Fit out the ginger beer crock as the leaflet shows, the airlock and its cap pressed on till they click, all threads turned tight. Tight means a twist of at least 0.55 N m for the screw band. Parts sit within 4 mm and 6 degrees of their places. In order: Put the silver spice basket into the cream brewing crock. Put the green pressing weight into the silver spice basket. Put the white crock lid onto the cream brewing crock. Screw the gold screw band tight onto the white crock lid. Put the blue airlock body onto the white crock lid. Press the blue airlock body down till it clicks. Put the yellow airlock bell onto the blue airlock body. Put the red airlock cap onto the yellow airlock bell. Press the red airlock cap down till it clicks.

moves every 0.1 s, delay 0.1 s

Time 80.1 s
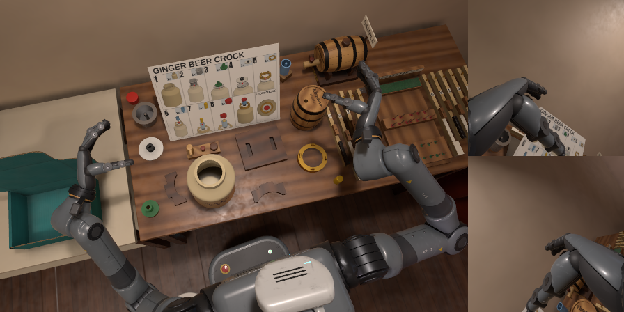C572 R575684357438514577576487563096t517487622i529606624m506607625r482607621e650730267 L427702322581506559556523420096t517513622i529394624m506393625r482393621e438770220

hold
Rm500498500
Rm500481499r501490501
Rm500456486r504458495
Ri500499500m500444464r505437468
Rm500457457r504447448
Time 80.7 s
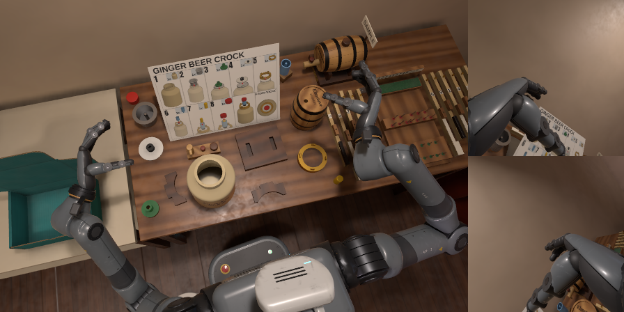C572 R575684357438514577576487563076t517487622i529605624m506554602r487552605e650730267 L427702322581506558556523420096t517513622i529394624m506393625r482393621e438770220

Rm500480468r501475453
hold
Rm500498493r500500492
Rm500500495r500500497
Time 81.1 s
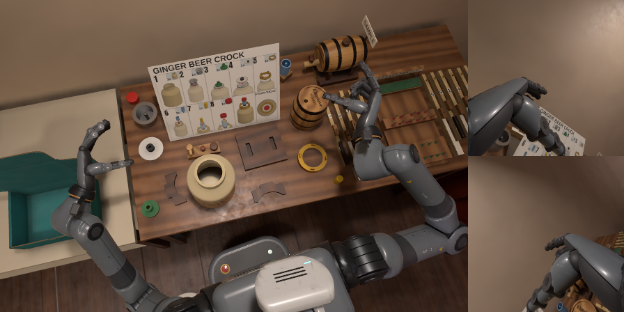C572 R575684357438514577576486563071t517487622i529605624m506543577r487540568e650730267 L427702322581506558556523420096t517513622i529394624m506393625r482393621e438770220

Lm500502500
Lm500519499r501511502
Lm500544486r504542495
Li500501500m500556464r505563468
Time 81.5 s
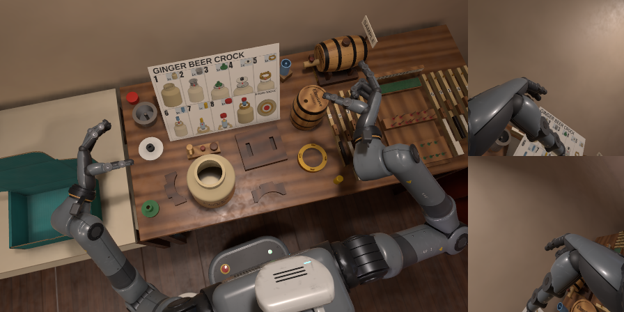C572 R575684357438514577576486563071t517487622i529605624m506544575r487540567e650730267 L427702322581506558556523420092t517513622i529394624m506414623r483408623e438770220

Lm500543457r504553450
Lm500520468r501526456
hold
Lm500502494r500501492
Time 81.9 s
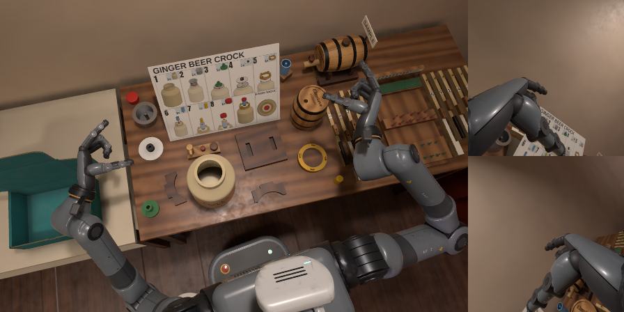C572 R575684357438514577576486563071t517487622i529605624m506544575r487540567e650730267 L427702322581506558556523420071t517513622i529395624m506456580r487461572e438770220

Li500501501m500500495r500499494
L499502508t500494502i499511502
L497504520t500489502i498517502
L495506534497500504500t500488501i499514500
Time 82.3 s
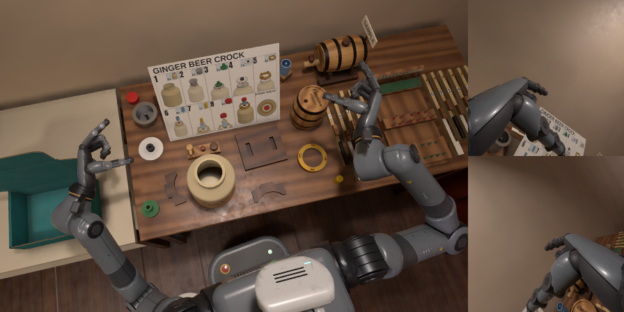C572 R575684357438514577576486563071t517487622i529605624m506544575r487540567e650730267 L427702325581506558556523420061t517508623i528405626m506456575r487460567e437769222

L493508546491500509500t500488500i499509499
L492509555486501516500t500490500i499509500
L492511560482501522500t500488500i499512500
L493516560479501526500t500487500i499512500
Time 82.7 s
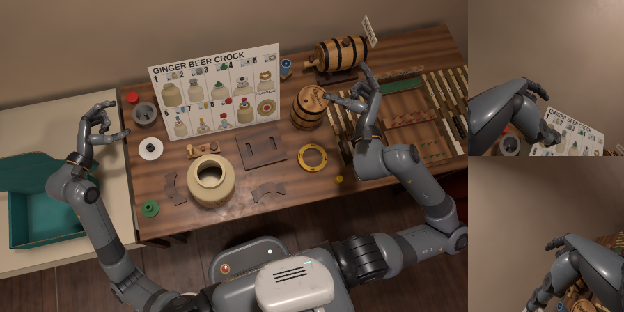C572 R574684357438514577576486563071t517487622i529605624m506544575r487540567e650730267 L424708348578534553549519415040t517494624i527419625m506456575r487460567e425755237

L494523558477500529500t500489500i499512500
L495532552477500531500t500491500i499512500
L497541545478500532500t500493500i499511500
L499550534479500532500t500492500i500506500
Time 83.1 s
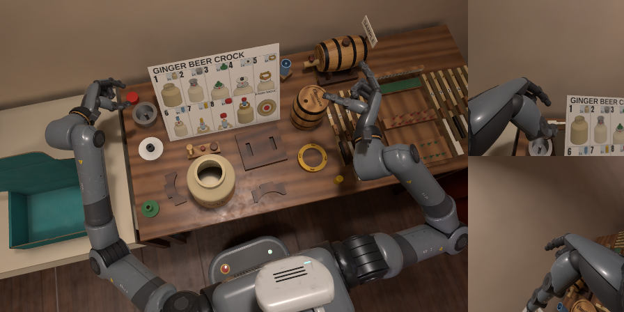C572 R575684357438514577576487563071t517487622i529605624m506544575r487540567e650730267 L421723370554578532541509409020t517482624i525433625m506456575r487460567e420733255

L502556523481501531500t500490500i500504500
L504556513484501528500t500500499i500503500
L505553506487501523500t501485496i499517494m500500498r500500499
L504546503491500516500t500498500i500500499m500500501r500500501
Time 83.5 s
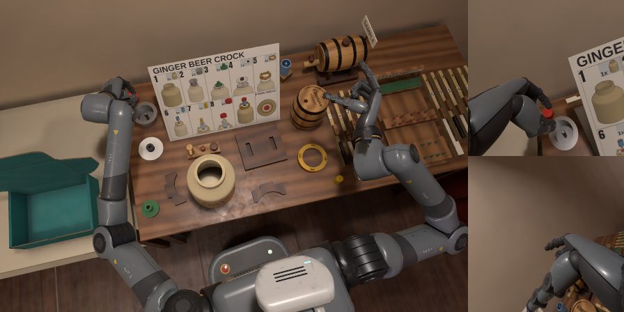C572 R575684357438514577576487563071t517487622i529605624m506544575r487540567e650730267 L421747376518598509537501407009t517474623i525441624m506456574r487460566e425730264

L503539502495500510500t499498501i500496501m500500501r500500501
L501531500t500502501i501495502m500500501
L501523500t502482494i499517493m500500498r500500498
L501513500500500500500t500499500i500499500m500500499r500500499
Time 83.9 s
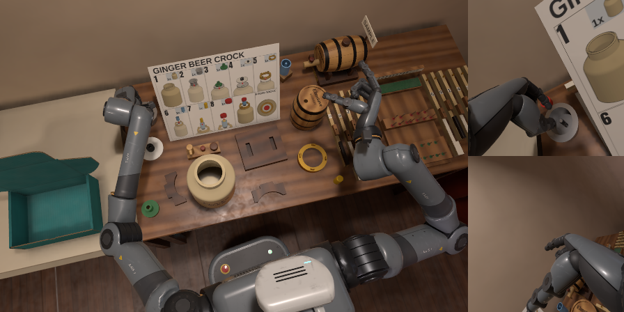C572 R575684357438514577576486563071t517487622i529605624m506544575r487540567e650730267 L421761376509600504537500407002t517468622i524443623m506456575r487460567e427734264

L501505500
Lt499508503m500500501r500500501
L500500499
hold
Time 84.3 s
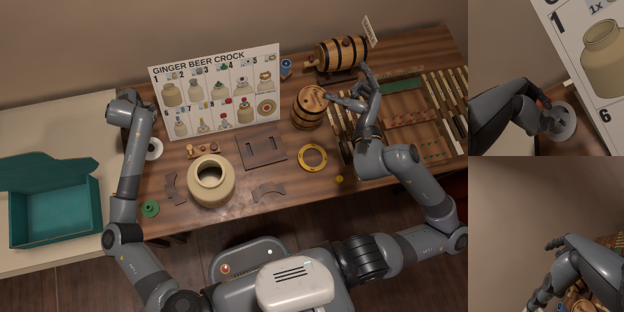C572 R575684357438514577576487563071t517487622i529605624m506544575r487540567e650730267 L421762376509600504537500407006t517470624i525438625m506456575r487460567e428735263

hold
L500505500
L500514500
L500521500500500501500
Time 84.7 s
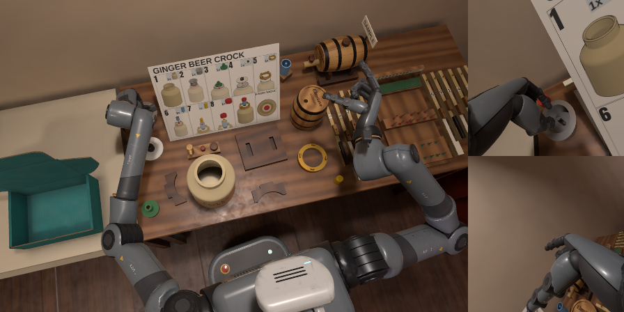C572 R575684357438514577576487563071t517487622i529605624m506544575r487540567e650730267 L421765376509600504537500407007t517470624i525438625m506456575r487460567e428736263

L501524501
L502522501
L502517500
L500509500
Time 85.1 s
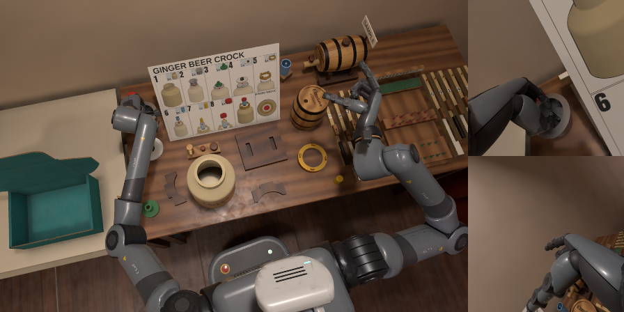C572 R575684357438514577576487563071t517487622i529605624m506544575r487540567e650730267 L422774377508600504537501407007t517470624i525438625m506456575r487460567e429739262

L500503500
hold
L500502500i500498501
Lt500499500
Lt500495500i500504500
Lt500495500i500505500
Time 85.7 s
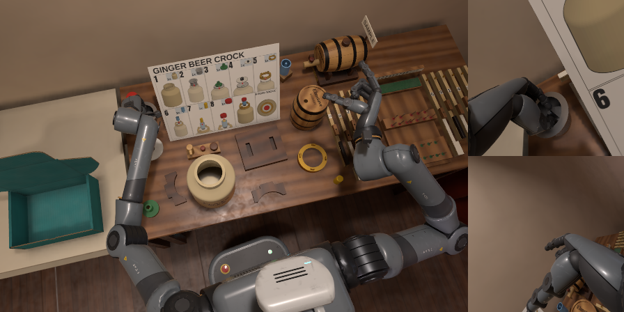C572 R575684357438514577576486563071t517487622i529605624m506544575r487540567e650730267 L422775377508600504537501407004t517468624i525438625m506456575r487460567e430740262

Lt500495500i500506500
Lt500499500i500502500
Lt501494498i500506498m500500499r500500499
Lt501488496i499512495m500500497r500500497
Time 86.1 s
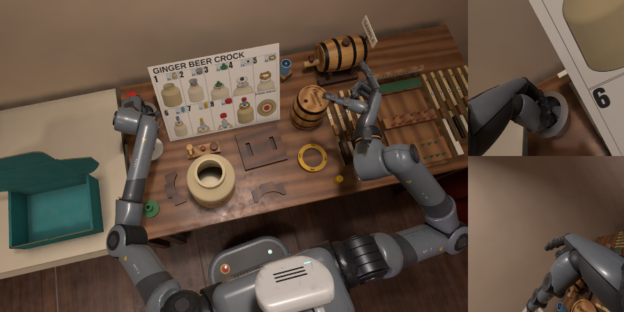C572 R575684357438514577576487563071t517487622i529605624m506544575r487540567e650730267 L422775377508600504537501407000t517466624i525441625m506456575r487460567e430740262

Lt502484494i499515493
Lm500500497r500500497
L500494500t503484495i499515494m500500497r500500497
L500487500t504485495m500500497r500500497
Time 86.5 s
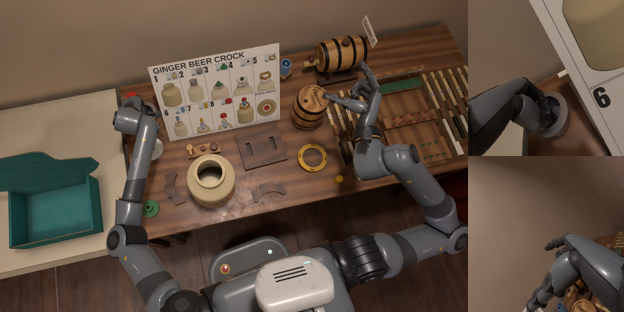C572 R575684358438514577576487563071t517487622i529605624m506544575r487540567e650730267 L422775377508600504537500407000t515464623i524443624m506456571r487460563e430740262

L500478500m500500497r500500497
L500471499
L500464499500504500500m500500497r500500497
L500458500500509500500
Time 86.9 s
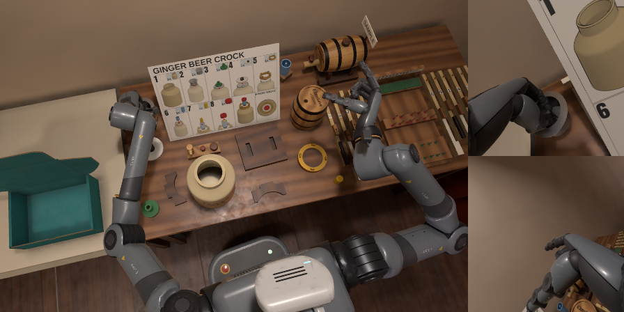C572 R575684358438514577576486563071t517487622i529605624m506544575r487540567e650730267 L422763376508600504535501406000t515463623i524443625m506456568r487460560e428736263

L501452499500514500500
L503446497499519500500t505485495m500500497r500499498
L508443491499523500500e493470506
L515443485500525500500e492473501
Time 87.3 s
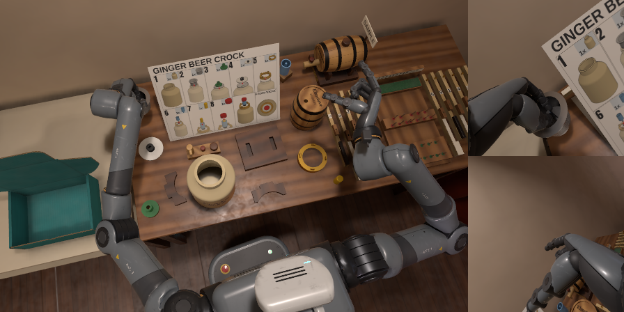C572 R575684358438514577576487563071t517487622i529605624m506544575r487540567e650730267 L424740375508600501509500400000t515463623i524443625m506456564r487459557e425724266

L523449476500527500500t505485495m500499499r500498499
L530458469500529500500
L536468464500530500500
L540477460499531500500
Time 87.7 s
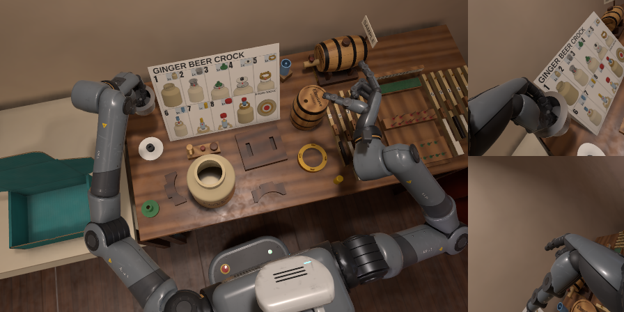C572 R575684357438514577576486563071t517487622i529605624m506544575r487540567e650730267 L436722362507600499467501406000t515463623i524443625m506455563r486457556e422719264

L543485458499531500500
L543491457499530499500
L544495456498529499500
L545498456498528500500
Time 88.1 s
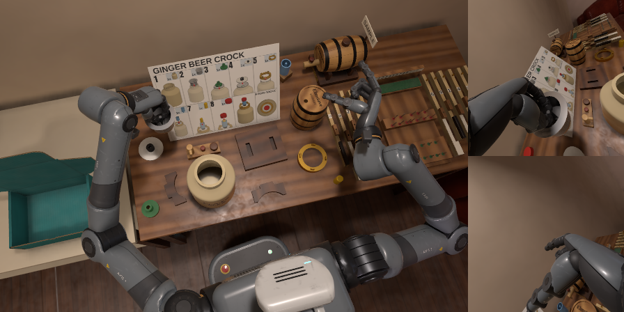C572 R575684357438514577576487563071t517487622i529605624m506544575r487540567e650730267 L455717344505600495429500430000t516463623i524443625m506455563r486457556e421722261

L544499457499525500500e497506494
L543501457499523499500e493500491
L540503460498519499500e495503492
L535506465498515499500
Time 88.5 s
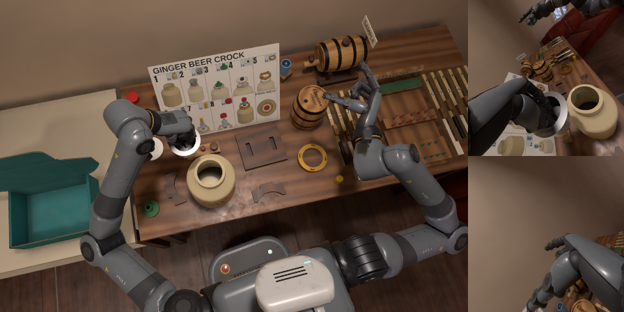C572 R575684357438514577576486563071t517487622i529605624m506544575r487540567e650730267 L473717326503600494409500458000t516463623i524443625m506455563r486457556e419723259

L529509471499509499500t506485495i499516493
L524512477
L517512483
L511510488499500500500
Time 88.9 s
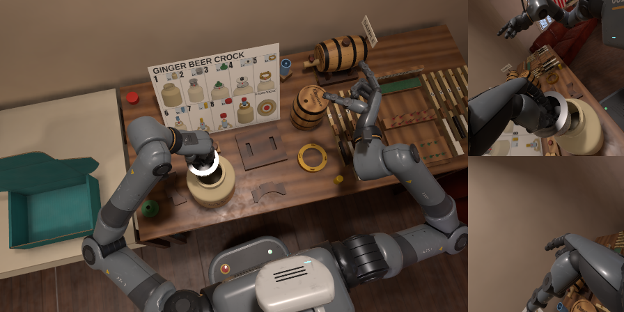C572 R575684357438514577576487563071t517487622i529605624m506544575r487540567e650730267 L484721316503600493406500466000t517464623i524443625m506455563r486457556e419728256

L507507493
hold
hold
hold
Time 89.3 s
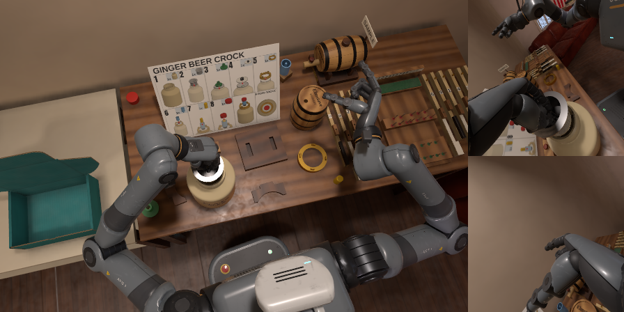C572 R575684358438514577576487563071t517487622i529605624m506544575r487540567e650730267 L485723314502600492406500466000t517464623i524443625m506455563r486457556e419729256

hold
L500502499
L501504499
L501504499
L500505500
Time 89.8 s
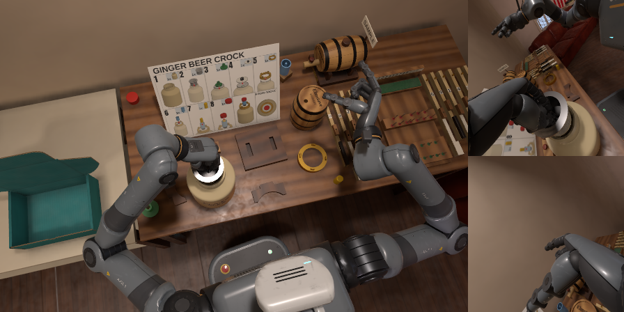C572 R575684357438514577576487563071t517487622i529605624m506544575r487540567e650730267 L486724314503600492406500466000t517464623i524443625m506455563r486457556e419730255

L500509500
L500514500
L499516500
L500516500
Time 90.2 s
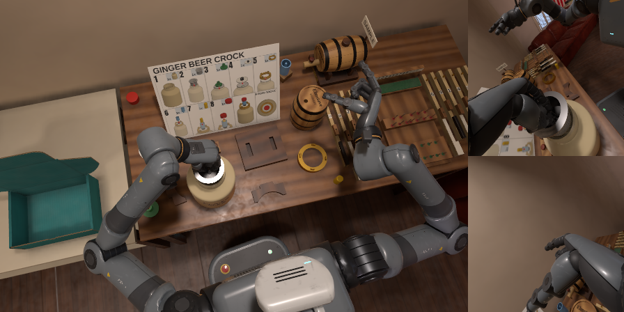C572 R575684357438514577576487563071t517487622i529605624m506544575r487540567e650730267 L486729314502600492406500466000t517464623i524443625m506455563r486457556e418733253

L500516500
L500516500
L500515500
L500512500
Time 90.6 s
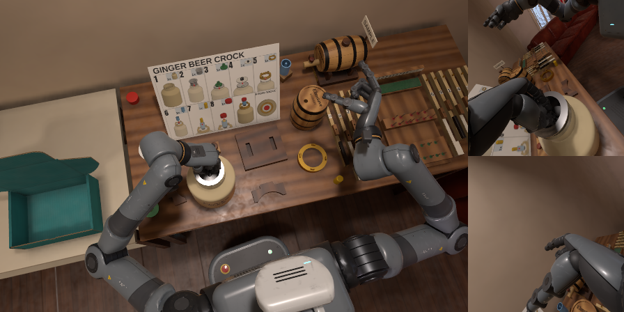C572 R575684357438514577576487563071t517487622i529605624m506544575r487540567e650730267 L486736314502600492406500466000t517464623i524443625m506455563r486457556e418736250

L500508499
L500505499
hold
hold
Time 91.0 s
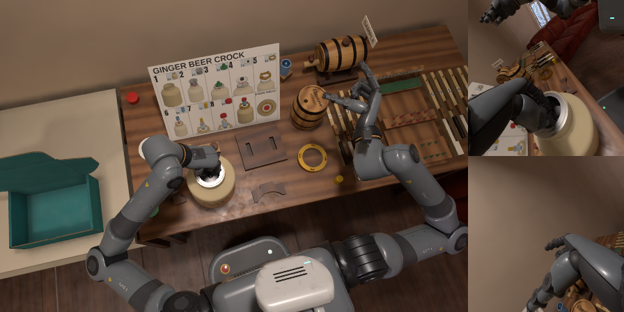C572 R575684357438514577576486563071t517487622i529605624m506544575r487540567e650730267 L486739314502600492406500466000t517464623i524443625m506455563r486457556e418737249

hold
Lt502492498i499508497
Lt499500500i500501500
Lt500501500i500499500
Lt500501500i500498500
Lt501502500i500498500
Lt501502500i500497500
Lt501502500
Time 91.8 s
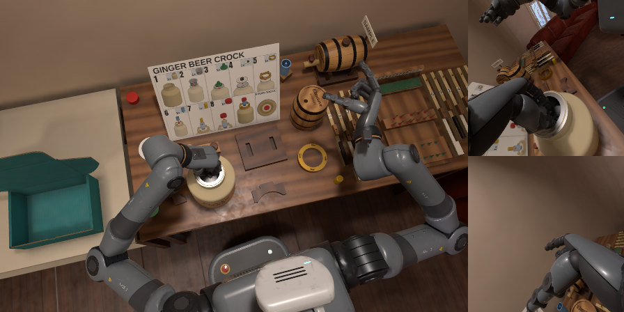C572 R575684357438514577576487563071t517487622i529605624m506544575r487540567e650730267 L486739314502600492406500466003t516467624i525440625m506455563r486457556e418737249

Li500499500
Lt500502500
Li500498500
Lt499503500
L500499500
L500498500
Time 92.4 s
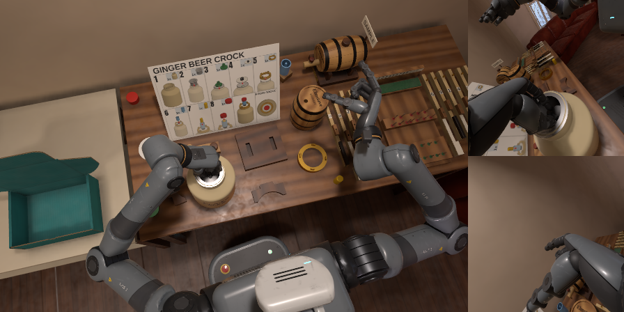C572 R575684357438514577576487563071t517487622i529605624m506544575r487540567e650730267 L486739314502600492406500466003t517467623i525440624m506455563r486457556e418737249

L500496500t499503500i500497501
L500493500i500497501
L500489500i500499500
L500485500m500501504r500502504
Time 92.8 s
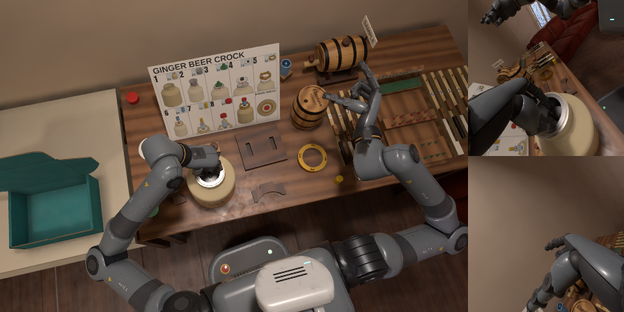C572 R575684357438514577576486563071t517487622i529605624m506544575r487540567e650730267 L486737314502600492406500466007t516470623i525437625m506455563r486457556e418736250

L500482500t501499500m500500506r500503506
L500485500m500500506r500502507
L500492500m500500506r500501506
Lm500500505r500500505
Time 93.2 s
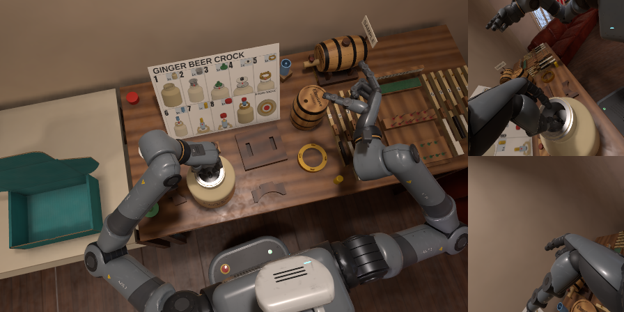C572 R575684357438514577576486563071t517487622i529605624m506544575r487540567e650730267 L486731314502600492406500466006t517469623i525438625m506455569r487460562e418733253

Lm500501505
hold
R500498500 L500499500
R500494500e500494500 L500494500e500495500
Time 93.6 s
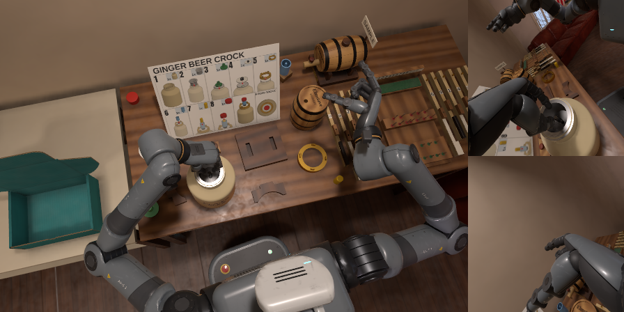C572 R575684357438514577576487563071t517487622i529605624m506544575r487540567e650730268 L486730314502600492406500466005t517469623i525438625m506457575r487460566e418733253

R500487500e500487499 L500487500e500487499
R500481499e500481499 L500481499e500481499
R500476499e500477501 L500477499e500478501
R500473499e500475503 L500473500e500476502
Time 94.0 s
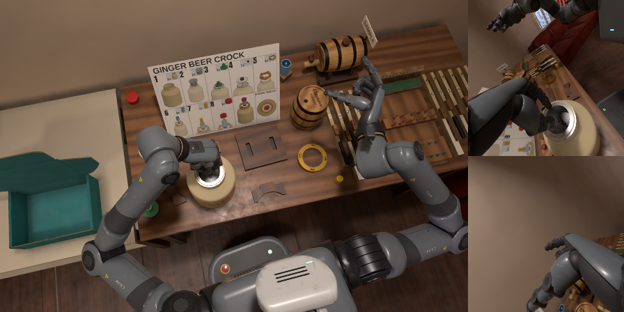C572 R575678357438514577576487563071t517487622i529605624m506544575r487540567e650722268 L486724314502600492406500466005t517469623i525438625m506457575r487460566e418725253

R500476500e500477502 L500476500e500477501
R500480500e500480500 L500480500e500480500
R500480500e500480500 L500480500e500481500
R500479500e500480500 L500479500e500480500
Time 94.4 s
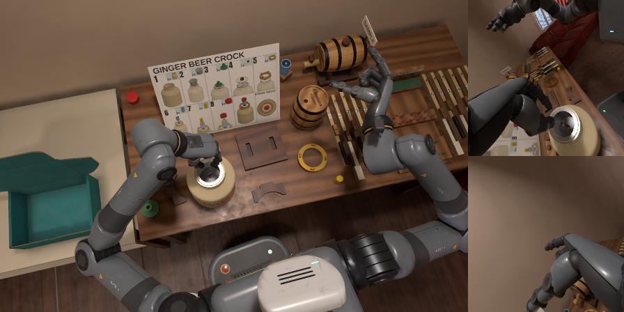C572 R575667357438514577576487563071t517487622i529605624m506544575r487540567e650712268 L486714314502600492406500466005t517469623i525438625m506457575r487460566e418716253

R500480500e500480500 L500480500e500480499
R500480500e500479500 L500479500e500479500
R500480500e500480500 L500480500e500480499
R500480500e500480500 L500480500e500480499
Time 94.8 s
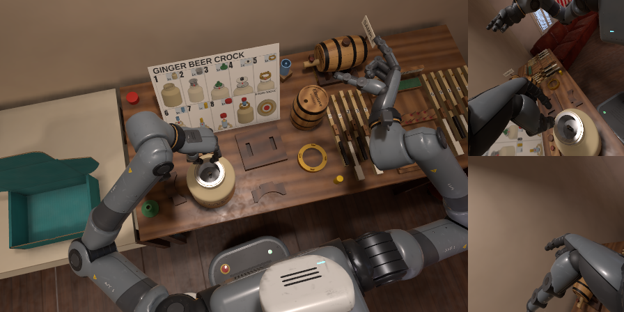C572 R575658357438514577576486563071t517487622i529605624m506544575r487540567e650703268 L486704314502600492406500466005t517469623i525438625m506457575r487460566e418707253

R500479500e500479500 L500480499e500480499
R500481499e500480499 L500481499e500480499
R500485499e500483497 L500485500e500482498
R500491500e500489497 L500491500e500488498
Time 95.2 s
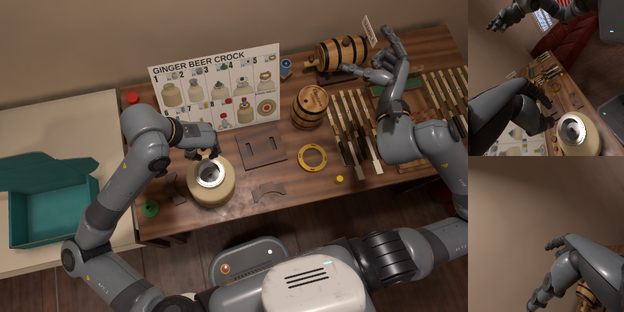C572 R575650357438514577576486563071t517487622i529605624m506544575r487540567e650695268 L486696314502600492406500466005t517469623i525438625m506457575r487460566e418698253

hold
hold
hold
hold
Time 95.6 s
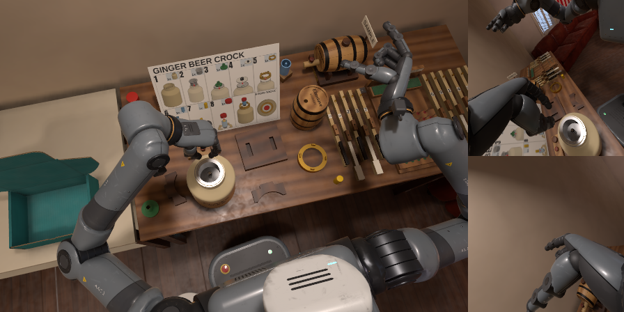C572 R575649357438514577576487563071t517487622i529605624m506544575r487540567e650694267 L486695314502600492406500466005t517469623i525438625m506457575r487460566e418697252

hold
L490507496t500507500i501494500
L479516492t500510500i501490500
L469523488
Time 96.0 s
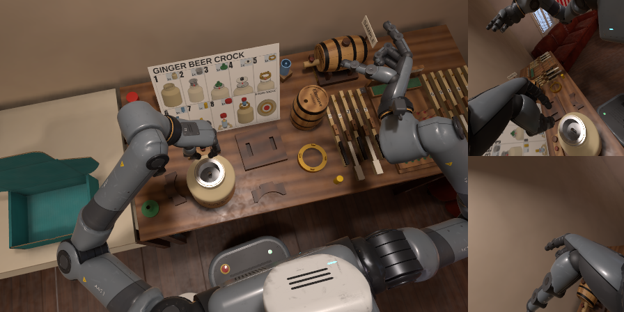C572 R575649358438514577576487563071t517487622i529605624m506544575r487540567e650694267 L481698312502600492406500466013t517474623i525433625m506457575r487460566e417699248

L462529485
L456534483501501500500
L454536482502501500500
L454537482502501500500
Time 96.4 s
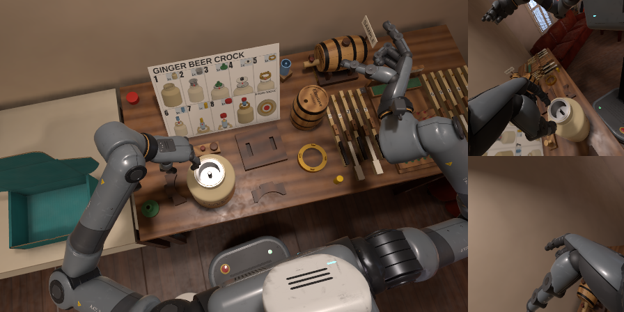C572 R575648357438514577576486563071t517487622i529605624m506544575r487540567e650694267 L466710306503600494406501466020t517479623i526428625m506457575r487460566e413705228

L454539483502501500500
L455541484502501500500
L457543484502501501500
L461547485502501501500
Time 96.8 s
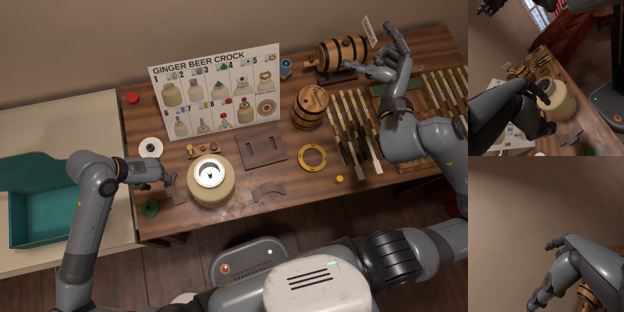C572 R575648357438514577576486563071t517487622i529605624m506544575r487540567e650694267 L446728299503600497405502468020t517479623i526428625m506457575r487460566e414709210

L466549487502501501500
L476548491502501501500
L485546495
R500500500 L493540498501501500500
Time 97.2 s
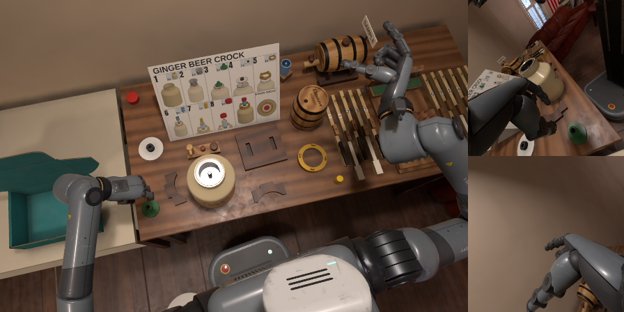C572 R575648357438514577576486563071t517487622i529605624m506544575r487540567e650694267 L432752293502600500405502469020t517479623i526428625m506457575r487460566e417713202

L499534499
L501526500
L501519500
L501510500
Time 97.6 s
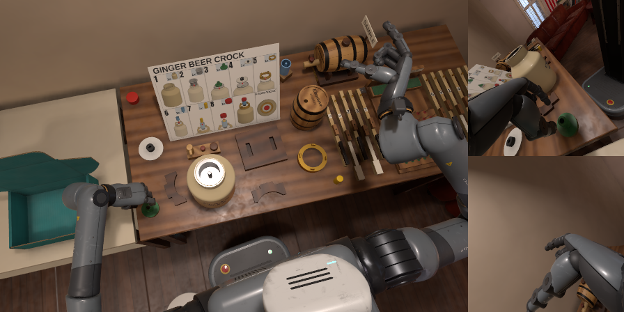C572 R575648357438514577576487563071t517487622i529605624m506544575r487540567e650694267 L432763293503600501405503470020t517479623i526428625m506457575r487460566e420716202

hold
hold
hold
hold
L500508500
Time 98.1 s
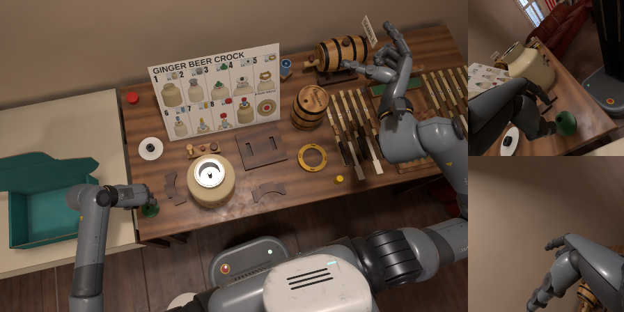C572 R575648357438514577576486563071t517487622i529605624m506544575r487540567e650694267 L432765293502600501405503470020t517479623i526428625m506457575r487460566e420717202

L499517500
L500522500
L500523501
L500520500
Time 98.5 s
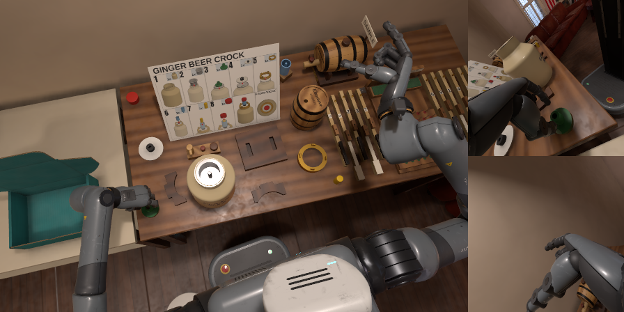C572 R575648357438514577576486563071t517487622i529605624m506544575r487540567e650694267 L432774293503600500405503470020t517479623i526428625m506457575r487460566e422719203

L500513500
L501507500
hold
hold
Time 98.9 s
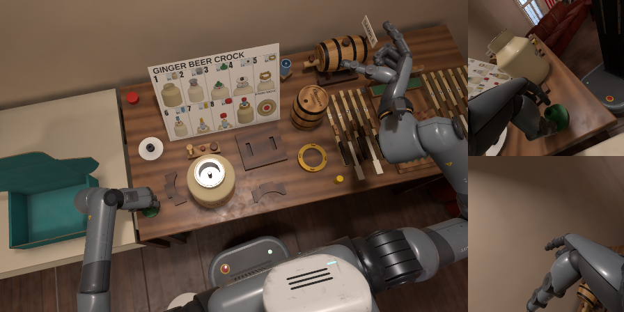C572 R575648357438514577576486563071t517487622i529605624m506544575r487540567e650694267 L432777293502600501405503470020t517479623i526428625m506457575r487460566e422720203

hold
Lt500496500i500504500
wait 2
Lt500497500i500504500
Lt500497500
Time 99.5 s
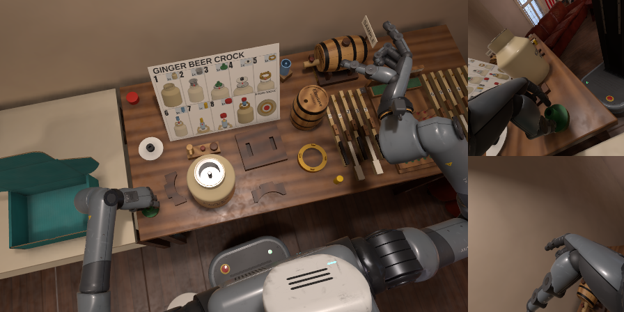C572 R575648357438514577576486563071t517487622i529605624m506544575r487540567e650694267 L432777293502600501405503470015t517475623i525432625m506457575r487460566e422720203

Li500504500
Lt500497500i500504500
Lt500497500i500504500
Li500504500
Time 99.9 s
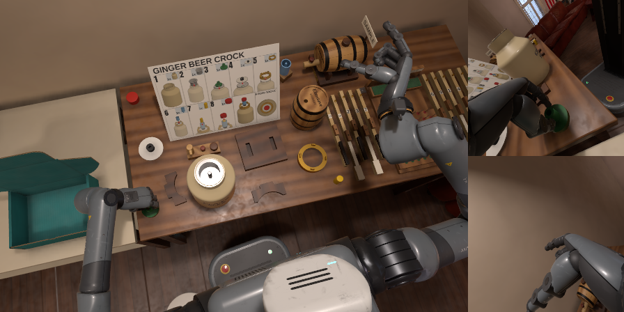C572 R575648357438514577576486563071t517487622i529605624m506544575r487540567e650694267 L432777293502600501405503470010t517472623i525436625m506457575r487460566e422720203

Lt500499500i500502500
Lt500493498i499507497m500500498r500500498
Lt501487496i499513495m500500497r500500497
L499496500t501486496i499514495
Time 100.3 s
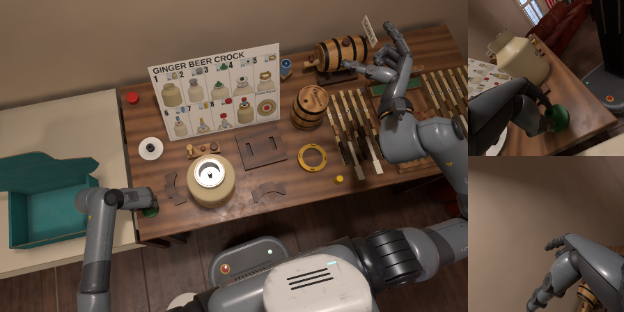C572 R575648357438514577576486563071t517487622i529605624m506544575r487540567e650694267 L432777293502600501405503470007t516471623i525438624m506457573r487460565e422720203

L500488500t502486496m500500497r500500497
L500479500m500500497r500500497
L500472499t504486496m500500497
L501465500m500500497r500500497
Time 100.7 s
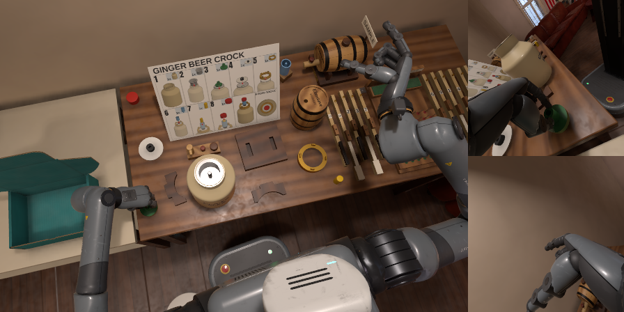C572 R575648357438514577576486563071t517487622i529605624m506544575r487540567e650694267 L432769293502600501405503470006t515470623i525438624m506456570r487460561e421718202

L503460501
L509454504500499500500i499514495m500500497r500499497
L518450507
L527450510499499500500m500500497r500499498
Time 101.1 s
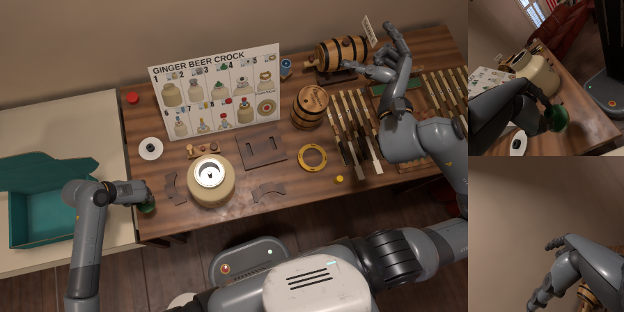C572 R574648357438514577576486563071t517487622i529605624m506544575r487540567e650694267 L436749295502600501405502469006t516470623i525438624m506456566r487459558e417713203

L536453513499499500500
L542458516500499500500
L546463517500499499500m500499499r500499499
L548467518500499499500
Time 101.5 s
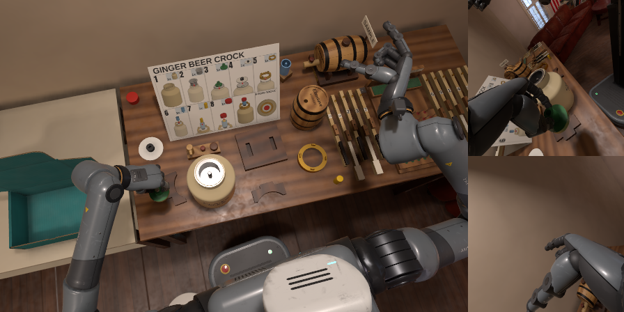C572 R575648357438514577576487563071t517487622i529605624m506544575r487540567e650694267 L453731302502600500405502467006t516470623i525438624m506456564r487458557e415711214

L549470518e504501539
L547476517500499500500
L544484516
L538494514501499499500
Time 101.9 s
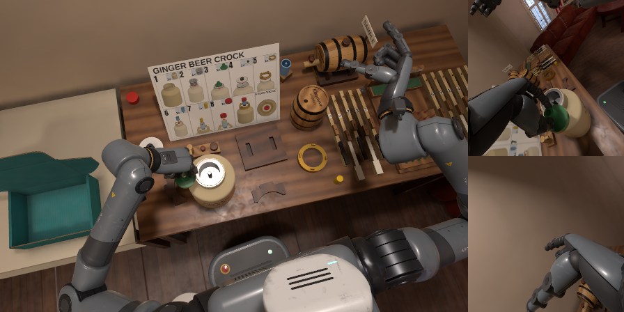C572 R575648357438514577576487563071t517487622i529605624m506544575r487540567e650694267 L476720310502600500406502466007t516470623i525438624m506456564r486457556e417711231

L531503511
L523508508
L516509506t505486496
L509507503
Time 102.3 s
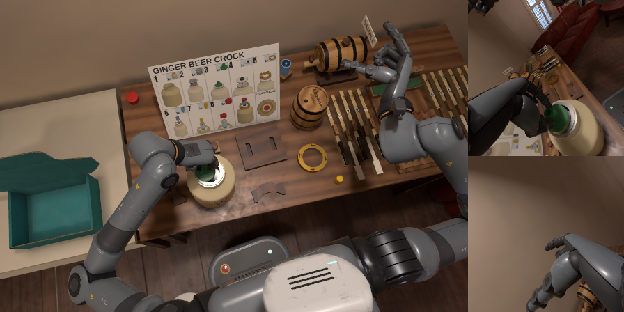C572 R575648357438514577576487563071t517487622i529605624m506544575r487540567e650694267 L485723313502600500406502466007t516470623i525438624m506456564r486457556e420713238

L504503501500500500500
hold
hold
hold
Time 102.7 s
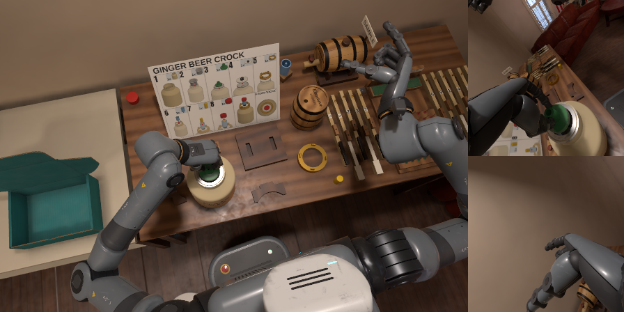C572 R575648357438514577576486563071t517487622i529605624m506544575r487540567e650694267 L486724314502600500406502466007t517470623i525438624m506456564r486457556e421713238

L499501500500500499500
L499503500
L499504500
L500505500
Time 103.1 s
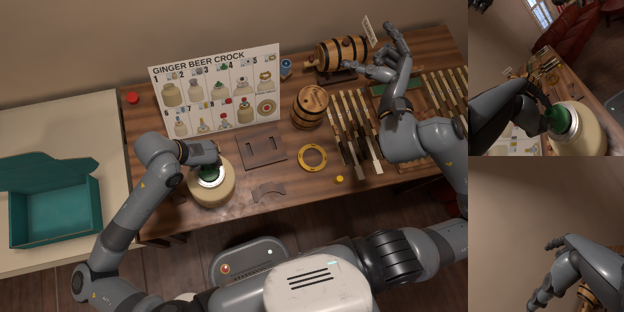C572 R575648357438514577576487563071t517487622i529605624m506544575r487540567e650694267 L486725314503600500406503466007t517470623i525438624m506456564r486457556e421714237

L500509500
L500512500
L500513500
L500513499
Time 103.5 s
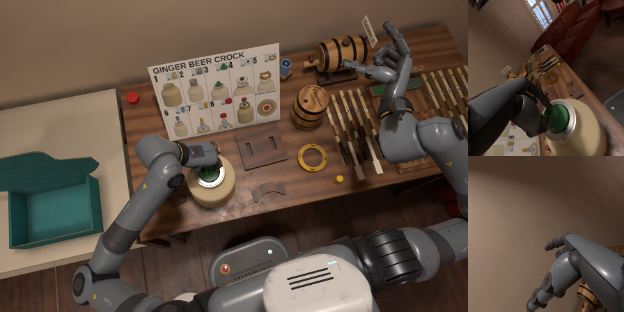C572 R575648357438514577576487563071t517487622i529605624m506544575r487540567e650694267 L486731314503600500406503466007t517470623i525438624m506456564r486457556e421715236

L500513499
L500513500
L500512500
L500510500
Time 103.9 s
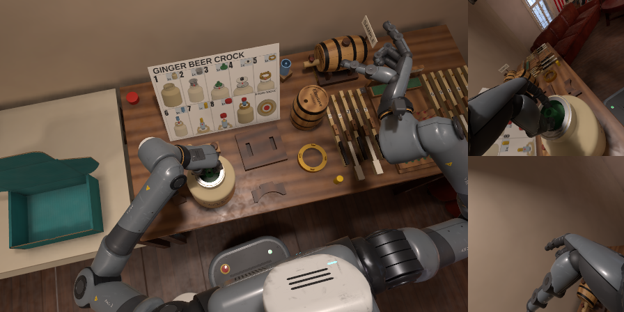C572 R575648357438514577576487563071t517487622i529605624m506544575r487540567e650694267 L486736314503600500406503466007t517470623i525438624m506456564r486457556e422717233

L500507500
L500504500
hold
hold
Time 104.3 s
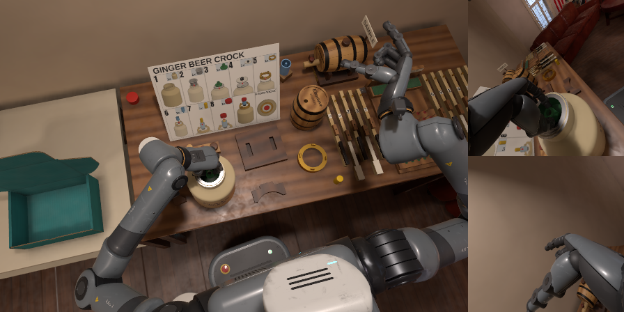C572 R575648357438514577576486563071t517487622i529605624m506544575r487540567e650694267 L486738314503600500406503466007t517470623i525438624m506456564r486457556e422717233

Lt502486496
hold
Lt502490498i499510497
Lt501497499i499504499
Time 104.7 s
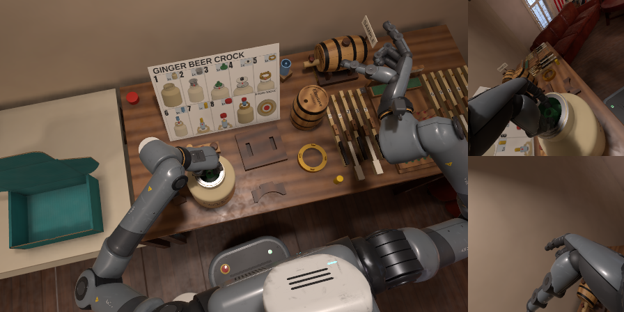C572 R575648357438514577576486563071t517487622i529605624m506544575r487540567e650694267 L486738314503600500406503466007t516470623i525438624m506456564r486457556e422717233

Lt501501500i500499500
Lt501501500i500499500
Lt501502500i500498500
Li500497500
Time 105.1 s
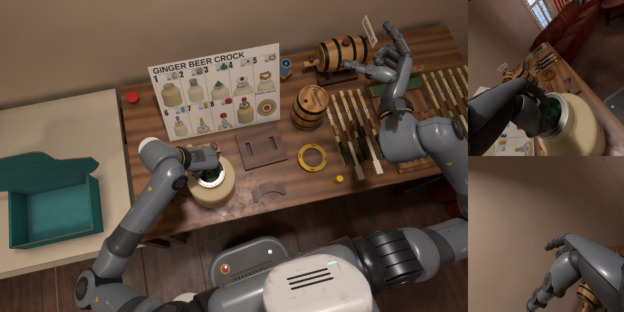C572 R575648357438514577576486563071t517487622i529605624m506544575r487540567e650694267 L486738314503600500406503466009t517472623i525437625m506456564r486457556e422717233

Lt500503500
Li500497500
L500500500t499504500i500497500
Li500496500
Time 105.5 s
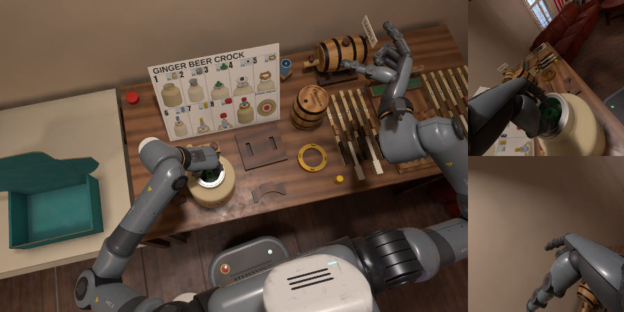C572 R575648357438514577576486563071t517487622i529605624m506544575r487540567e650694267 L486738314503600500406503466010t518472623i525437624m506456564r486457556e422717233

Lt499504500
L500500500t499505501i500495501
L500499500
L500497500
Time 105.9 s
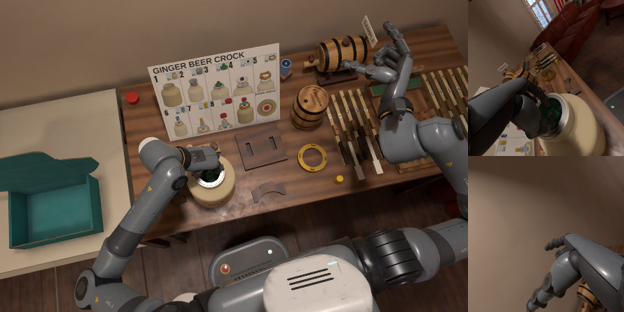C572 R575648357438514577576486563071t517487622i529605624m506544575r487540567e650694267 L486737314503600500406503466012t517474623i525435624m506456564r486457556e422717233

L499495500i500496501
L499491500t500503500
L500486500i500499500
L500482500t500499500i500501500m500501503r500501502
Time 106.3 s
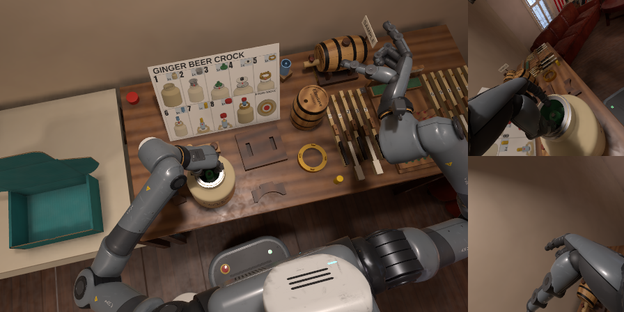C572 R575648357438514577576487563071t517487622i529605624m506544575r487540567e650694267 L485733314503600501406503466017t517477623i525431625m506456564r486457556e422716234

L500480500t500498500m500500506r500501505
L500477500m500501507r500501505
L498474501500498500500m500500506r500501505
L489474505498490499500m500500505r500501505
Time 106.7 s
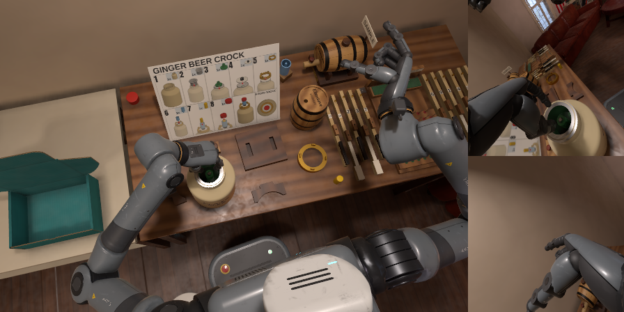C572 R575648357438514577576487563071t517487622i529605624m506544575r487540567e650694267 L485723314503600501407503465014t517475623i525432625m506457571r487459562e420713238

L478478509495482498500i500499500r500501505
L467495513493473498500m500500502e495499490
L461512516492467497500m500500501
L462522516492465495500
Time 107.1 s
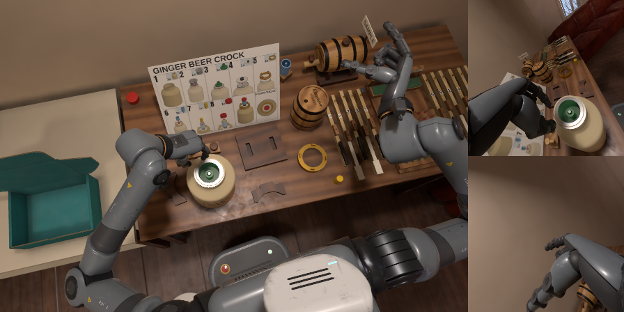C572 R575649357438514577576487563071t517487622i529605624m506544575r487540567e650694267 L473721319508599493426501432015t517475623i525432625m506456574r487460566e418712234

L465524514493464494500
L468524512494464494500
L469524511495465493500
L470524511496465492500
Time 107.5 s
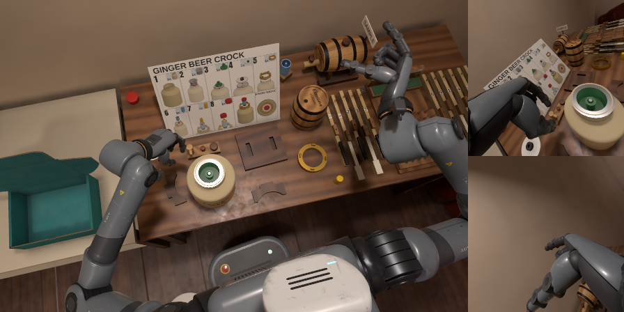C572 R575648357438514577576486563071t517487622i529605624m506544575r487540567e650694267 L458731324523597491471498404015t517475623i525432625m506456574r487460567e419716224

L471524510497464492500
L471524510498464492500
L471525510499464492500
L472526509501464491500e522523487
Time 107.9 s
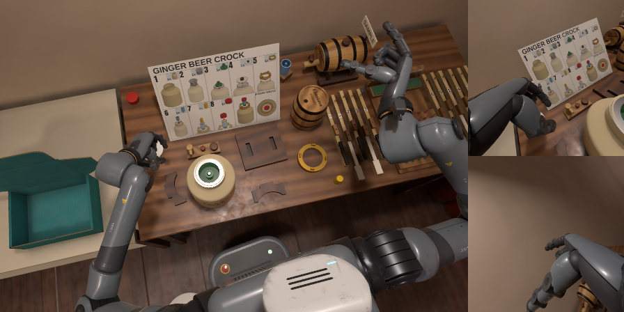C572 R575648357438514577576486563071t517487622i529605624m506544575r487540567e650694267 L446741329537593504524495403015t517475623i525432625m506456574r487460567e424723217

L471527509502464491500e526524490
L470529510503465492500
L470531511504465493500
L471532511504468494500
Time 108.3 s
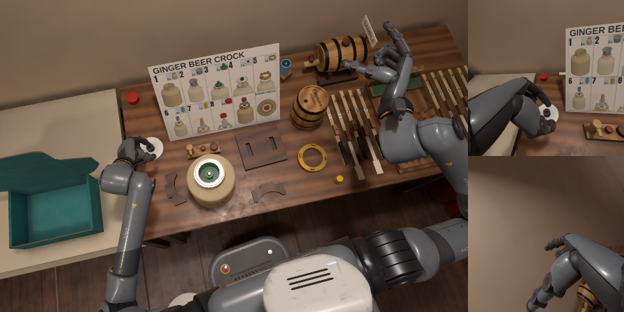C572 R575648357438514577576486563071t517487622i529605624m506544575r487540567e650694267 L433753334540587529569492428015t517475623i525432625m506456574r487460567e435732214

L473531511504472495500
L479530510503482497500
L486527509502491499500
L494522506501496500500
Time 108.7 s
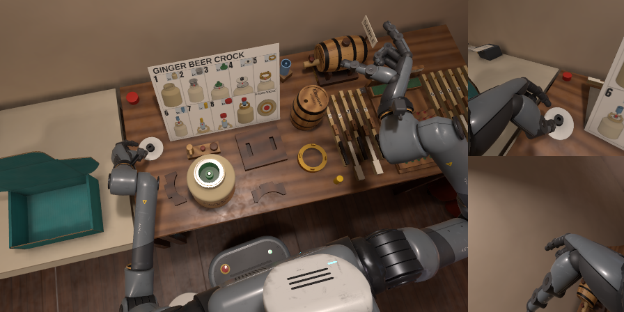C572 R575648357438514577576487563071t517487622i529605624m506544575r487540567e650694267 L423765339535583543586490450015t517475623i525432625m506456574r487460567e444737217

L500517503
L502509501
hold
hold
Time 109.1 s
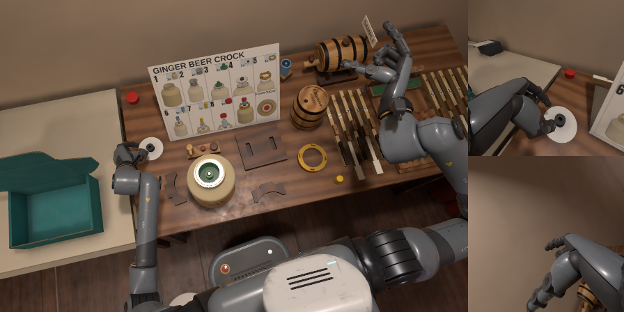C572 R575648357438514577576487563071t517487622i529605624m506544575r487540567e650694267 L423770340534583544587490451015t517475623i525432625m506456574r487460567e445738218

L500500500
L500501501t500503500i500497500
L503508504t500506500i501494500
L506516507
L507520510
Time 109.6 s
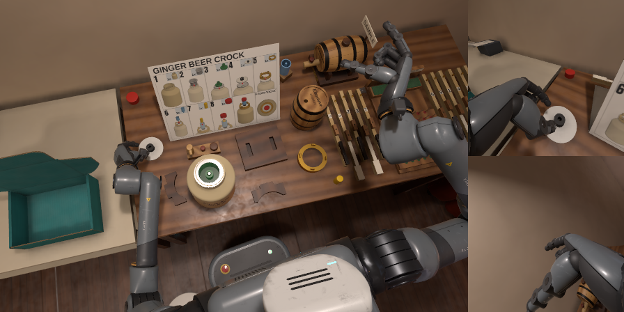C572 R575648357438514577576486563071t517487622i529605624m506544575r487540567e650694267 L424772341534583544586490451020t517479623i526428625m506456574r487460567e447739219

L508521511i500499500
L507518509
L505513506
L502506503
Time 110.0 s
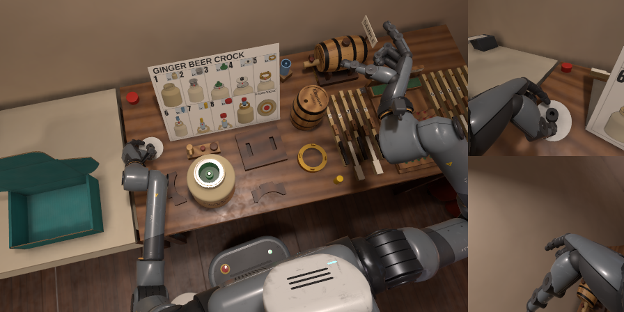C572 R575648357438514577576487563071t517487622i529605624m506544575r487540567e650694267 L427781345534583544586490451024t517481623i526426625m506456574r487460567e450740223

hold
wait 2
Lt500495500i500505500
hold
Li500505500
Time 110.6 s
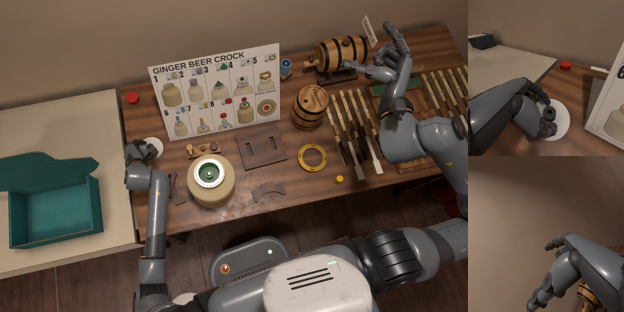C572 R575648357438514577576486563071t517487622i529605624m506544575r487540567e650694267 L427782345534583544586491451020t517479623i526428625m506456574r487460567e450740223

Lt500497500i500505500
Lt500497500i500505500
Li500505500
Lt500497500i500506500
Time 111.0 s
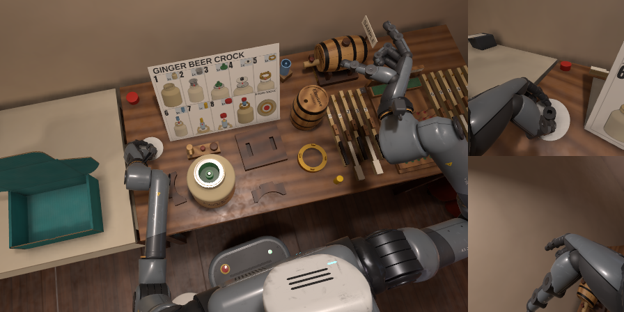C572 R575648357438514577576486563071t517487622i529605624m506544575r487540567e650694267 L427782345534583544586491451013t517475623i525434625m506456574r487460567e450740223

Lt500497500i500501500
Lt500496499i499505498
Lt501490498i499511496m500500497r500500497
Lt502485496i499516494
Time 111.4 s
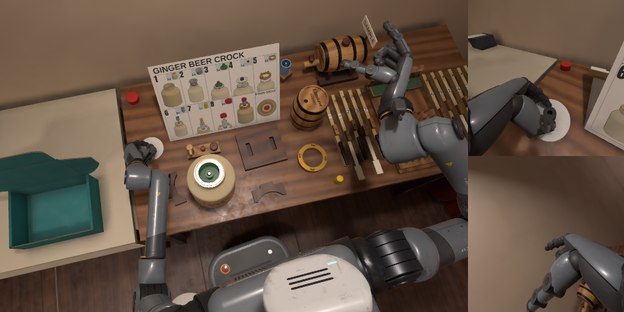C572 R575648357438514577576487563071t517487622i529605624m506544575r487540567e650694267 L427782345534583544586491451011t517474623i525436625m506456574r487460567e450740223

Lm500500497r500500497
L500496500t502485496i499515495m500500497r500500497
L500489500m500500497r500500497e495498499
L500480500500501500500m500500497r500500497e492497498
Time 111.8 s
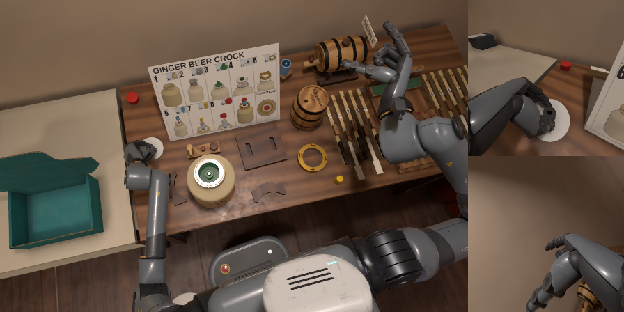C572 R575648357438514577576487563071t517487622i529605624m506544575r487540567e650694267 L427780345534583544586490451010t515473623i525437624m506456570r487460562e449739223

L500473500500502500500m500500497r500500497e490496499
L500466500500505500500
L501460499500510500500t504485496m500500497r500499497
L506455495500515500500
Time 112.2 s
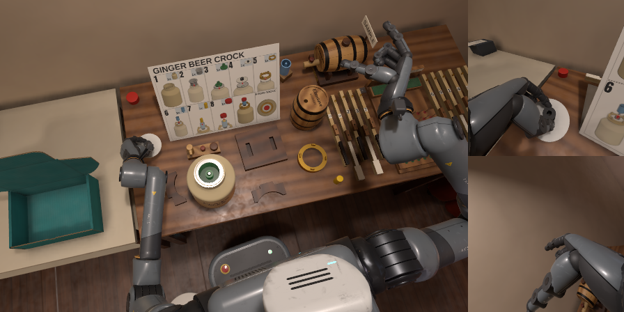C572 R575648357438514577576487563071t517487622i529605624m506544575r487540567e650694267 L427768345536583542584491446010t515473623i525437625m506456567r487460559e443737223

L513451489500519500500
L520451484500522500500m500499498r500499499
L528453478500525500500
L534457474500527500500e477483488
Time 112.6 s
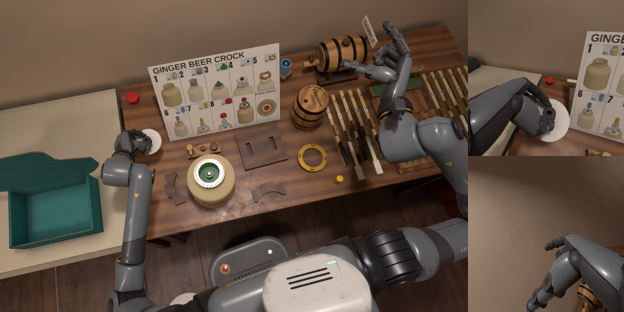C572 R575648357438514577576486563071t517487622i529605624m506544575r487540567e650694267 L436745338548583528561491421010t515473623i525437625m506455564r487458557e433731219

L538463471500527499500
L539468470500526499500
L540471470500524499500
L538475471499520499500
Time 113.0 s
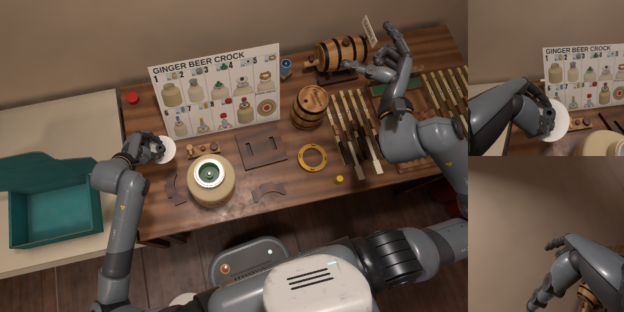C572 R575648357438514577576486563071t517487622i529605624m506544575r487540567e650694267 L451731327554583511531492405010t515473623i525437625m506455564r487458557e427725215

L535481473499516500500t505485496r500499500
L531488476500512500500
L526496480500507499500
L520501484
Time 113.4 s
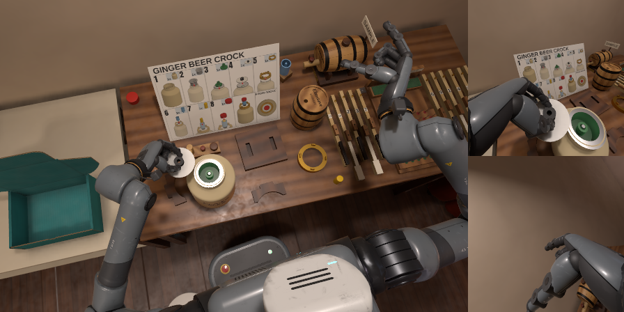C572 R575648357438514577576487563071t517487622i529605624m506544575r487540567e650694267 L466724315555584499510492401010t516473623i525437625m506455564r486457557e426725212

L515503488499501499500
L509503493
L504502497
hold
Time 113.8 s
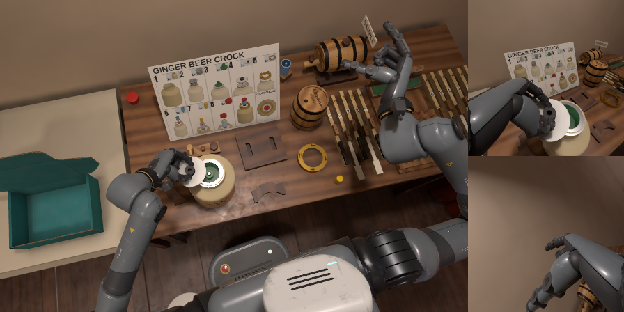C572 R575648357438514577576487563071t517487622i529605624m506544575r487540567e650694267 L472726311556583497509491401010t516473623i525437625m506455564r486457557e427726209

hold
hold
L505500501500500502500
L510501502499500504500
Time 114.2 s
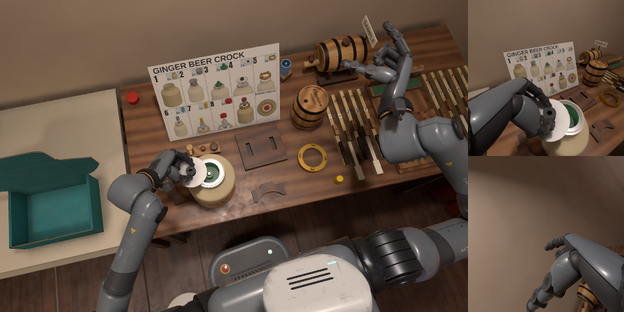C572 R575648357438514577576486563071t517487622i529605624m506544575r487540567e650694267 L472726311555584497509491401010t516473623i525437625m506455564r486457557e427726210

L515502502499500506500
L519502502498500508500
L520503503498500509500
L518504503499500509500
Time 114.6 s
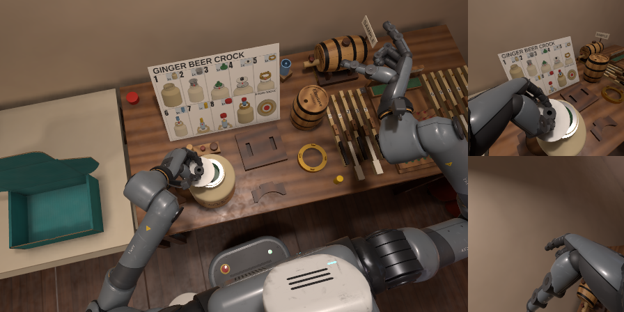C572 R575648357438514577576487563071t517487622i529605624m506544575r487540567e650694267 L480727312545589495510489401010t516473623i525437625m506455564r486457557e426724217

L514505502499500507500
L509505501499500504500
L504506500
L502506500
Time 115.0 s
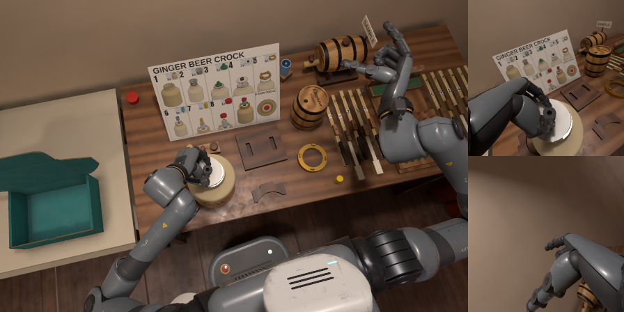C572 R575648357438514577576487563071t517487622i529605624m506544575r487540567e650694267 L484730313538592494511489401010t516473623i525437625m506455564r486457557e426724222

L504505500
L505502501500500499500
L502503501501500494500
L498505500502500489500
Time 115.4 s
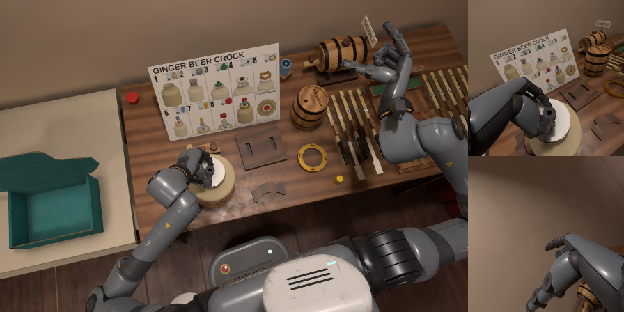C572 R575648357438514577576487563071t517487622i529605624m506544575r487540567e650694267 L485731313542591494510489401010t516473623i525437625m506455564r486457557e427725220

L495505499502499488500
L495504498502499489500
L496503499501500493500
L498502501
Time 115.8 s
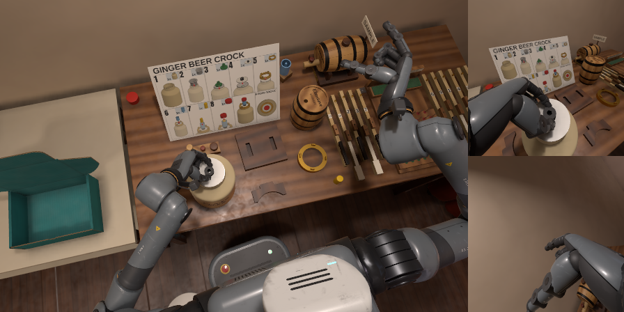C572 R575648357438514577576486563071t517487622i529605624m506544575r487540567e650694267 L484733313555583497509490401010t517473623i525437625m506455564r486457557e429728212

hold
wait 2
Lt502489497i499511496
Lt501496499i500504499
L500500500t500501500i500499500
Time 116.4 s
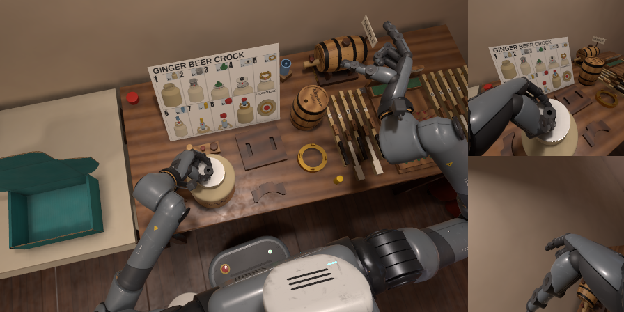C572 R575648357438514577576487563071t517487622i529605624m506544575r487540567e650694267 L484733313555583496509490401013t517474623i525436625m506455564r486457557e429728212

Lt500501500i500499500
Lt500502500i500498500
Lt500502500i500498500
Lt500506500i500493500m500500502r500501501
Lt500507500i501492500m500501505r500501505
Lt500505500m500500506r500503507
Lm500500506r500502507
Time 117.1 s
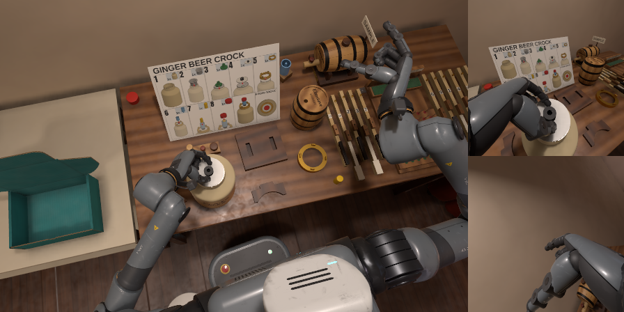C572 R575648357438514577576487563071t517487622i529605624m506544575r487540567e650694267 L484733313555583496509489401022t517481623i526428625m506456567r487458559e429728212

Lm500500506r500501505
Lm500501505r500500503
L500498500
L500495500r500500501
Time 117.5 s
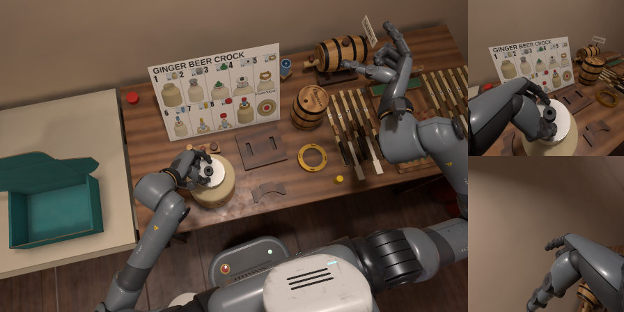C572 R575648357438514577576486563071t517487622i529605624m506544575r487540567e650694267 L484733313555583496509489401024t517482623i526426625m506456574r487460566e429727213

L500491500
L500487500
L499484500
L492484503
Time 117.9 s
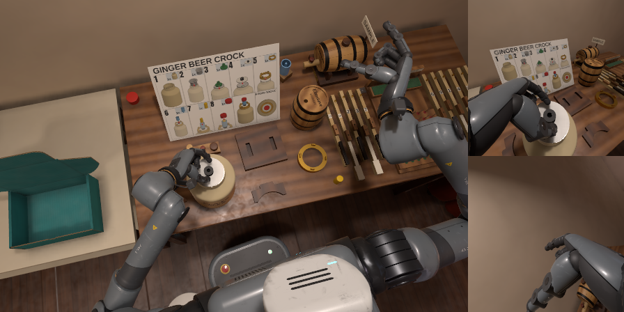C572 R575648357438514577576486563071t517487622i529605624m506544575r487540567e650694267 L484728313555583496509490401024t517482623i526426625m506457575r487460566e428726215

L483488506500499500500
L469493511501494500500
L458496514502489500500
L449499517503484500500
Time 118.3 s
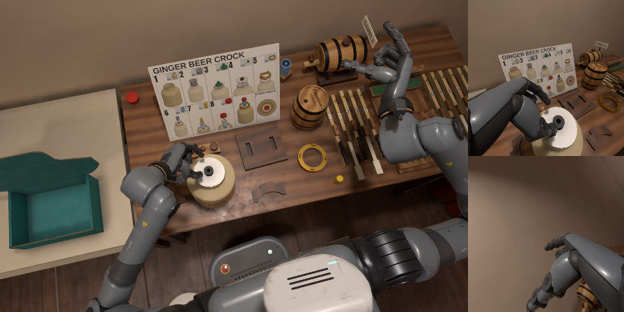C572 R575648357438514577576487563071t517487622i529605624m506544575r487540567e650694267 L474724317555583501515491402024t517482623i526426625m506457575r487460566e426725215

L444501519504480500500
L442502519504478500500
L443502519504478500500
L447502519504480501500
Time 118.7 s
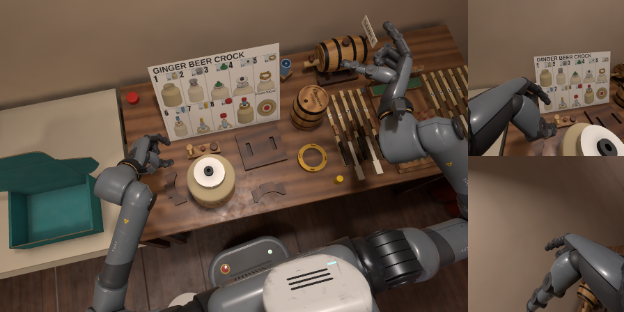C572 R575648357438514577576486563071t517487622i529605624m506544575r487540567e650694267 L449724325553582521543495410024t517482623i526426625m506457575r487460566e426725212

L452502517503483501500
L459501515502487501500
L465501513502491501500
L473501511501495501500
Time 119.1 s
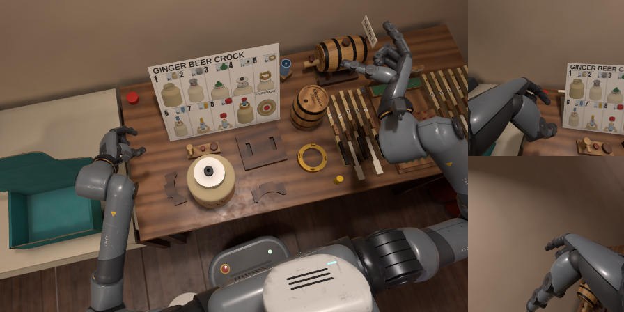C572 R575648357438514577576487563071t517487622i529605624m506544575r487540567e650694267 L429724333546582535562499422024t517482623i526426625m506457575r487460566e426725214

L480501507
L489500504
hold
hold
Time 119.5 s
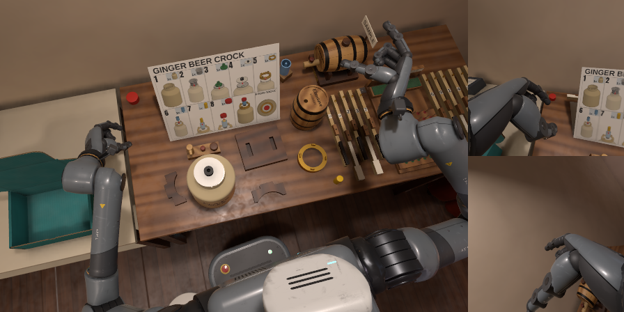C572 R575648357438514577576486563071t517487622i529605624m506544575r487540567e650694267 L422725335544582537564500423024t517482623i526426625m506457575r487460566e425724216

hold
hold
hold
R498500500
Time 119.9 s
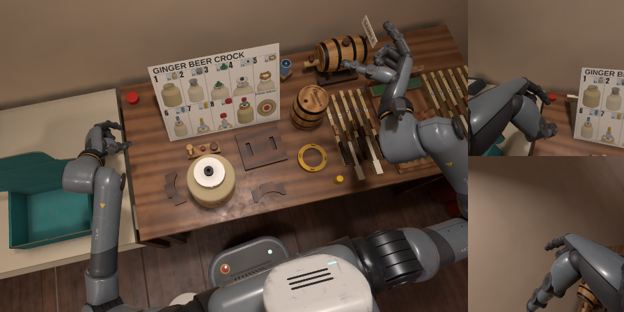C572 R575648357438514577576486563071t517487622i529605624m506544575r487540567e650694267 L422725335544582537564500423024t517482623i526426625m506457575r487460566e425724216

R496502499499498501500
R493504497498496503500
R489505496497494505500
R484506494495491507500
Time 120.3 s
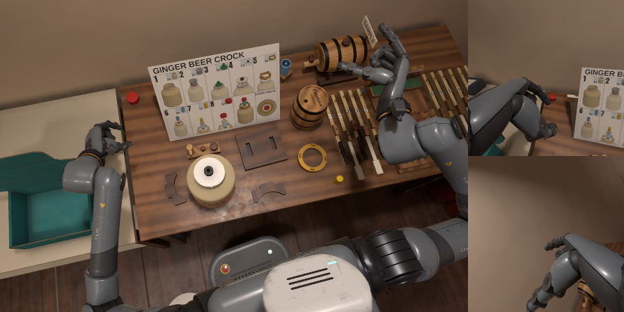C572 R571650356434513574573491568071t517487622i529605624m506544575r487540567e649695267 L422725335544582537564500423024t517482623i526426625m506457575r487460566e425724216

R480507492494489508500e500502499 L499500500
R477508490493488510500e501502499
R475508487492486513500e499504499
R473506484491484515500e499506498
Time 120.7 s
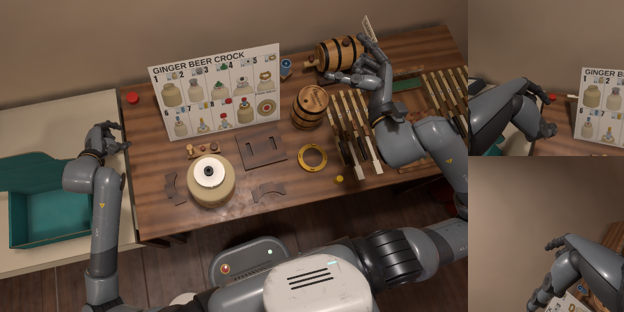C572 R561653351420509559560510580071t517487622i529605624m506544575r487540567e649696268 L422725335544582537564500423024t517482623i526426625m506457575r487460566e425724216

R472503481490483517500e498506498
R471500477488482519500e498507499
R472496474487480522500e497507499
R474491473485480524500e497508500
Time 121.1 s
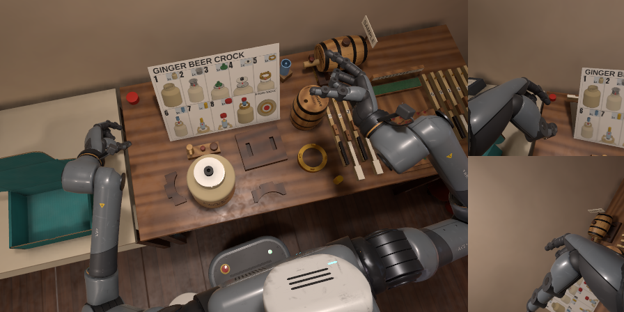C572 R548653341407492535530538587071t517487622i529605624m506544575r487540567e648698267 L422725335544582537564500423024t517482623i526426625m506457575r487460566e425724216

R477486472483480527500e497508499
R482480472482480529500e497509498
R488476474480480531500e496510499
R495471477478480534500e496511498
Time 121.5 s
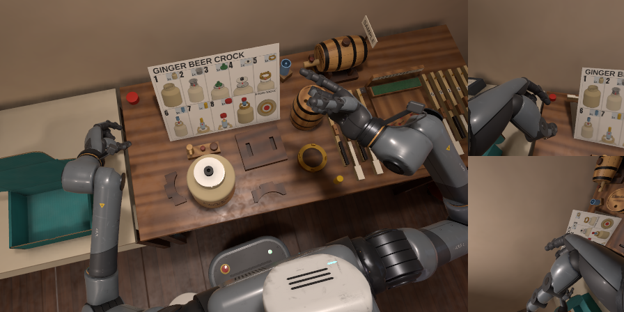C572 R541644328410459515483564575071t517487622i529605624m506544575r487540567e647702267 L422725335544582537564500423024t517482623i526426625m506457575r487460566e425724216

R502467483476481535500e495511499
R510466491473482536500e495511499
R518466499471483538500e494512499
R525469509469485539500e494513499
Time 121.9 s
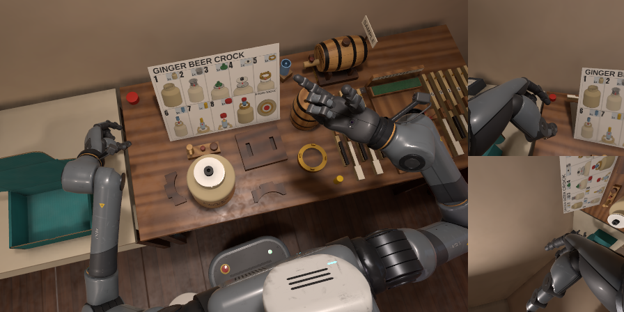C572 R545628324439423520431563536071t517487622i529605624m506544575r487540567e645705266 L422725335544582537564500423024t517482623i526426625m506457575r487460566e425724216

R531473520467486540500e493513500
R535481530465487540500e492513501
R537492540462488539500e492513501
R536506547460489539500e491513501
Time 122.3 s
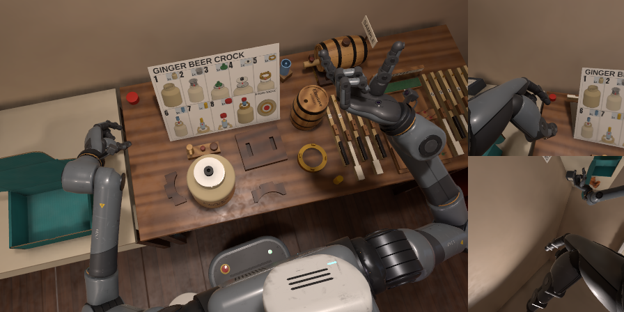C572 R561619338481420557402520495071t517487622i529605624m506544575r487540567e642710267 L422725335544582537564500423024t517482623i526426625m506457575r487460566e425724216

R531521551458490537500
R524537553456490534500
R516549550455491532500e492511500
R507560545454491529500e491511500
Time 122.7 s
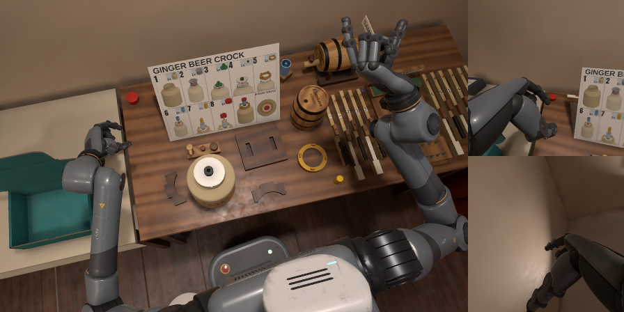C572 R573635362501467595409461488071t517487622i529605624m506544575r487540567e639715267 L422725335544582537564500423024t517482623i526426625m506457575r487460566e425724216

R496569536453489526500e492510500
R486575526453489524500e493509500
R479578515453489520500e494508501
R482579506453492514500e495506501
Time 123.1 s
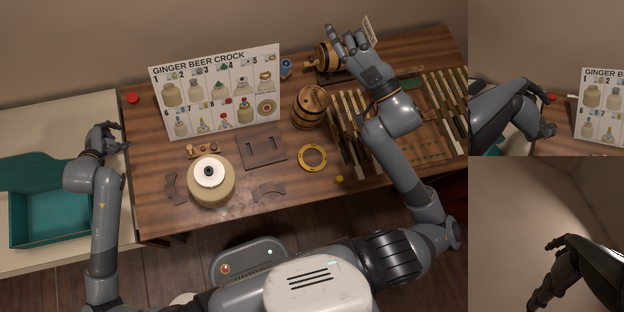C572 R568670373485534593429431514071t517487622i529605624m506544575r487540567e636719267 L422725335544582537564500423024t517482623i526426625m506457575r487460566e425724216

R486579496454494507500e497503500
R487575485456493503500e499501500
R486568474458491500500e499500501
R486560465461489499500e499501501
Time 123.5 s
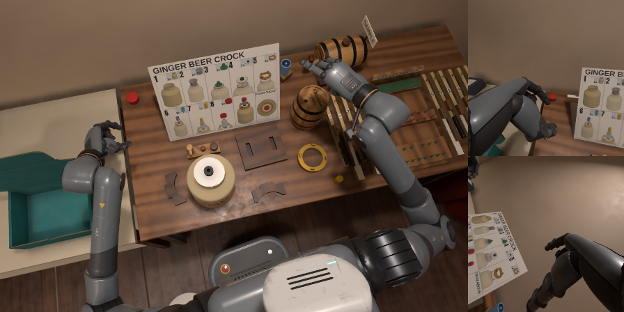C572 R561705366474582550430448549071t517487622i529605624m506544575r487540567e635721266 L422725335544582537564500423024t517482623i526426625m506457575r487460566e425724216

R486551458464488498500e499501501
R488542455467487497500e499501502
R492531455471486497500e499500502
R506520467482486493500e502497502
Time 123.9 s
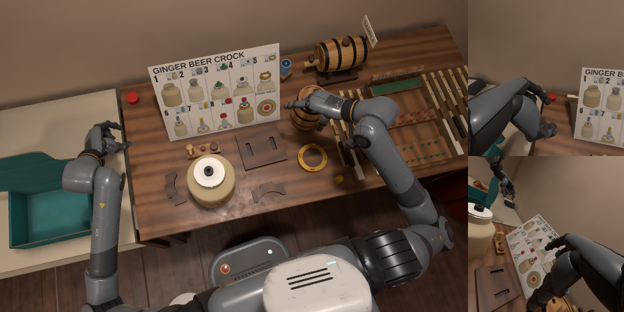C572 R556724345473596500418477553071t517487622i529605624m506544575r487540567e634721266 L422725335544582537564500423024t517482623i526426625m506457575r487460566e425724216

R522509485497486489500e505494502
R529503496504487489500e506492501
R528500499505488490500e506492501
R524500499505489491500e506493501
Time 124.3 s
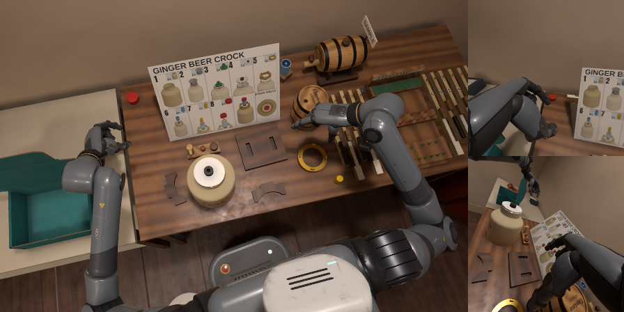C572 R567726340488599496407490536071t517487622i529605624m506544575r487540567e636719266 L422725335544582537564500423024t517482623i526426625m506457575r487460566e425724216

R519500498504491493500e505495501
R515499498502493495500e504496501
R511498499501495496500e502496501
R507499499501496497500
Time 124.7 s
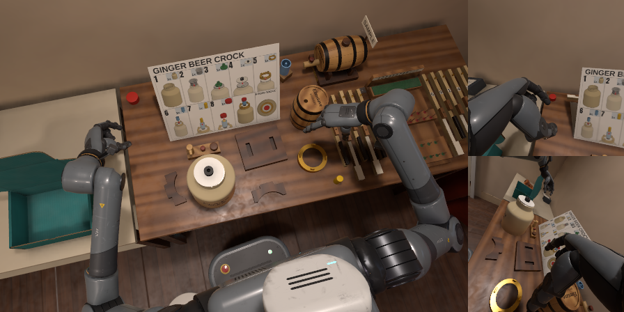C572 R575726340497600500403497525071t517487622i529605624m506544575r487540567e638717266 L422725335544582537564500423024t517482623i526426625m506457575r487460566e425724216

R504500499
R501500500
hold
hold
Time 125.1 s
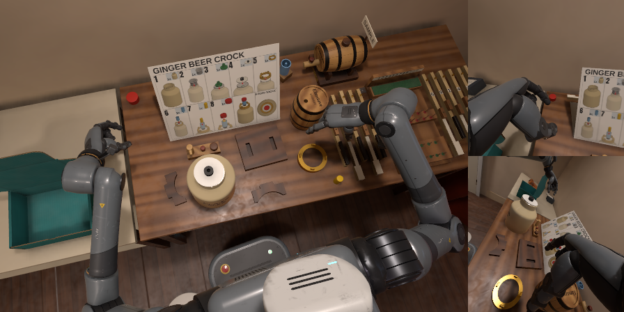C572 R575726340498600500403498523071t517487622i529605624m506544575r487540567e638716266 L422725335544582537564500423024t517482623i526426625m506457575r487460566e425724216

hold
R500513500
R500527499
R500540499
R500548500
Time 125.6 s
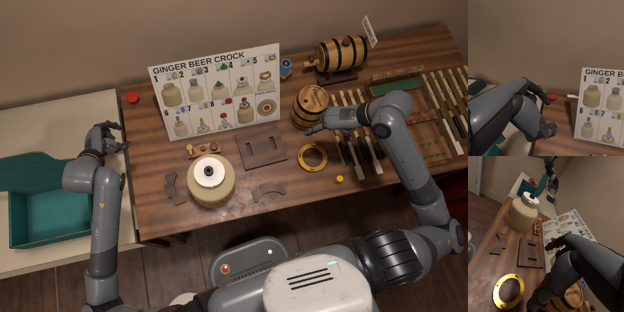C572 R575734340498600500403498523071t517487622i529605624m506544575r487540567e637719262 L422725335544582537564500423024t517482623i526426625m506457575r487460566e425724216

R499551500
R499549499
R500543499
R500535500
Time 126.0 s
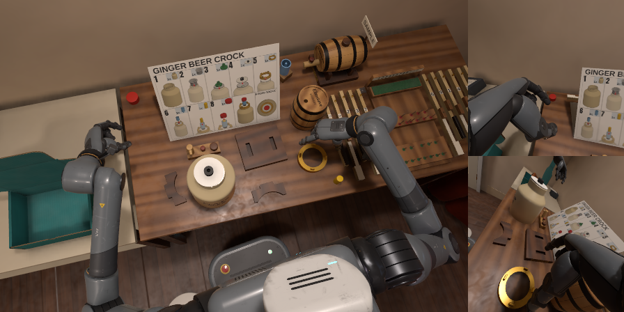C572 R575758339498600499403498523071t517487622i529605624m506544575r487540567e635722257 L422725335544582537564500423024t517482623i526426625m506457575r487460566e425724216

R500526500
R500519500
R500510500
hold
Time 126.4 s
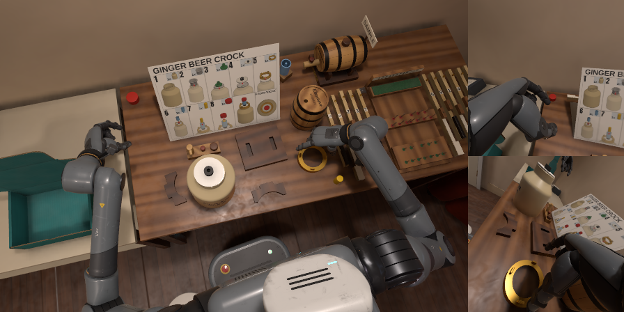C572 R575766339498600500403498523071t517487622i529605624m506544575r487540567e633724255 L422725335544582537564500423024t517482623i526426625m506457575r487460566e425724216

hold
hold
R501508499
R503517498
R503522498500501499500
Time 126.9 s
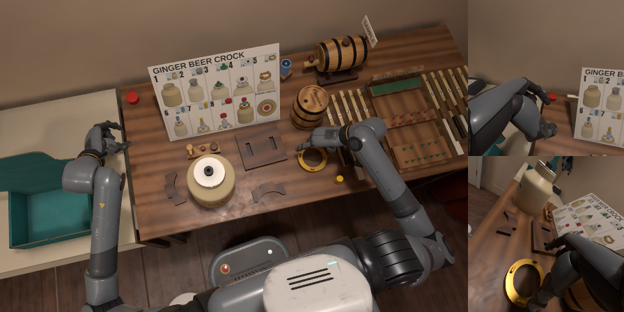C572 R576769339498600500403498523071t517487622i529605624m506544575r487540567e633724254 L422725335544582537564500423024t517482623i526426625m506457575r487460566e425724216

R502523500
R501519500
R500513500
R500507500
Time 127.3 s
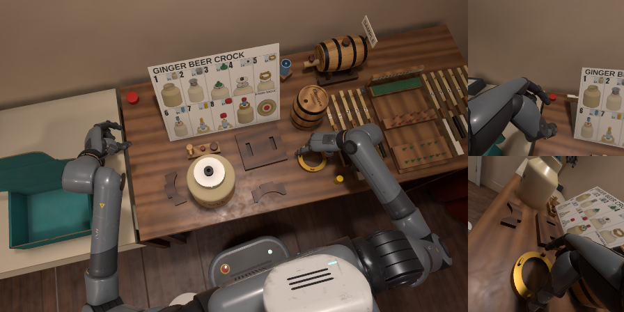C572 R577777339499600500403499524071t517487622i529605624m506544575r487540567e632726254 L422725335544582537564500423024t517482623i526426625m506457575r487460566e425724216

R500502500
R500500500
hold
Rt500503501i499492502
Rt500505501i499490501
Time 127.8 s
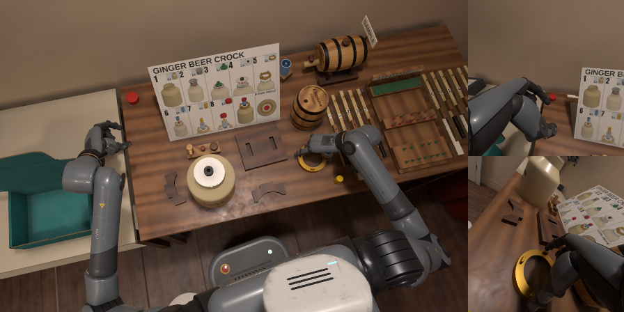C572 R577779339499600500403499524070t517487622i529603624m506544575r487540567e632726254 L422725335544582537564500423024t517482623i526426625m506457575r487460566e425724216

hold
Rt500504501i500496501
Rt500511503i499490503m500500498r500500498
Rt501518504i499483503m500500497r500500497
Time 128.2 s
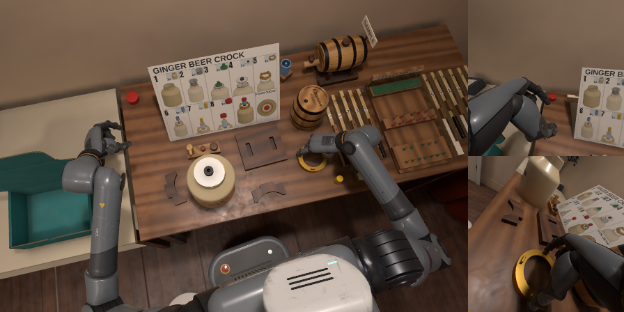C572 R577779339499600500403499524066t517489622i528599625m506544574r487540566e632726254 L422725335544582537564500423024t517482623i526426625m506457575r487460566e425724216

R500498500t501520504i499480502m500500497
R500492500t501522504i498478501m500500497r500500497
R500484500m500500497r500500497
R500475500500499500500t502522504m500500497e503498502
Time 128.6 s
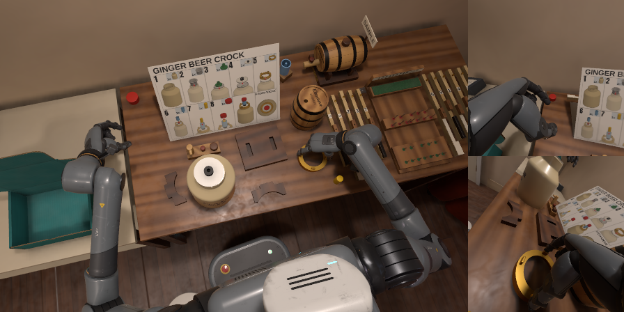C572 R577775339499600500403499524065t515490622i528597625m506544570r487540562e632725254 L422725335544582537564500423024t517482623i526426625m506457575r487460566e425724216

R499468499500497500500t503522504m500500497r500500497
R497461499500490500500
R493455498500481500500m500500497r500500497
R482452495499473500500
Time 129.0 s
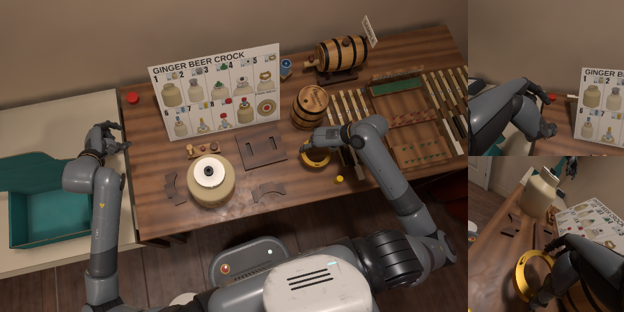C572 R575759338499600500400499509065t515490623i528597625m506544567r487540559e635722259 L422725335544582537564500423024t517482623i526426625m506457575r487460566e425724216

R471452492499467500500
R462457490499463500500t503522504m500500497r500501499
R457463487499461500500
R454469486500461500500e479484557
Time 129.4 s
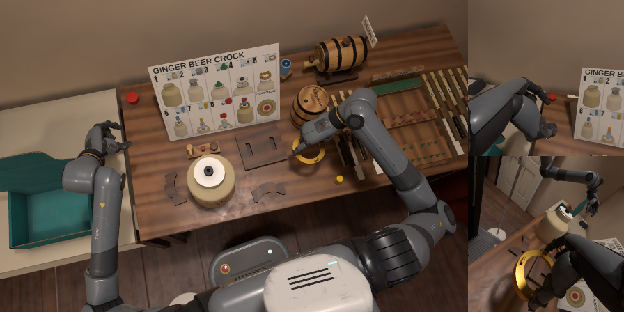C572 R560740334499600499410499457065t515490623i528597625m506544564r487541558e632716281 L422725335544582537564500424024t517482623i526426625m506457575r487460566e425724216

R453474486500461500500t504522504m500501499r500501499e478475558
R453477486500461500500e475466559
R453479486499461501500e468462557
R452481485499461501500e459461553
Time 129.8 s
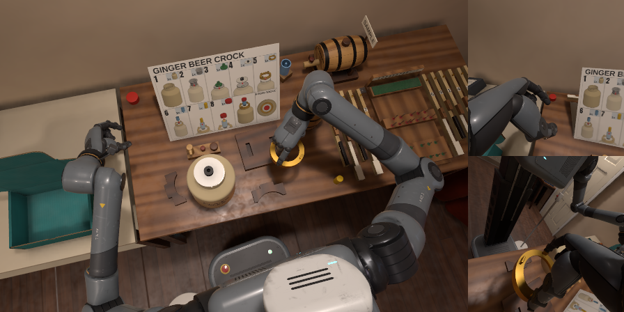C572 R540730328500600498449499414065t517490623i528597625m506545563r487542557e621703306 L422725335544582537564500424024t517482623i526426625m506457575r487460566e425724216

R451481485500461501500e449462548
R449481484500461500500e440461542
R447481483500462500500e435459534
R446482483500464501500e431456524
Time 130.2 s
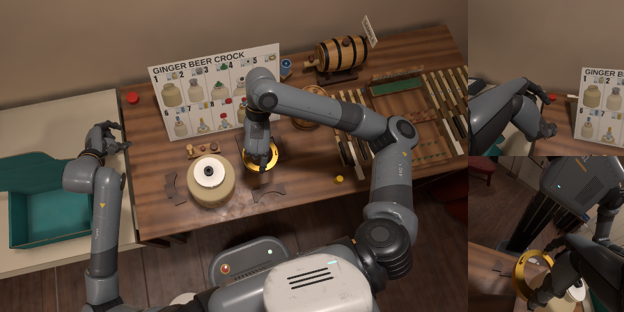C572 R518722322502600497505497400065t517489623i528597625m506545563r487542557e595686325 L422725336544582537564500424024t517482623i526426625m506457575r487460566e425724216

R445484483500466501500e428454514
R448488483501472501500e433456505
R455493485501479501500e442463496
R463500489500488501500e456476492
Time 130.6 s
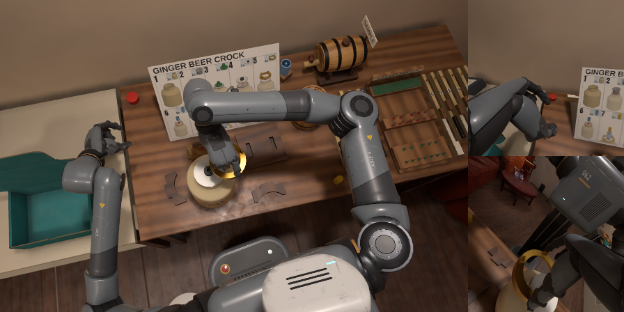C572 R496717315502600498546497411065t517489623i528597625m506545563r487542557e566668327 L421725335544582537564500424024t517482623i526426625m506457575r487460566e425724216

R472507492e468492493
R481510494e479501495
R488509496t501522504r500501500e487505497
R494505498
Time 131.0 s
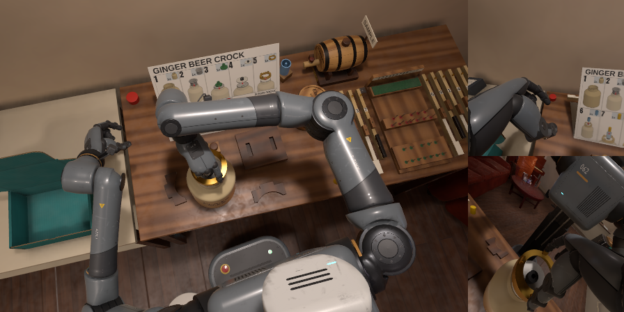C572 R486721312502600497549497413065t517489623i528597625m506545563r487542557e555666325 L422725335544582537564500423024t517482623i526426625m506457575r487460566e425724216

R498501499
hold
hold
hold
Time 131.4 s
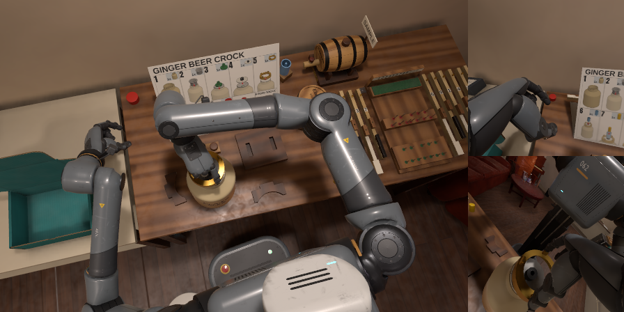C572 R486721312501600498549497413065t516490623i528597625m506545563r486543557e555667325 L422725335544582537564500423024t517482623i526426625m506457575r487460566e425724216

hold
R502500500
R504501501501500501500t504522504
R504502501
R502503500500500500500
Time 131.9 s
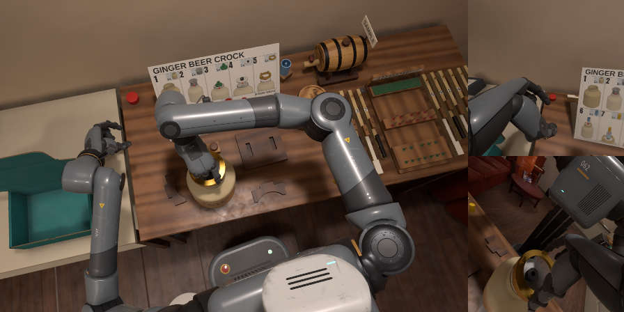C572 R486721312500600498549498413065t516490623i528597625m506545563r486543557e557667325 L422725335544582537564500423024t517482623i526426625m506457575r487460566e425724216

R500504499
R500506500
R500510500
R500513500
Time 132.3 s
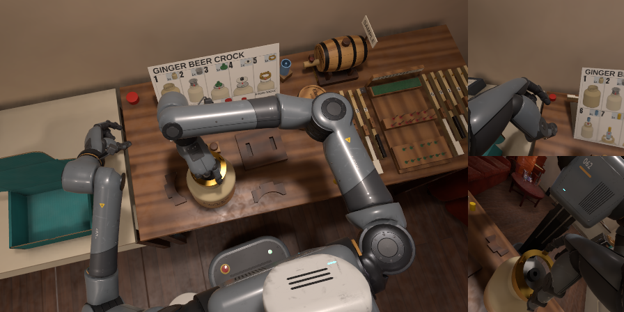C572 R487724312501600498549498413065t517489623i528597625m506545563r486543557e557669325 L422725335544582537564500423024t517482623i526426625m506457575r487460566e425724216

R500513500
R501511500
R501508500
R500504500
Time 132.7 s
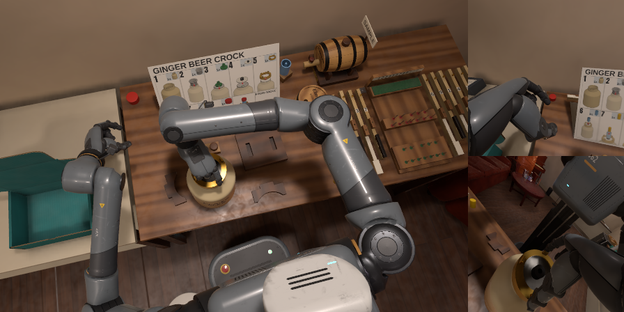C572 R487729312501600498549498413065t517490623i528598625m506545563r486543557e556671325 L422725335544582537564500423024t517482623i526426625m506457575r487460566e425724216

Rt501521504
hold
hold
R499502501500509500500e507499502
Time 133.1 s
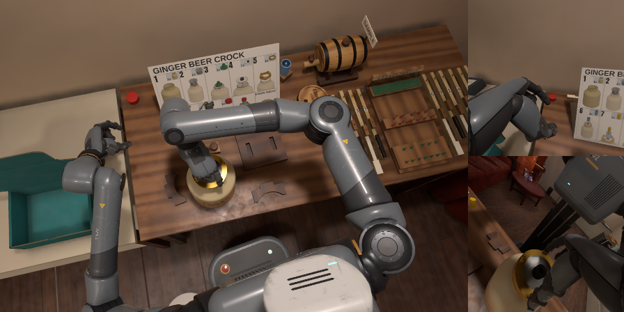C572 R487730312501600498549498413065t517490623i528598625m506545563r486543557e556671325 L422725335544582537564500423024t517482623i526426625m506457575r487460566e425724216

R499502501500520500500 L500500500
R499502501499530500500e523500506
R499502501499537500500
R499502502499542500500e538498507
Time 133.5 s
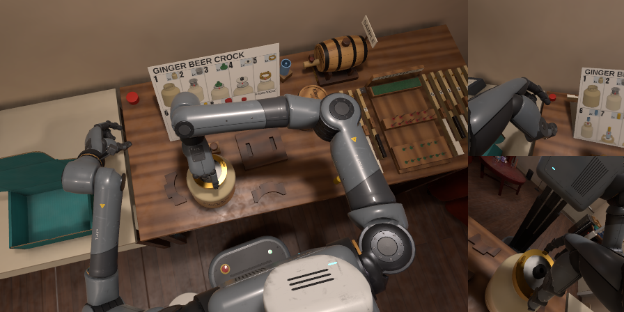C572 R487730312500600499511499401065t516490623i528598625m506545563r486543557e566671327 L422725335544582537564500423024t517482623i526426625m506457575r487460566e425724216

R499502502499545500500
R499502502499546500500
R500502502499546501500e541488500
R500502502500546501500
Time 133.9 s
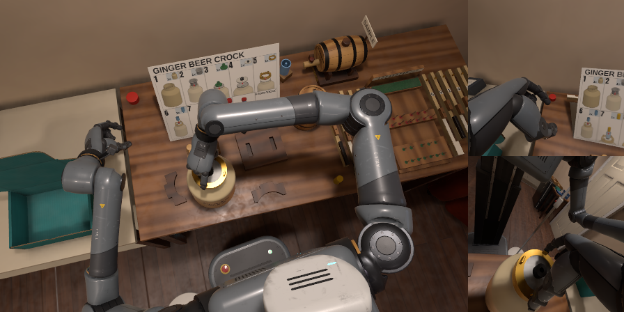C572 R487730313500600500439500421065t516490623i528598625m506545563r486543557e583667328 L422724335544582537564500423024t517482623i526426625m506457575r487460566e425724216

R500502502500545501500
R501502502499541501500
R501502502499537501500
R501502501499536500500t504521504i498478501
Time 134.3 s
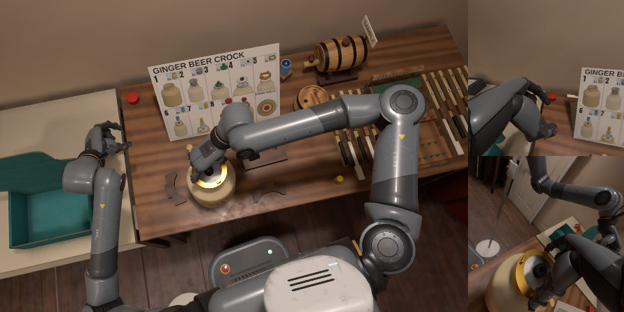C572 R487730314500600501407500462065t516490623i528598625m506545563r486543557e594659326 L422725335544582537564500423024t517482623i526426625m506457575r487460566e425724216

R501502500499536500500e517513498
R501502499500536501500e517534500
R502502500500540501500
R502502499500544501500
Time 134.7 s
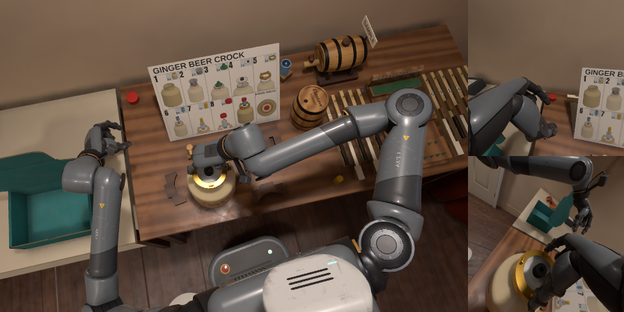C572 R487730314500600501401500517065t516490623i528598624m506545563r486543557e599667326 L422725335544582537564500423024t517482623i526426625m506457575r487460566e425723216

R501502499500546501500
R501502499500546501500e476519505
R501502498501544500500
R501501498501541500500
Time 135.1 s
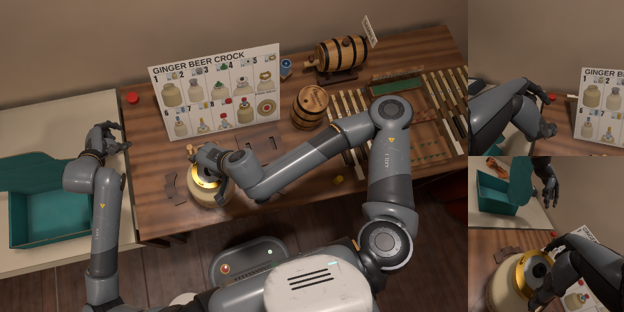C572 R488731314501600501433500574065t516490623i528598624m506545563r486543557e590675328 L422725335544582537564500423024t517482623i526426625m506457575r487460566e425725216

R501501498501534500500e468508502
R501502498501527500500e472500501
R500502498501516500500
hold
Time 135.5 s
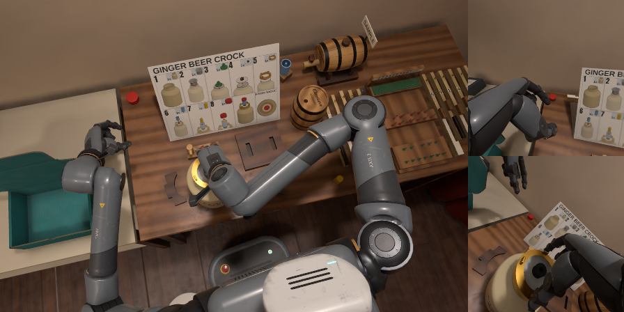C572 R488731314501600502466499594065t515490623i528598624m506545563r486543557e579677328 L422725335544582537564500423024t517482623i526426625m506457575r487460566e425724216

R500501499t506521504
hold
Rt504516504i498482502
R500501498t501506502i499493501
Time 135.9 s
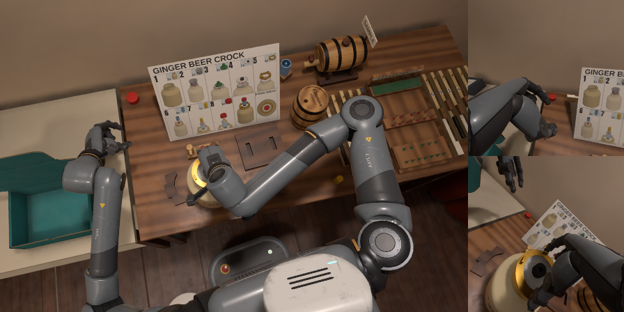C572 R489730314501600502467499594066t516489623i528598624m506545563r486543557e579677328 L422725335544582537564500423024t517482623i526426625m506457575r487460566e425724216

R501500498t499500500i500501500
R501498498t499499500i500501500
R501495498501499501500t499498499i500501500
R501492499501490501500t500498499i500501500
R500490500500479500500t500497499i500504500m500500501r500500501
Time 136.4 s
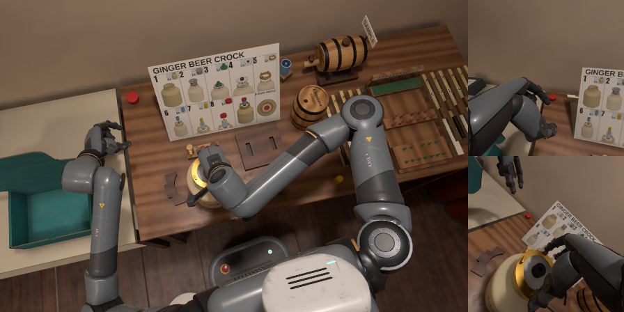C572 R489729314501600502461498592069t515488622i529602624m506545563r486543557e581676328 L422725335544582537564500423024t517482623i526426625m506457575r487460566e425724216

R500493501500468500500t501498500i501506499m500499505r500499505
R500497502500459501500i500503499m500498507e539487496
R499499502499452501500t501501500m500499508r500499505
R498499502499449500500i500499500m500500506r500499505
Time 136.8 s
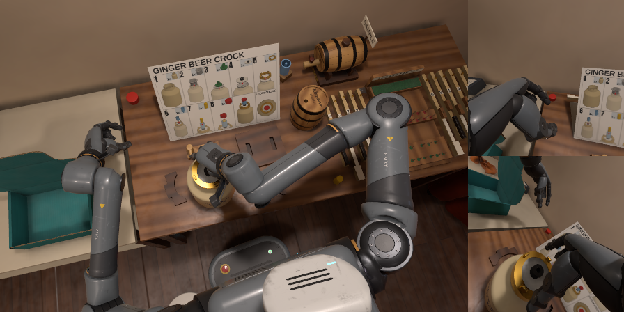C572 R488727314500600502417499556072t516486621i529605623m506543570r487542562e595671327 L422725335544582537564500423024t517482623i526426625m506457575r487460566e425724216

R498499502499452501500m500501505e518477494
R498500501499457501500t501501501r500499503e505470497
R498499501499460501500m500500502r500499502
R498499502500462501500
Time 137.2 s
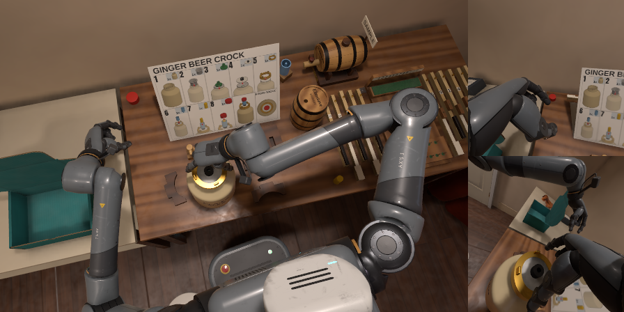C572 R488727314499600500400499491071t517487622i529606623m506544575r487540566e599660325 L422724335544582537564500423024t517482623i526426625m506457575r487460566e425724216

R498500501500463500500
R497500500500459500500e477508506
R498500498499454500500
R498500497499450500500
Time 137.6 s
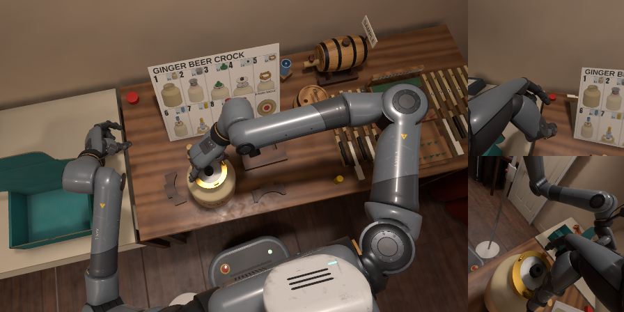C572 R487727314499600499424499435071t517487622i529605623m506544575r487540567e590662327 L422725335544582537564500423024t517482623i526426625m506457575r487460566e425724216

R498501497500448499500
R499503497500447499500e450515501
R499506497500448499500
R500508497500452499500e453505494
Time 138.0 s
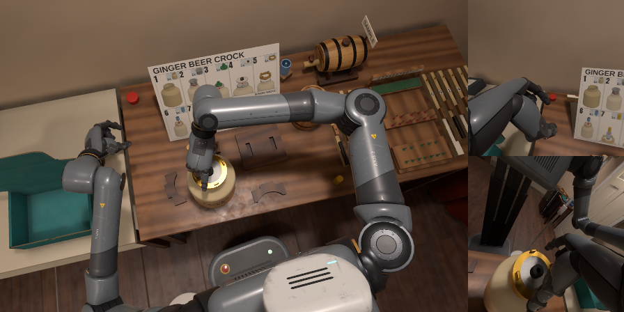C572 R486728313500600497491497400071t517487622i529605623m506544575r487540567e570670328 L422725335544582537564500424024t517482623i526426625m506457575r487460566e425724216

R501508498501460499500
R501506499501472499500
R501504499501486499500
hold
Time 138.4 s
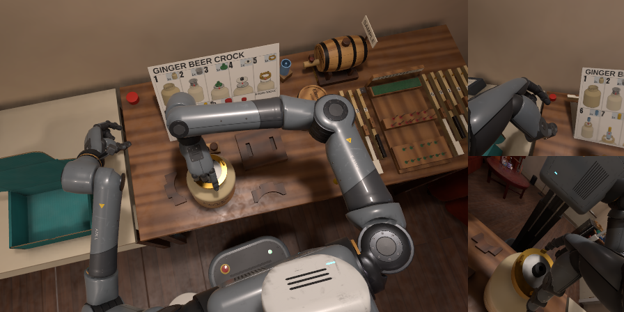C572 R486730312502600497534497406071t517487622i529605623m506544575r487540567e559672326 L422725335544582537564500424024t517482623i526426625m506457575r487460566e425724216

R501500501
hold
hold
hold
hold
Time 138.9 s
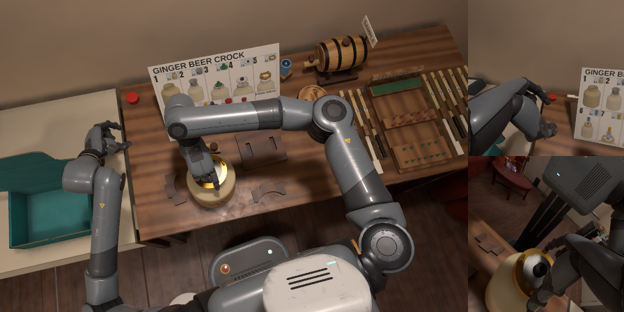C572 R486731313502600498534497406071t517487622i529605623m506544575r487540567e558672326 L422725335544582537564500423024t517482623i526426625m506457575r487460566e425724216

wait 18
Rt499504502i499492502
Rt500507502i499489502
Rt500505501
Rt500505501i500495501
Rt500512503i499490503m500500498r500500498
Rt500518504i499483503m500500497r500500497
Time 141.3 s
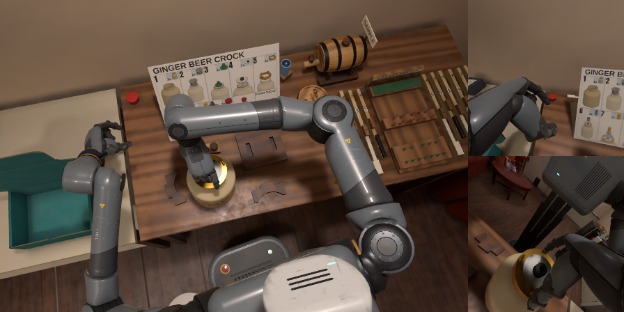C572 R486731312502600498534497406065t517491623i529601624m506544575r487540567e559672326 L422725335544582537564500423024t517482623i526426625m506457575r487460566e425724216

R500500500500502500500t500519504i498480503
R501500500500510500500m500500497r500500497
R501501501500519500500t502519503m500500497r500500497
R501501501500529500500m500500497e527497506
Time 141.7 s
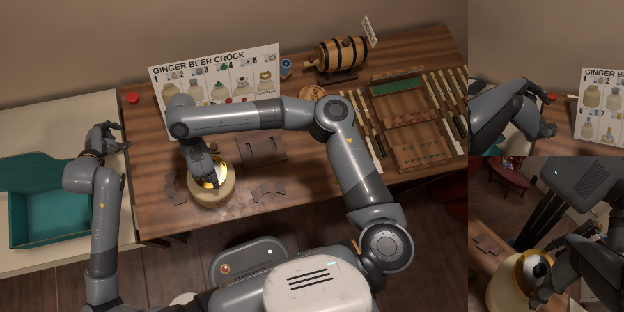C572 R486730313502600498524498403064t514491623i528600625m506544571r487540563e562672327 L422725335544582537564500423024t517482623i526426625m506457575r487460566e425724216

R501501502500537500500t504519504m500500497r500500497
R501501502499541500500
R502501502499544500500m500500497r500501497e542492503
R502501502500545501500
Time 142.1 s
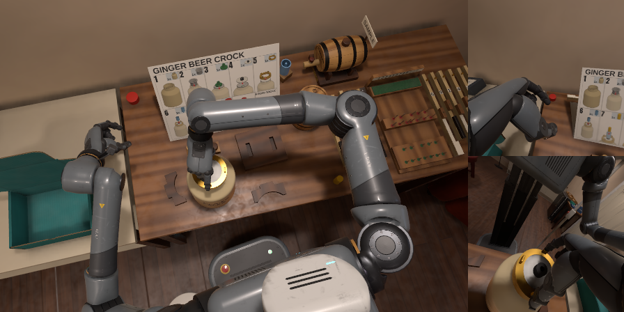C572 R486731313501600498469498405064t515491623i528600625m506544568r487540560e578669329 L422725335544582537564500423024t517482623i526426625m506457575r487460566e425724216

R502501502500545501500t504519504m500500497r500501498
R503501502500545500500
R503501502500544500500e527475494
R503501501500540501500t505518504m500501498r500501499
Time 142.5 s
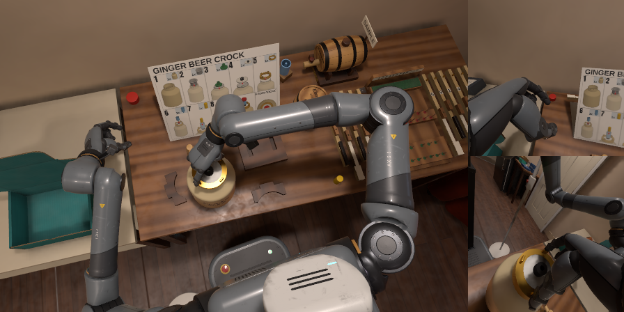C572 R487731314500600499416500446064t515492623i529601624m506544565r487541557e593661327 L422725335544582537564500423024t517482623i526426625m506457575r487460566e425723216

R503501500500536501500
R503502499499535500500e515507497
R503502498499537500500
R503501498500539501500
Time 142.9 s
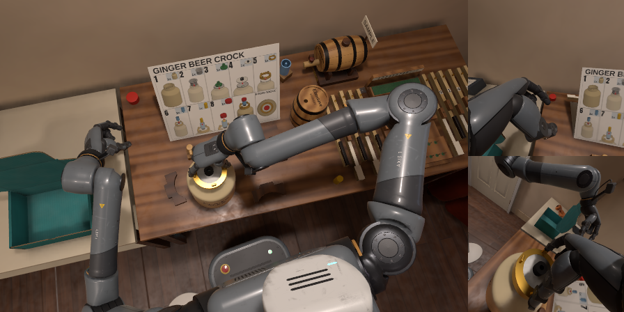C572 R488731315500600499400500498065t516492623i529601624m506545563r487542557e599661325 L422725335544582537564500423024t517482623i526426625m506457575r487460566e425723216

R503502497501542501500e498524502
R503501497501544500500
R502501497501545500500
R502502497501546500500
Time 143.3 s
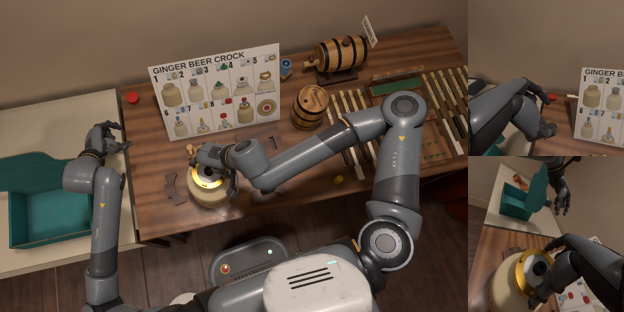C572 R489731314499600500418499558064t516492623i529601624m506545563r487542557e594671327 L422725335544582537564500423024t517482623i526426625m506457575r487460566e425724216

R502501497501544500500e461515505
R501501497501540500500
R500501497501533500500
R500501498501525499500e471508499
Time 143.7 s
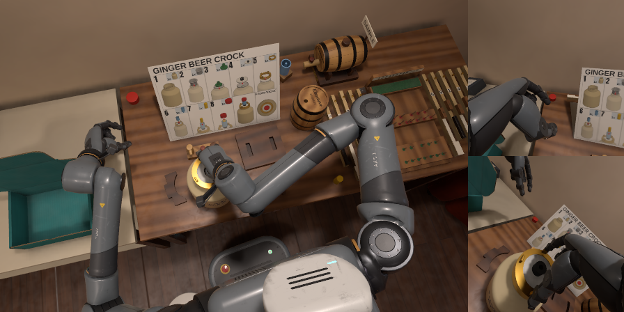C572 R489731314499600501467499594065t517492623i529601624m506545563r487542557e579677328 L422725335544582537564500423024t517482623i526426625m506457575r487460566e425724216

R500501498501514499500
R500501499
hold
hold
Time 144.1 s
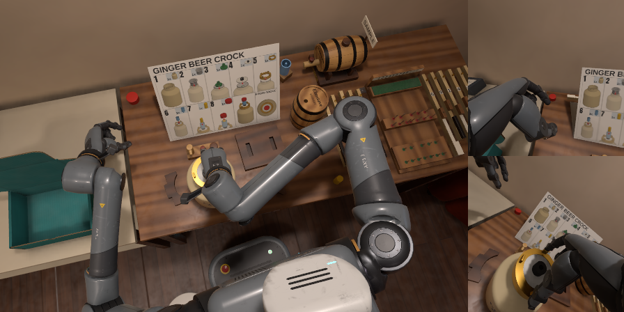C572 R489731313500600502484498599065t517492623i529601624m506545563r487542557e575677328 L422725335544582537564500423024t517482623i526426625m506457575r487460566e425724216

R500500499t502509502i499490502
Rt499500500i500499500
R500498499t500499500i500501500
R500495499500499500500t500498499i500501500
R500491500500490500500t500498499i500501500
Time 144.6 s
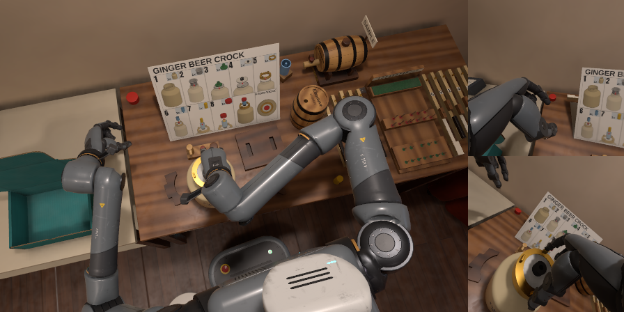C572 R489731313500600502483498599067t516491623i529603624m506545563r487542557e575677328 L422725335544582537564500423024t517482623i526426625m506457575r487460566e425724216

R500490501500478500500i500502500
R500493502500466500500t500499500i500503499m500500502r500499502
R500497502500458501500t500499500m500500506r500499505e542487497
R500499502500452501500t501498500i500501500r500499505
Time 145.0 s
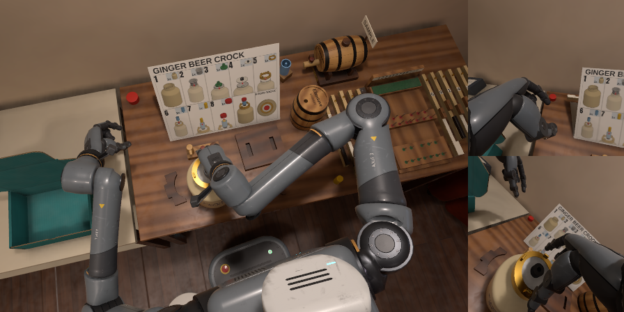C572 R489728314500600501447499585070t516489622i529606623m506545564r487542558e588672328 L422725335544582537564500423024t517482623i526426625m506457575r487460566e425723216

R499500502500449500500m500500506r500499506
R498501501500448500500i500499501m500500505r500499505e528480493 Le499501500
R497500501499449501500m500499505r500500504e514470495
R498499502499455501500m500499504
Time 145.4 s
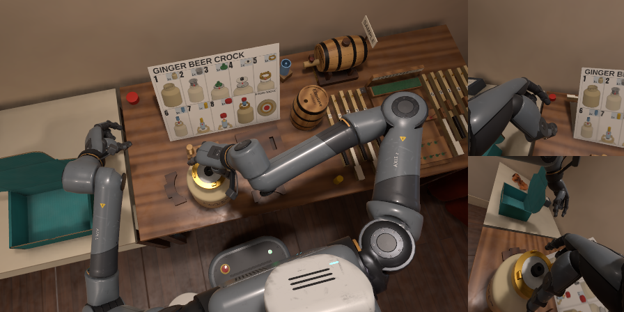C572 R489728314500600501403500525072t517487622i529606624m506545572r487540565e600663325 L422725335544582537564500423024t517482623i526426625m506457575r487460566e425723216

R498498502499461501500
R497499501499464501500r500500501
R497499500500462500500e485518506
R498499499500459500500
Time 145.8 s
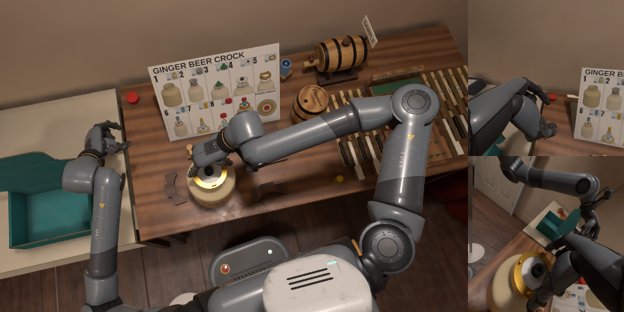C572 R487728314499600499406499467070t517487622i529604624m506544575r487541566e595661326 L422725335544582537564500423024t517482623i526426625m506457575r487460566e425723216

R499501499499455500500
R498501498500451500500
R498503497500448500500
R498506497500448499500
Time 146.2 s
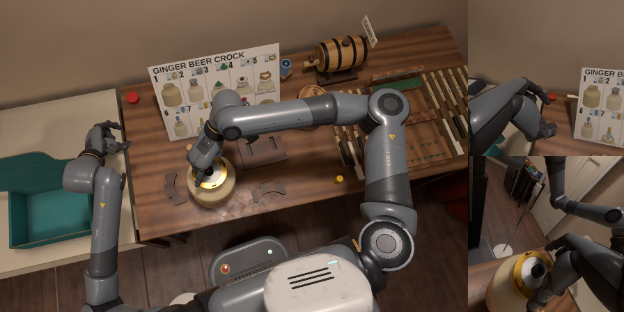C572 R487728314500600498449498414070t517487622i529604624m506544575r487540567e580671328 L422725336544582537564500424024t517482623i526426625m506457575r487460566e425723216

R499509497500453499500e452507497
R500509498501461499500e460502495
R501506499501474499500e475495496
R501503499501488500500
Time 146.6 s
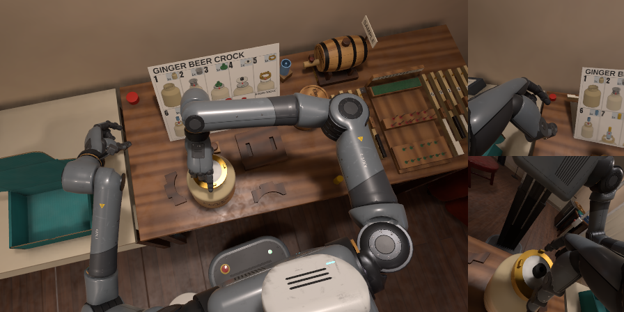C572 R486731313501600497511497401070t517487622i529604624m506544575r487541567e564673327 L421724335544582537564500424024t517482623i526426625m506457575r487460566e425724216

hold
hold
hold
Rt500507502i500495501
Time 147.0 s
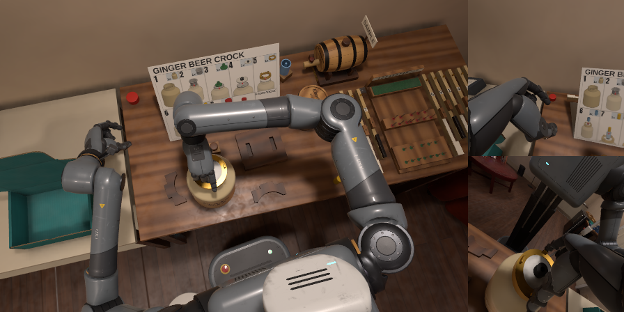C572 R487731313501600498517498401070t517487622i529604624m506544575r487541567e563672327 L422725335544582537564500423024t517482623i526426625m506457575r487460566e425724216

hold
Rt500505502i500501500
Rt500515504i499489503m500500499r500500499
Rt500529505i498476504m500500497r500500497
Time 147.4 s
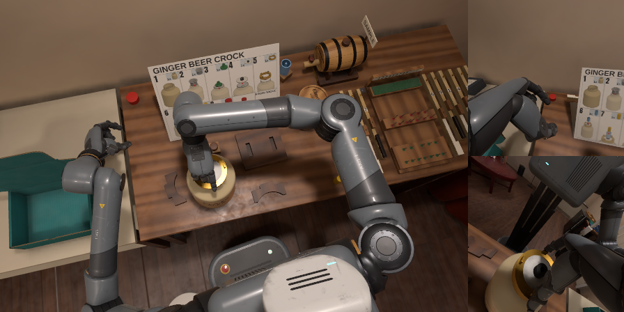C572 R487731312501600498516498401068t517489622i529602625m506544575r487540567e563672327 L422725335544582537564500423024t517482623i526426625m506457575r487460566e425724216

Rt501539504i497463503
R500500500500505500500i497464502m500500497r500500497
R500501501500515500500i497464502m500500497r500500497
R500501502500527500500t504538503i497465502m500500497
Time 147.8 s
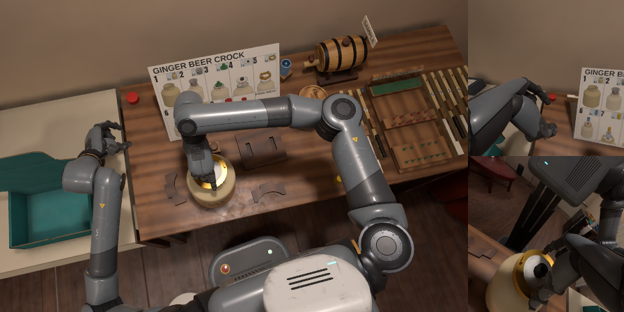C572 R487731313501600498506498400064t514492623i528600625m506544571r487541563e566672327 L422725335544582537564500423024t517482623i526426625m506457575r487460566e425724216

R500501503500536500500t506538503m500500497r500500497e533496504
R500501503500542500500
R501501503500546500500m500500497r500500497
R501501503499548501500e542484498
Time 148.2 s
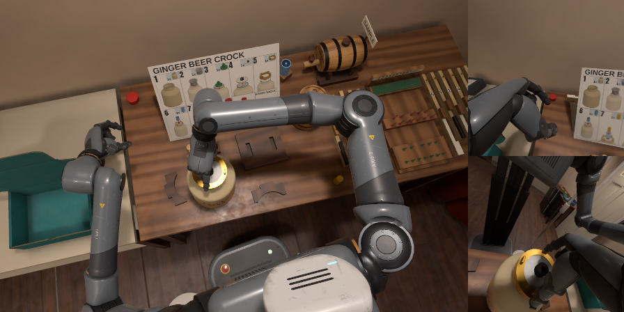C572 R487731313501600498456499410063t515493623i529601625m506544568r487541560e582670328 L422725335544582537564500423024t517482623i526426625m506457575r487460566e425724216

R502501503500548501500
R502501502500546500500m500500497r500501498
R502501502500541500500
R502501501500537501500e519493495
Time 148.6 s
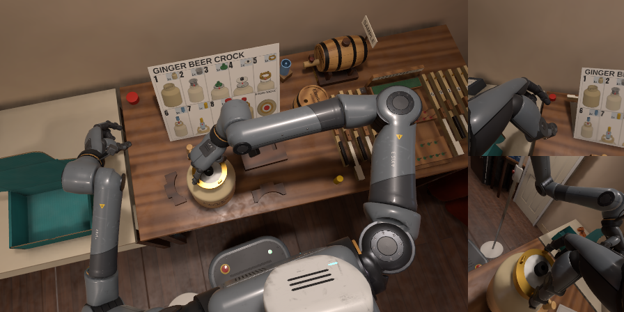C572 R487731314500600499409500459063t515493624i529601625m506544565r487541557e595660326 L422725335544582537564500423024t517482623i526426625m506457575r487460566e425724216

R502501500500536501500t506536502m500501499r500502499e520521497
R502501500500538501500e516539498 Le502502500
R502501500500542500500i496463502
R503502500500545500500
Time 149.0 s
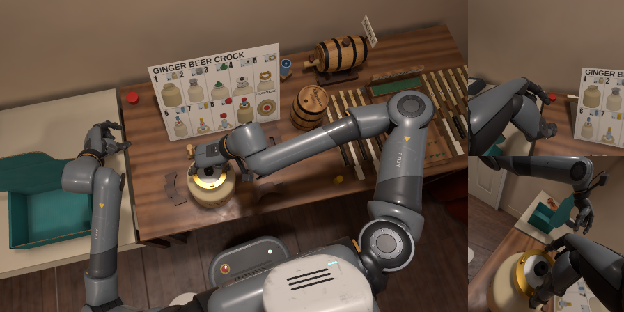C572 R488732314499600500401499514063t516493624i529602625m506545563r486543556e600671325 L422725335544582537564500423024t517482623i526426625m506457575r487460566e425724216

R502503499500547500500
R502504499500547500500e471524504
R502506499501546500500e464519505
R502507499501542499500e460517503
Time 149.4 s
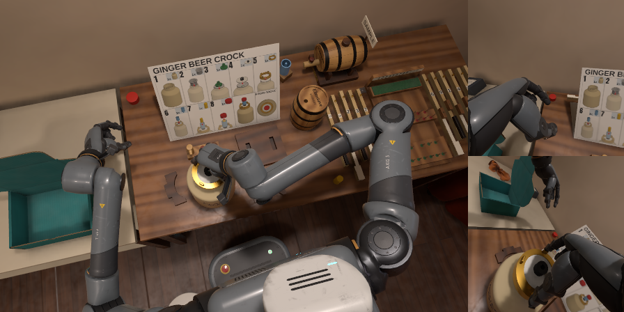C572 R489732314498600501433498574064t516493623i529601625m506545563r486543556e590681327 L422725335544582537564500423024t517482623i526426625m506457575r487460566e425724216

R502507499500537498500e462509502
R502507499500533498500e464510499
R502507499500529498500e468507498
R502507499500525498500e471496499
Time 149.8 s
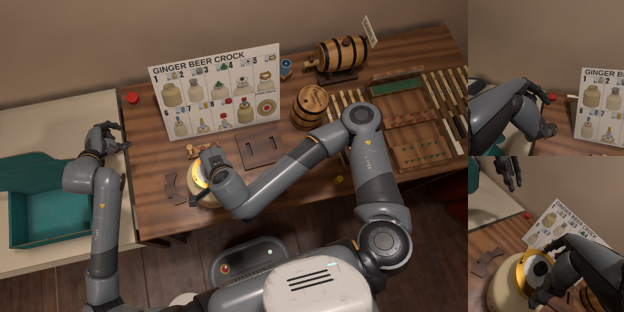C572 R489732313499600502479498598064t515492623i529601625m506545563r486543556e576684327 L422724335544582537564500423024t517482623i526426625m506457575r487460566e425724216

R502507499500520498500t508536503e476488500
R502507499500516498500e480486500
R503507500500512498500t513536503e487490500
Re491496499
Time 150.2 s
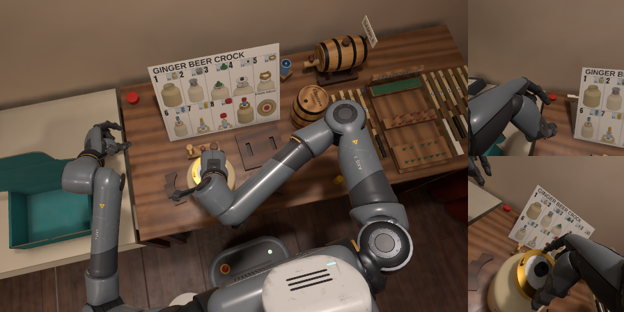C572 R488732313499600503504497600063t510493623i529601625m506545563r486543556e569678327 L422725335544582537564500424024t517482623i526426625m506457575r487460566e425724216

Rt516536503i496463502
hold
hold
R502507500499506498500t516536503i495463502e494501499
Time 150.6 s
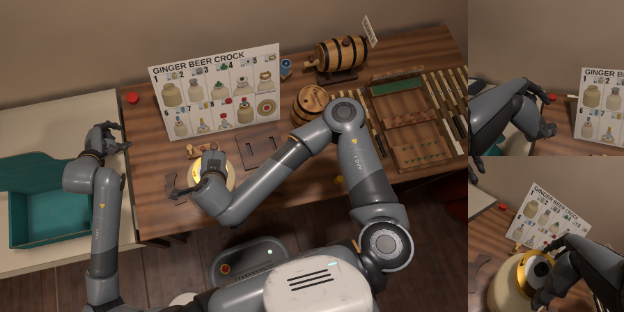C572 R489732313499600503505497600064t511493623i529601625m506545563r486543556e568677327 L422725335544582537564500423024t517482623i526426625m506457575r487460566e425724216

R502508499499509498500i495463502e492500499
R502508499500511498500t517536503i495462502e488499498
R502508500500511499500i495462502e488496498
Rt517536503i495462502e493498499
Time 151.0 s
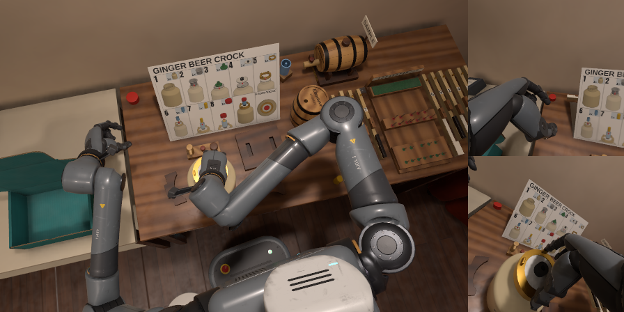C572 R489732313499600503514497599064t513492623i529601625m506545563r486543556e566674327 L422724335544582537564500423024t517482623i526426625m506457575r487460566e425724216

Ri495462502
R501508501i494462502
Rt516537503i494462502
R501507501t512528504i495472503
R501505501499503498500t504509502i498491502
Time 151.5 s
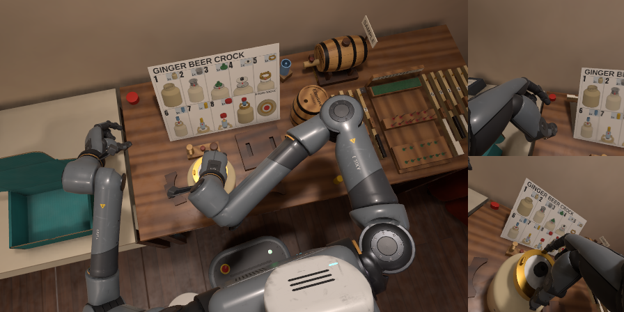C572 R489732313499600503515497599064t514492623i529601625m506545563r486543556e566674327 L422724335544582537564500423024t517482623i526426625m506457575r487460566e425724216

R501502501499501498500t500499500i500501500e498494500
R501500501i500501500e496487500
R501497501t500499500i500501500e494487500
R501493500t501499500i500501500e497489500
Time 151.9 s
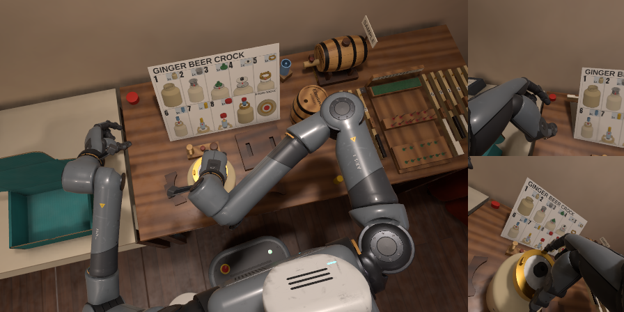C572 R489731313500600502515498599068t513489622i529603625m506545563r486543556e565670327 L422725335544582537564500423024t517482623i526426625m506457575r487460566e425724216

R500489500t501498499i500502499e499485500
R501487500m500500501e497479498
R500485500t502498499m500499505r500499504e498475498
R500481500t502499500m500498507r500497506e499472497
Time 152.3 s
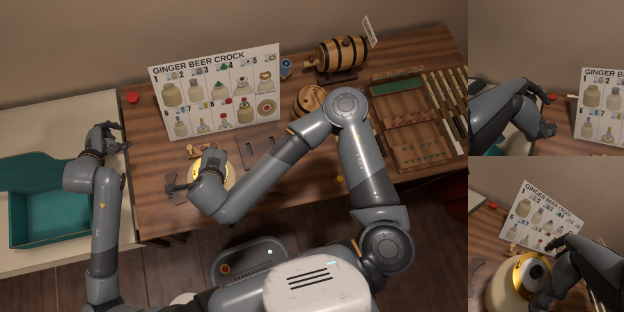C572 R489726313500600502515498599070t514487621i529604624m506544565r486543557e565661327 L422724335544582537564500423024t517482623i526426625m506457575r487460566e425724216

R501481499m500499508r500499506e500473496
R500487499t501500500m500500506r500499506e500482497
R500496500t501500500m500501505r500499505
hold
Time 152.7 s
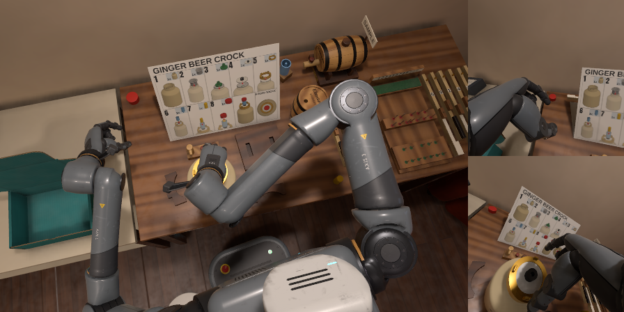C572 R489720313500600502515498599070t516487621i529605624m506543573r487541565e565653326 L422725335544582537564500423024t517482623i526426625m506457575r487460566e425724216

hold
Ri500501500
hold
hold
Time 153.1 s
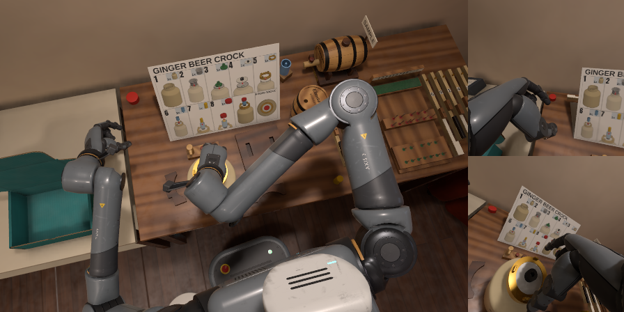C572 R489721313500600502515498599072t516487621i529606623m506544575r487540566e565654326 L422725335544582537564500423024t517482623i526426625m506457575r487460566e425724216

R506498510t500510502i499492501
R513496522t501516502i499488501
R520495532500499500500t500518502i499488501
R525495539t500514500i499489500
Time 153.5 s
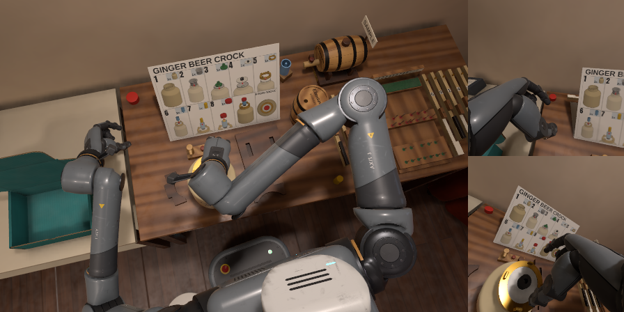C572 R494719321500600502515498599052t517501624i528594625m506544575r487540566e573653327 L422725335544582537564500423024t517482623i526426625m506457575r487460566e425724216

R529494546500497501500t500512500i499487500e548494498
R531493550500495501500i499488500e551493494
R531492550500494501500t500509500i500496500e549496491
R532493551500494501500t501517498i499488499m500500498r500500498e546498488
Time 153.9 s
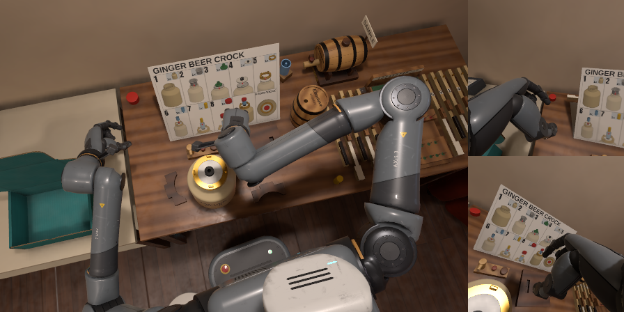C572 R507716342499600501509499600033t517513624i527581625m506544575r487540566e595651325 L422725335544582537564500423024t517482623i526426625m506457575r487460566e425724216

R531493551501493501500t500501500i500496500m500499500r500500501
R531493551501493501500t501511498i499483497m500500498r500500499
R531492551500493501500t499491501i500504501m500500501r500500501
R532492552500492502500
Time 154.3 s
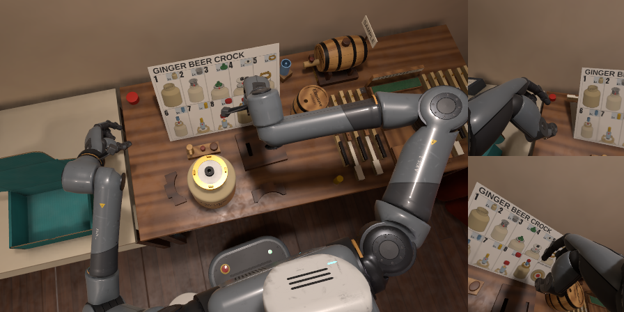C572 R521713364498600501498499600018t518522623i526570624m506544573r487540566e611651319 L422725335544582537564500423024t517482623i526426625m506457575r487460566e425724216

R532493551500492502500t499491501i501510501e522498487
R532493551500492501500
R531492551500491501500
R531493551500491502500
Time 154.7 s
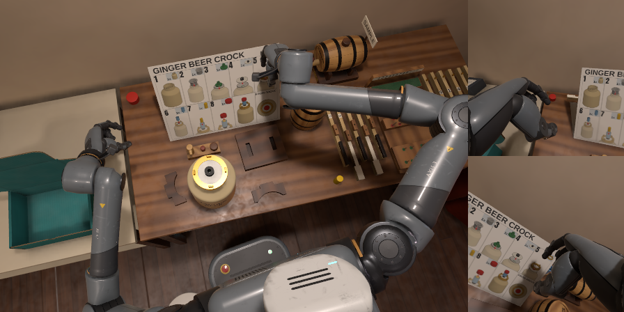C572 R535710387496600499485500599032t516513624i527580625m506544575r487540566e618651315 L422725335544582537564500423024t517482623i526426625m506457575r487460566e425724216

R531495551501492502500
R531499552501492501500
R531506551500492501500e488507510
R529514549500493501500e483510513
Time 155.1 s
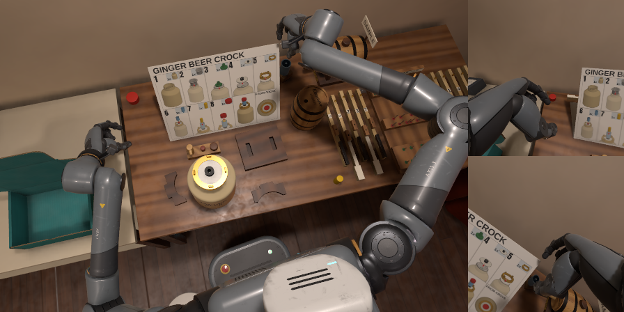C572 R549710409493600498473500596032t516513624i527580625m506544575r487540566e616653317 L422725335544582537564500424024t517482623i526426625m506457575r487460566e425724216

R525527543500493501500e481518514
R520540535500493501500e478525516
R513550524500494500500e480529512
R506555513500495500500e483529508
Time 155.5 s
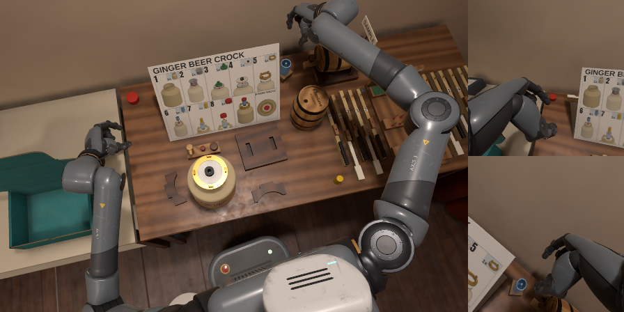C572 R558726424492600496463501593032t516513624i527580625m506544575r487540566e607663323 L422725335544582537564500424024t517482623i526426625m506457575r487460566e425724216

R501553504500496500500e487526505
R498547500501497500500
R498540498
R498533499
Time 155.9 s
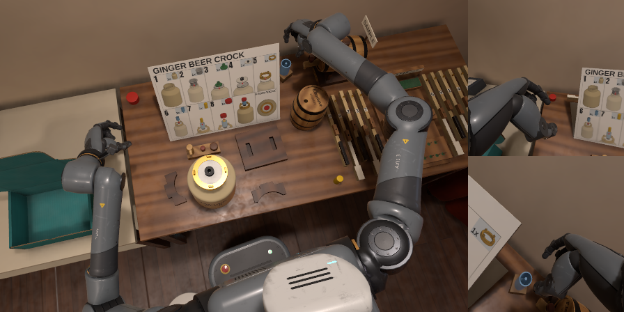C572 R558746425492600496459500591032t516513624i527580625m506544575r487540566e602674325 L422725335544582537564500423024t517482623i526426625m506457575r487460566e425724216

R499524500
R499518499
R499509499
hold
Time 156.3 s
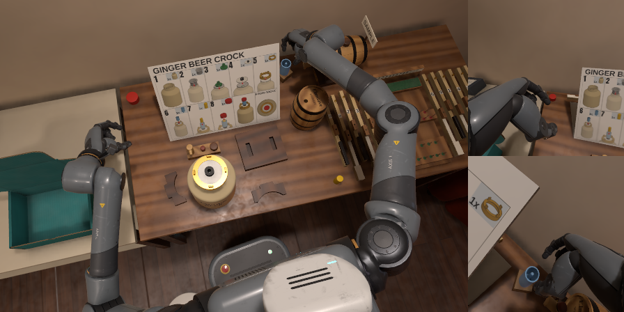C572 R558755425492600496459500591032t516513624i527580625m506544575r487540566e599678325 L422725335544582537564500423024t517482623i526426625m506457575r487460566e425724216

hold
hold
hold
R500509501
R499519501
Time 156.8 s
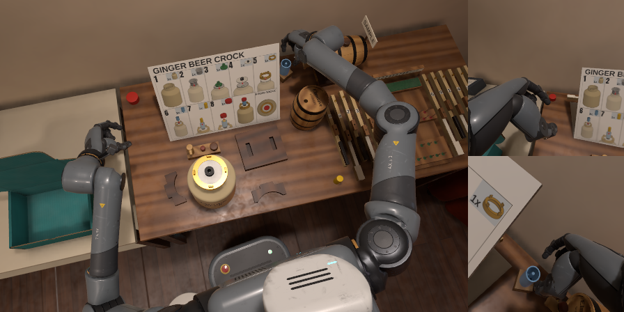C572 R558756425492600497459500591032t516513624i527580625m506544575r487540566e599679325 L422725335544582537564500423024t517482623i526426625m506457575r487460566e425724216

R498526500
R498527501
R498522501
R499516499
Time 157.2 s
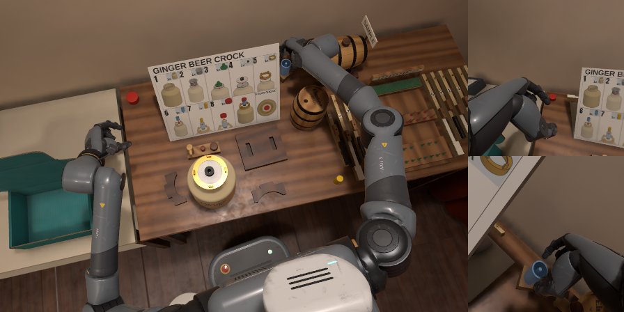C572 R557767426492600496459500591032t516513624i527580625m506544575r487540566e592687325 L422725335544582537564500423024t517482623i526426625m506457575r487460566e425724216

R500507499
hold
hold
R500500500
Rt501504500i500497500
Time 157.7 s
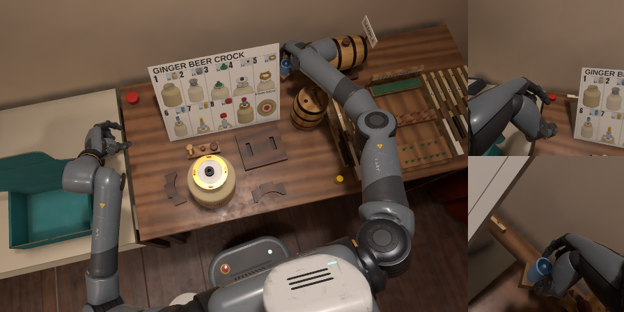C572 R557769425492600496459500591032t516513624i527580625m506544575r487540566e591688325 L422725335544582537564500423024t517482623i526426625m506457575r487460566e425724216

Rt500506500i499495500
Rt500506500
Rt500504500i500495500
Rt500504500i499495500
Rt500504500
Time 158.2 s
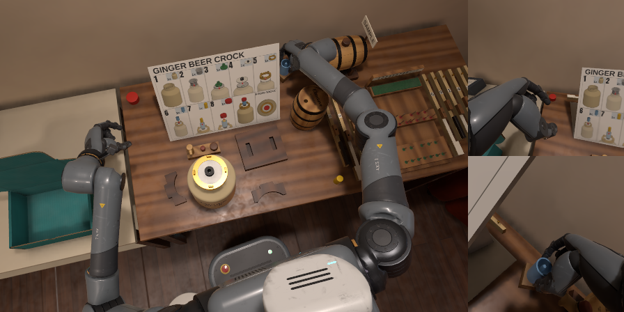C572 R557769425492600496459500591023t517519624i526574625m506544575r487540566e591688325 L422725335544582537564500423024t517482623i526426625m506457575r487460566e425724216

Rt500504500i500496500
Rt500502500i500498500
Rt501508498i499491498m500500498r500500498
Rt502515496i499485496m500500497r500500497
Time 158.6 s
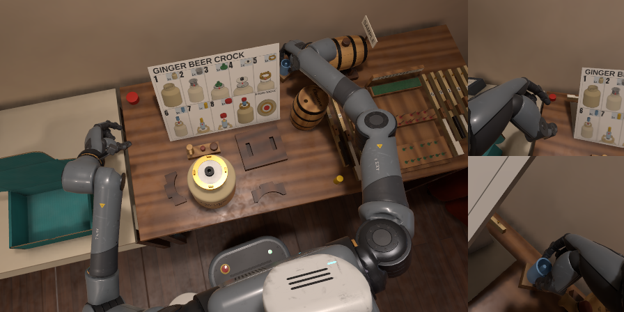C572 R557768425492600496459500591020t517521624i526572625m506544575r487540566e591688325 L422725335544582537564500423024t517482623i526426625m506457575r487460566e425724216

R500499500t502518496i499483495
R500492500t502518496i498482495m500500497r500500497
R500484500m500500497r500500497e509486502
R500475500m500500497e512480502
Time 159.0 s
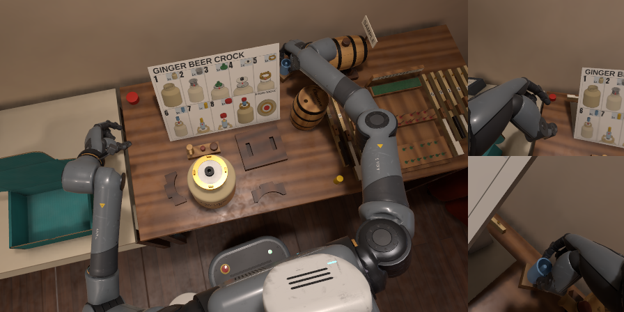C572 R557766426492600496459500591017t515523623i526570625m506544571r487540563e593685325 L422725335544582537564500423024t517482623i526426625m506457575r487460566e425724216

R500468500t504518496m500500497r500500497e514477501
R500460500500498500500
R500454499499495500500m500500497r500501497
R500446499500492500500
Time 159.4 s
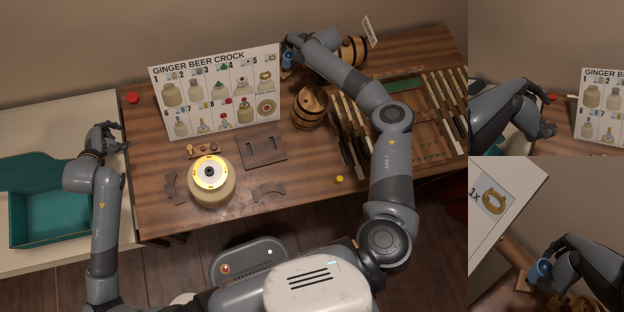C572 R557751426492600496457500590017t515523623i526570625m506544568r487540559e600675325 L422725335544582537564500423024t517482623i526426625m506457575r487460566e425724216

R500441499500489500500t505518496m500500497
R499438498500487500500r500501499
R497437495499485500500e498477501
R492439489499483500500m500501499r500501499e498475499
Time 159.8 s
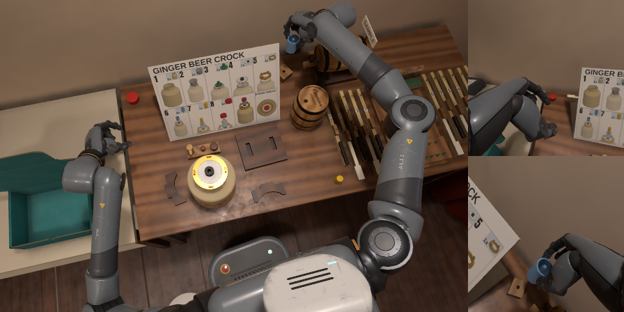C572 R556726425493600495442500582017t516523623i526570625m506544564r487542557e602666325 L422725335544582537564500423024t517482623i526426625m506457575r487460566e425724216

R487442481500482500500
R481449470500482500500
R477458461499482500500
R472472454499481500500
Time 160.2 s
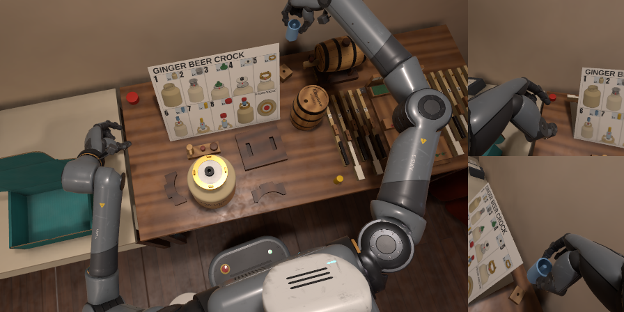C572 R550702415494600494423500564018t516523623i526570625m506545564r487542557e607657322 L422725335544582537564500423024t517482623i526426625m506457575r487460566e425724216

R469484449499480500500
R467494447499480501500e514494492
R466502446499480500500e510496494
R466506445499480500500e507499496
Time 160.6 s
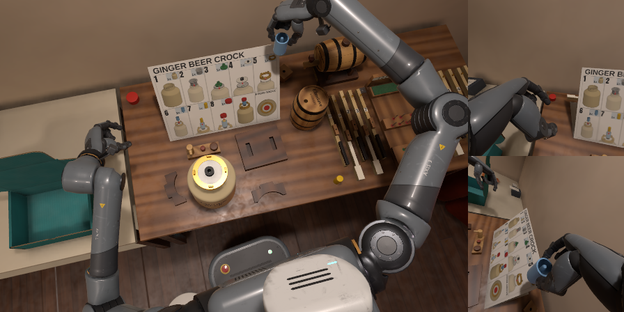C572 R537696393496600492408500538018t516523623i526570625m506545564r487542557e613654318 L422725335544582537564500423024t517482623i526426625m506457575r487460566e425724216

R466507445499480500500e503499498
R466507446499480500500
R465507445499481500500
R466507445499482500500
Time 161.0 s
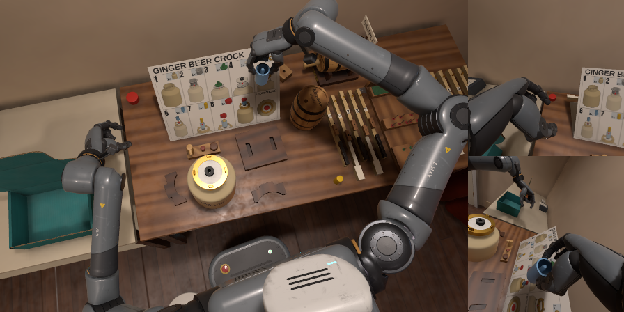C572 R522699369500600491400500509018t516523623i526570625m506545564r487542557e614654318 L422725335544582537564500423024t517482623i526426625m506457575r487460566e425724216

R467507446499483501500
R467507446499484501500e489500506
R467508446499484500500e484499508
R468509447499486500500e481501509
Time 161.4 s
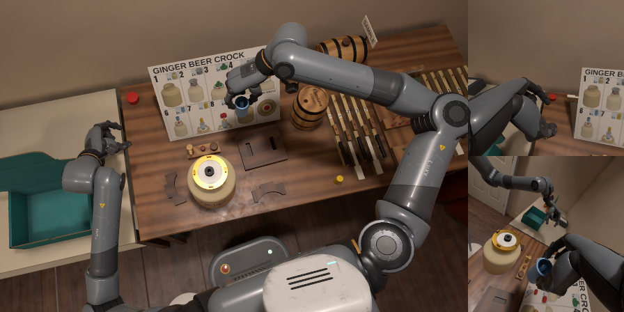C572 R507702346502600491401500484018t516523623i526570625m506545564r487542557e609655321 L422725335544582537564500423024t517482623i526426625m506457575r487460566e425724216

R469510449499488500500e480503509
R473511455500492500500e483502507
R476511461500495500500e484501506
R481512468
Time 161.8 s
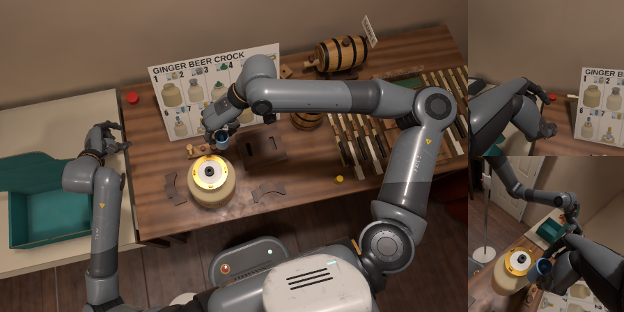C572 R494707325504600491405501469018t516523623i526570625m506545564r487542557e601656324 L422725335544582537564500423024t517482623i526426625m506457575r487460566e425724216

R485513474
R490512482
R493509488
R497505494
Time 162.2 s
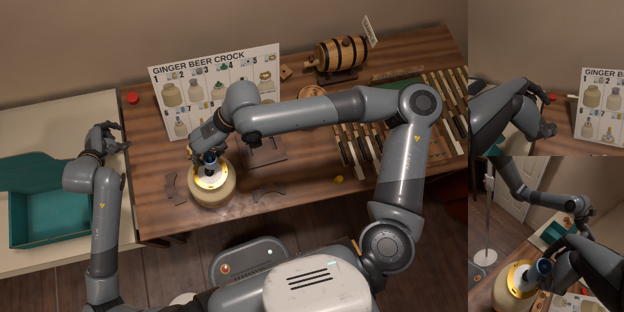C572 R488712315504600491405501467018t516523623i526570625m506545564r487542557e597657325 L422725335544582537564500423024t517482623i526426625m506457575r487460566e425724216

R499501499500500501500
R500500500
hold
hold
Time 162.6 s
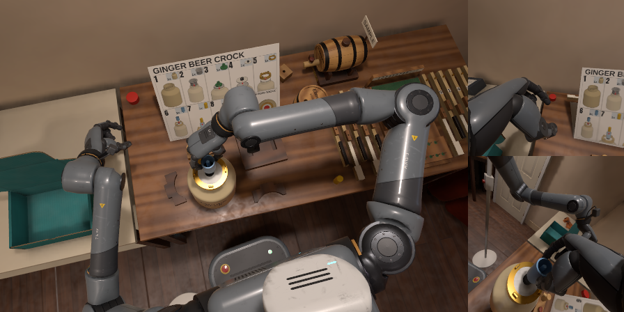C572 R488712314503600491405500467018t516523623i526570625m506545564r487542557e597657325 L422725335544582537564500423024t517482623i526426625m506457575r487460566e425724216

R500501499
R499501499
R499502499
R499503500
R500503500
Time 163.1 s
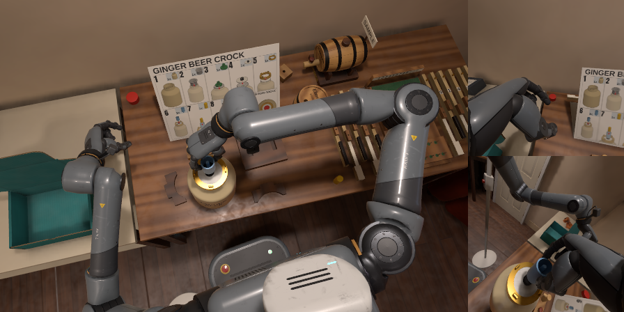C572 R487713314503600491405500467018t516523623i526570625m506545564r487542557e596658326 L422725335544582537564500423024t517482623i526426625m506457575r487460566e425724216

R500504500
R500508499
R500512499
R500512500t505518496r500501500
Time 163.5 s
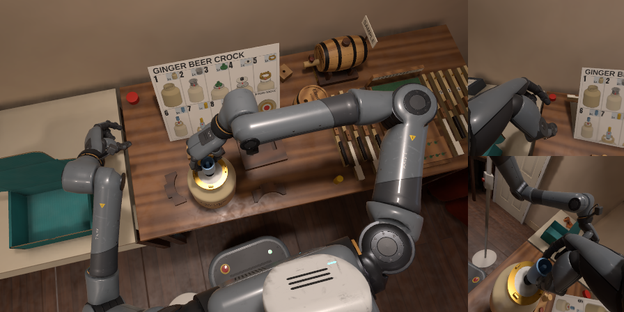C572 R487717314503600491405500467018t516523623i526570625m506545564r487542557e596659326 L422725335544582537564500423024t517482623i526426625m506457575r487460566e425724216

R500510500
R501507500
R501504500
hold
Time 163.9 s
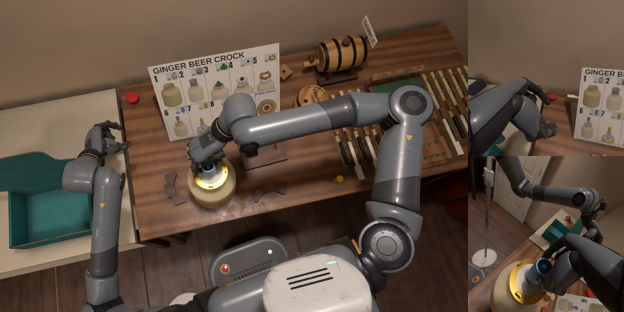C572 R487720314503600491405500467018t517523623i526570625m506545564r486543557e596661326 L422725335544582537564500423024t517482623i526426625m506457575r487460566e425724216

hold
R500500500
hold
Rt503514497i499486496
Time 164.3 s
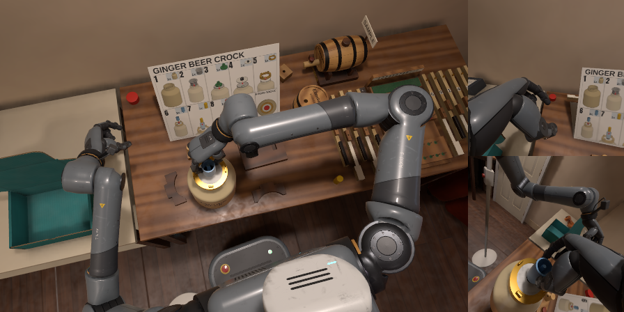C572 R487720314503600491405500467018t517523623i526570625m506545564r486543557e596661326 L422725335544582537564500423024t517482623i526426625m506457575r487460566e425724216

Rt501505499i500495499
Rt500499500i500501500
Rt500499500i500501500
Rt500498500i500502500
Rt500498500i500502500
Rt500495500i500505500m500500502r500499501
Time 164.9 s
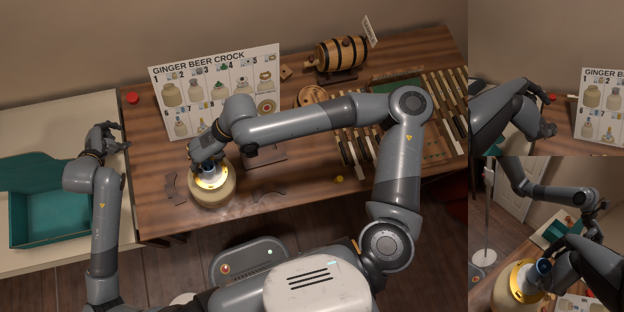C572 R487720314503600491405500467022t517520623i526573625m506545564r486543557e596661326 L422725335544582537564500423024t517482623i526426625m506457575r487460566e425724216

Rm500499505r500499505
Ri500503500m500500506
Rm500500506r500499505
Rm500500506r500499505
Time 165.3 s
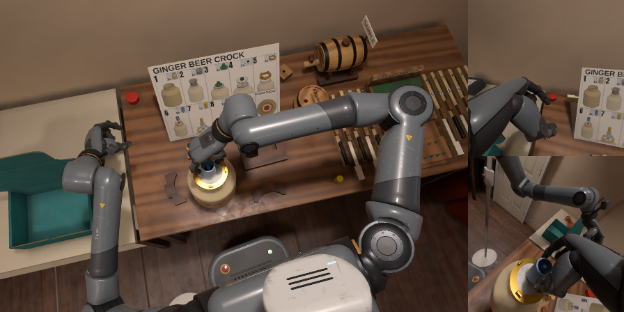C572 R487720314503600491405500467028t517516624i526577625m506544569r487542561e596661326 L422725335544582537564500423024t517482623i526426625m506457575r487460566e425724216

R500499500m500499505
R500497500r500499503
R500492500r500499502
R501488500e500493499
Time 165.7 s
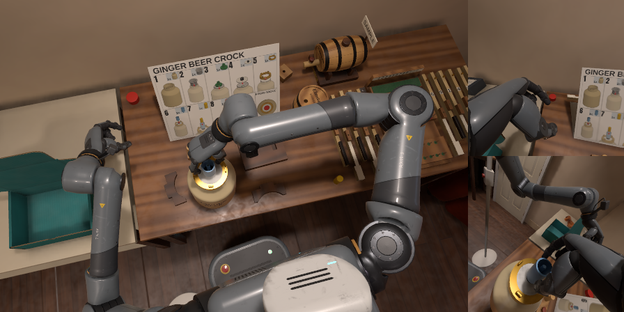C572 R487719314503600491405500467028t517516623i526577625m506543574r487541566e596660326 L422725335544582537564500423024t517482623i526426625m506457575r487460566e425724216

R503485501e503490498
R505484502
R511489506
R517496509
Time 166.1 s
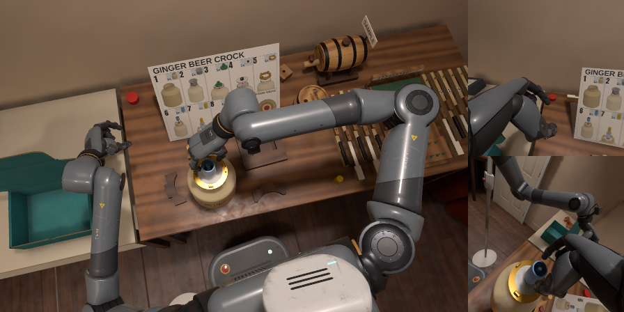C572 R489713315503600491405500467028t517516623i526577625m506543575r487540567e599657325 L422725335544582537564500423024t517482623i526426625m506457575r487460566e425724216

R514503508
R508506504
R503508502500500500500
R500508501
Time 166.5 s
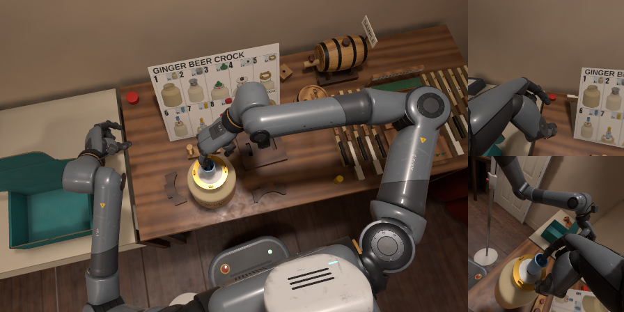C572 R494714317503600491405500467028t517516623i526577625m506543575r487540567e602658324 L422725335544582537564500423024t517482623i526426625m506457575r487460566e425724216

R500508500
R501510500
R501513500
R501514501
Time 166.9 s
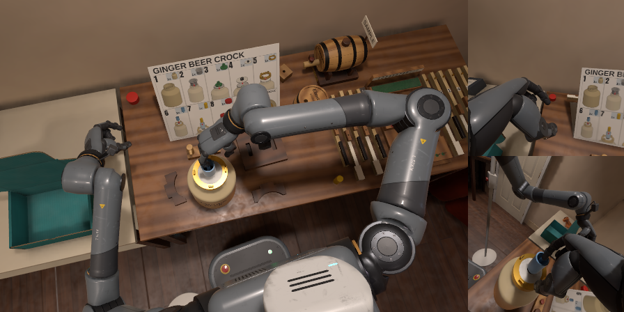C572 R494715317501600491405498467027t517516623i526576624m506543575r487540567e603659324 L422724335544582537564500423024t517482623i526426625m506457575r487460566e425724216

R501515500i500502501
Ri500502502
R502514501i500503502
Ri500504502
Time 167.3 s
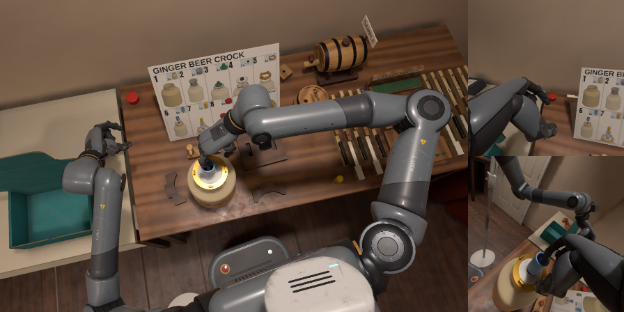C572 R494716317499600491406496467027t517516623i526575624m506543575r487540567e603660324 L422724335544582537564500423024t517482623i526426625m506457575r487460566e425724216

R502515501
Ri500505502
hold
R501517501
R501519501i501506501
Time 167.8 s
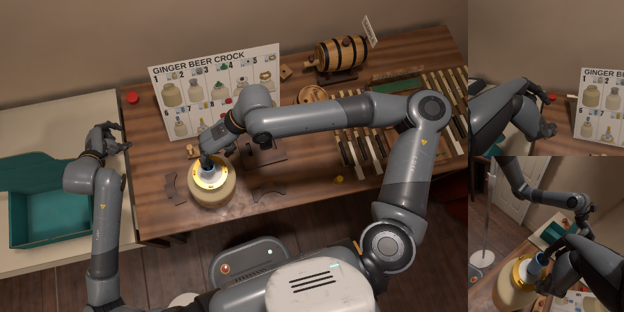C572 R494716317499600490406496467027t517516624i526575625m506543575r487540567e603660324 L422724335544582537564500423024t517482623i526426625m506457575r487460566e425724216

R501520501
R501521501i501507501
hold
Ri501508502
hold
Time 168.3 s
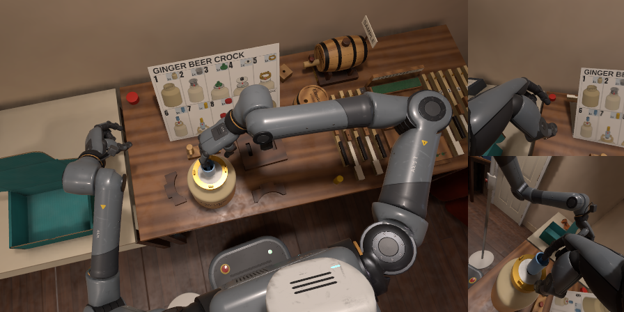C572 R494716317498599490406495467027t517516624i526575625m506543575r487540567e603660324 L422724335544582537564500423024t517482623i526426625m506457575r487460566e425724216

hold
R501522501i501509502
R501524501
Ri501510501
R501525501i501511501
hold
Ri501511502
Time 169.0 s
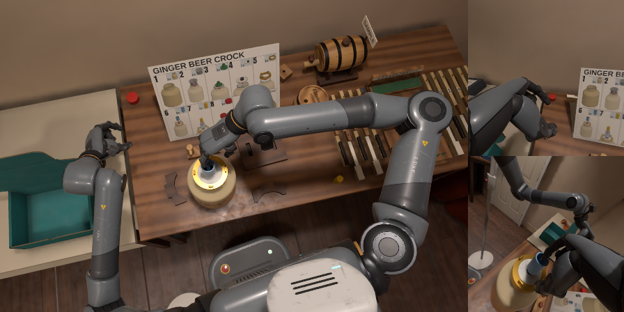C572 R494716317497599490406494467027t517516624i526575624m506543575r487540567e604661324 L423724335544582537564500423024t517482623i526426625m506457575r487460566e425724216

Ri501511502
Ri501512502
R501523501 Lt500498500i500502500
R501516501 Lt501496500i500504500
R500507500i501512502e495493501 L497501503t500498500i500501500
R499501499i501511501 L497490502t500496500i500504499
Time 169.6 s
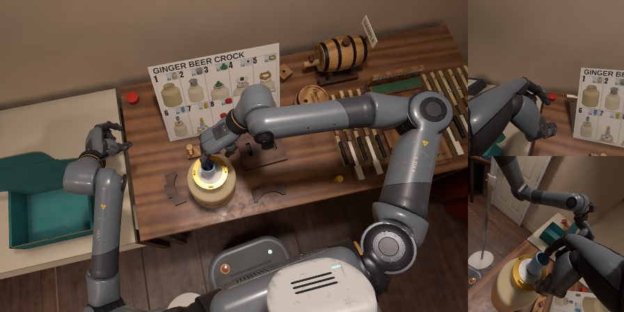C572 R494716318498599490406495467028t517516624i526577625m506543575r487540567e604660324 L422724335544582537564500423021t517480623i526429625m506457575r487460566e425724216

R498496499 L499477501t500500501i500499500
R498488499i500502499 L509468498
R501483500i499493499 L523464496t500501500
R506484507i499491499 L541472496500502500500
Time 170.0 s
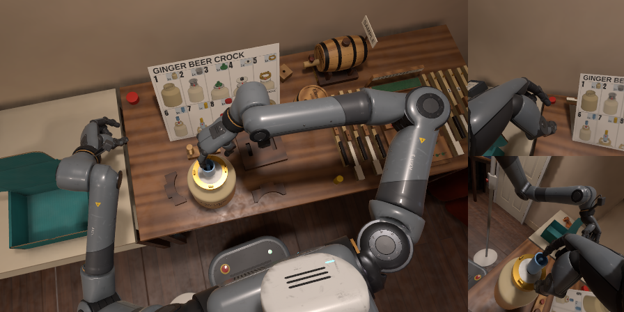C572 R493712318503600491406499467033t517516623i527586626m506543575r487540567e603657324 L424714335544582537565500424020t517479624i526429625m506457575r487460566e423721220

R511487516500502500500i499492499 L554484496500504500500
R516491530498510500500 L559494496499505500500
R522494540496519499500e520494490 L560499495499506499500
R524496545494528499500e524492487 L560502494499507499500
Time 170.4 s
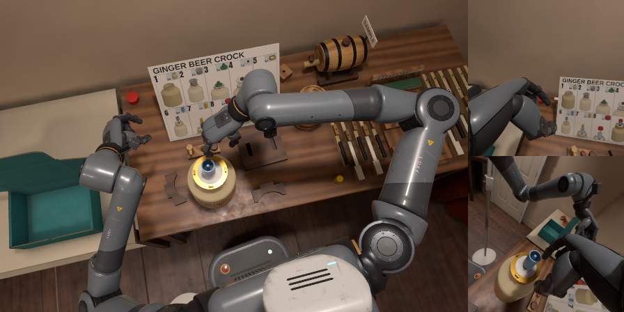C572 R499707327502599489403499477028t517515623i526577625m506543575r487540567e609655321 L447707333546582534560499420020t517479623i526428625m506457575r487460566e425723225

R525497545493534499500e525491485 L560503494499507499500
R525498543492537500500 L560504494499507500500
R523498540492538502500 L560505494499507500500
R522498537493538503500 L559505494499508499500
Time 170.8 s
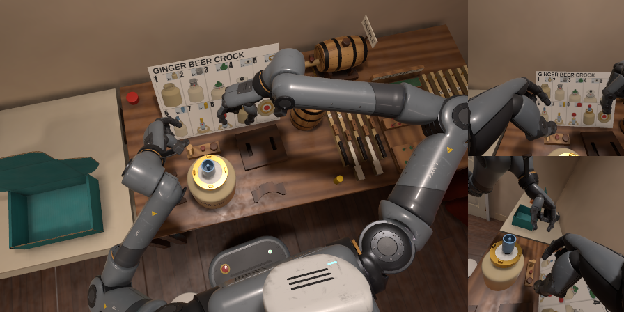C572 R510706346494597478404500528028t517515623i526577625m506543575r487540567e619652314 L474709330549582528552498414020t517479623i526428625m506457575r487460566e429725233

R522498536494539503500 L559505495499508499500
R521499534494538504500 L559505495499508499500
R521499533495538506500 L560505494499508499500
R521499533496538507500 L560505494498508499500e519500528
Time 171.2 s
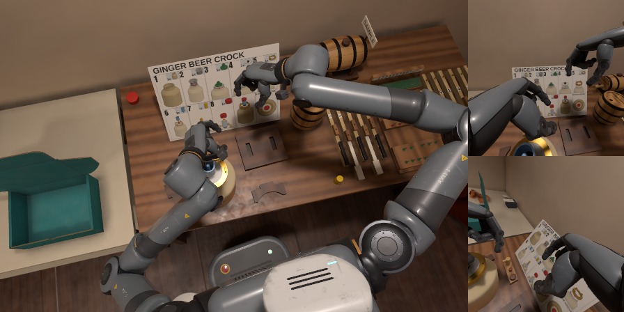C572 R520705363472594480441500581028t517515623i526577625m506543575r487540567e626651309 L504711328553582520540496409020t517479623i526428625m506457575r487460566e437726243

R521499533496538507500 L560505495498509500500
R521500533497538508500 L559505495499509500500
R521500534498539508500e503505499 L559505495499508499500
R521499535500539508500e498504503 L559505494499508499500
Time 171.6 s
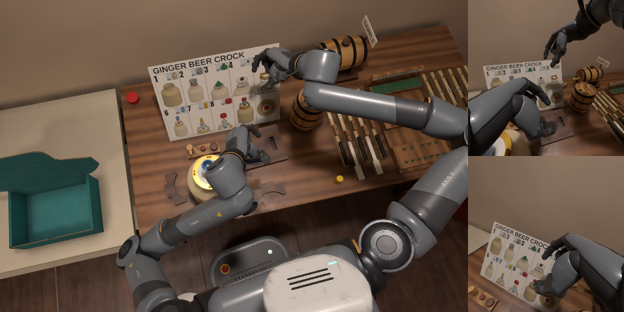C572 R529704379455589497495501600028t517515623i526577625m506543575r487540567e629653307 L530713325556582511528494404020t517479623i526428625m506457575r487460566e448726256

R522498537501538508500 L559506494499508499500e529494524
R523499539502537507500 L558510495499508500500e521485527
R522499540503534506500 L558515495499507500500e513474532
R520499538502524505500 L555522495499507499500e511471531
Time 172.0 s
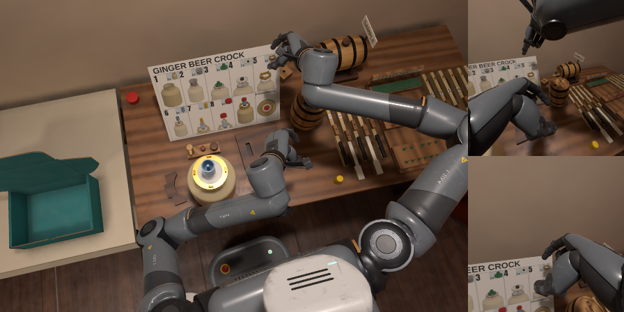C572 R538703394451584523542500591028t517515623i526577625m506543575r487540567e625656311 L553717323556583504518493402020t517479623i526428625m506457575r487460566e458719269

R518499533501514503500 L551528496499507499500e519483520
R514499525501507501500 L546535496499506499500e525499507
R511498518 L541541496499506499500e525507500
R506499510 L532548496499505499500e519510495
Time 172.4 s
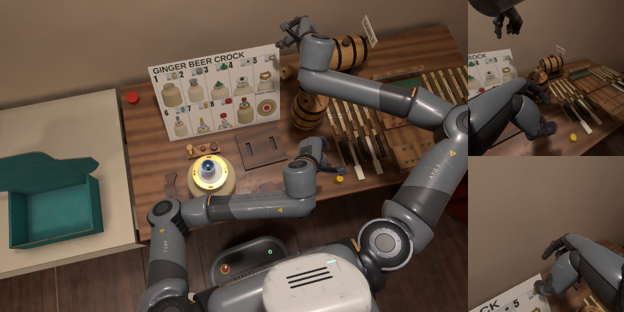C572 R545703407453582533559501581028t517515623i526577625m506543575r487540567e622657313 L575730321556583498509491401020t517479623i526428625m506457575r487460566e467716274

L523551498499504499500e514511492
L515549499500503499500e510512490
L510546499500502499500e508512490
L507540499e507511491
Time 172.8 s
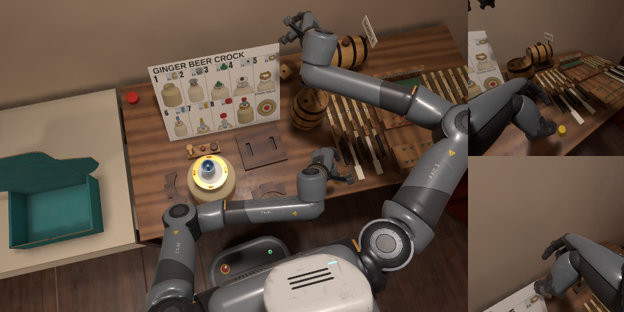C572 R546703409454582533559500581028t517515623i526577625m506543575r487540567e622657313 L585754320556582493502490401020t517479623i526428625m506457575r487460566e472720270

L507532499e507508493
L505524500e505501499
L503517500e502495505
L501510500e501495505
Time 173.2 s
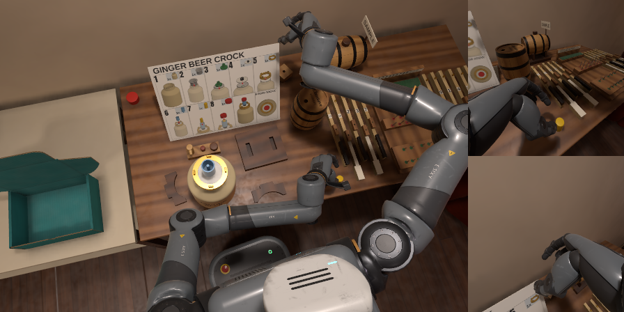C572 R546702409454582534559500581028t517515623i526577625m506543575r487540567e622657313 L587764320556582493502490401020t517479623i526428625m506457575r487460566e475721270

hold
hold
hold
hold
L504508499e504496504
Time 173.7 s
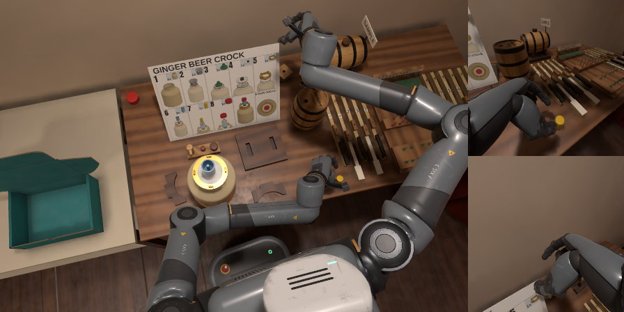C572 R546702409454582534559500581028t517515623i526577625m506543575r487540567e622657313 L588766320557582493502490401020t517479623i526428625m506457575r487460566e475721270

L509516498e509493506
L512521498e513493506
L513522498e516494505
L511518498e514498501
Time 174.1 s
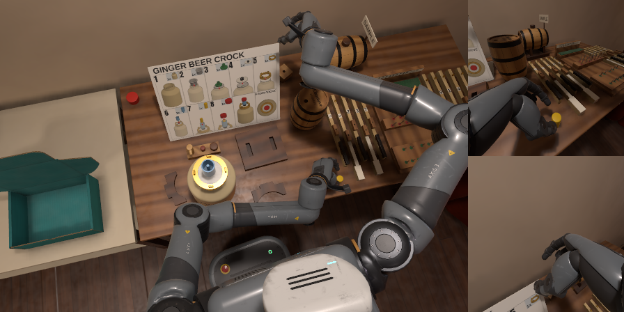C572 R546703409454582534559500581028t517515623i526577625m506543575r487540567e622657313 L592774319557582493502490401020t517479623i526428625m506457575r487460566e480718273

L508511498
L503506498
hold
hold
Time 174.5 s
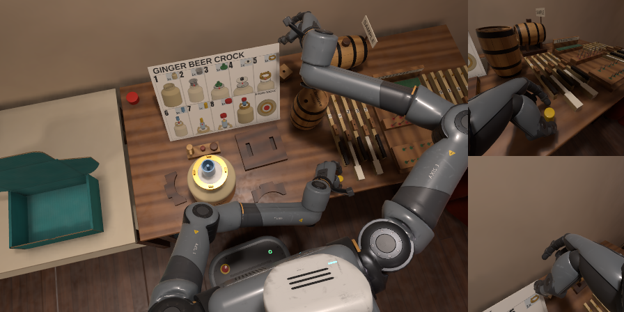C572 R546702409454582534559500581028t517515623i526577625m506543575r487540567e622657313 L595777318557582493502490401020t517479623i526428625m506457575r487460566e483718272

hold
Lt500497500i500502500
Lt500495500i500504500
L500500500i500504500
Lt500496500i500505500
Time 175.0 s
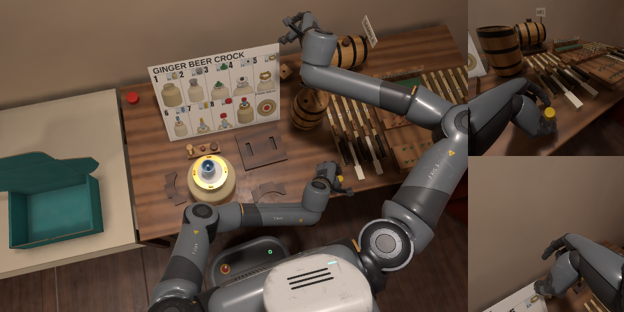C572 R546702409454582534559500581028t517515623i526577625m506543575r487540567e622657313 L594777318557582493502490401015t517475623i525431625m506457575r487460566e483718272

Lt500497500i500504500
Lt500497500i500505500
Lt500497500i500505500
Lt500497500i500505500
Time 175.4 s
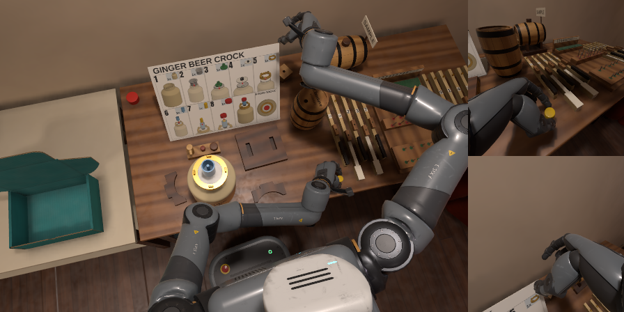C572 R546703409454582534559500581028t517515623i526577625m506543575r487540567e622657313 L594778318557582493502490401009t517472623i525436625m506457575r487460566e483718272

Lt500500499i500501500
Lt500495499i499505498m500500499r500500499
Lt501490497i499510496m500500497r500500497
Lt501487497i499512496
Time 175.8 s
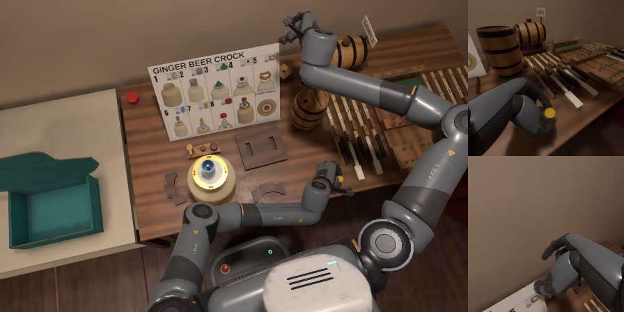C572 R546703409454582534559500581028t517515623i526577625m506543575r487540567e622657313 L594777318557582493502490401008t516472623i525438624m506457573r487460565e483718272

L500498500m500500497r500500497
L500492500m500500497r500500497
L500484500t503488497m500500497r500500497
L500476500m500500497r500500497
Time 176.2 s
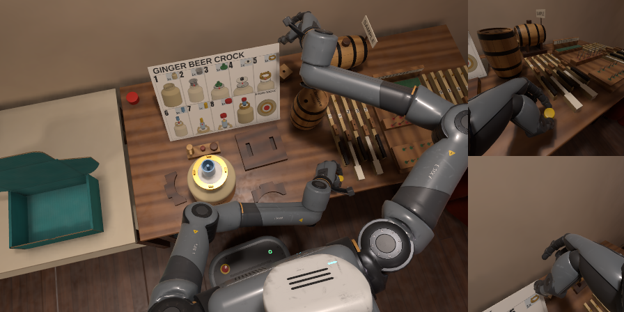C572 R546703409454582534559500581028t517515623i526577625m506543575r487540567e622657313 L595774318557582493502490401007t515471623i525439625m506456570r487460561e482718273

L500468500e494483514
L499461499500502501500m500500497r500499497e492477518
L498454500500504501500e489477516
L491449500500507500500e482476515
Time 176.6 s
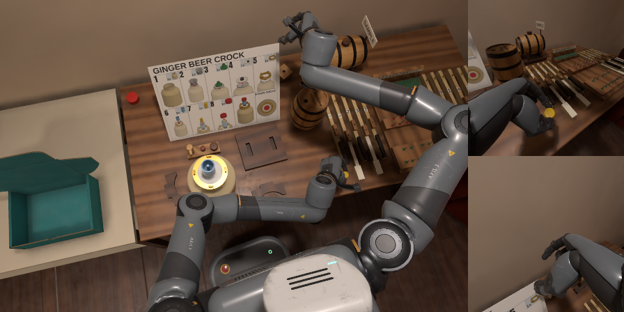C572 R546703409453582534559500581028t517515623i526577625m506543575r487540567e622657313 L594754318556582491498490400007t516471623i525438625m506456566r487459558e478710279

L482445499500508500500m500499498r500499499e472473515
L470447499500509500500e463472512
L460452499500511500500e454473506
L453458499499512500500t503488497m500499499r500499499e448472500
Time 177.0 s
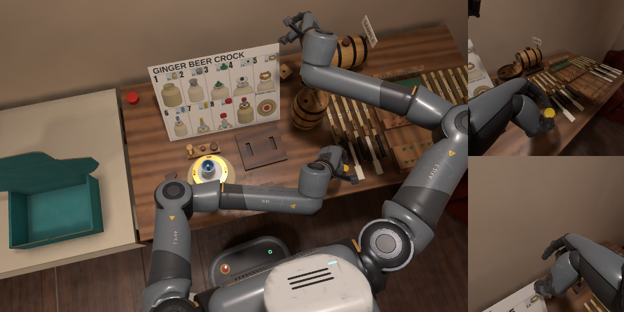C572 R546702409453582534559500581028t517515623i526577625m506543575r487540567e622657313 L580732318554582483484491402007t516471623i525438625m506455564r487458557e463698284

L448464499499512500500e445470494
L444469499500512500500e444470487
L442474498500512500500e445470480
L441476498499513500500
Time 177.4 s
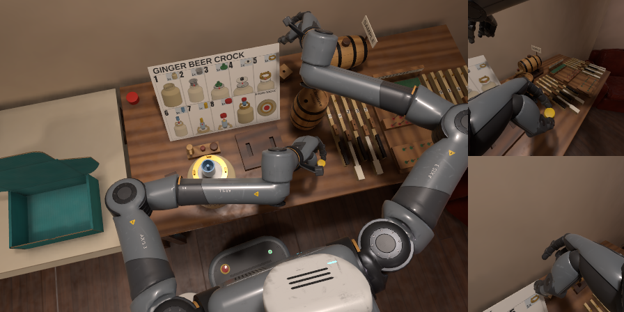C572 R546703409453582533559500581028t517515623i526577625m506543575r487540567e622657313 L559721317551582476469491405007t516470623i525438625m506455564r486457556e439685278

L441477499499513501500
L441478499500512501500
L440479499499512500500
L439479499499512500500
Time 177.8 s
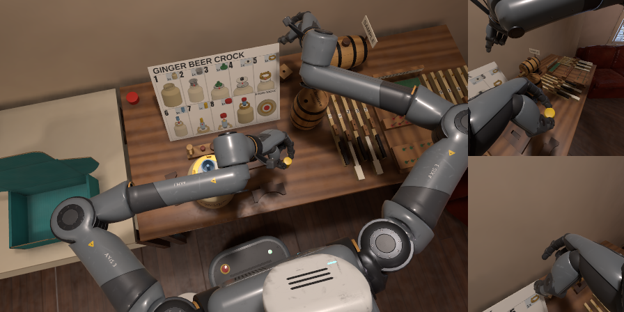C572 R546703409453582533559500581028t517515623i526577625m506543575r487540567e622657313 L533711316545583467453491412007t516470623i525438625m506455564r486457556e420673264

L439479499499511500500
L439482499499510500500
L441485499499509500500
L446489499499507500500
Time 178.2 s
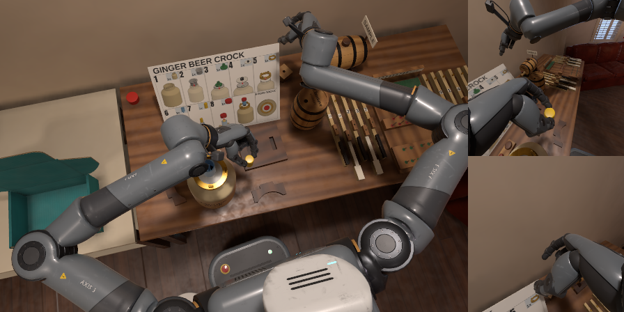C572 R546702409453582533559500581028t517515623i526577625m506543575r487540567e622657313 L507703314540583461441491420007t516470623i525438625m506455564r486457556e411669249

L451494499499505500500
L460502500
L468509500e495498486
L477511500
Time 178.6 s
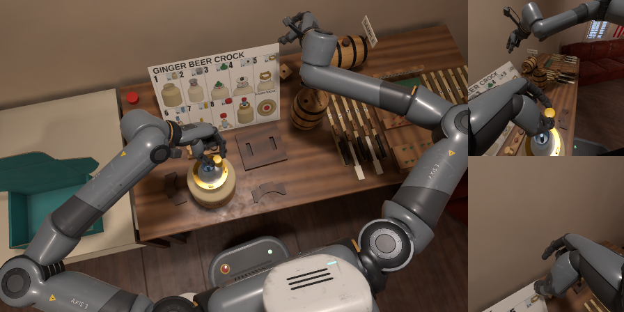C572 R546703409454582533559500581028t517515623i526577625m506543575r487540567e622657313 L489703313538583459437491423007t516470623i525438625m506455564r486457556e407668240

L485509500
L492506501
hold
hold
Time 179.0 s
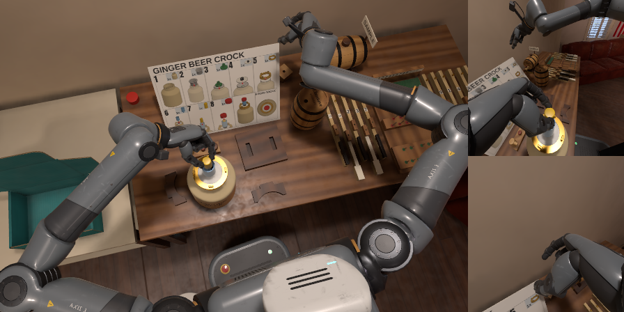C572 R546702409454582534559500581028t517515623i526577625m506543575r487540567e622657313 L485705314538582458437490423007t516470623i525438625m506455564r486457556e406669238

Lt504488497i499512496
hold
L500501500
L500503500500500501500
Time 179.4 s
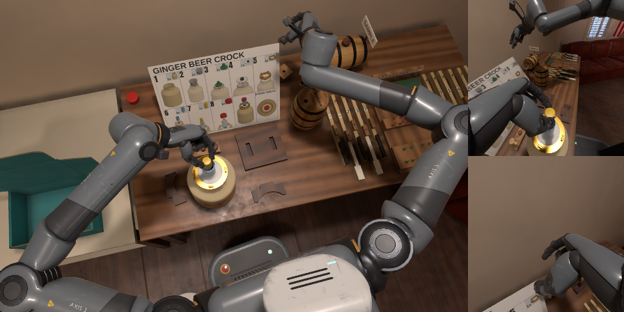C572 R546702409454582534559500581028t517515623i526577625m506543575r487540567e622657313 L485705314538582458437490423008t517471623i525438625m506455564r486457556e407669238

L500505501
L500506500
L500510500
L500515500
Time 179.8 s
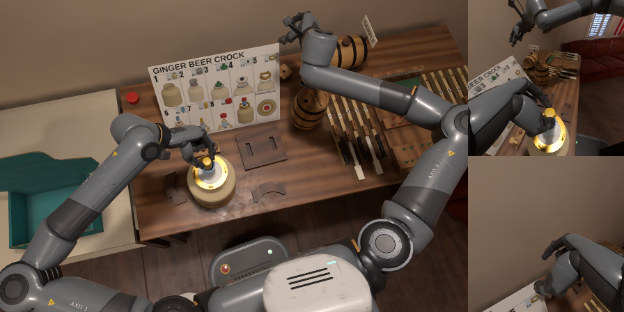C572 R546703409454582534559500581028t517515623i526577625m506543575r487540567e622657313 L485709314538583458437489423008t517471623i525438625m506455564r486457556e407670238

L500516500
L500515500
L501510500
L500505500
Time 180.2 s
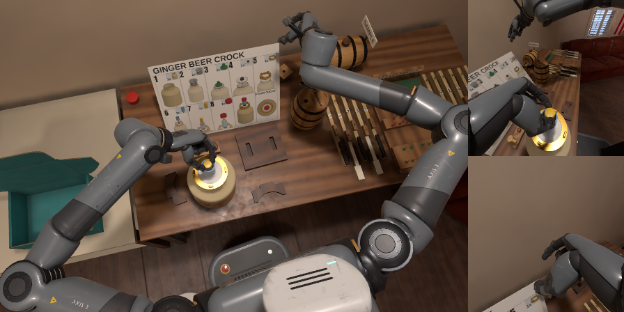C572 R546703409454582534559500581028t517515623i526577625m506543575r487540567e622657313 L485715314538583458437489423008t517471623i525438625m506455564r486457556e407672238

hold
hold
Lt501491498i499509497
Lt501497499i500503499
Lt500501500i500499500
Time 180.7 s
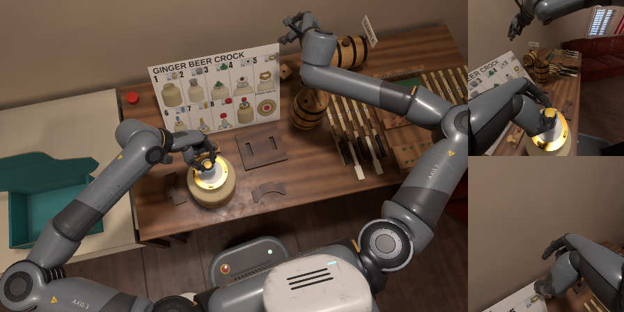C572 R546702409454582534559500581028t517515623i526577625m506543575r487540567e622657313 L485715314538583458437490423008t517471623i525438625m506455564r486457556e407673238

Lt500501500
Lt500501500i500498500
Lt500502500i500497500
Lt501506500i501493500m500501502r500501502
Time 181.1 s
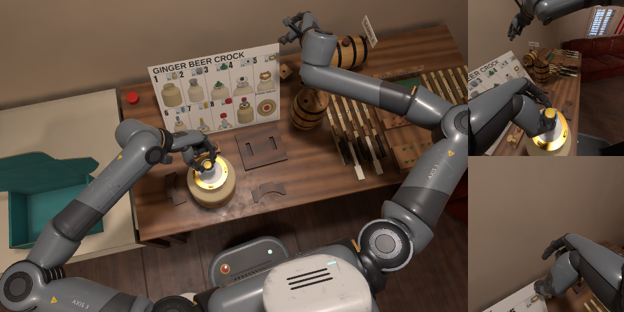C572 R546702409454582534559500581028t517515623i526577625m506543575r487540567e622657313 L485715314538583458437490423011t517473623i525437625m506455564r486457556e407673238

Lt500507500i501490500m500501505r500501505
Lt500505500i501491500m500500506r500503506
Li500496500m500500506r500502506
Lm500500505r500501505
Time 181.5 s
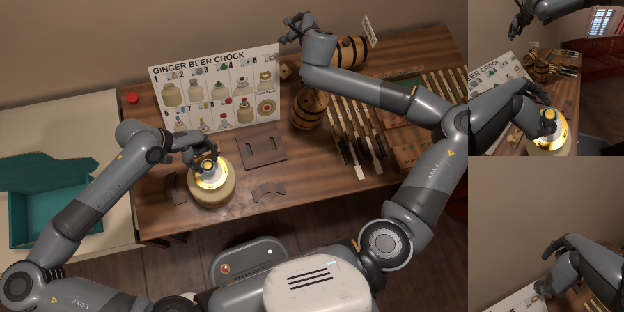C572 R546703409454582534559500581028t517515623i526577625m506543575r487540567e622657313 L485715314537583458437489423022t517479623i526427625m506455569r487460562e407673238

Li500501500m500501505r500500504
L500499500
L500497500
L500494500
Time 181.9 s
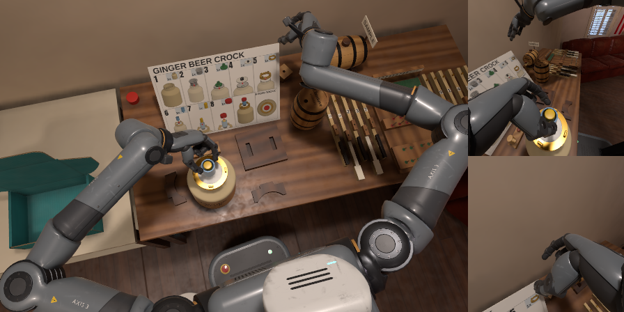C572 R546702409454582534559500581028t517515623i526577625m506543575r487540567e622657313 L485715314537583458437489423021t517480623i526427625m506456574r487460566e407672238

L500491499
L500488499
L500484500
L501484500
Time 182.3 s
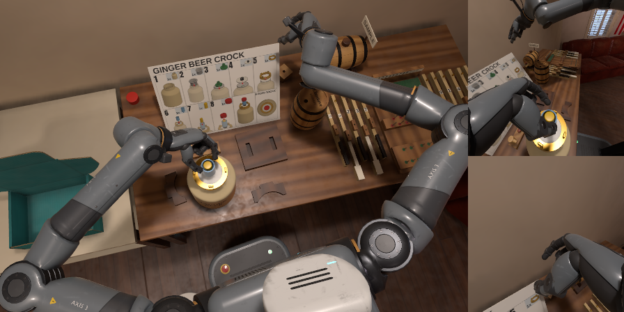C572 R546702409454582534559500581028t517515623i526577625m506543575r487540567e622657313 L485710314537583458437489423021t517480623i526428625m506456575r487460566e407671238

L501489500
hold
hold
hold
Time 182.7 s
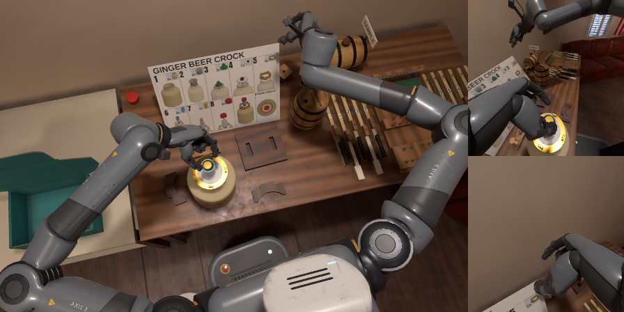C572 R546703409454582534559500581028t517515623i526577625m506543575r487540567e622657313 L485707314537583458437490423021t517480623i526428625m506456575r487460566e407670238

R500499500
hold
Re500503500 Le500500499
Re500506499 Le499502500
L499499500
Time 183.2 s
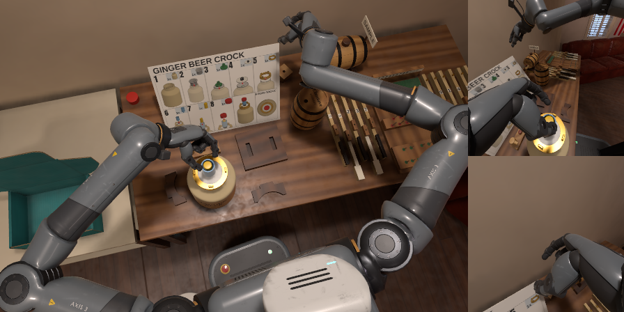C572 R546702409453582534559500581028t517515623i526577625m506543575r487540567e622659313 L485707314538583458437490423021t517480623i526428625m506456575r487460566e407670238

Re500507499 Le500508500
R500498500e500510499 Le500510500
Re500512499 Le500512500
R500498500e500511499 Le500511501
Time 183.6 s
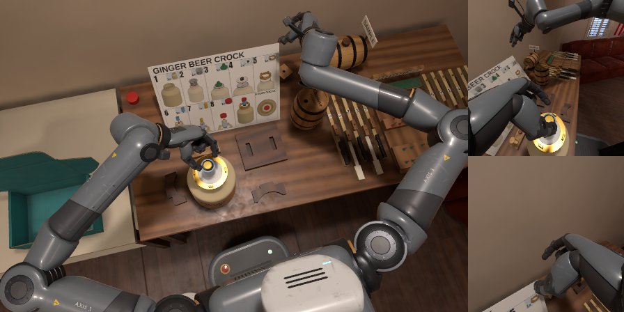C572 R546702409453582533559500581028t517515623i526577625m506543575r487540567e622662313 L485707314538583458437490423021t517480623i526428625m506456575r487460566e407674238

Re499512499 Le501512501
Re499514499 Le501513501
Re499515499 Le501514501
Re499514499 Le501514502
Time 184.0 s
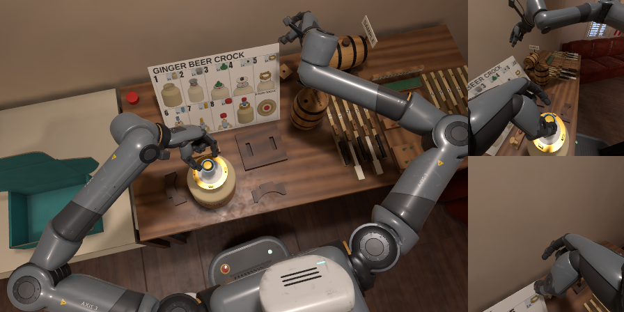C572 R546702409453582533559500581028t517515623i526577625m506543575r487540567e622668312 L485706314538583459437490423021t517480623i526428625m506456575r487460566e407680239

Re498514499 Le501514502
Re498515500 Le501514503
Re498514500 Le501513502
Re498513500 Le502513503
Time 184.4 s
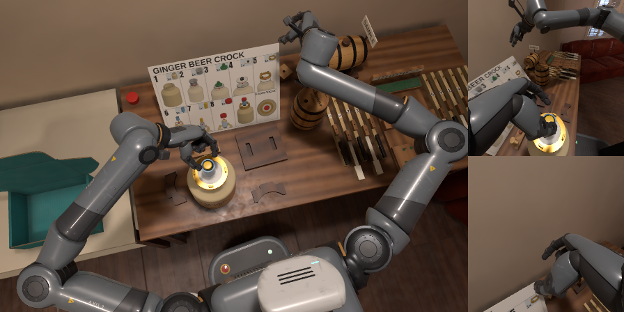C572 R546702409453582533559501581028t517515623i526577625m506543575r487540567e621675312 L485706314538583458437490423021t517480623i526428625m506456575r487460566e408685240

Re497514500 Le502513503
Re497515500 L500500500e502514503
Re497515500 L500500500e502515503
Re497515500 Le502515504
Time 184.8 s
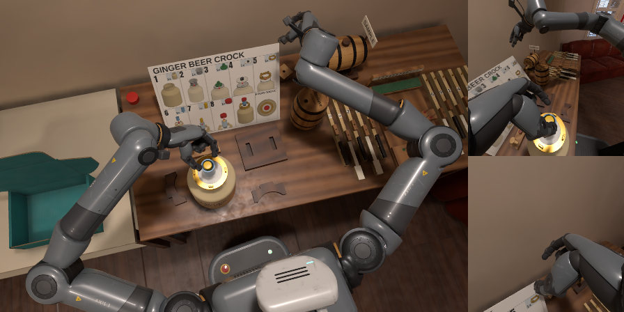C572 R546702409453582533559501581028t517515623i526577625m506543575r487540567e620681312 L485706314538583458437490423021t517480623i526428625m506456575r487460566e408692241

Re497515500 L500500500e502514504
Re497514501 Le502513504
R501500500e497511500 L500500500e502510503
Re498508500 Le502508502
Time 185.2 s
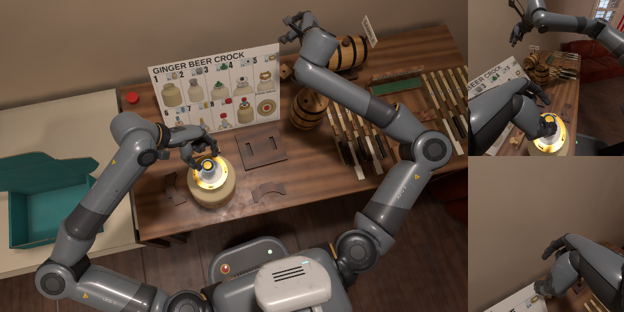C572 R546702409453582533559501581028t517515623i526577625m506543575r487540567e618687312 L485706314538583458437490423021t517480623i526428625m506456575r487460566e409697243

Re498507500 Le501506502
hold
Re499503500 Le500503501
hold
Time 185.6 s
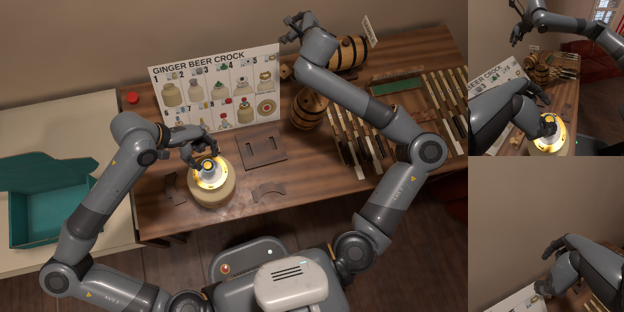C572 R546702409453582533559501581028t517515623i526577625m506543575r487540567e618689312 L485706314538583458437490423021t517480623i526428625m506456575r487460566e410699244

hold
hold
hold
L492506507t500506500i501494500
L482512516500499500500t500511500i501489500
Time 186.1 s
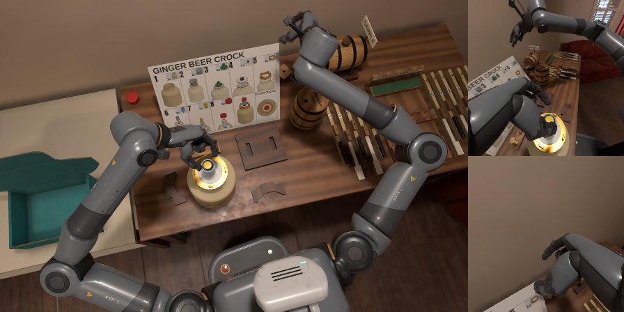C572 R546702409453582533559501581028t517515623i526577625m506543575r487540567e618689313 L485707314538583458437490423022t517480623i526427625m506456575r487460566e410700244

R499501500 L473518524500496500500
L467522529500491500500
L462525532500485500500
L459526534501479499500
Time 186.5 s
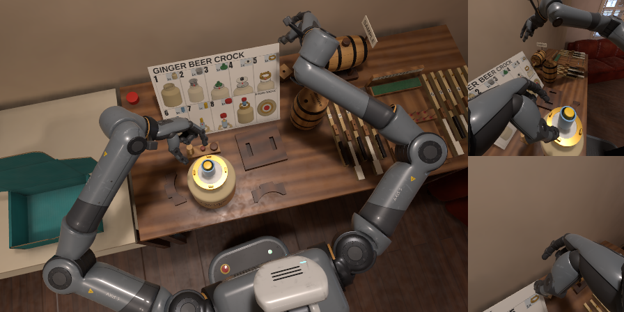C572 R546702409453582533559501581028t517515623i526577625m506543575r487540567e618689313 L472715325542582462445490417037t517490623i527417625m506456575r487460566e409704244

L458527534501475499500e495504487
L457527534501472500500
L457527535501470500500
L458527535501468499500
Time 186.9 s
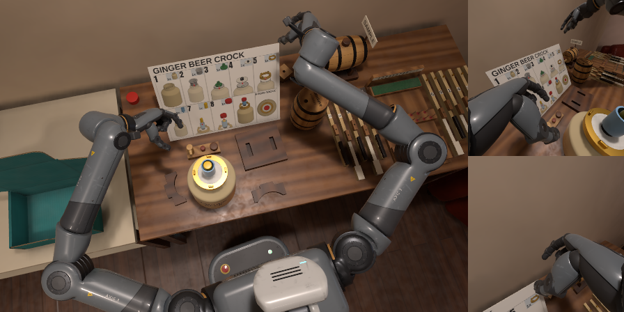C572 R546702409453582533559501581028t517515623i526577625m506543575r487540567e618689313 L454727341554582481480491403038t517491623i527417625m506456575r487460566e407706240

L458527534501467499500
L458526534501467499500
L459527534502467500500
L460527535502467500500
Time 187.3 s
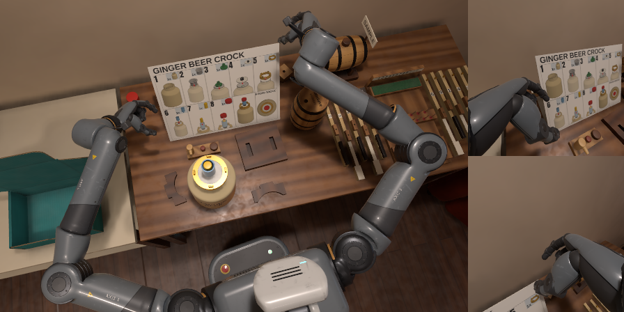C572 R546702409453582533559501581028t517515623i526577625m506543575r487540567e618689313 L435738357558581509527491404038t517491623i527417625m506456575r487460566e407709239

L460527535502468500500e504507514
L461527535502470500500e506510518
L463527535502472500500e508514524
L464528534502474500500
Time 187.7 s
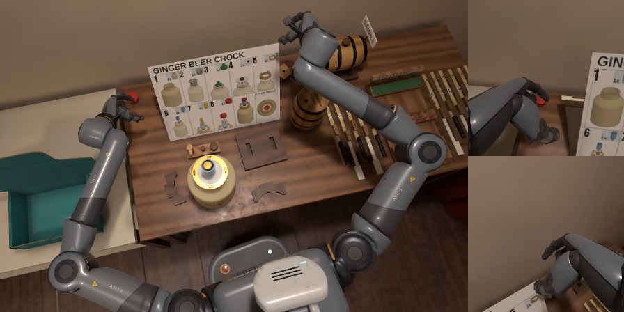C572 R546702409453582533559501581028t517515623i526577625m506543575r487540567e618689313 L417750372548581534566492425038t517491623i527417625m506456575r487460566e410713247

L467527532502478500500
L472525528502484500500
L479524523501491500500
L486523518
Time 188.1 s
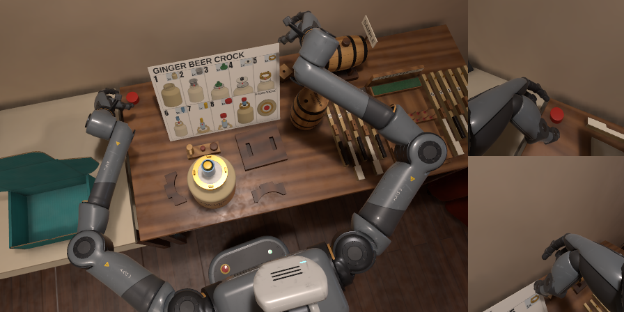C572 R546702409453582533559501581028t517515623i526577625m506543575r487540567e618689313 L403762385537580547584493446038t517491623i527417625m506456575r487460566e417721260

L494519512
L500516506
L501509502
hold
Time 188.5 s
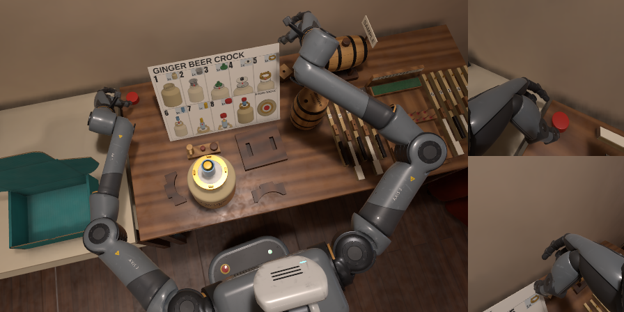C572 R546702409453582533559501581028t517515623i526577625m506543575r487540567e618689313 L401770390537580548585493447038t517491623i527417625m506456575r487460566e421724264

hold
hold
hold
hold
L503508504
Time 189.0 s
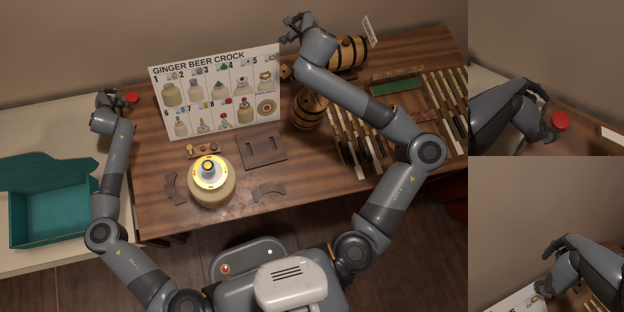C572 R546702409453582533559501581028t517515623i526577625m506543575r487540567e618689313 L401770390537580548585493447038t517491623i527417625m506456575r487460566e421724264

L507516508
L509522511
L509522512
L508518510
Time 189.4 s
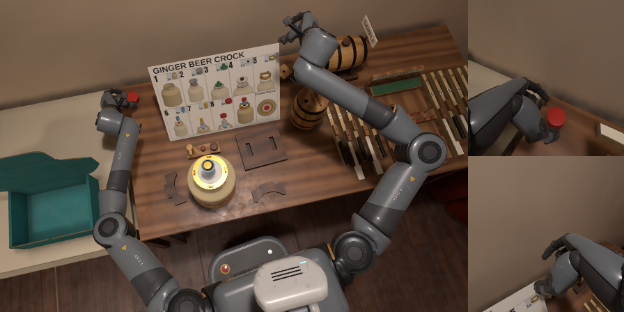C572 R546702409453582533559501581028t517515623i526577625m506543575r487540567e618689313 L404779394537580548585493447038t517491623i527417625m506456575r487460566e427729269

L505512507
L503506503
hold
hold
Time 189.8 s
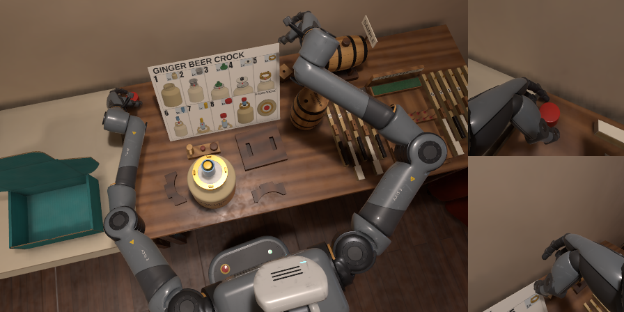C572 R546702409453582533559501581028t517515623i526577625m506543575r487540567e618689313 L406782396537580548585493447038t517491623i527417625m506456575r487460566e430731272

L499500500500499500500
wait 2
Lt500496500i500503500
Lt500494500i500506500
hold
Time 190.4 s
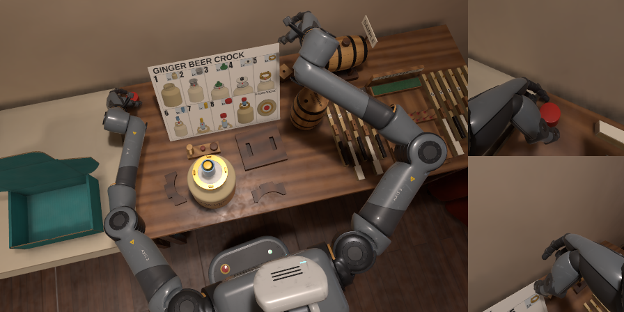C572 R546702409453582533559501581028t517515623i526577625m506543575r487540567e618689313 L406782396536580548585493448036t517489623i527418625m506456575r487460566e430731272

Li500505500
Lt500498500i500504500
Lt500498500i500504500
Lt500497500i500504500
Lt500496500i500504500
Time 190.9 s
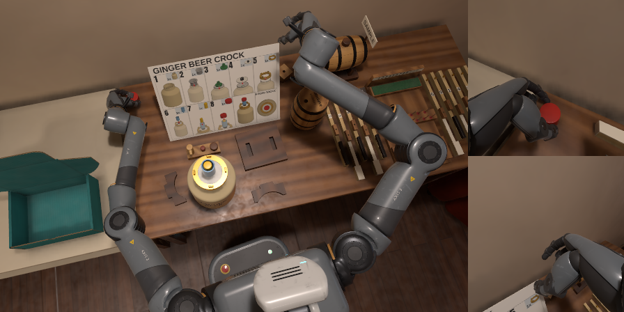C572 R546702409453582533559501581028t517515623i526577625m506543575r487540567e618689313 L406782396536580548585493448026t517484623i526426625m506456575r487460566e430731272

Lt499500500i500499500
Lt500493499i499506499m500500499r500500499
Lt501487498i499513497m500500497r500500497
Lt502482497i499518496
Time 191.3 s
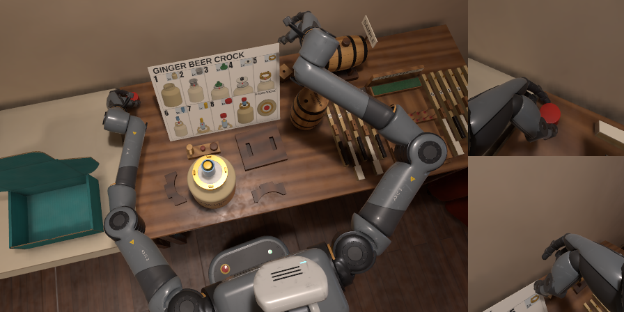C572 R546702409453582533559501581028t517515623i526577625m506543575r487540567e618689313 L406782396536580548585493448024t516482623i526427624m506456574r487460565e430731272

L500498500m500500497r500500497
L500492500t503481497i499517496m500500497r500500497e497493499
L500484500m500500497r500500497
L500474500m500500497r500500497
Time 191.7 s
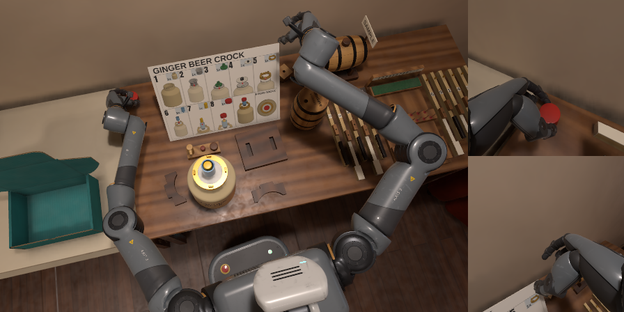C572 R546702409453582533559501581028t517515623i526577625m506543575r487540567e618689313 L406779396536580549585493448023t516482623i526428624m506456570r487460561e429728271

L501468499500501500500m500500497r500500497
L501460499500503500500
L501454498500506500500i499518496m500500497r500499498
L505448494500509500500e489475491
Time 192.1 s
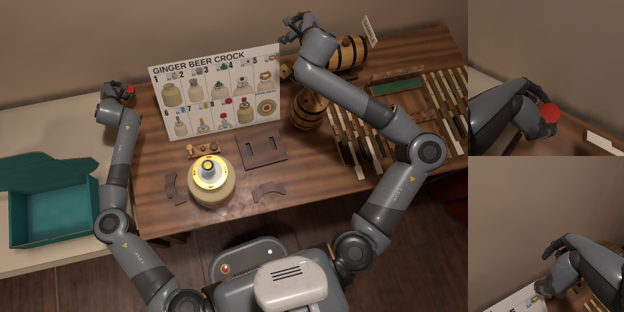C572 R546702409453582533559501581028t517515623i526577625m506543575r487540567e618689313 L406762396538580547583493444023t516482623i526428625m506456567r487460558e425721269

L510444489500511500500e486472487
L517444482500514500500m500499498r500499499e484475481
L523448475500516500500e482479478
L528454469499517500500e482480474
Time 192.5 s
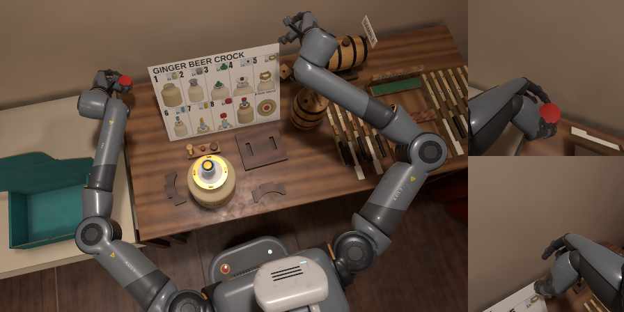C572 R546703409453582533559501581028t517515623i526577625m506543575r487540567e618689313 L413739388546580539571494429024t516482623i526428625m506455564r487458557e418711262

L532457466499517500500
L535462463500518500500
L537468461499519500500
L538470461499520499500
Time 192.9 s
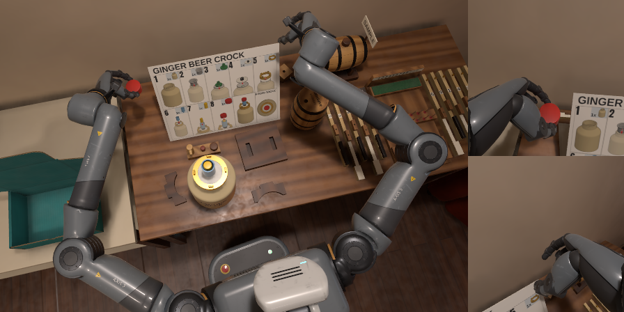C572 R546702409453582533559501581028t517515623i526577625m506543575r487540567e618689313 L431720370555580524547494412024t516482623i526428625m506455564r487458557e412704250

L538472461499520499500t505482496r500499499
L539473459499519500500
L540472459499519500500e496488482
L540472459499518499500
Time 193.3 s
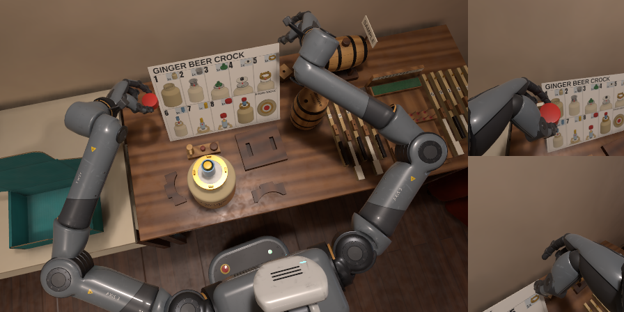C572 R546702409453582533559501581028t517515623i526577625m506543575r487540567e618689313 L446710354559580509524494403024t517482623i526427625m506455564r486457556e409700241

L540473459500518499500
L540477459500517500500
L541481458499516500500
L542487457499515499500
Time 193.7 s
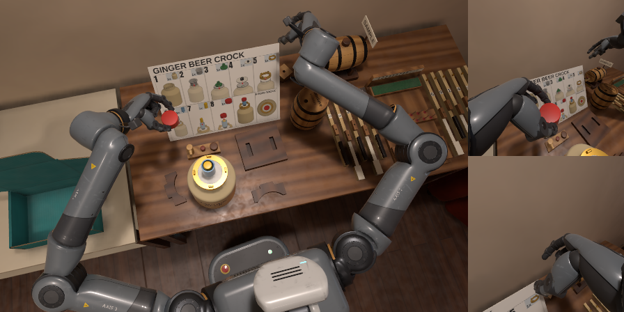C572 R546702409453582533559501581028t517515623i526577625m506543575r487540567e618689313 L463699336559581495499494400024t517482623i526427625m506455564r486457556e408697235

L541493458499513499500e499493486
L536505463499510499500
L530515469499506499500
L522521477499503499500
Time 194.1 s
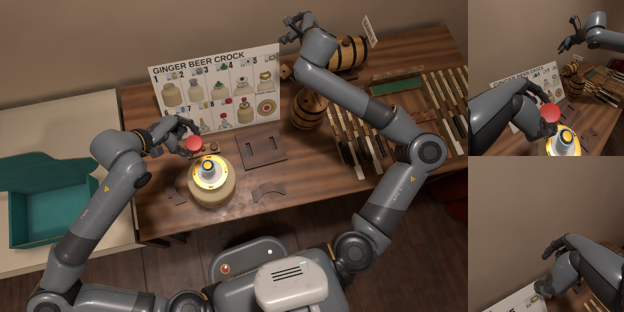C572 R546702409453582533559501581028t517515623i526577625m506543575r487540567e618689313 L479701319558581486485494401024t517482623i526427625m506455564r486457556e407695228

L516522483
L512518488
L508513492
L504507496
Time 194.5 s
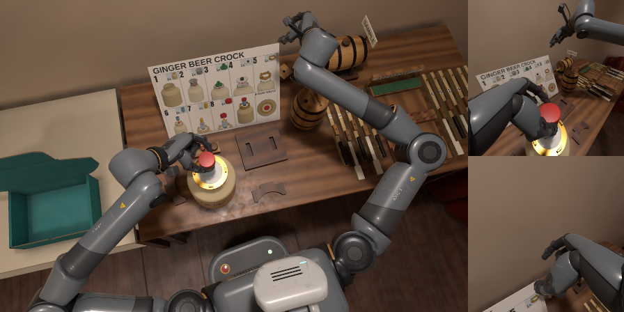C572 R546702409453582533559501581028t517515623i526577625m506543575r487540567e618689313 L485709313558580485484494402024t517482623i526427625m506455564r486457556e406696223

Lt502482497
hold
hold
L498500500
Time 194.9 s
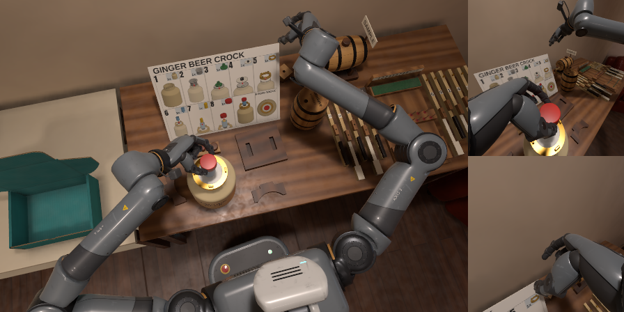C572 R546702409453582533559501581028t517515623i526577625m506543575r487540567e618689313 L485709313558580485484493402024t516482623i526428625m506455564r486457556e406696223

L497501499501500501500
L498502499
L499503500
hold
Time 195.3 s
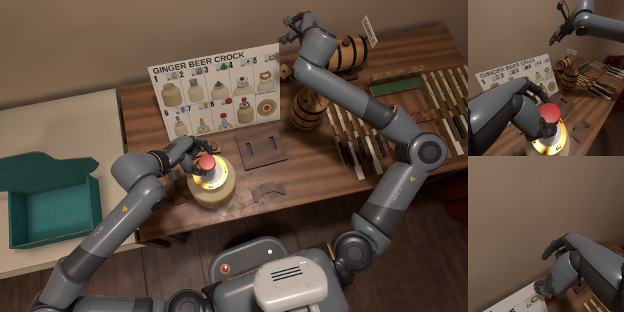C572 R546702409453582533559501581028t517515623i526577625m506543575r487540567e618689313 L484710313557581486484494402024t516482623i526428625m506455564r486457556e406696222

L500502500
L500506500
L500510500
L500509499
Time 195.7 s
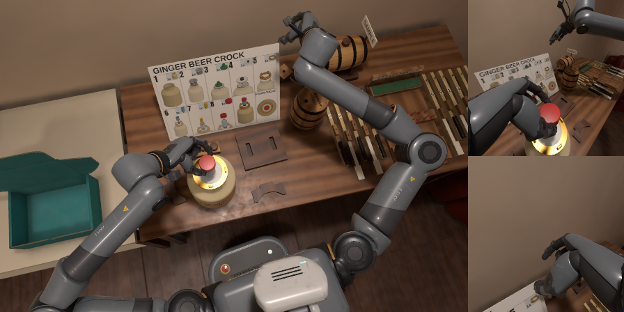C572 R546702409453582533559501581028t517515623i526577625m506543575r487540567e618689313 L484713313557581486484494402024t516482623i526428625m506455564r486457556e406696221

L500505499
L500502500
hold
hold
Lt502491499i499509498
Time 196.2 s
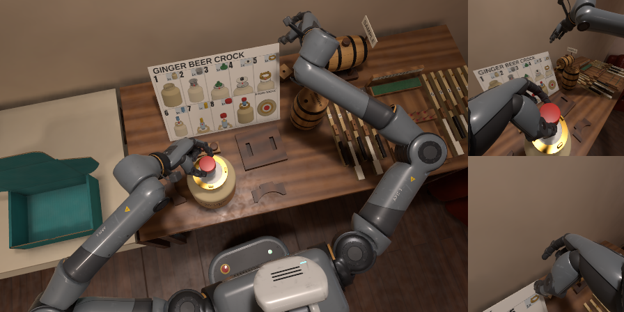C572 R546702409453582533559501581028t517515623i526577625m506543575r487540567e618689313 L484714313557581486484494402024t516482623i526428625m506455564r486457556e406697221

L500500500t499500500i500501500
Lt500501500i500499500
Lt500501500i500498500
Lt500502500i500498500
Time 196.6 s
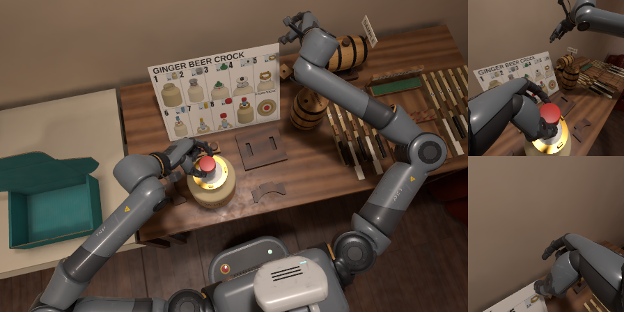C572 R546702409453582533559501581028t517515623i526577625m506543575r487540567e618689313 L484714313557581486484494402027t516484624i526425625m506455564r486457556e406697221

Lt500502500i500498500
Lt500504500i500495500m500501504r500501504
Lt500502500i500496500m500501507r500501505
Lm500502508r500500506
Lm500500506r500501506
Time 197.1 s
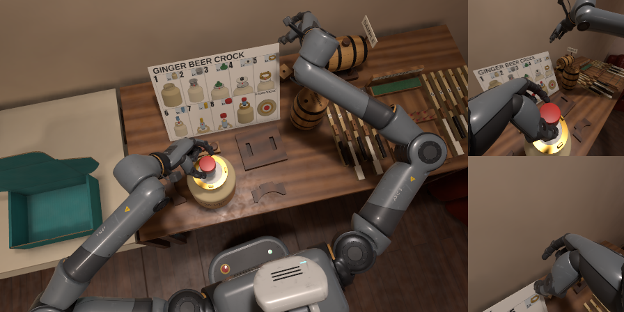C572 R546702409453582533559501581028t517515623i526577625m506543575r487540567e618689313 L484714313557581486484494402032t516487624i526421625m506457570r487458561e406697221

L500499500t501500500m500500504
L500498500m500499503r500502504
L500495500r500501502
L500491500
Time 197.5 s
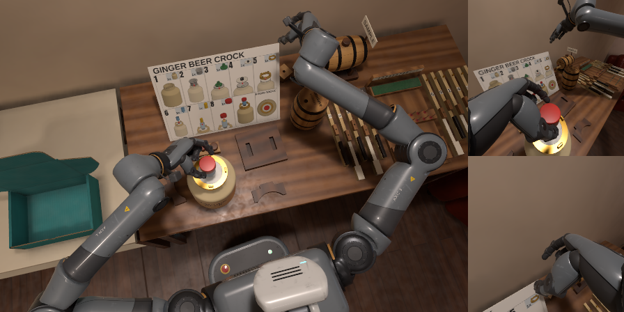C572 R546702409453582533559501581028t517515623i526577625m506543575r487540567e618689313 L484713313557581486484494401032t517487624i526421625m506456574r487460566e406696221

L500488497
L499486492
L496489487
L495495482
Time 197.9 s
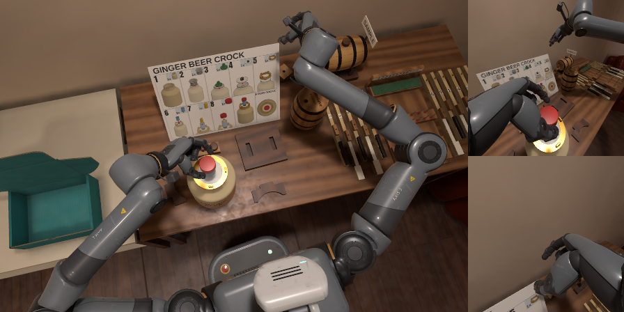C572 R546703409453582533559501581028t517515623i526577625m506543575r487540567e618689313 L484708310557581486484494401032t517487624i526421625m506456575r487460566e406695219

L495501483
L497505489
L499508495
L499508499
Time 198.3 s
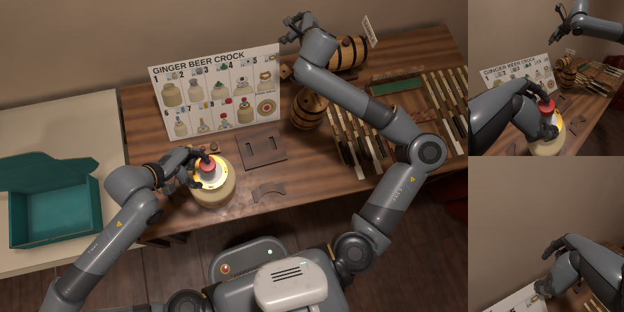C572 R546702409453582533559501581028t517515623i526577625m506543575r487540567e618689313 L482709305557581486484494401032t517487624i526421625m506456575r487460566e407693211

L499509500
L500511499
L500514499
L499516500
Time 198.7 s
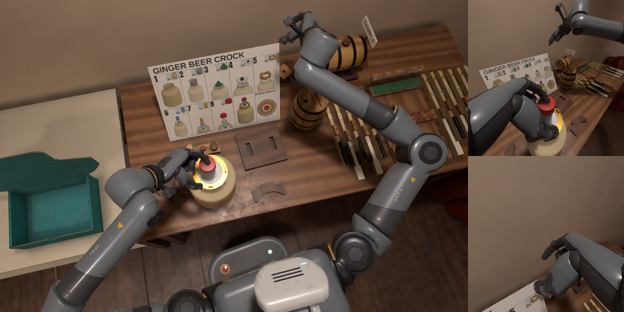C572 R546702408453582533559501581028t517515623i526577625m506543575r487540567e618689313 L482711305558581488484497401032t517487624i526421625m506456575r487460566e408693210

L499517500
hold
R499502503500500499500 L499517500
Li500499501
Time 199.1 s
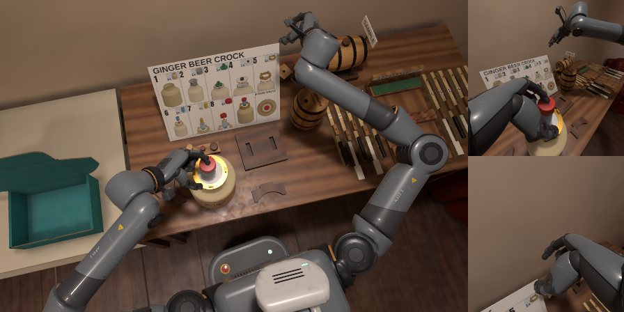C572 R546702408454582534559500581028t517515623i526577625m506543575r487540567e618689313 L482711305559580490484499401032t517487624i526422624m506456575r487460566e408693209

R498501503
Li500498501
L499517499
L499518499
L499521500i500498502
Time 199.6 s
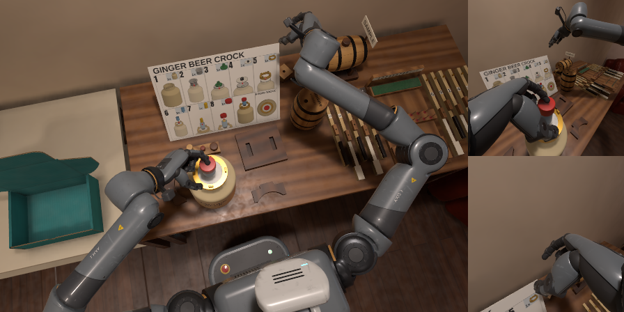C572 R546702408454582534559500581028t517515623i526577625m506543575r487540567e617689313 L482711305559580491484500401032t517487624i526421624m506456575r487460566e408693208

L499522500i500498502
L499523499i500497502
L499524500
L500524500
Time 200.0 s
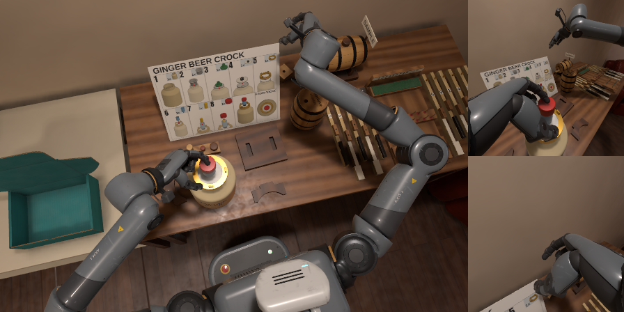C572 R546702408454582534559500581028t517515623i526577625m506543575r487540567e617689313 L482711305559580492484502401031t517487624i526422625m506456575r487460566e408692207

hold
Li501496501
hold
L500520500
L500511500i501495501
L500504500
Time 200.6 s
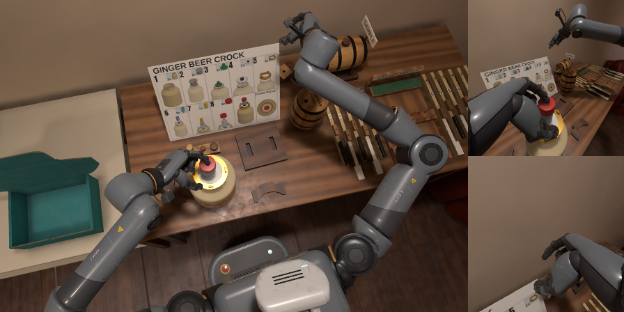C572 R546702408454582534559500581028t517515623i526577625m506543575r487540567e617689313 L482711305559580490484500401032t517487624i526421625m506456575r487460566e408693208

L500497500
L501494503e499498512
L503494508i500498500e498500516
L505497512i500502499
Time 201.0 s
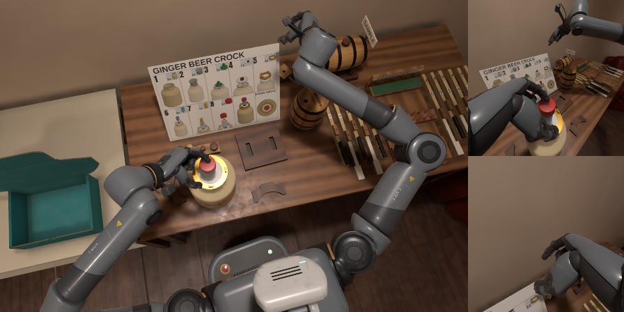C572 R546702409454582533559500581028t517515623i526577625m506543575r487540567e617689313 L482709306557581486484495401034t517487624i527417626m506456575r487460566e407693213

L505498516i500503499
L504503515i500503499
L503511511
L502515505
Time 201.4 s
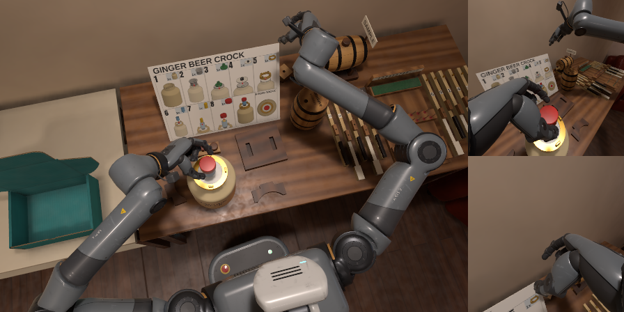C572 R546702409454582533559500581028t517515623i526577625m506543575r487540567e617689313 L484710313557581485484494402032t517487624i526421625m506456575r487460566e406695221

L501514501
L500510500
hold
hold
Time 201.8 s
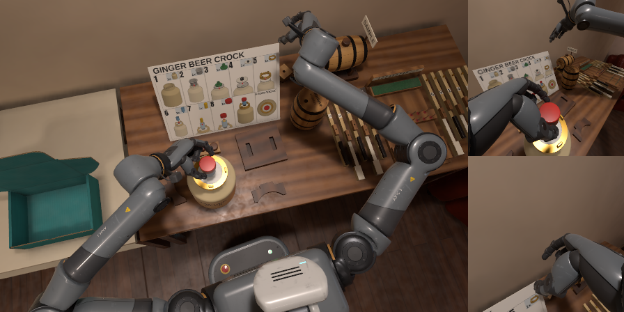C572 R546702409454582533559500581028t517515623i526577625m506543575r487540567e617689313 L484715313557581486484494402032t517487624i526421625m506456575r487460566e406696221

hold
L500500499
Lt500496500i500505500
hold
Lt500496500i500505500
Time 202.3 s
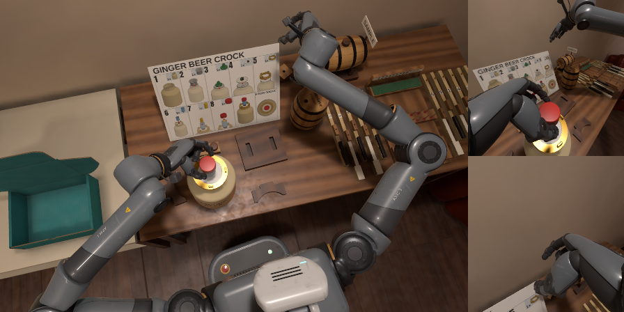C572 R546702409454582533559500581028t517515623i526577625m506543575r487540567e617689313 L484715313557581486484494402029t517485624i526423625m506456575r487460566e406696220

Lt500496500i500501500
Lt500496500i500499500
Lt500499500i500502500
Li500504500m500500499r500500499
Lt500499500m500500498r500500498
L500500500m500500497
L500498500t500498500r500499498
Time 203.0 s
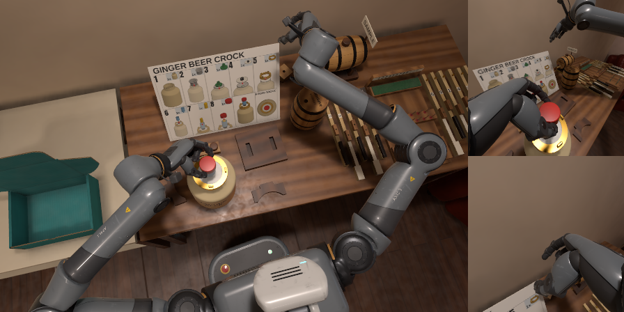C572 R546702409454582533559500581028t517515623i526577625m506543575r487540567e617689313 L484715313557581486484494401026t517483624i526425625m506456573r487460565e406696220

L500496500
L500494499m500500499
L500494499
hold
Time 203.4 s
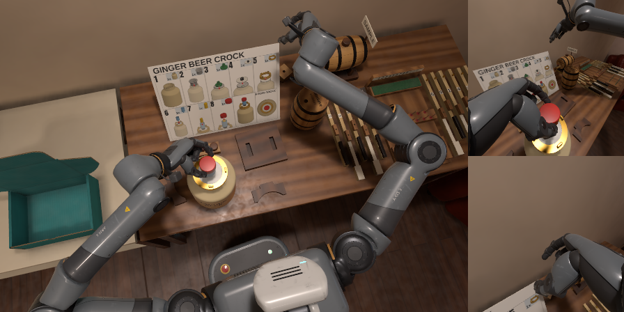C572 R546702409454582533559500581028t517515623i526577625m506543575r487540567e617689313 L484713313557581486484494402026t517483624i526425625m506456571r487459564e406696221

hold
hold
L500499500
Lt500499500i500501500
L500497500t500501500i500499500
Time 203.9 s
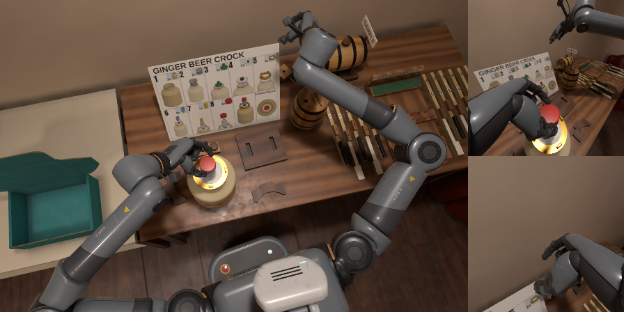C572 R546702409454582533559500581028t517515623i526577625m506543575r487540567e617689313 L484712313557581486484494402025t517483624i526426625m506456571r487459564e406696221

L500494500t500502500i500498500
L500490499t500503500i500497500
L500486500t500507500i501493500m500500502r500500501
L497481503t500512500i501488500m500500503r500501502
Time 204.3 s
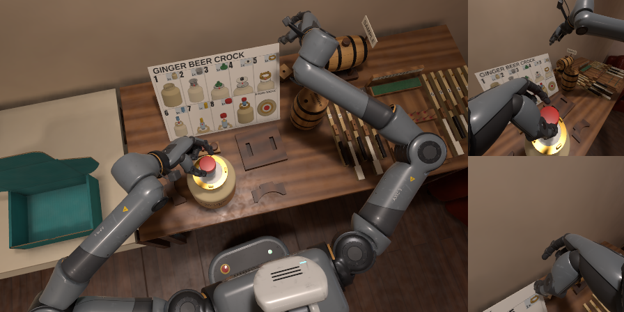C572 R546702409454582533559500581028t517515623i526577625m506543575r487540567e617689313 L484709313557581486484494402028t517485624i526423625m506456571r487459564e406695222

L495477506t500516500i501485500r500501503
L495474516i501488500m500500502
L495472528
L496470537
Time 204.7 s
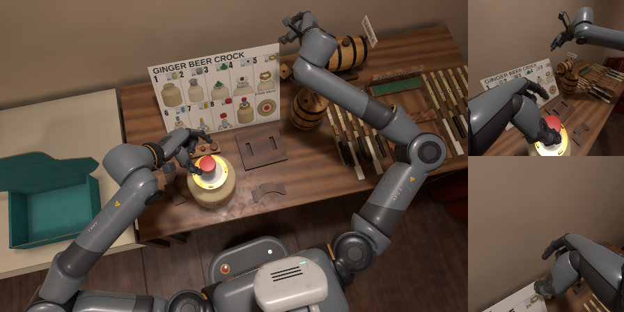C572 R546702409454582534559500581028t517515623i526577625m506543575r487540567e617689313 L482699318557581486484494401052t516500624i528407626m506456574r487460566e408695232

L497468542e515491545
L498470541
L498474536
L498479530
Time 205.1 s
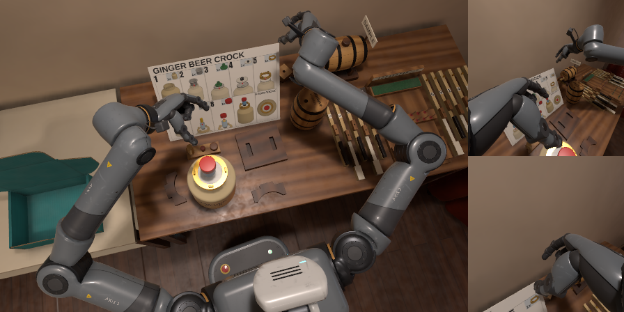C572 R546702409454582533559500581028t517515623i526577625m506543575r487540567e617689313 L481685335557581485483493402054t516502624i528406625m506456575r487460567e415691250

L498482525
L499485520
L499489515
L500494508
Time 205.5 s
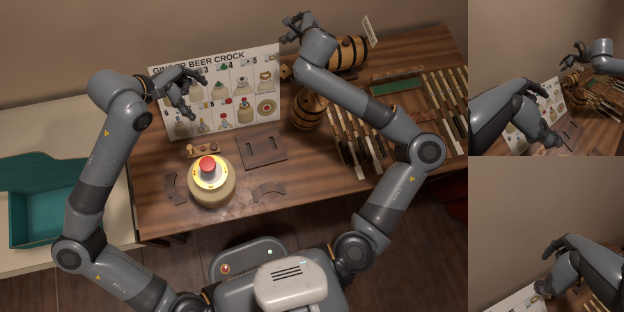C572 R546702409454582533559500581028t517515623i526577625m506543575r487540567e617689313 L480678346557581485483493402054t516502624i528406625m506456575r487460567e421688259

hold
hold
hold
hold
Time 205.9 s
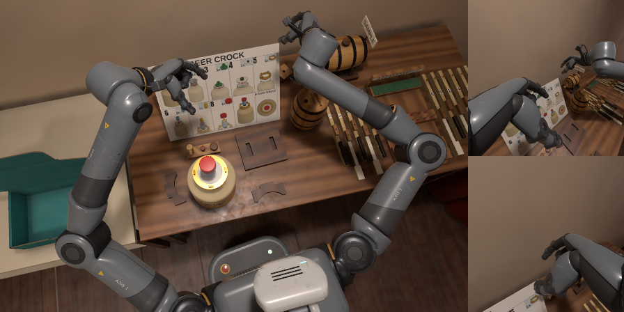C572 R546702409454582533559500581028t517515623i526577625m506543575r487540567e617689313 L480677347557581485484494402054t516502624i528406625m506456575r487460567e422688259

hold
hold
hold
hold
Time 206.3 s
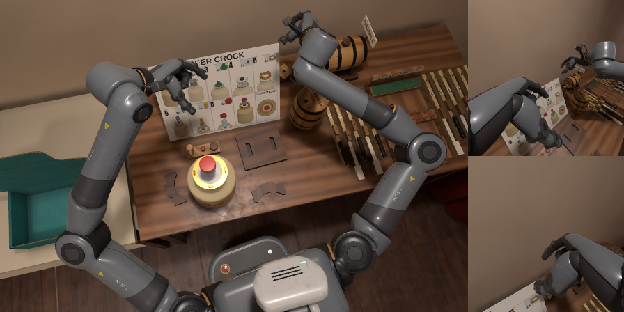C572 R546702409454582533559500581028t517515623i526577625m506543575r487540567e617689313 L480677347557581486484494402054t516502624i528406625m506456575r487460567e422688259

hold
hold
hold
hold
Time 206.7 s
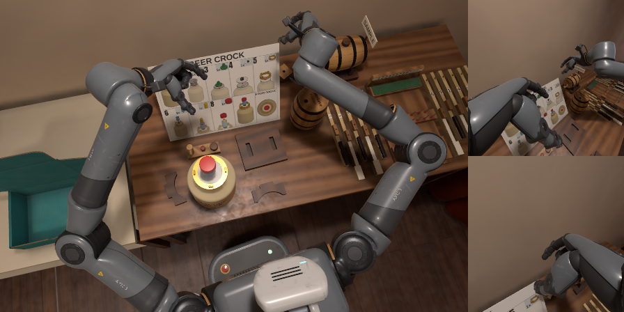C572 R546702409454582533559500581028t517515623i526577625m506543575r487540567e617689313 L480677347557581486484494402054t516502624i528406625m506456575r487460567e422688259

done
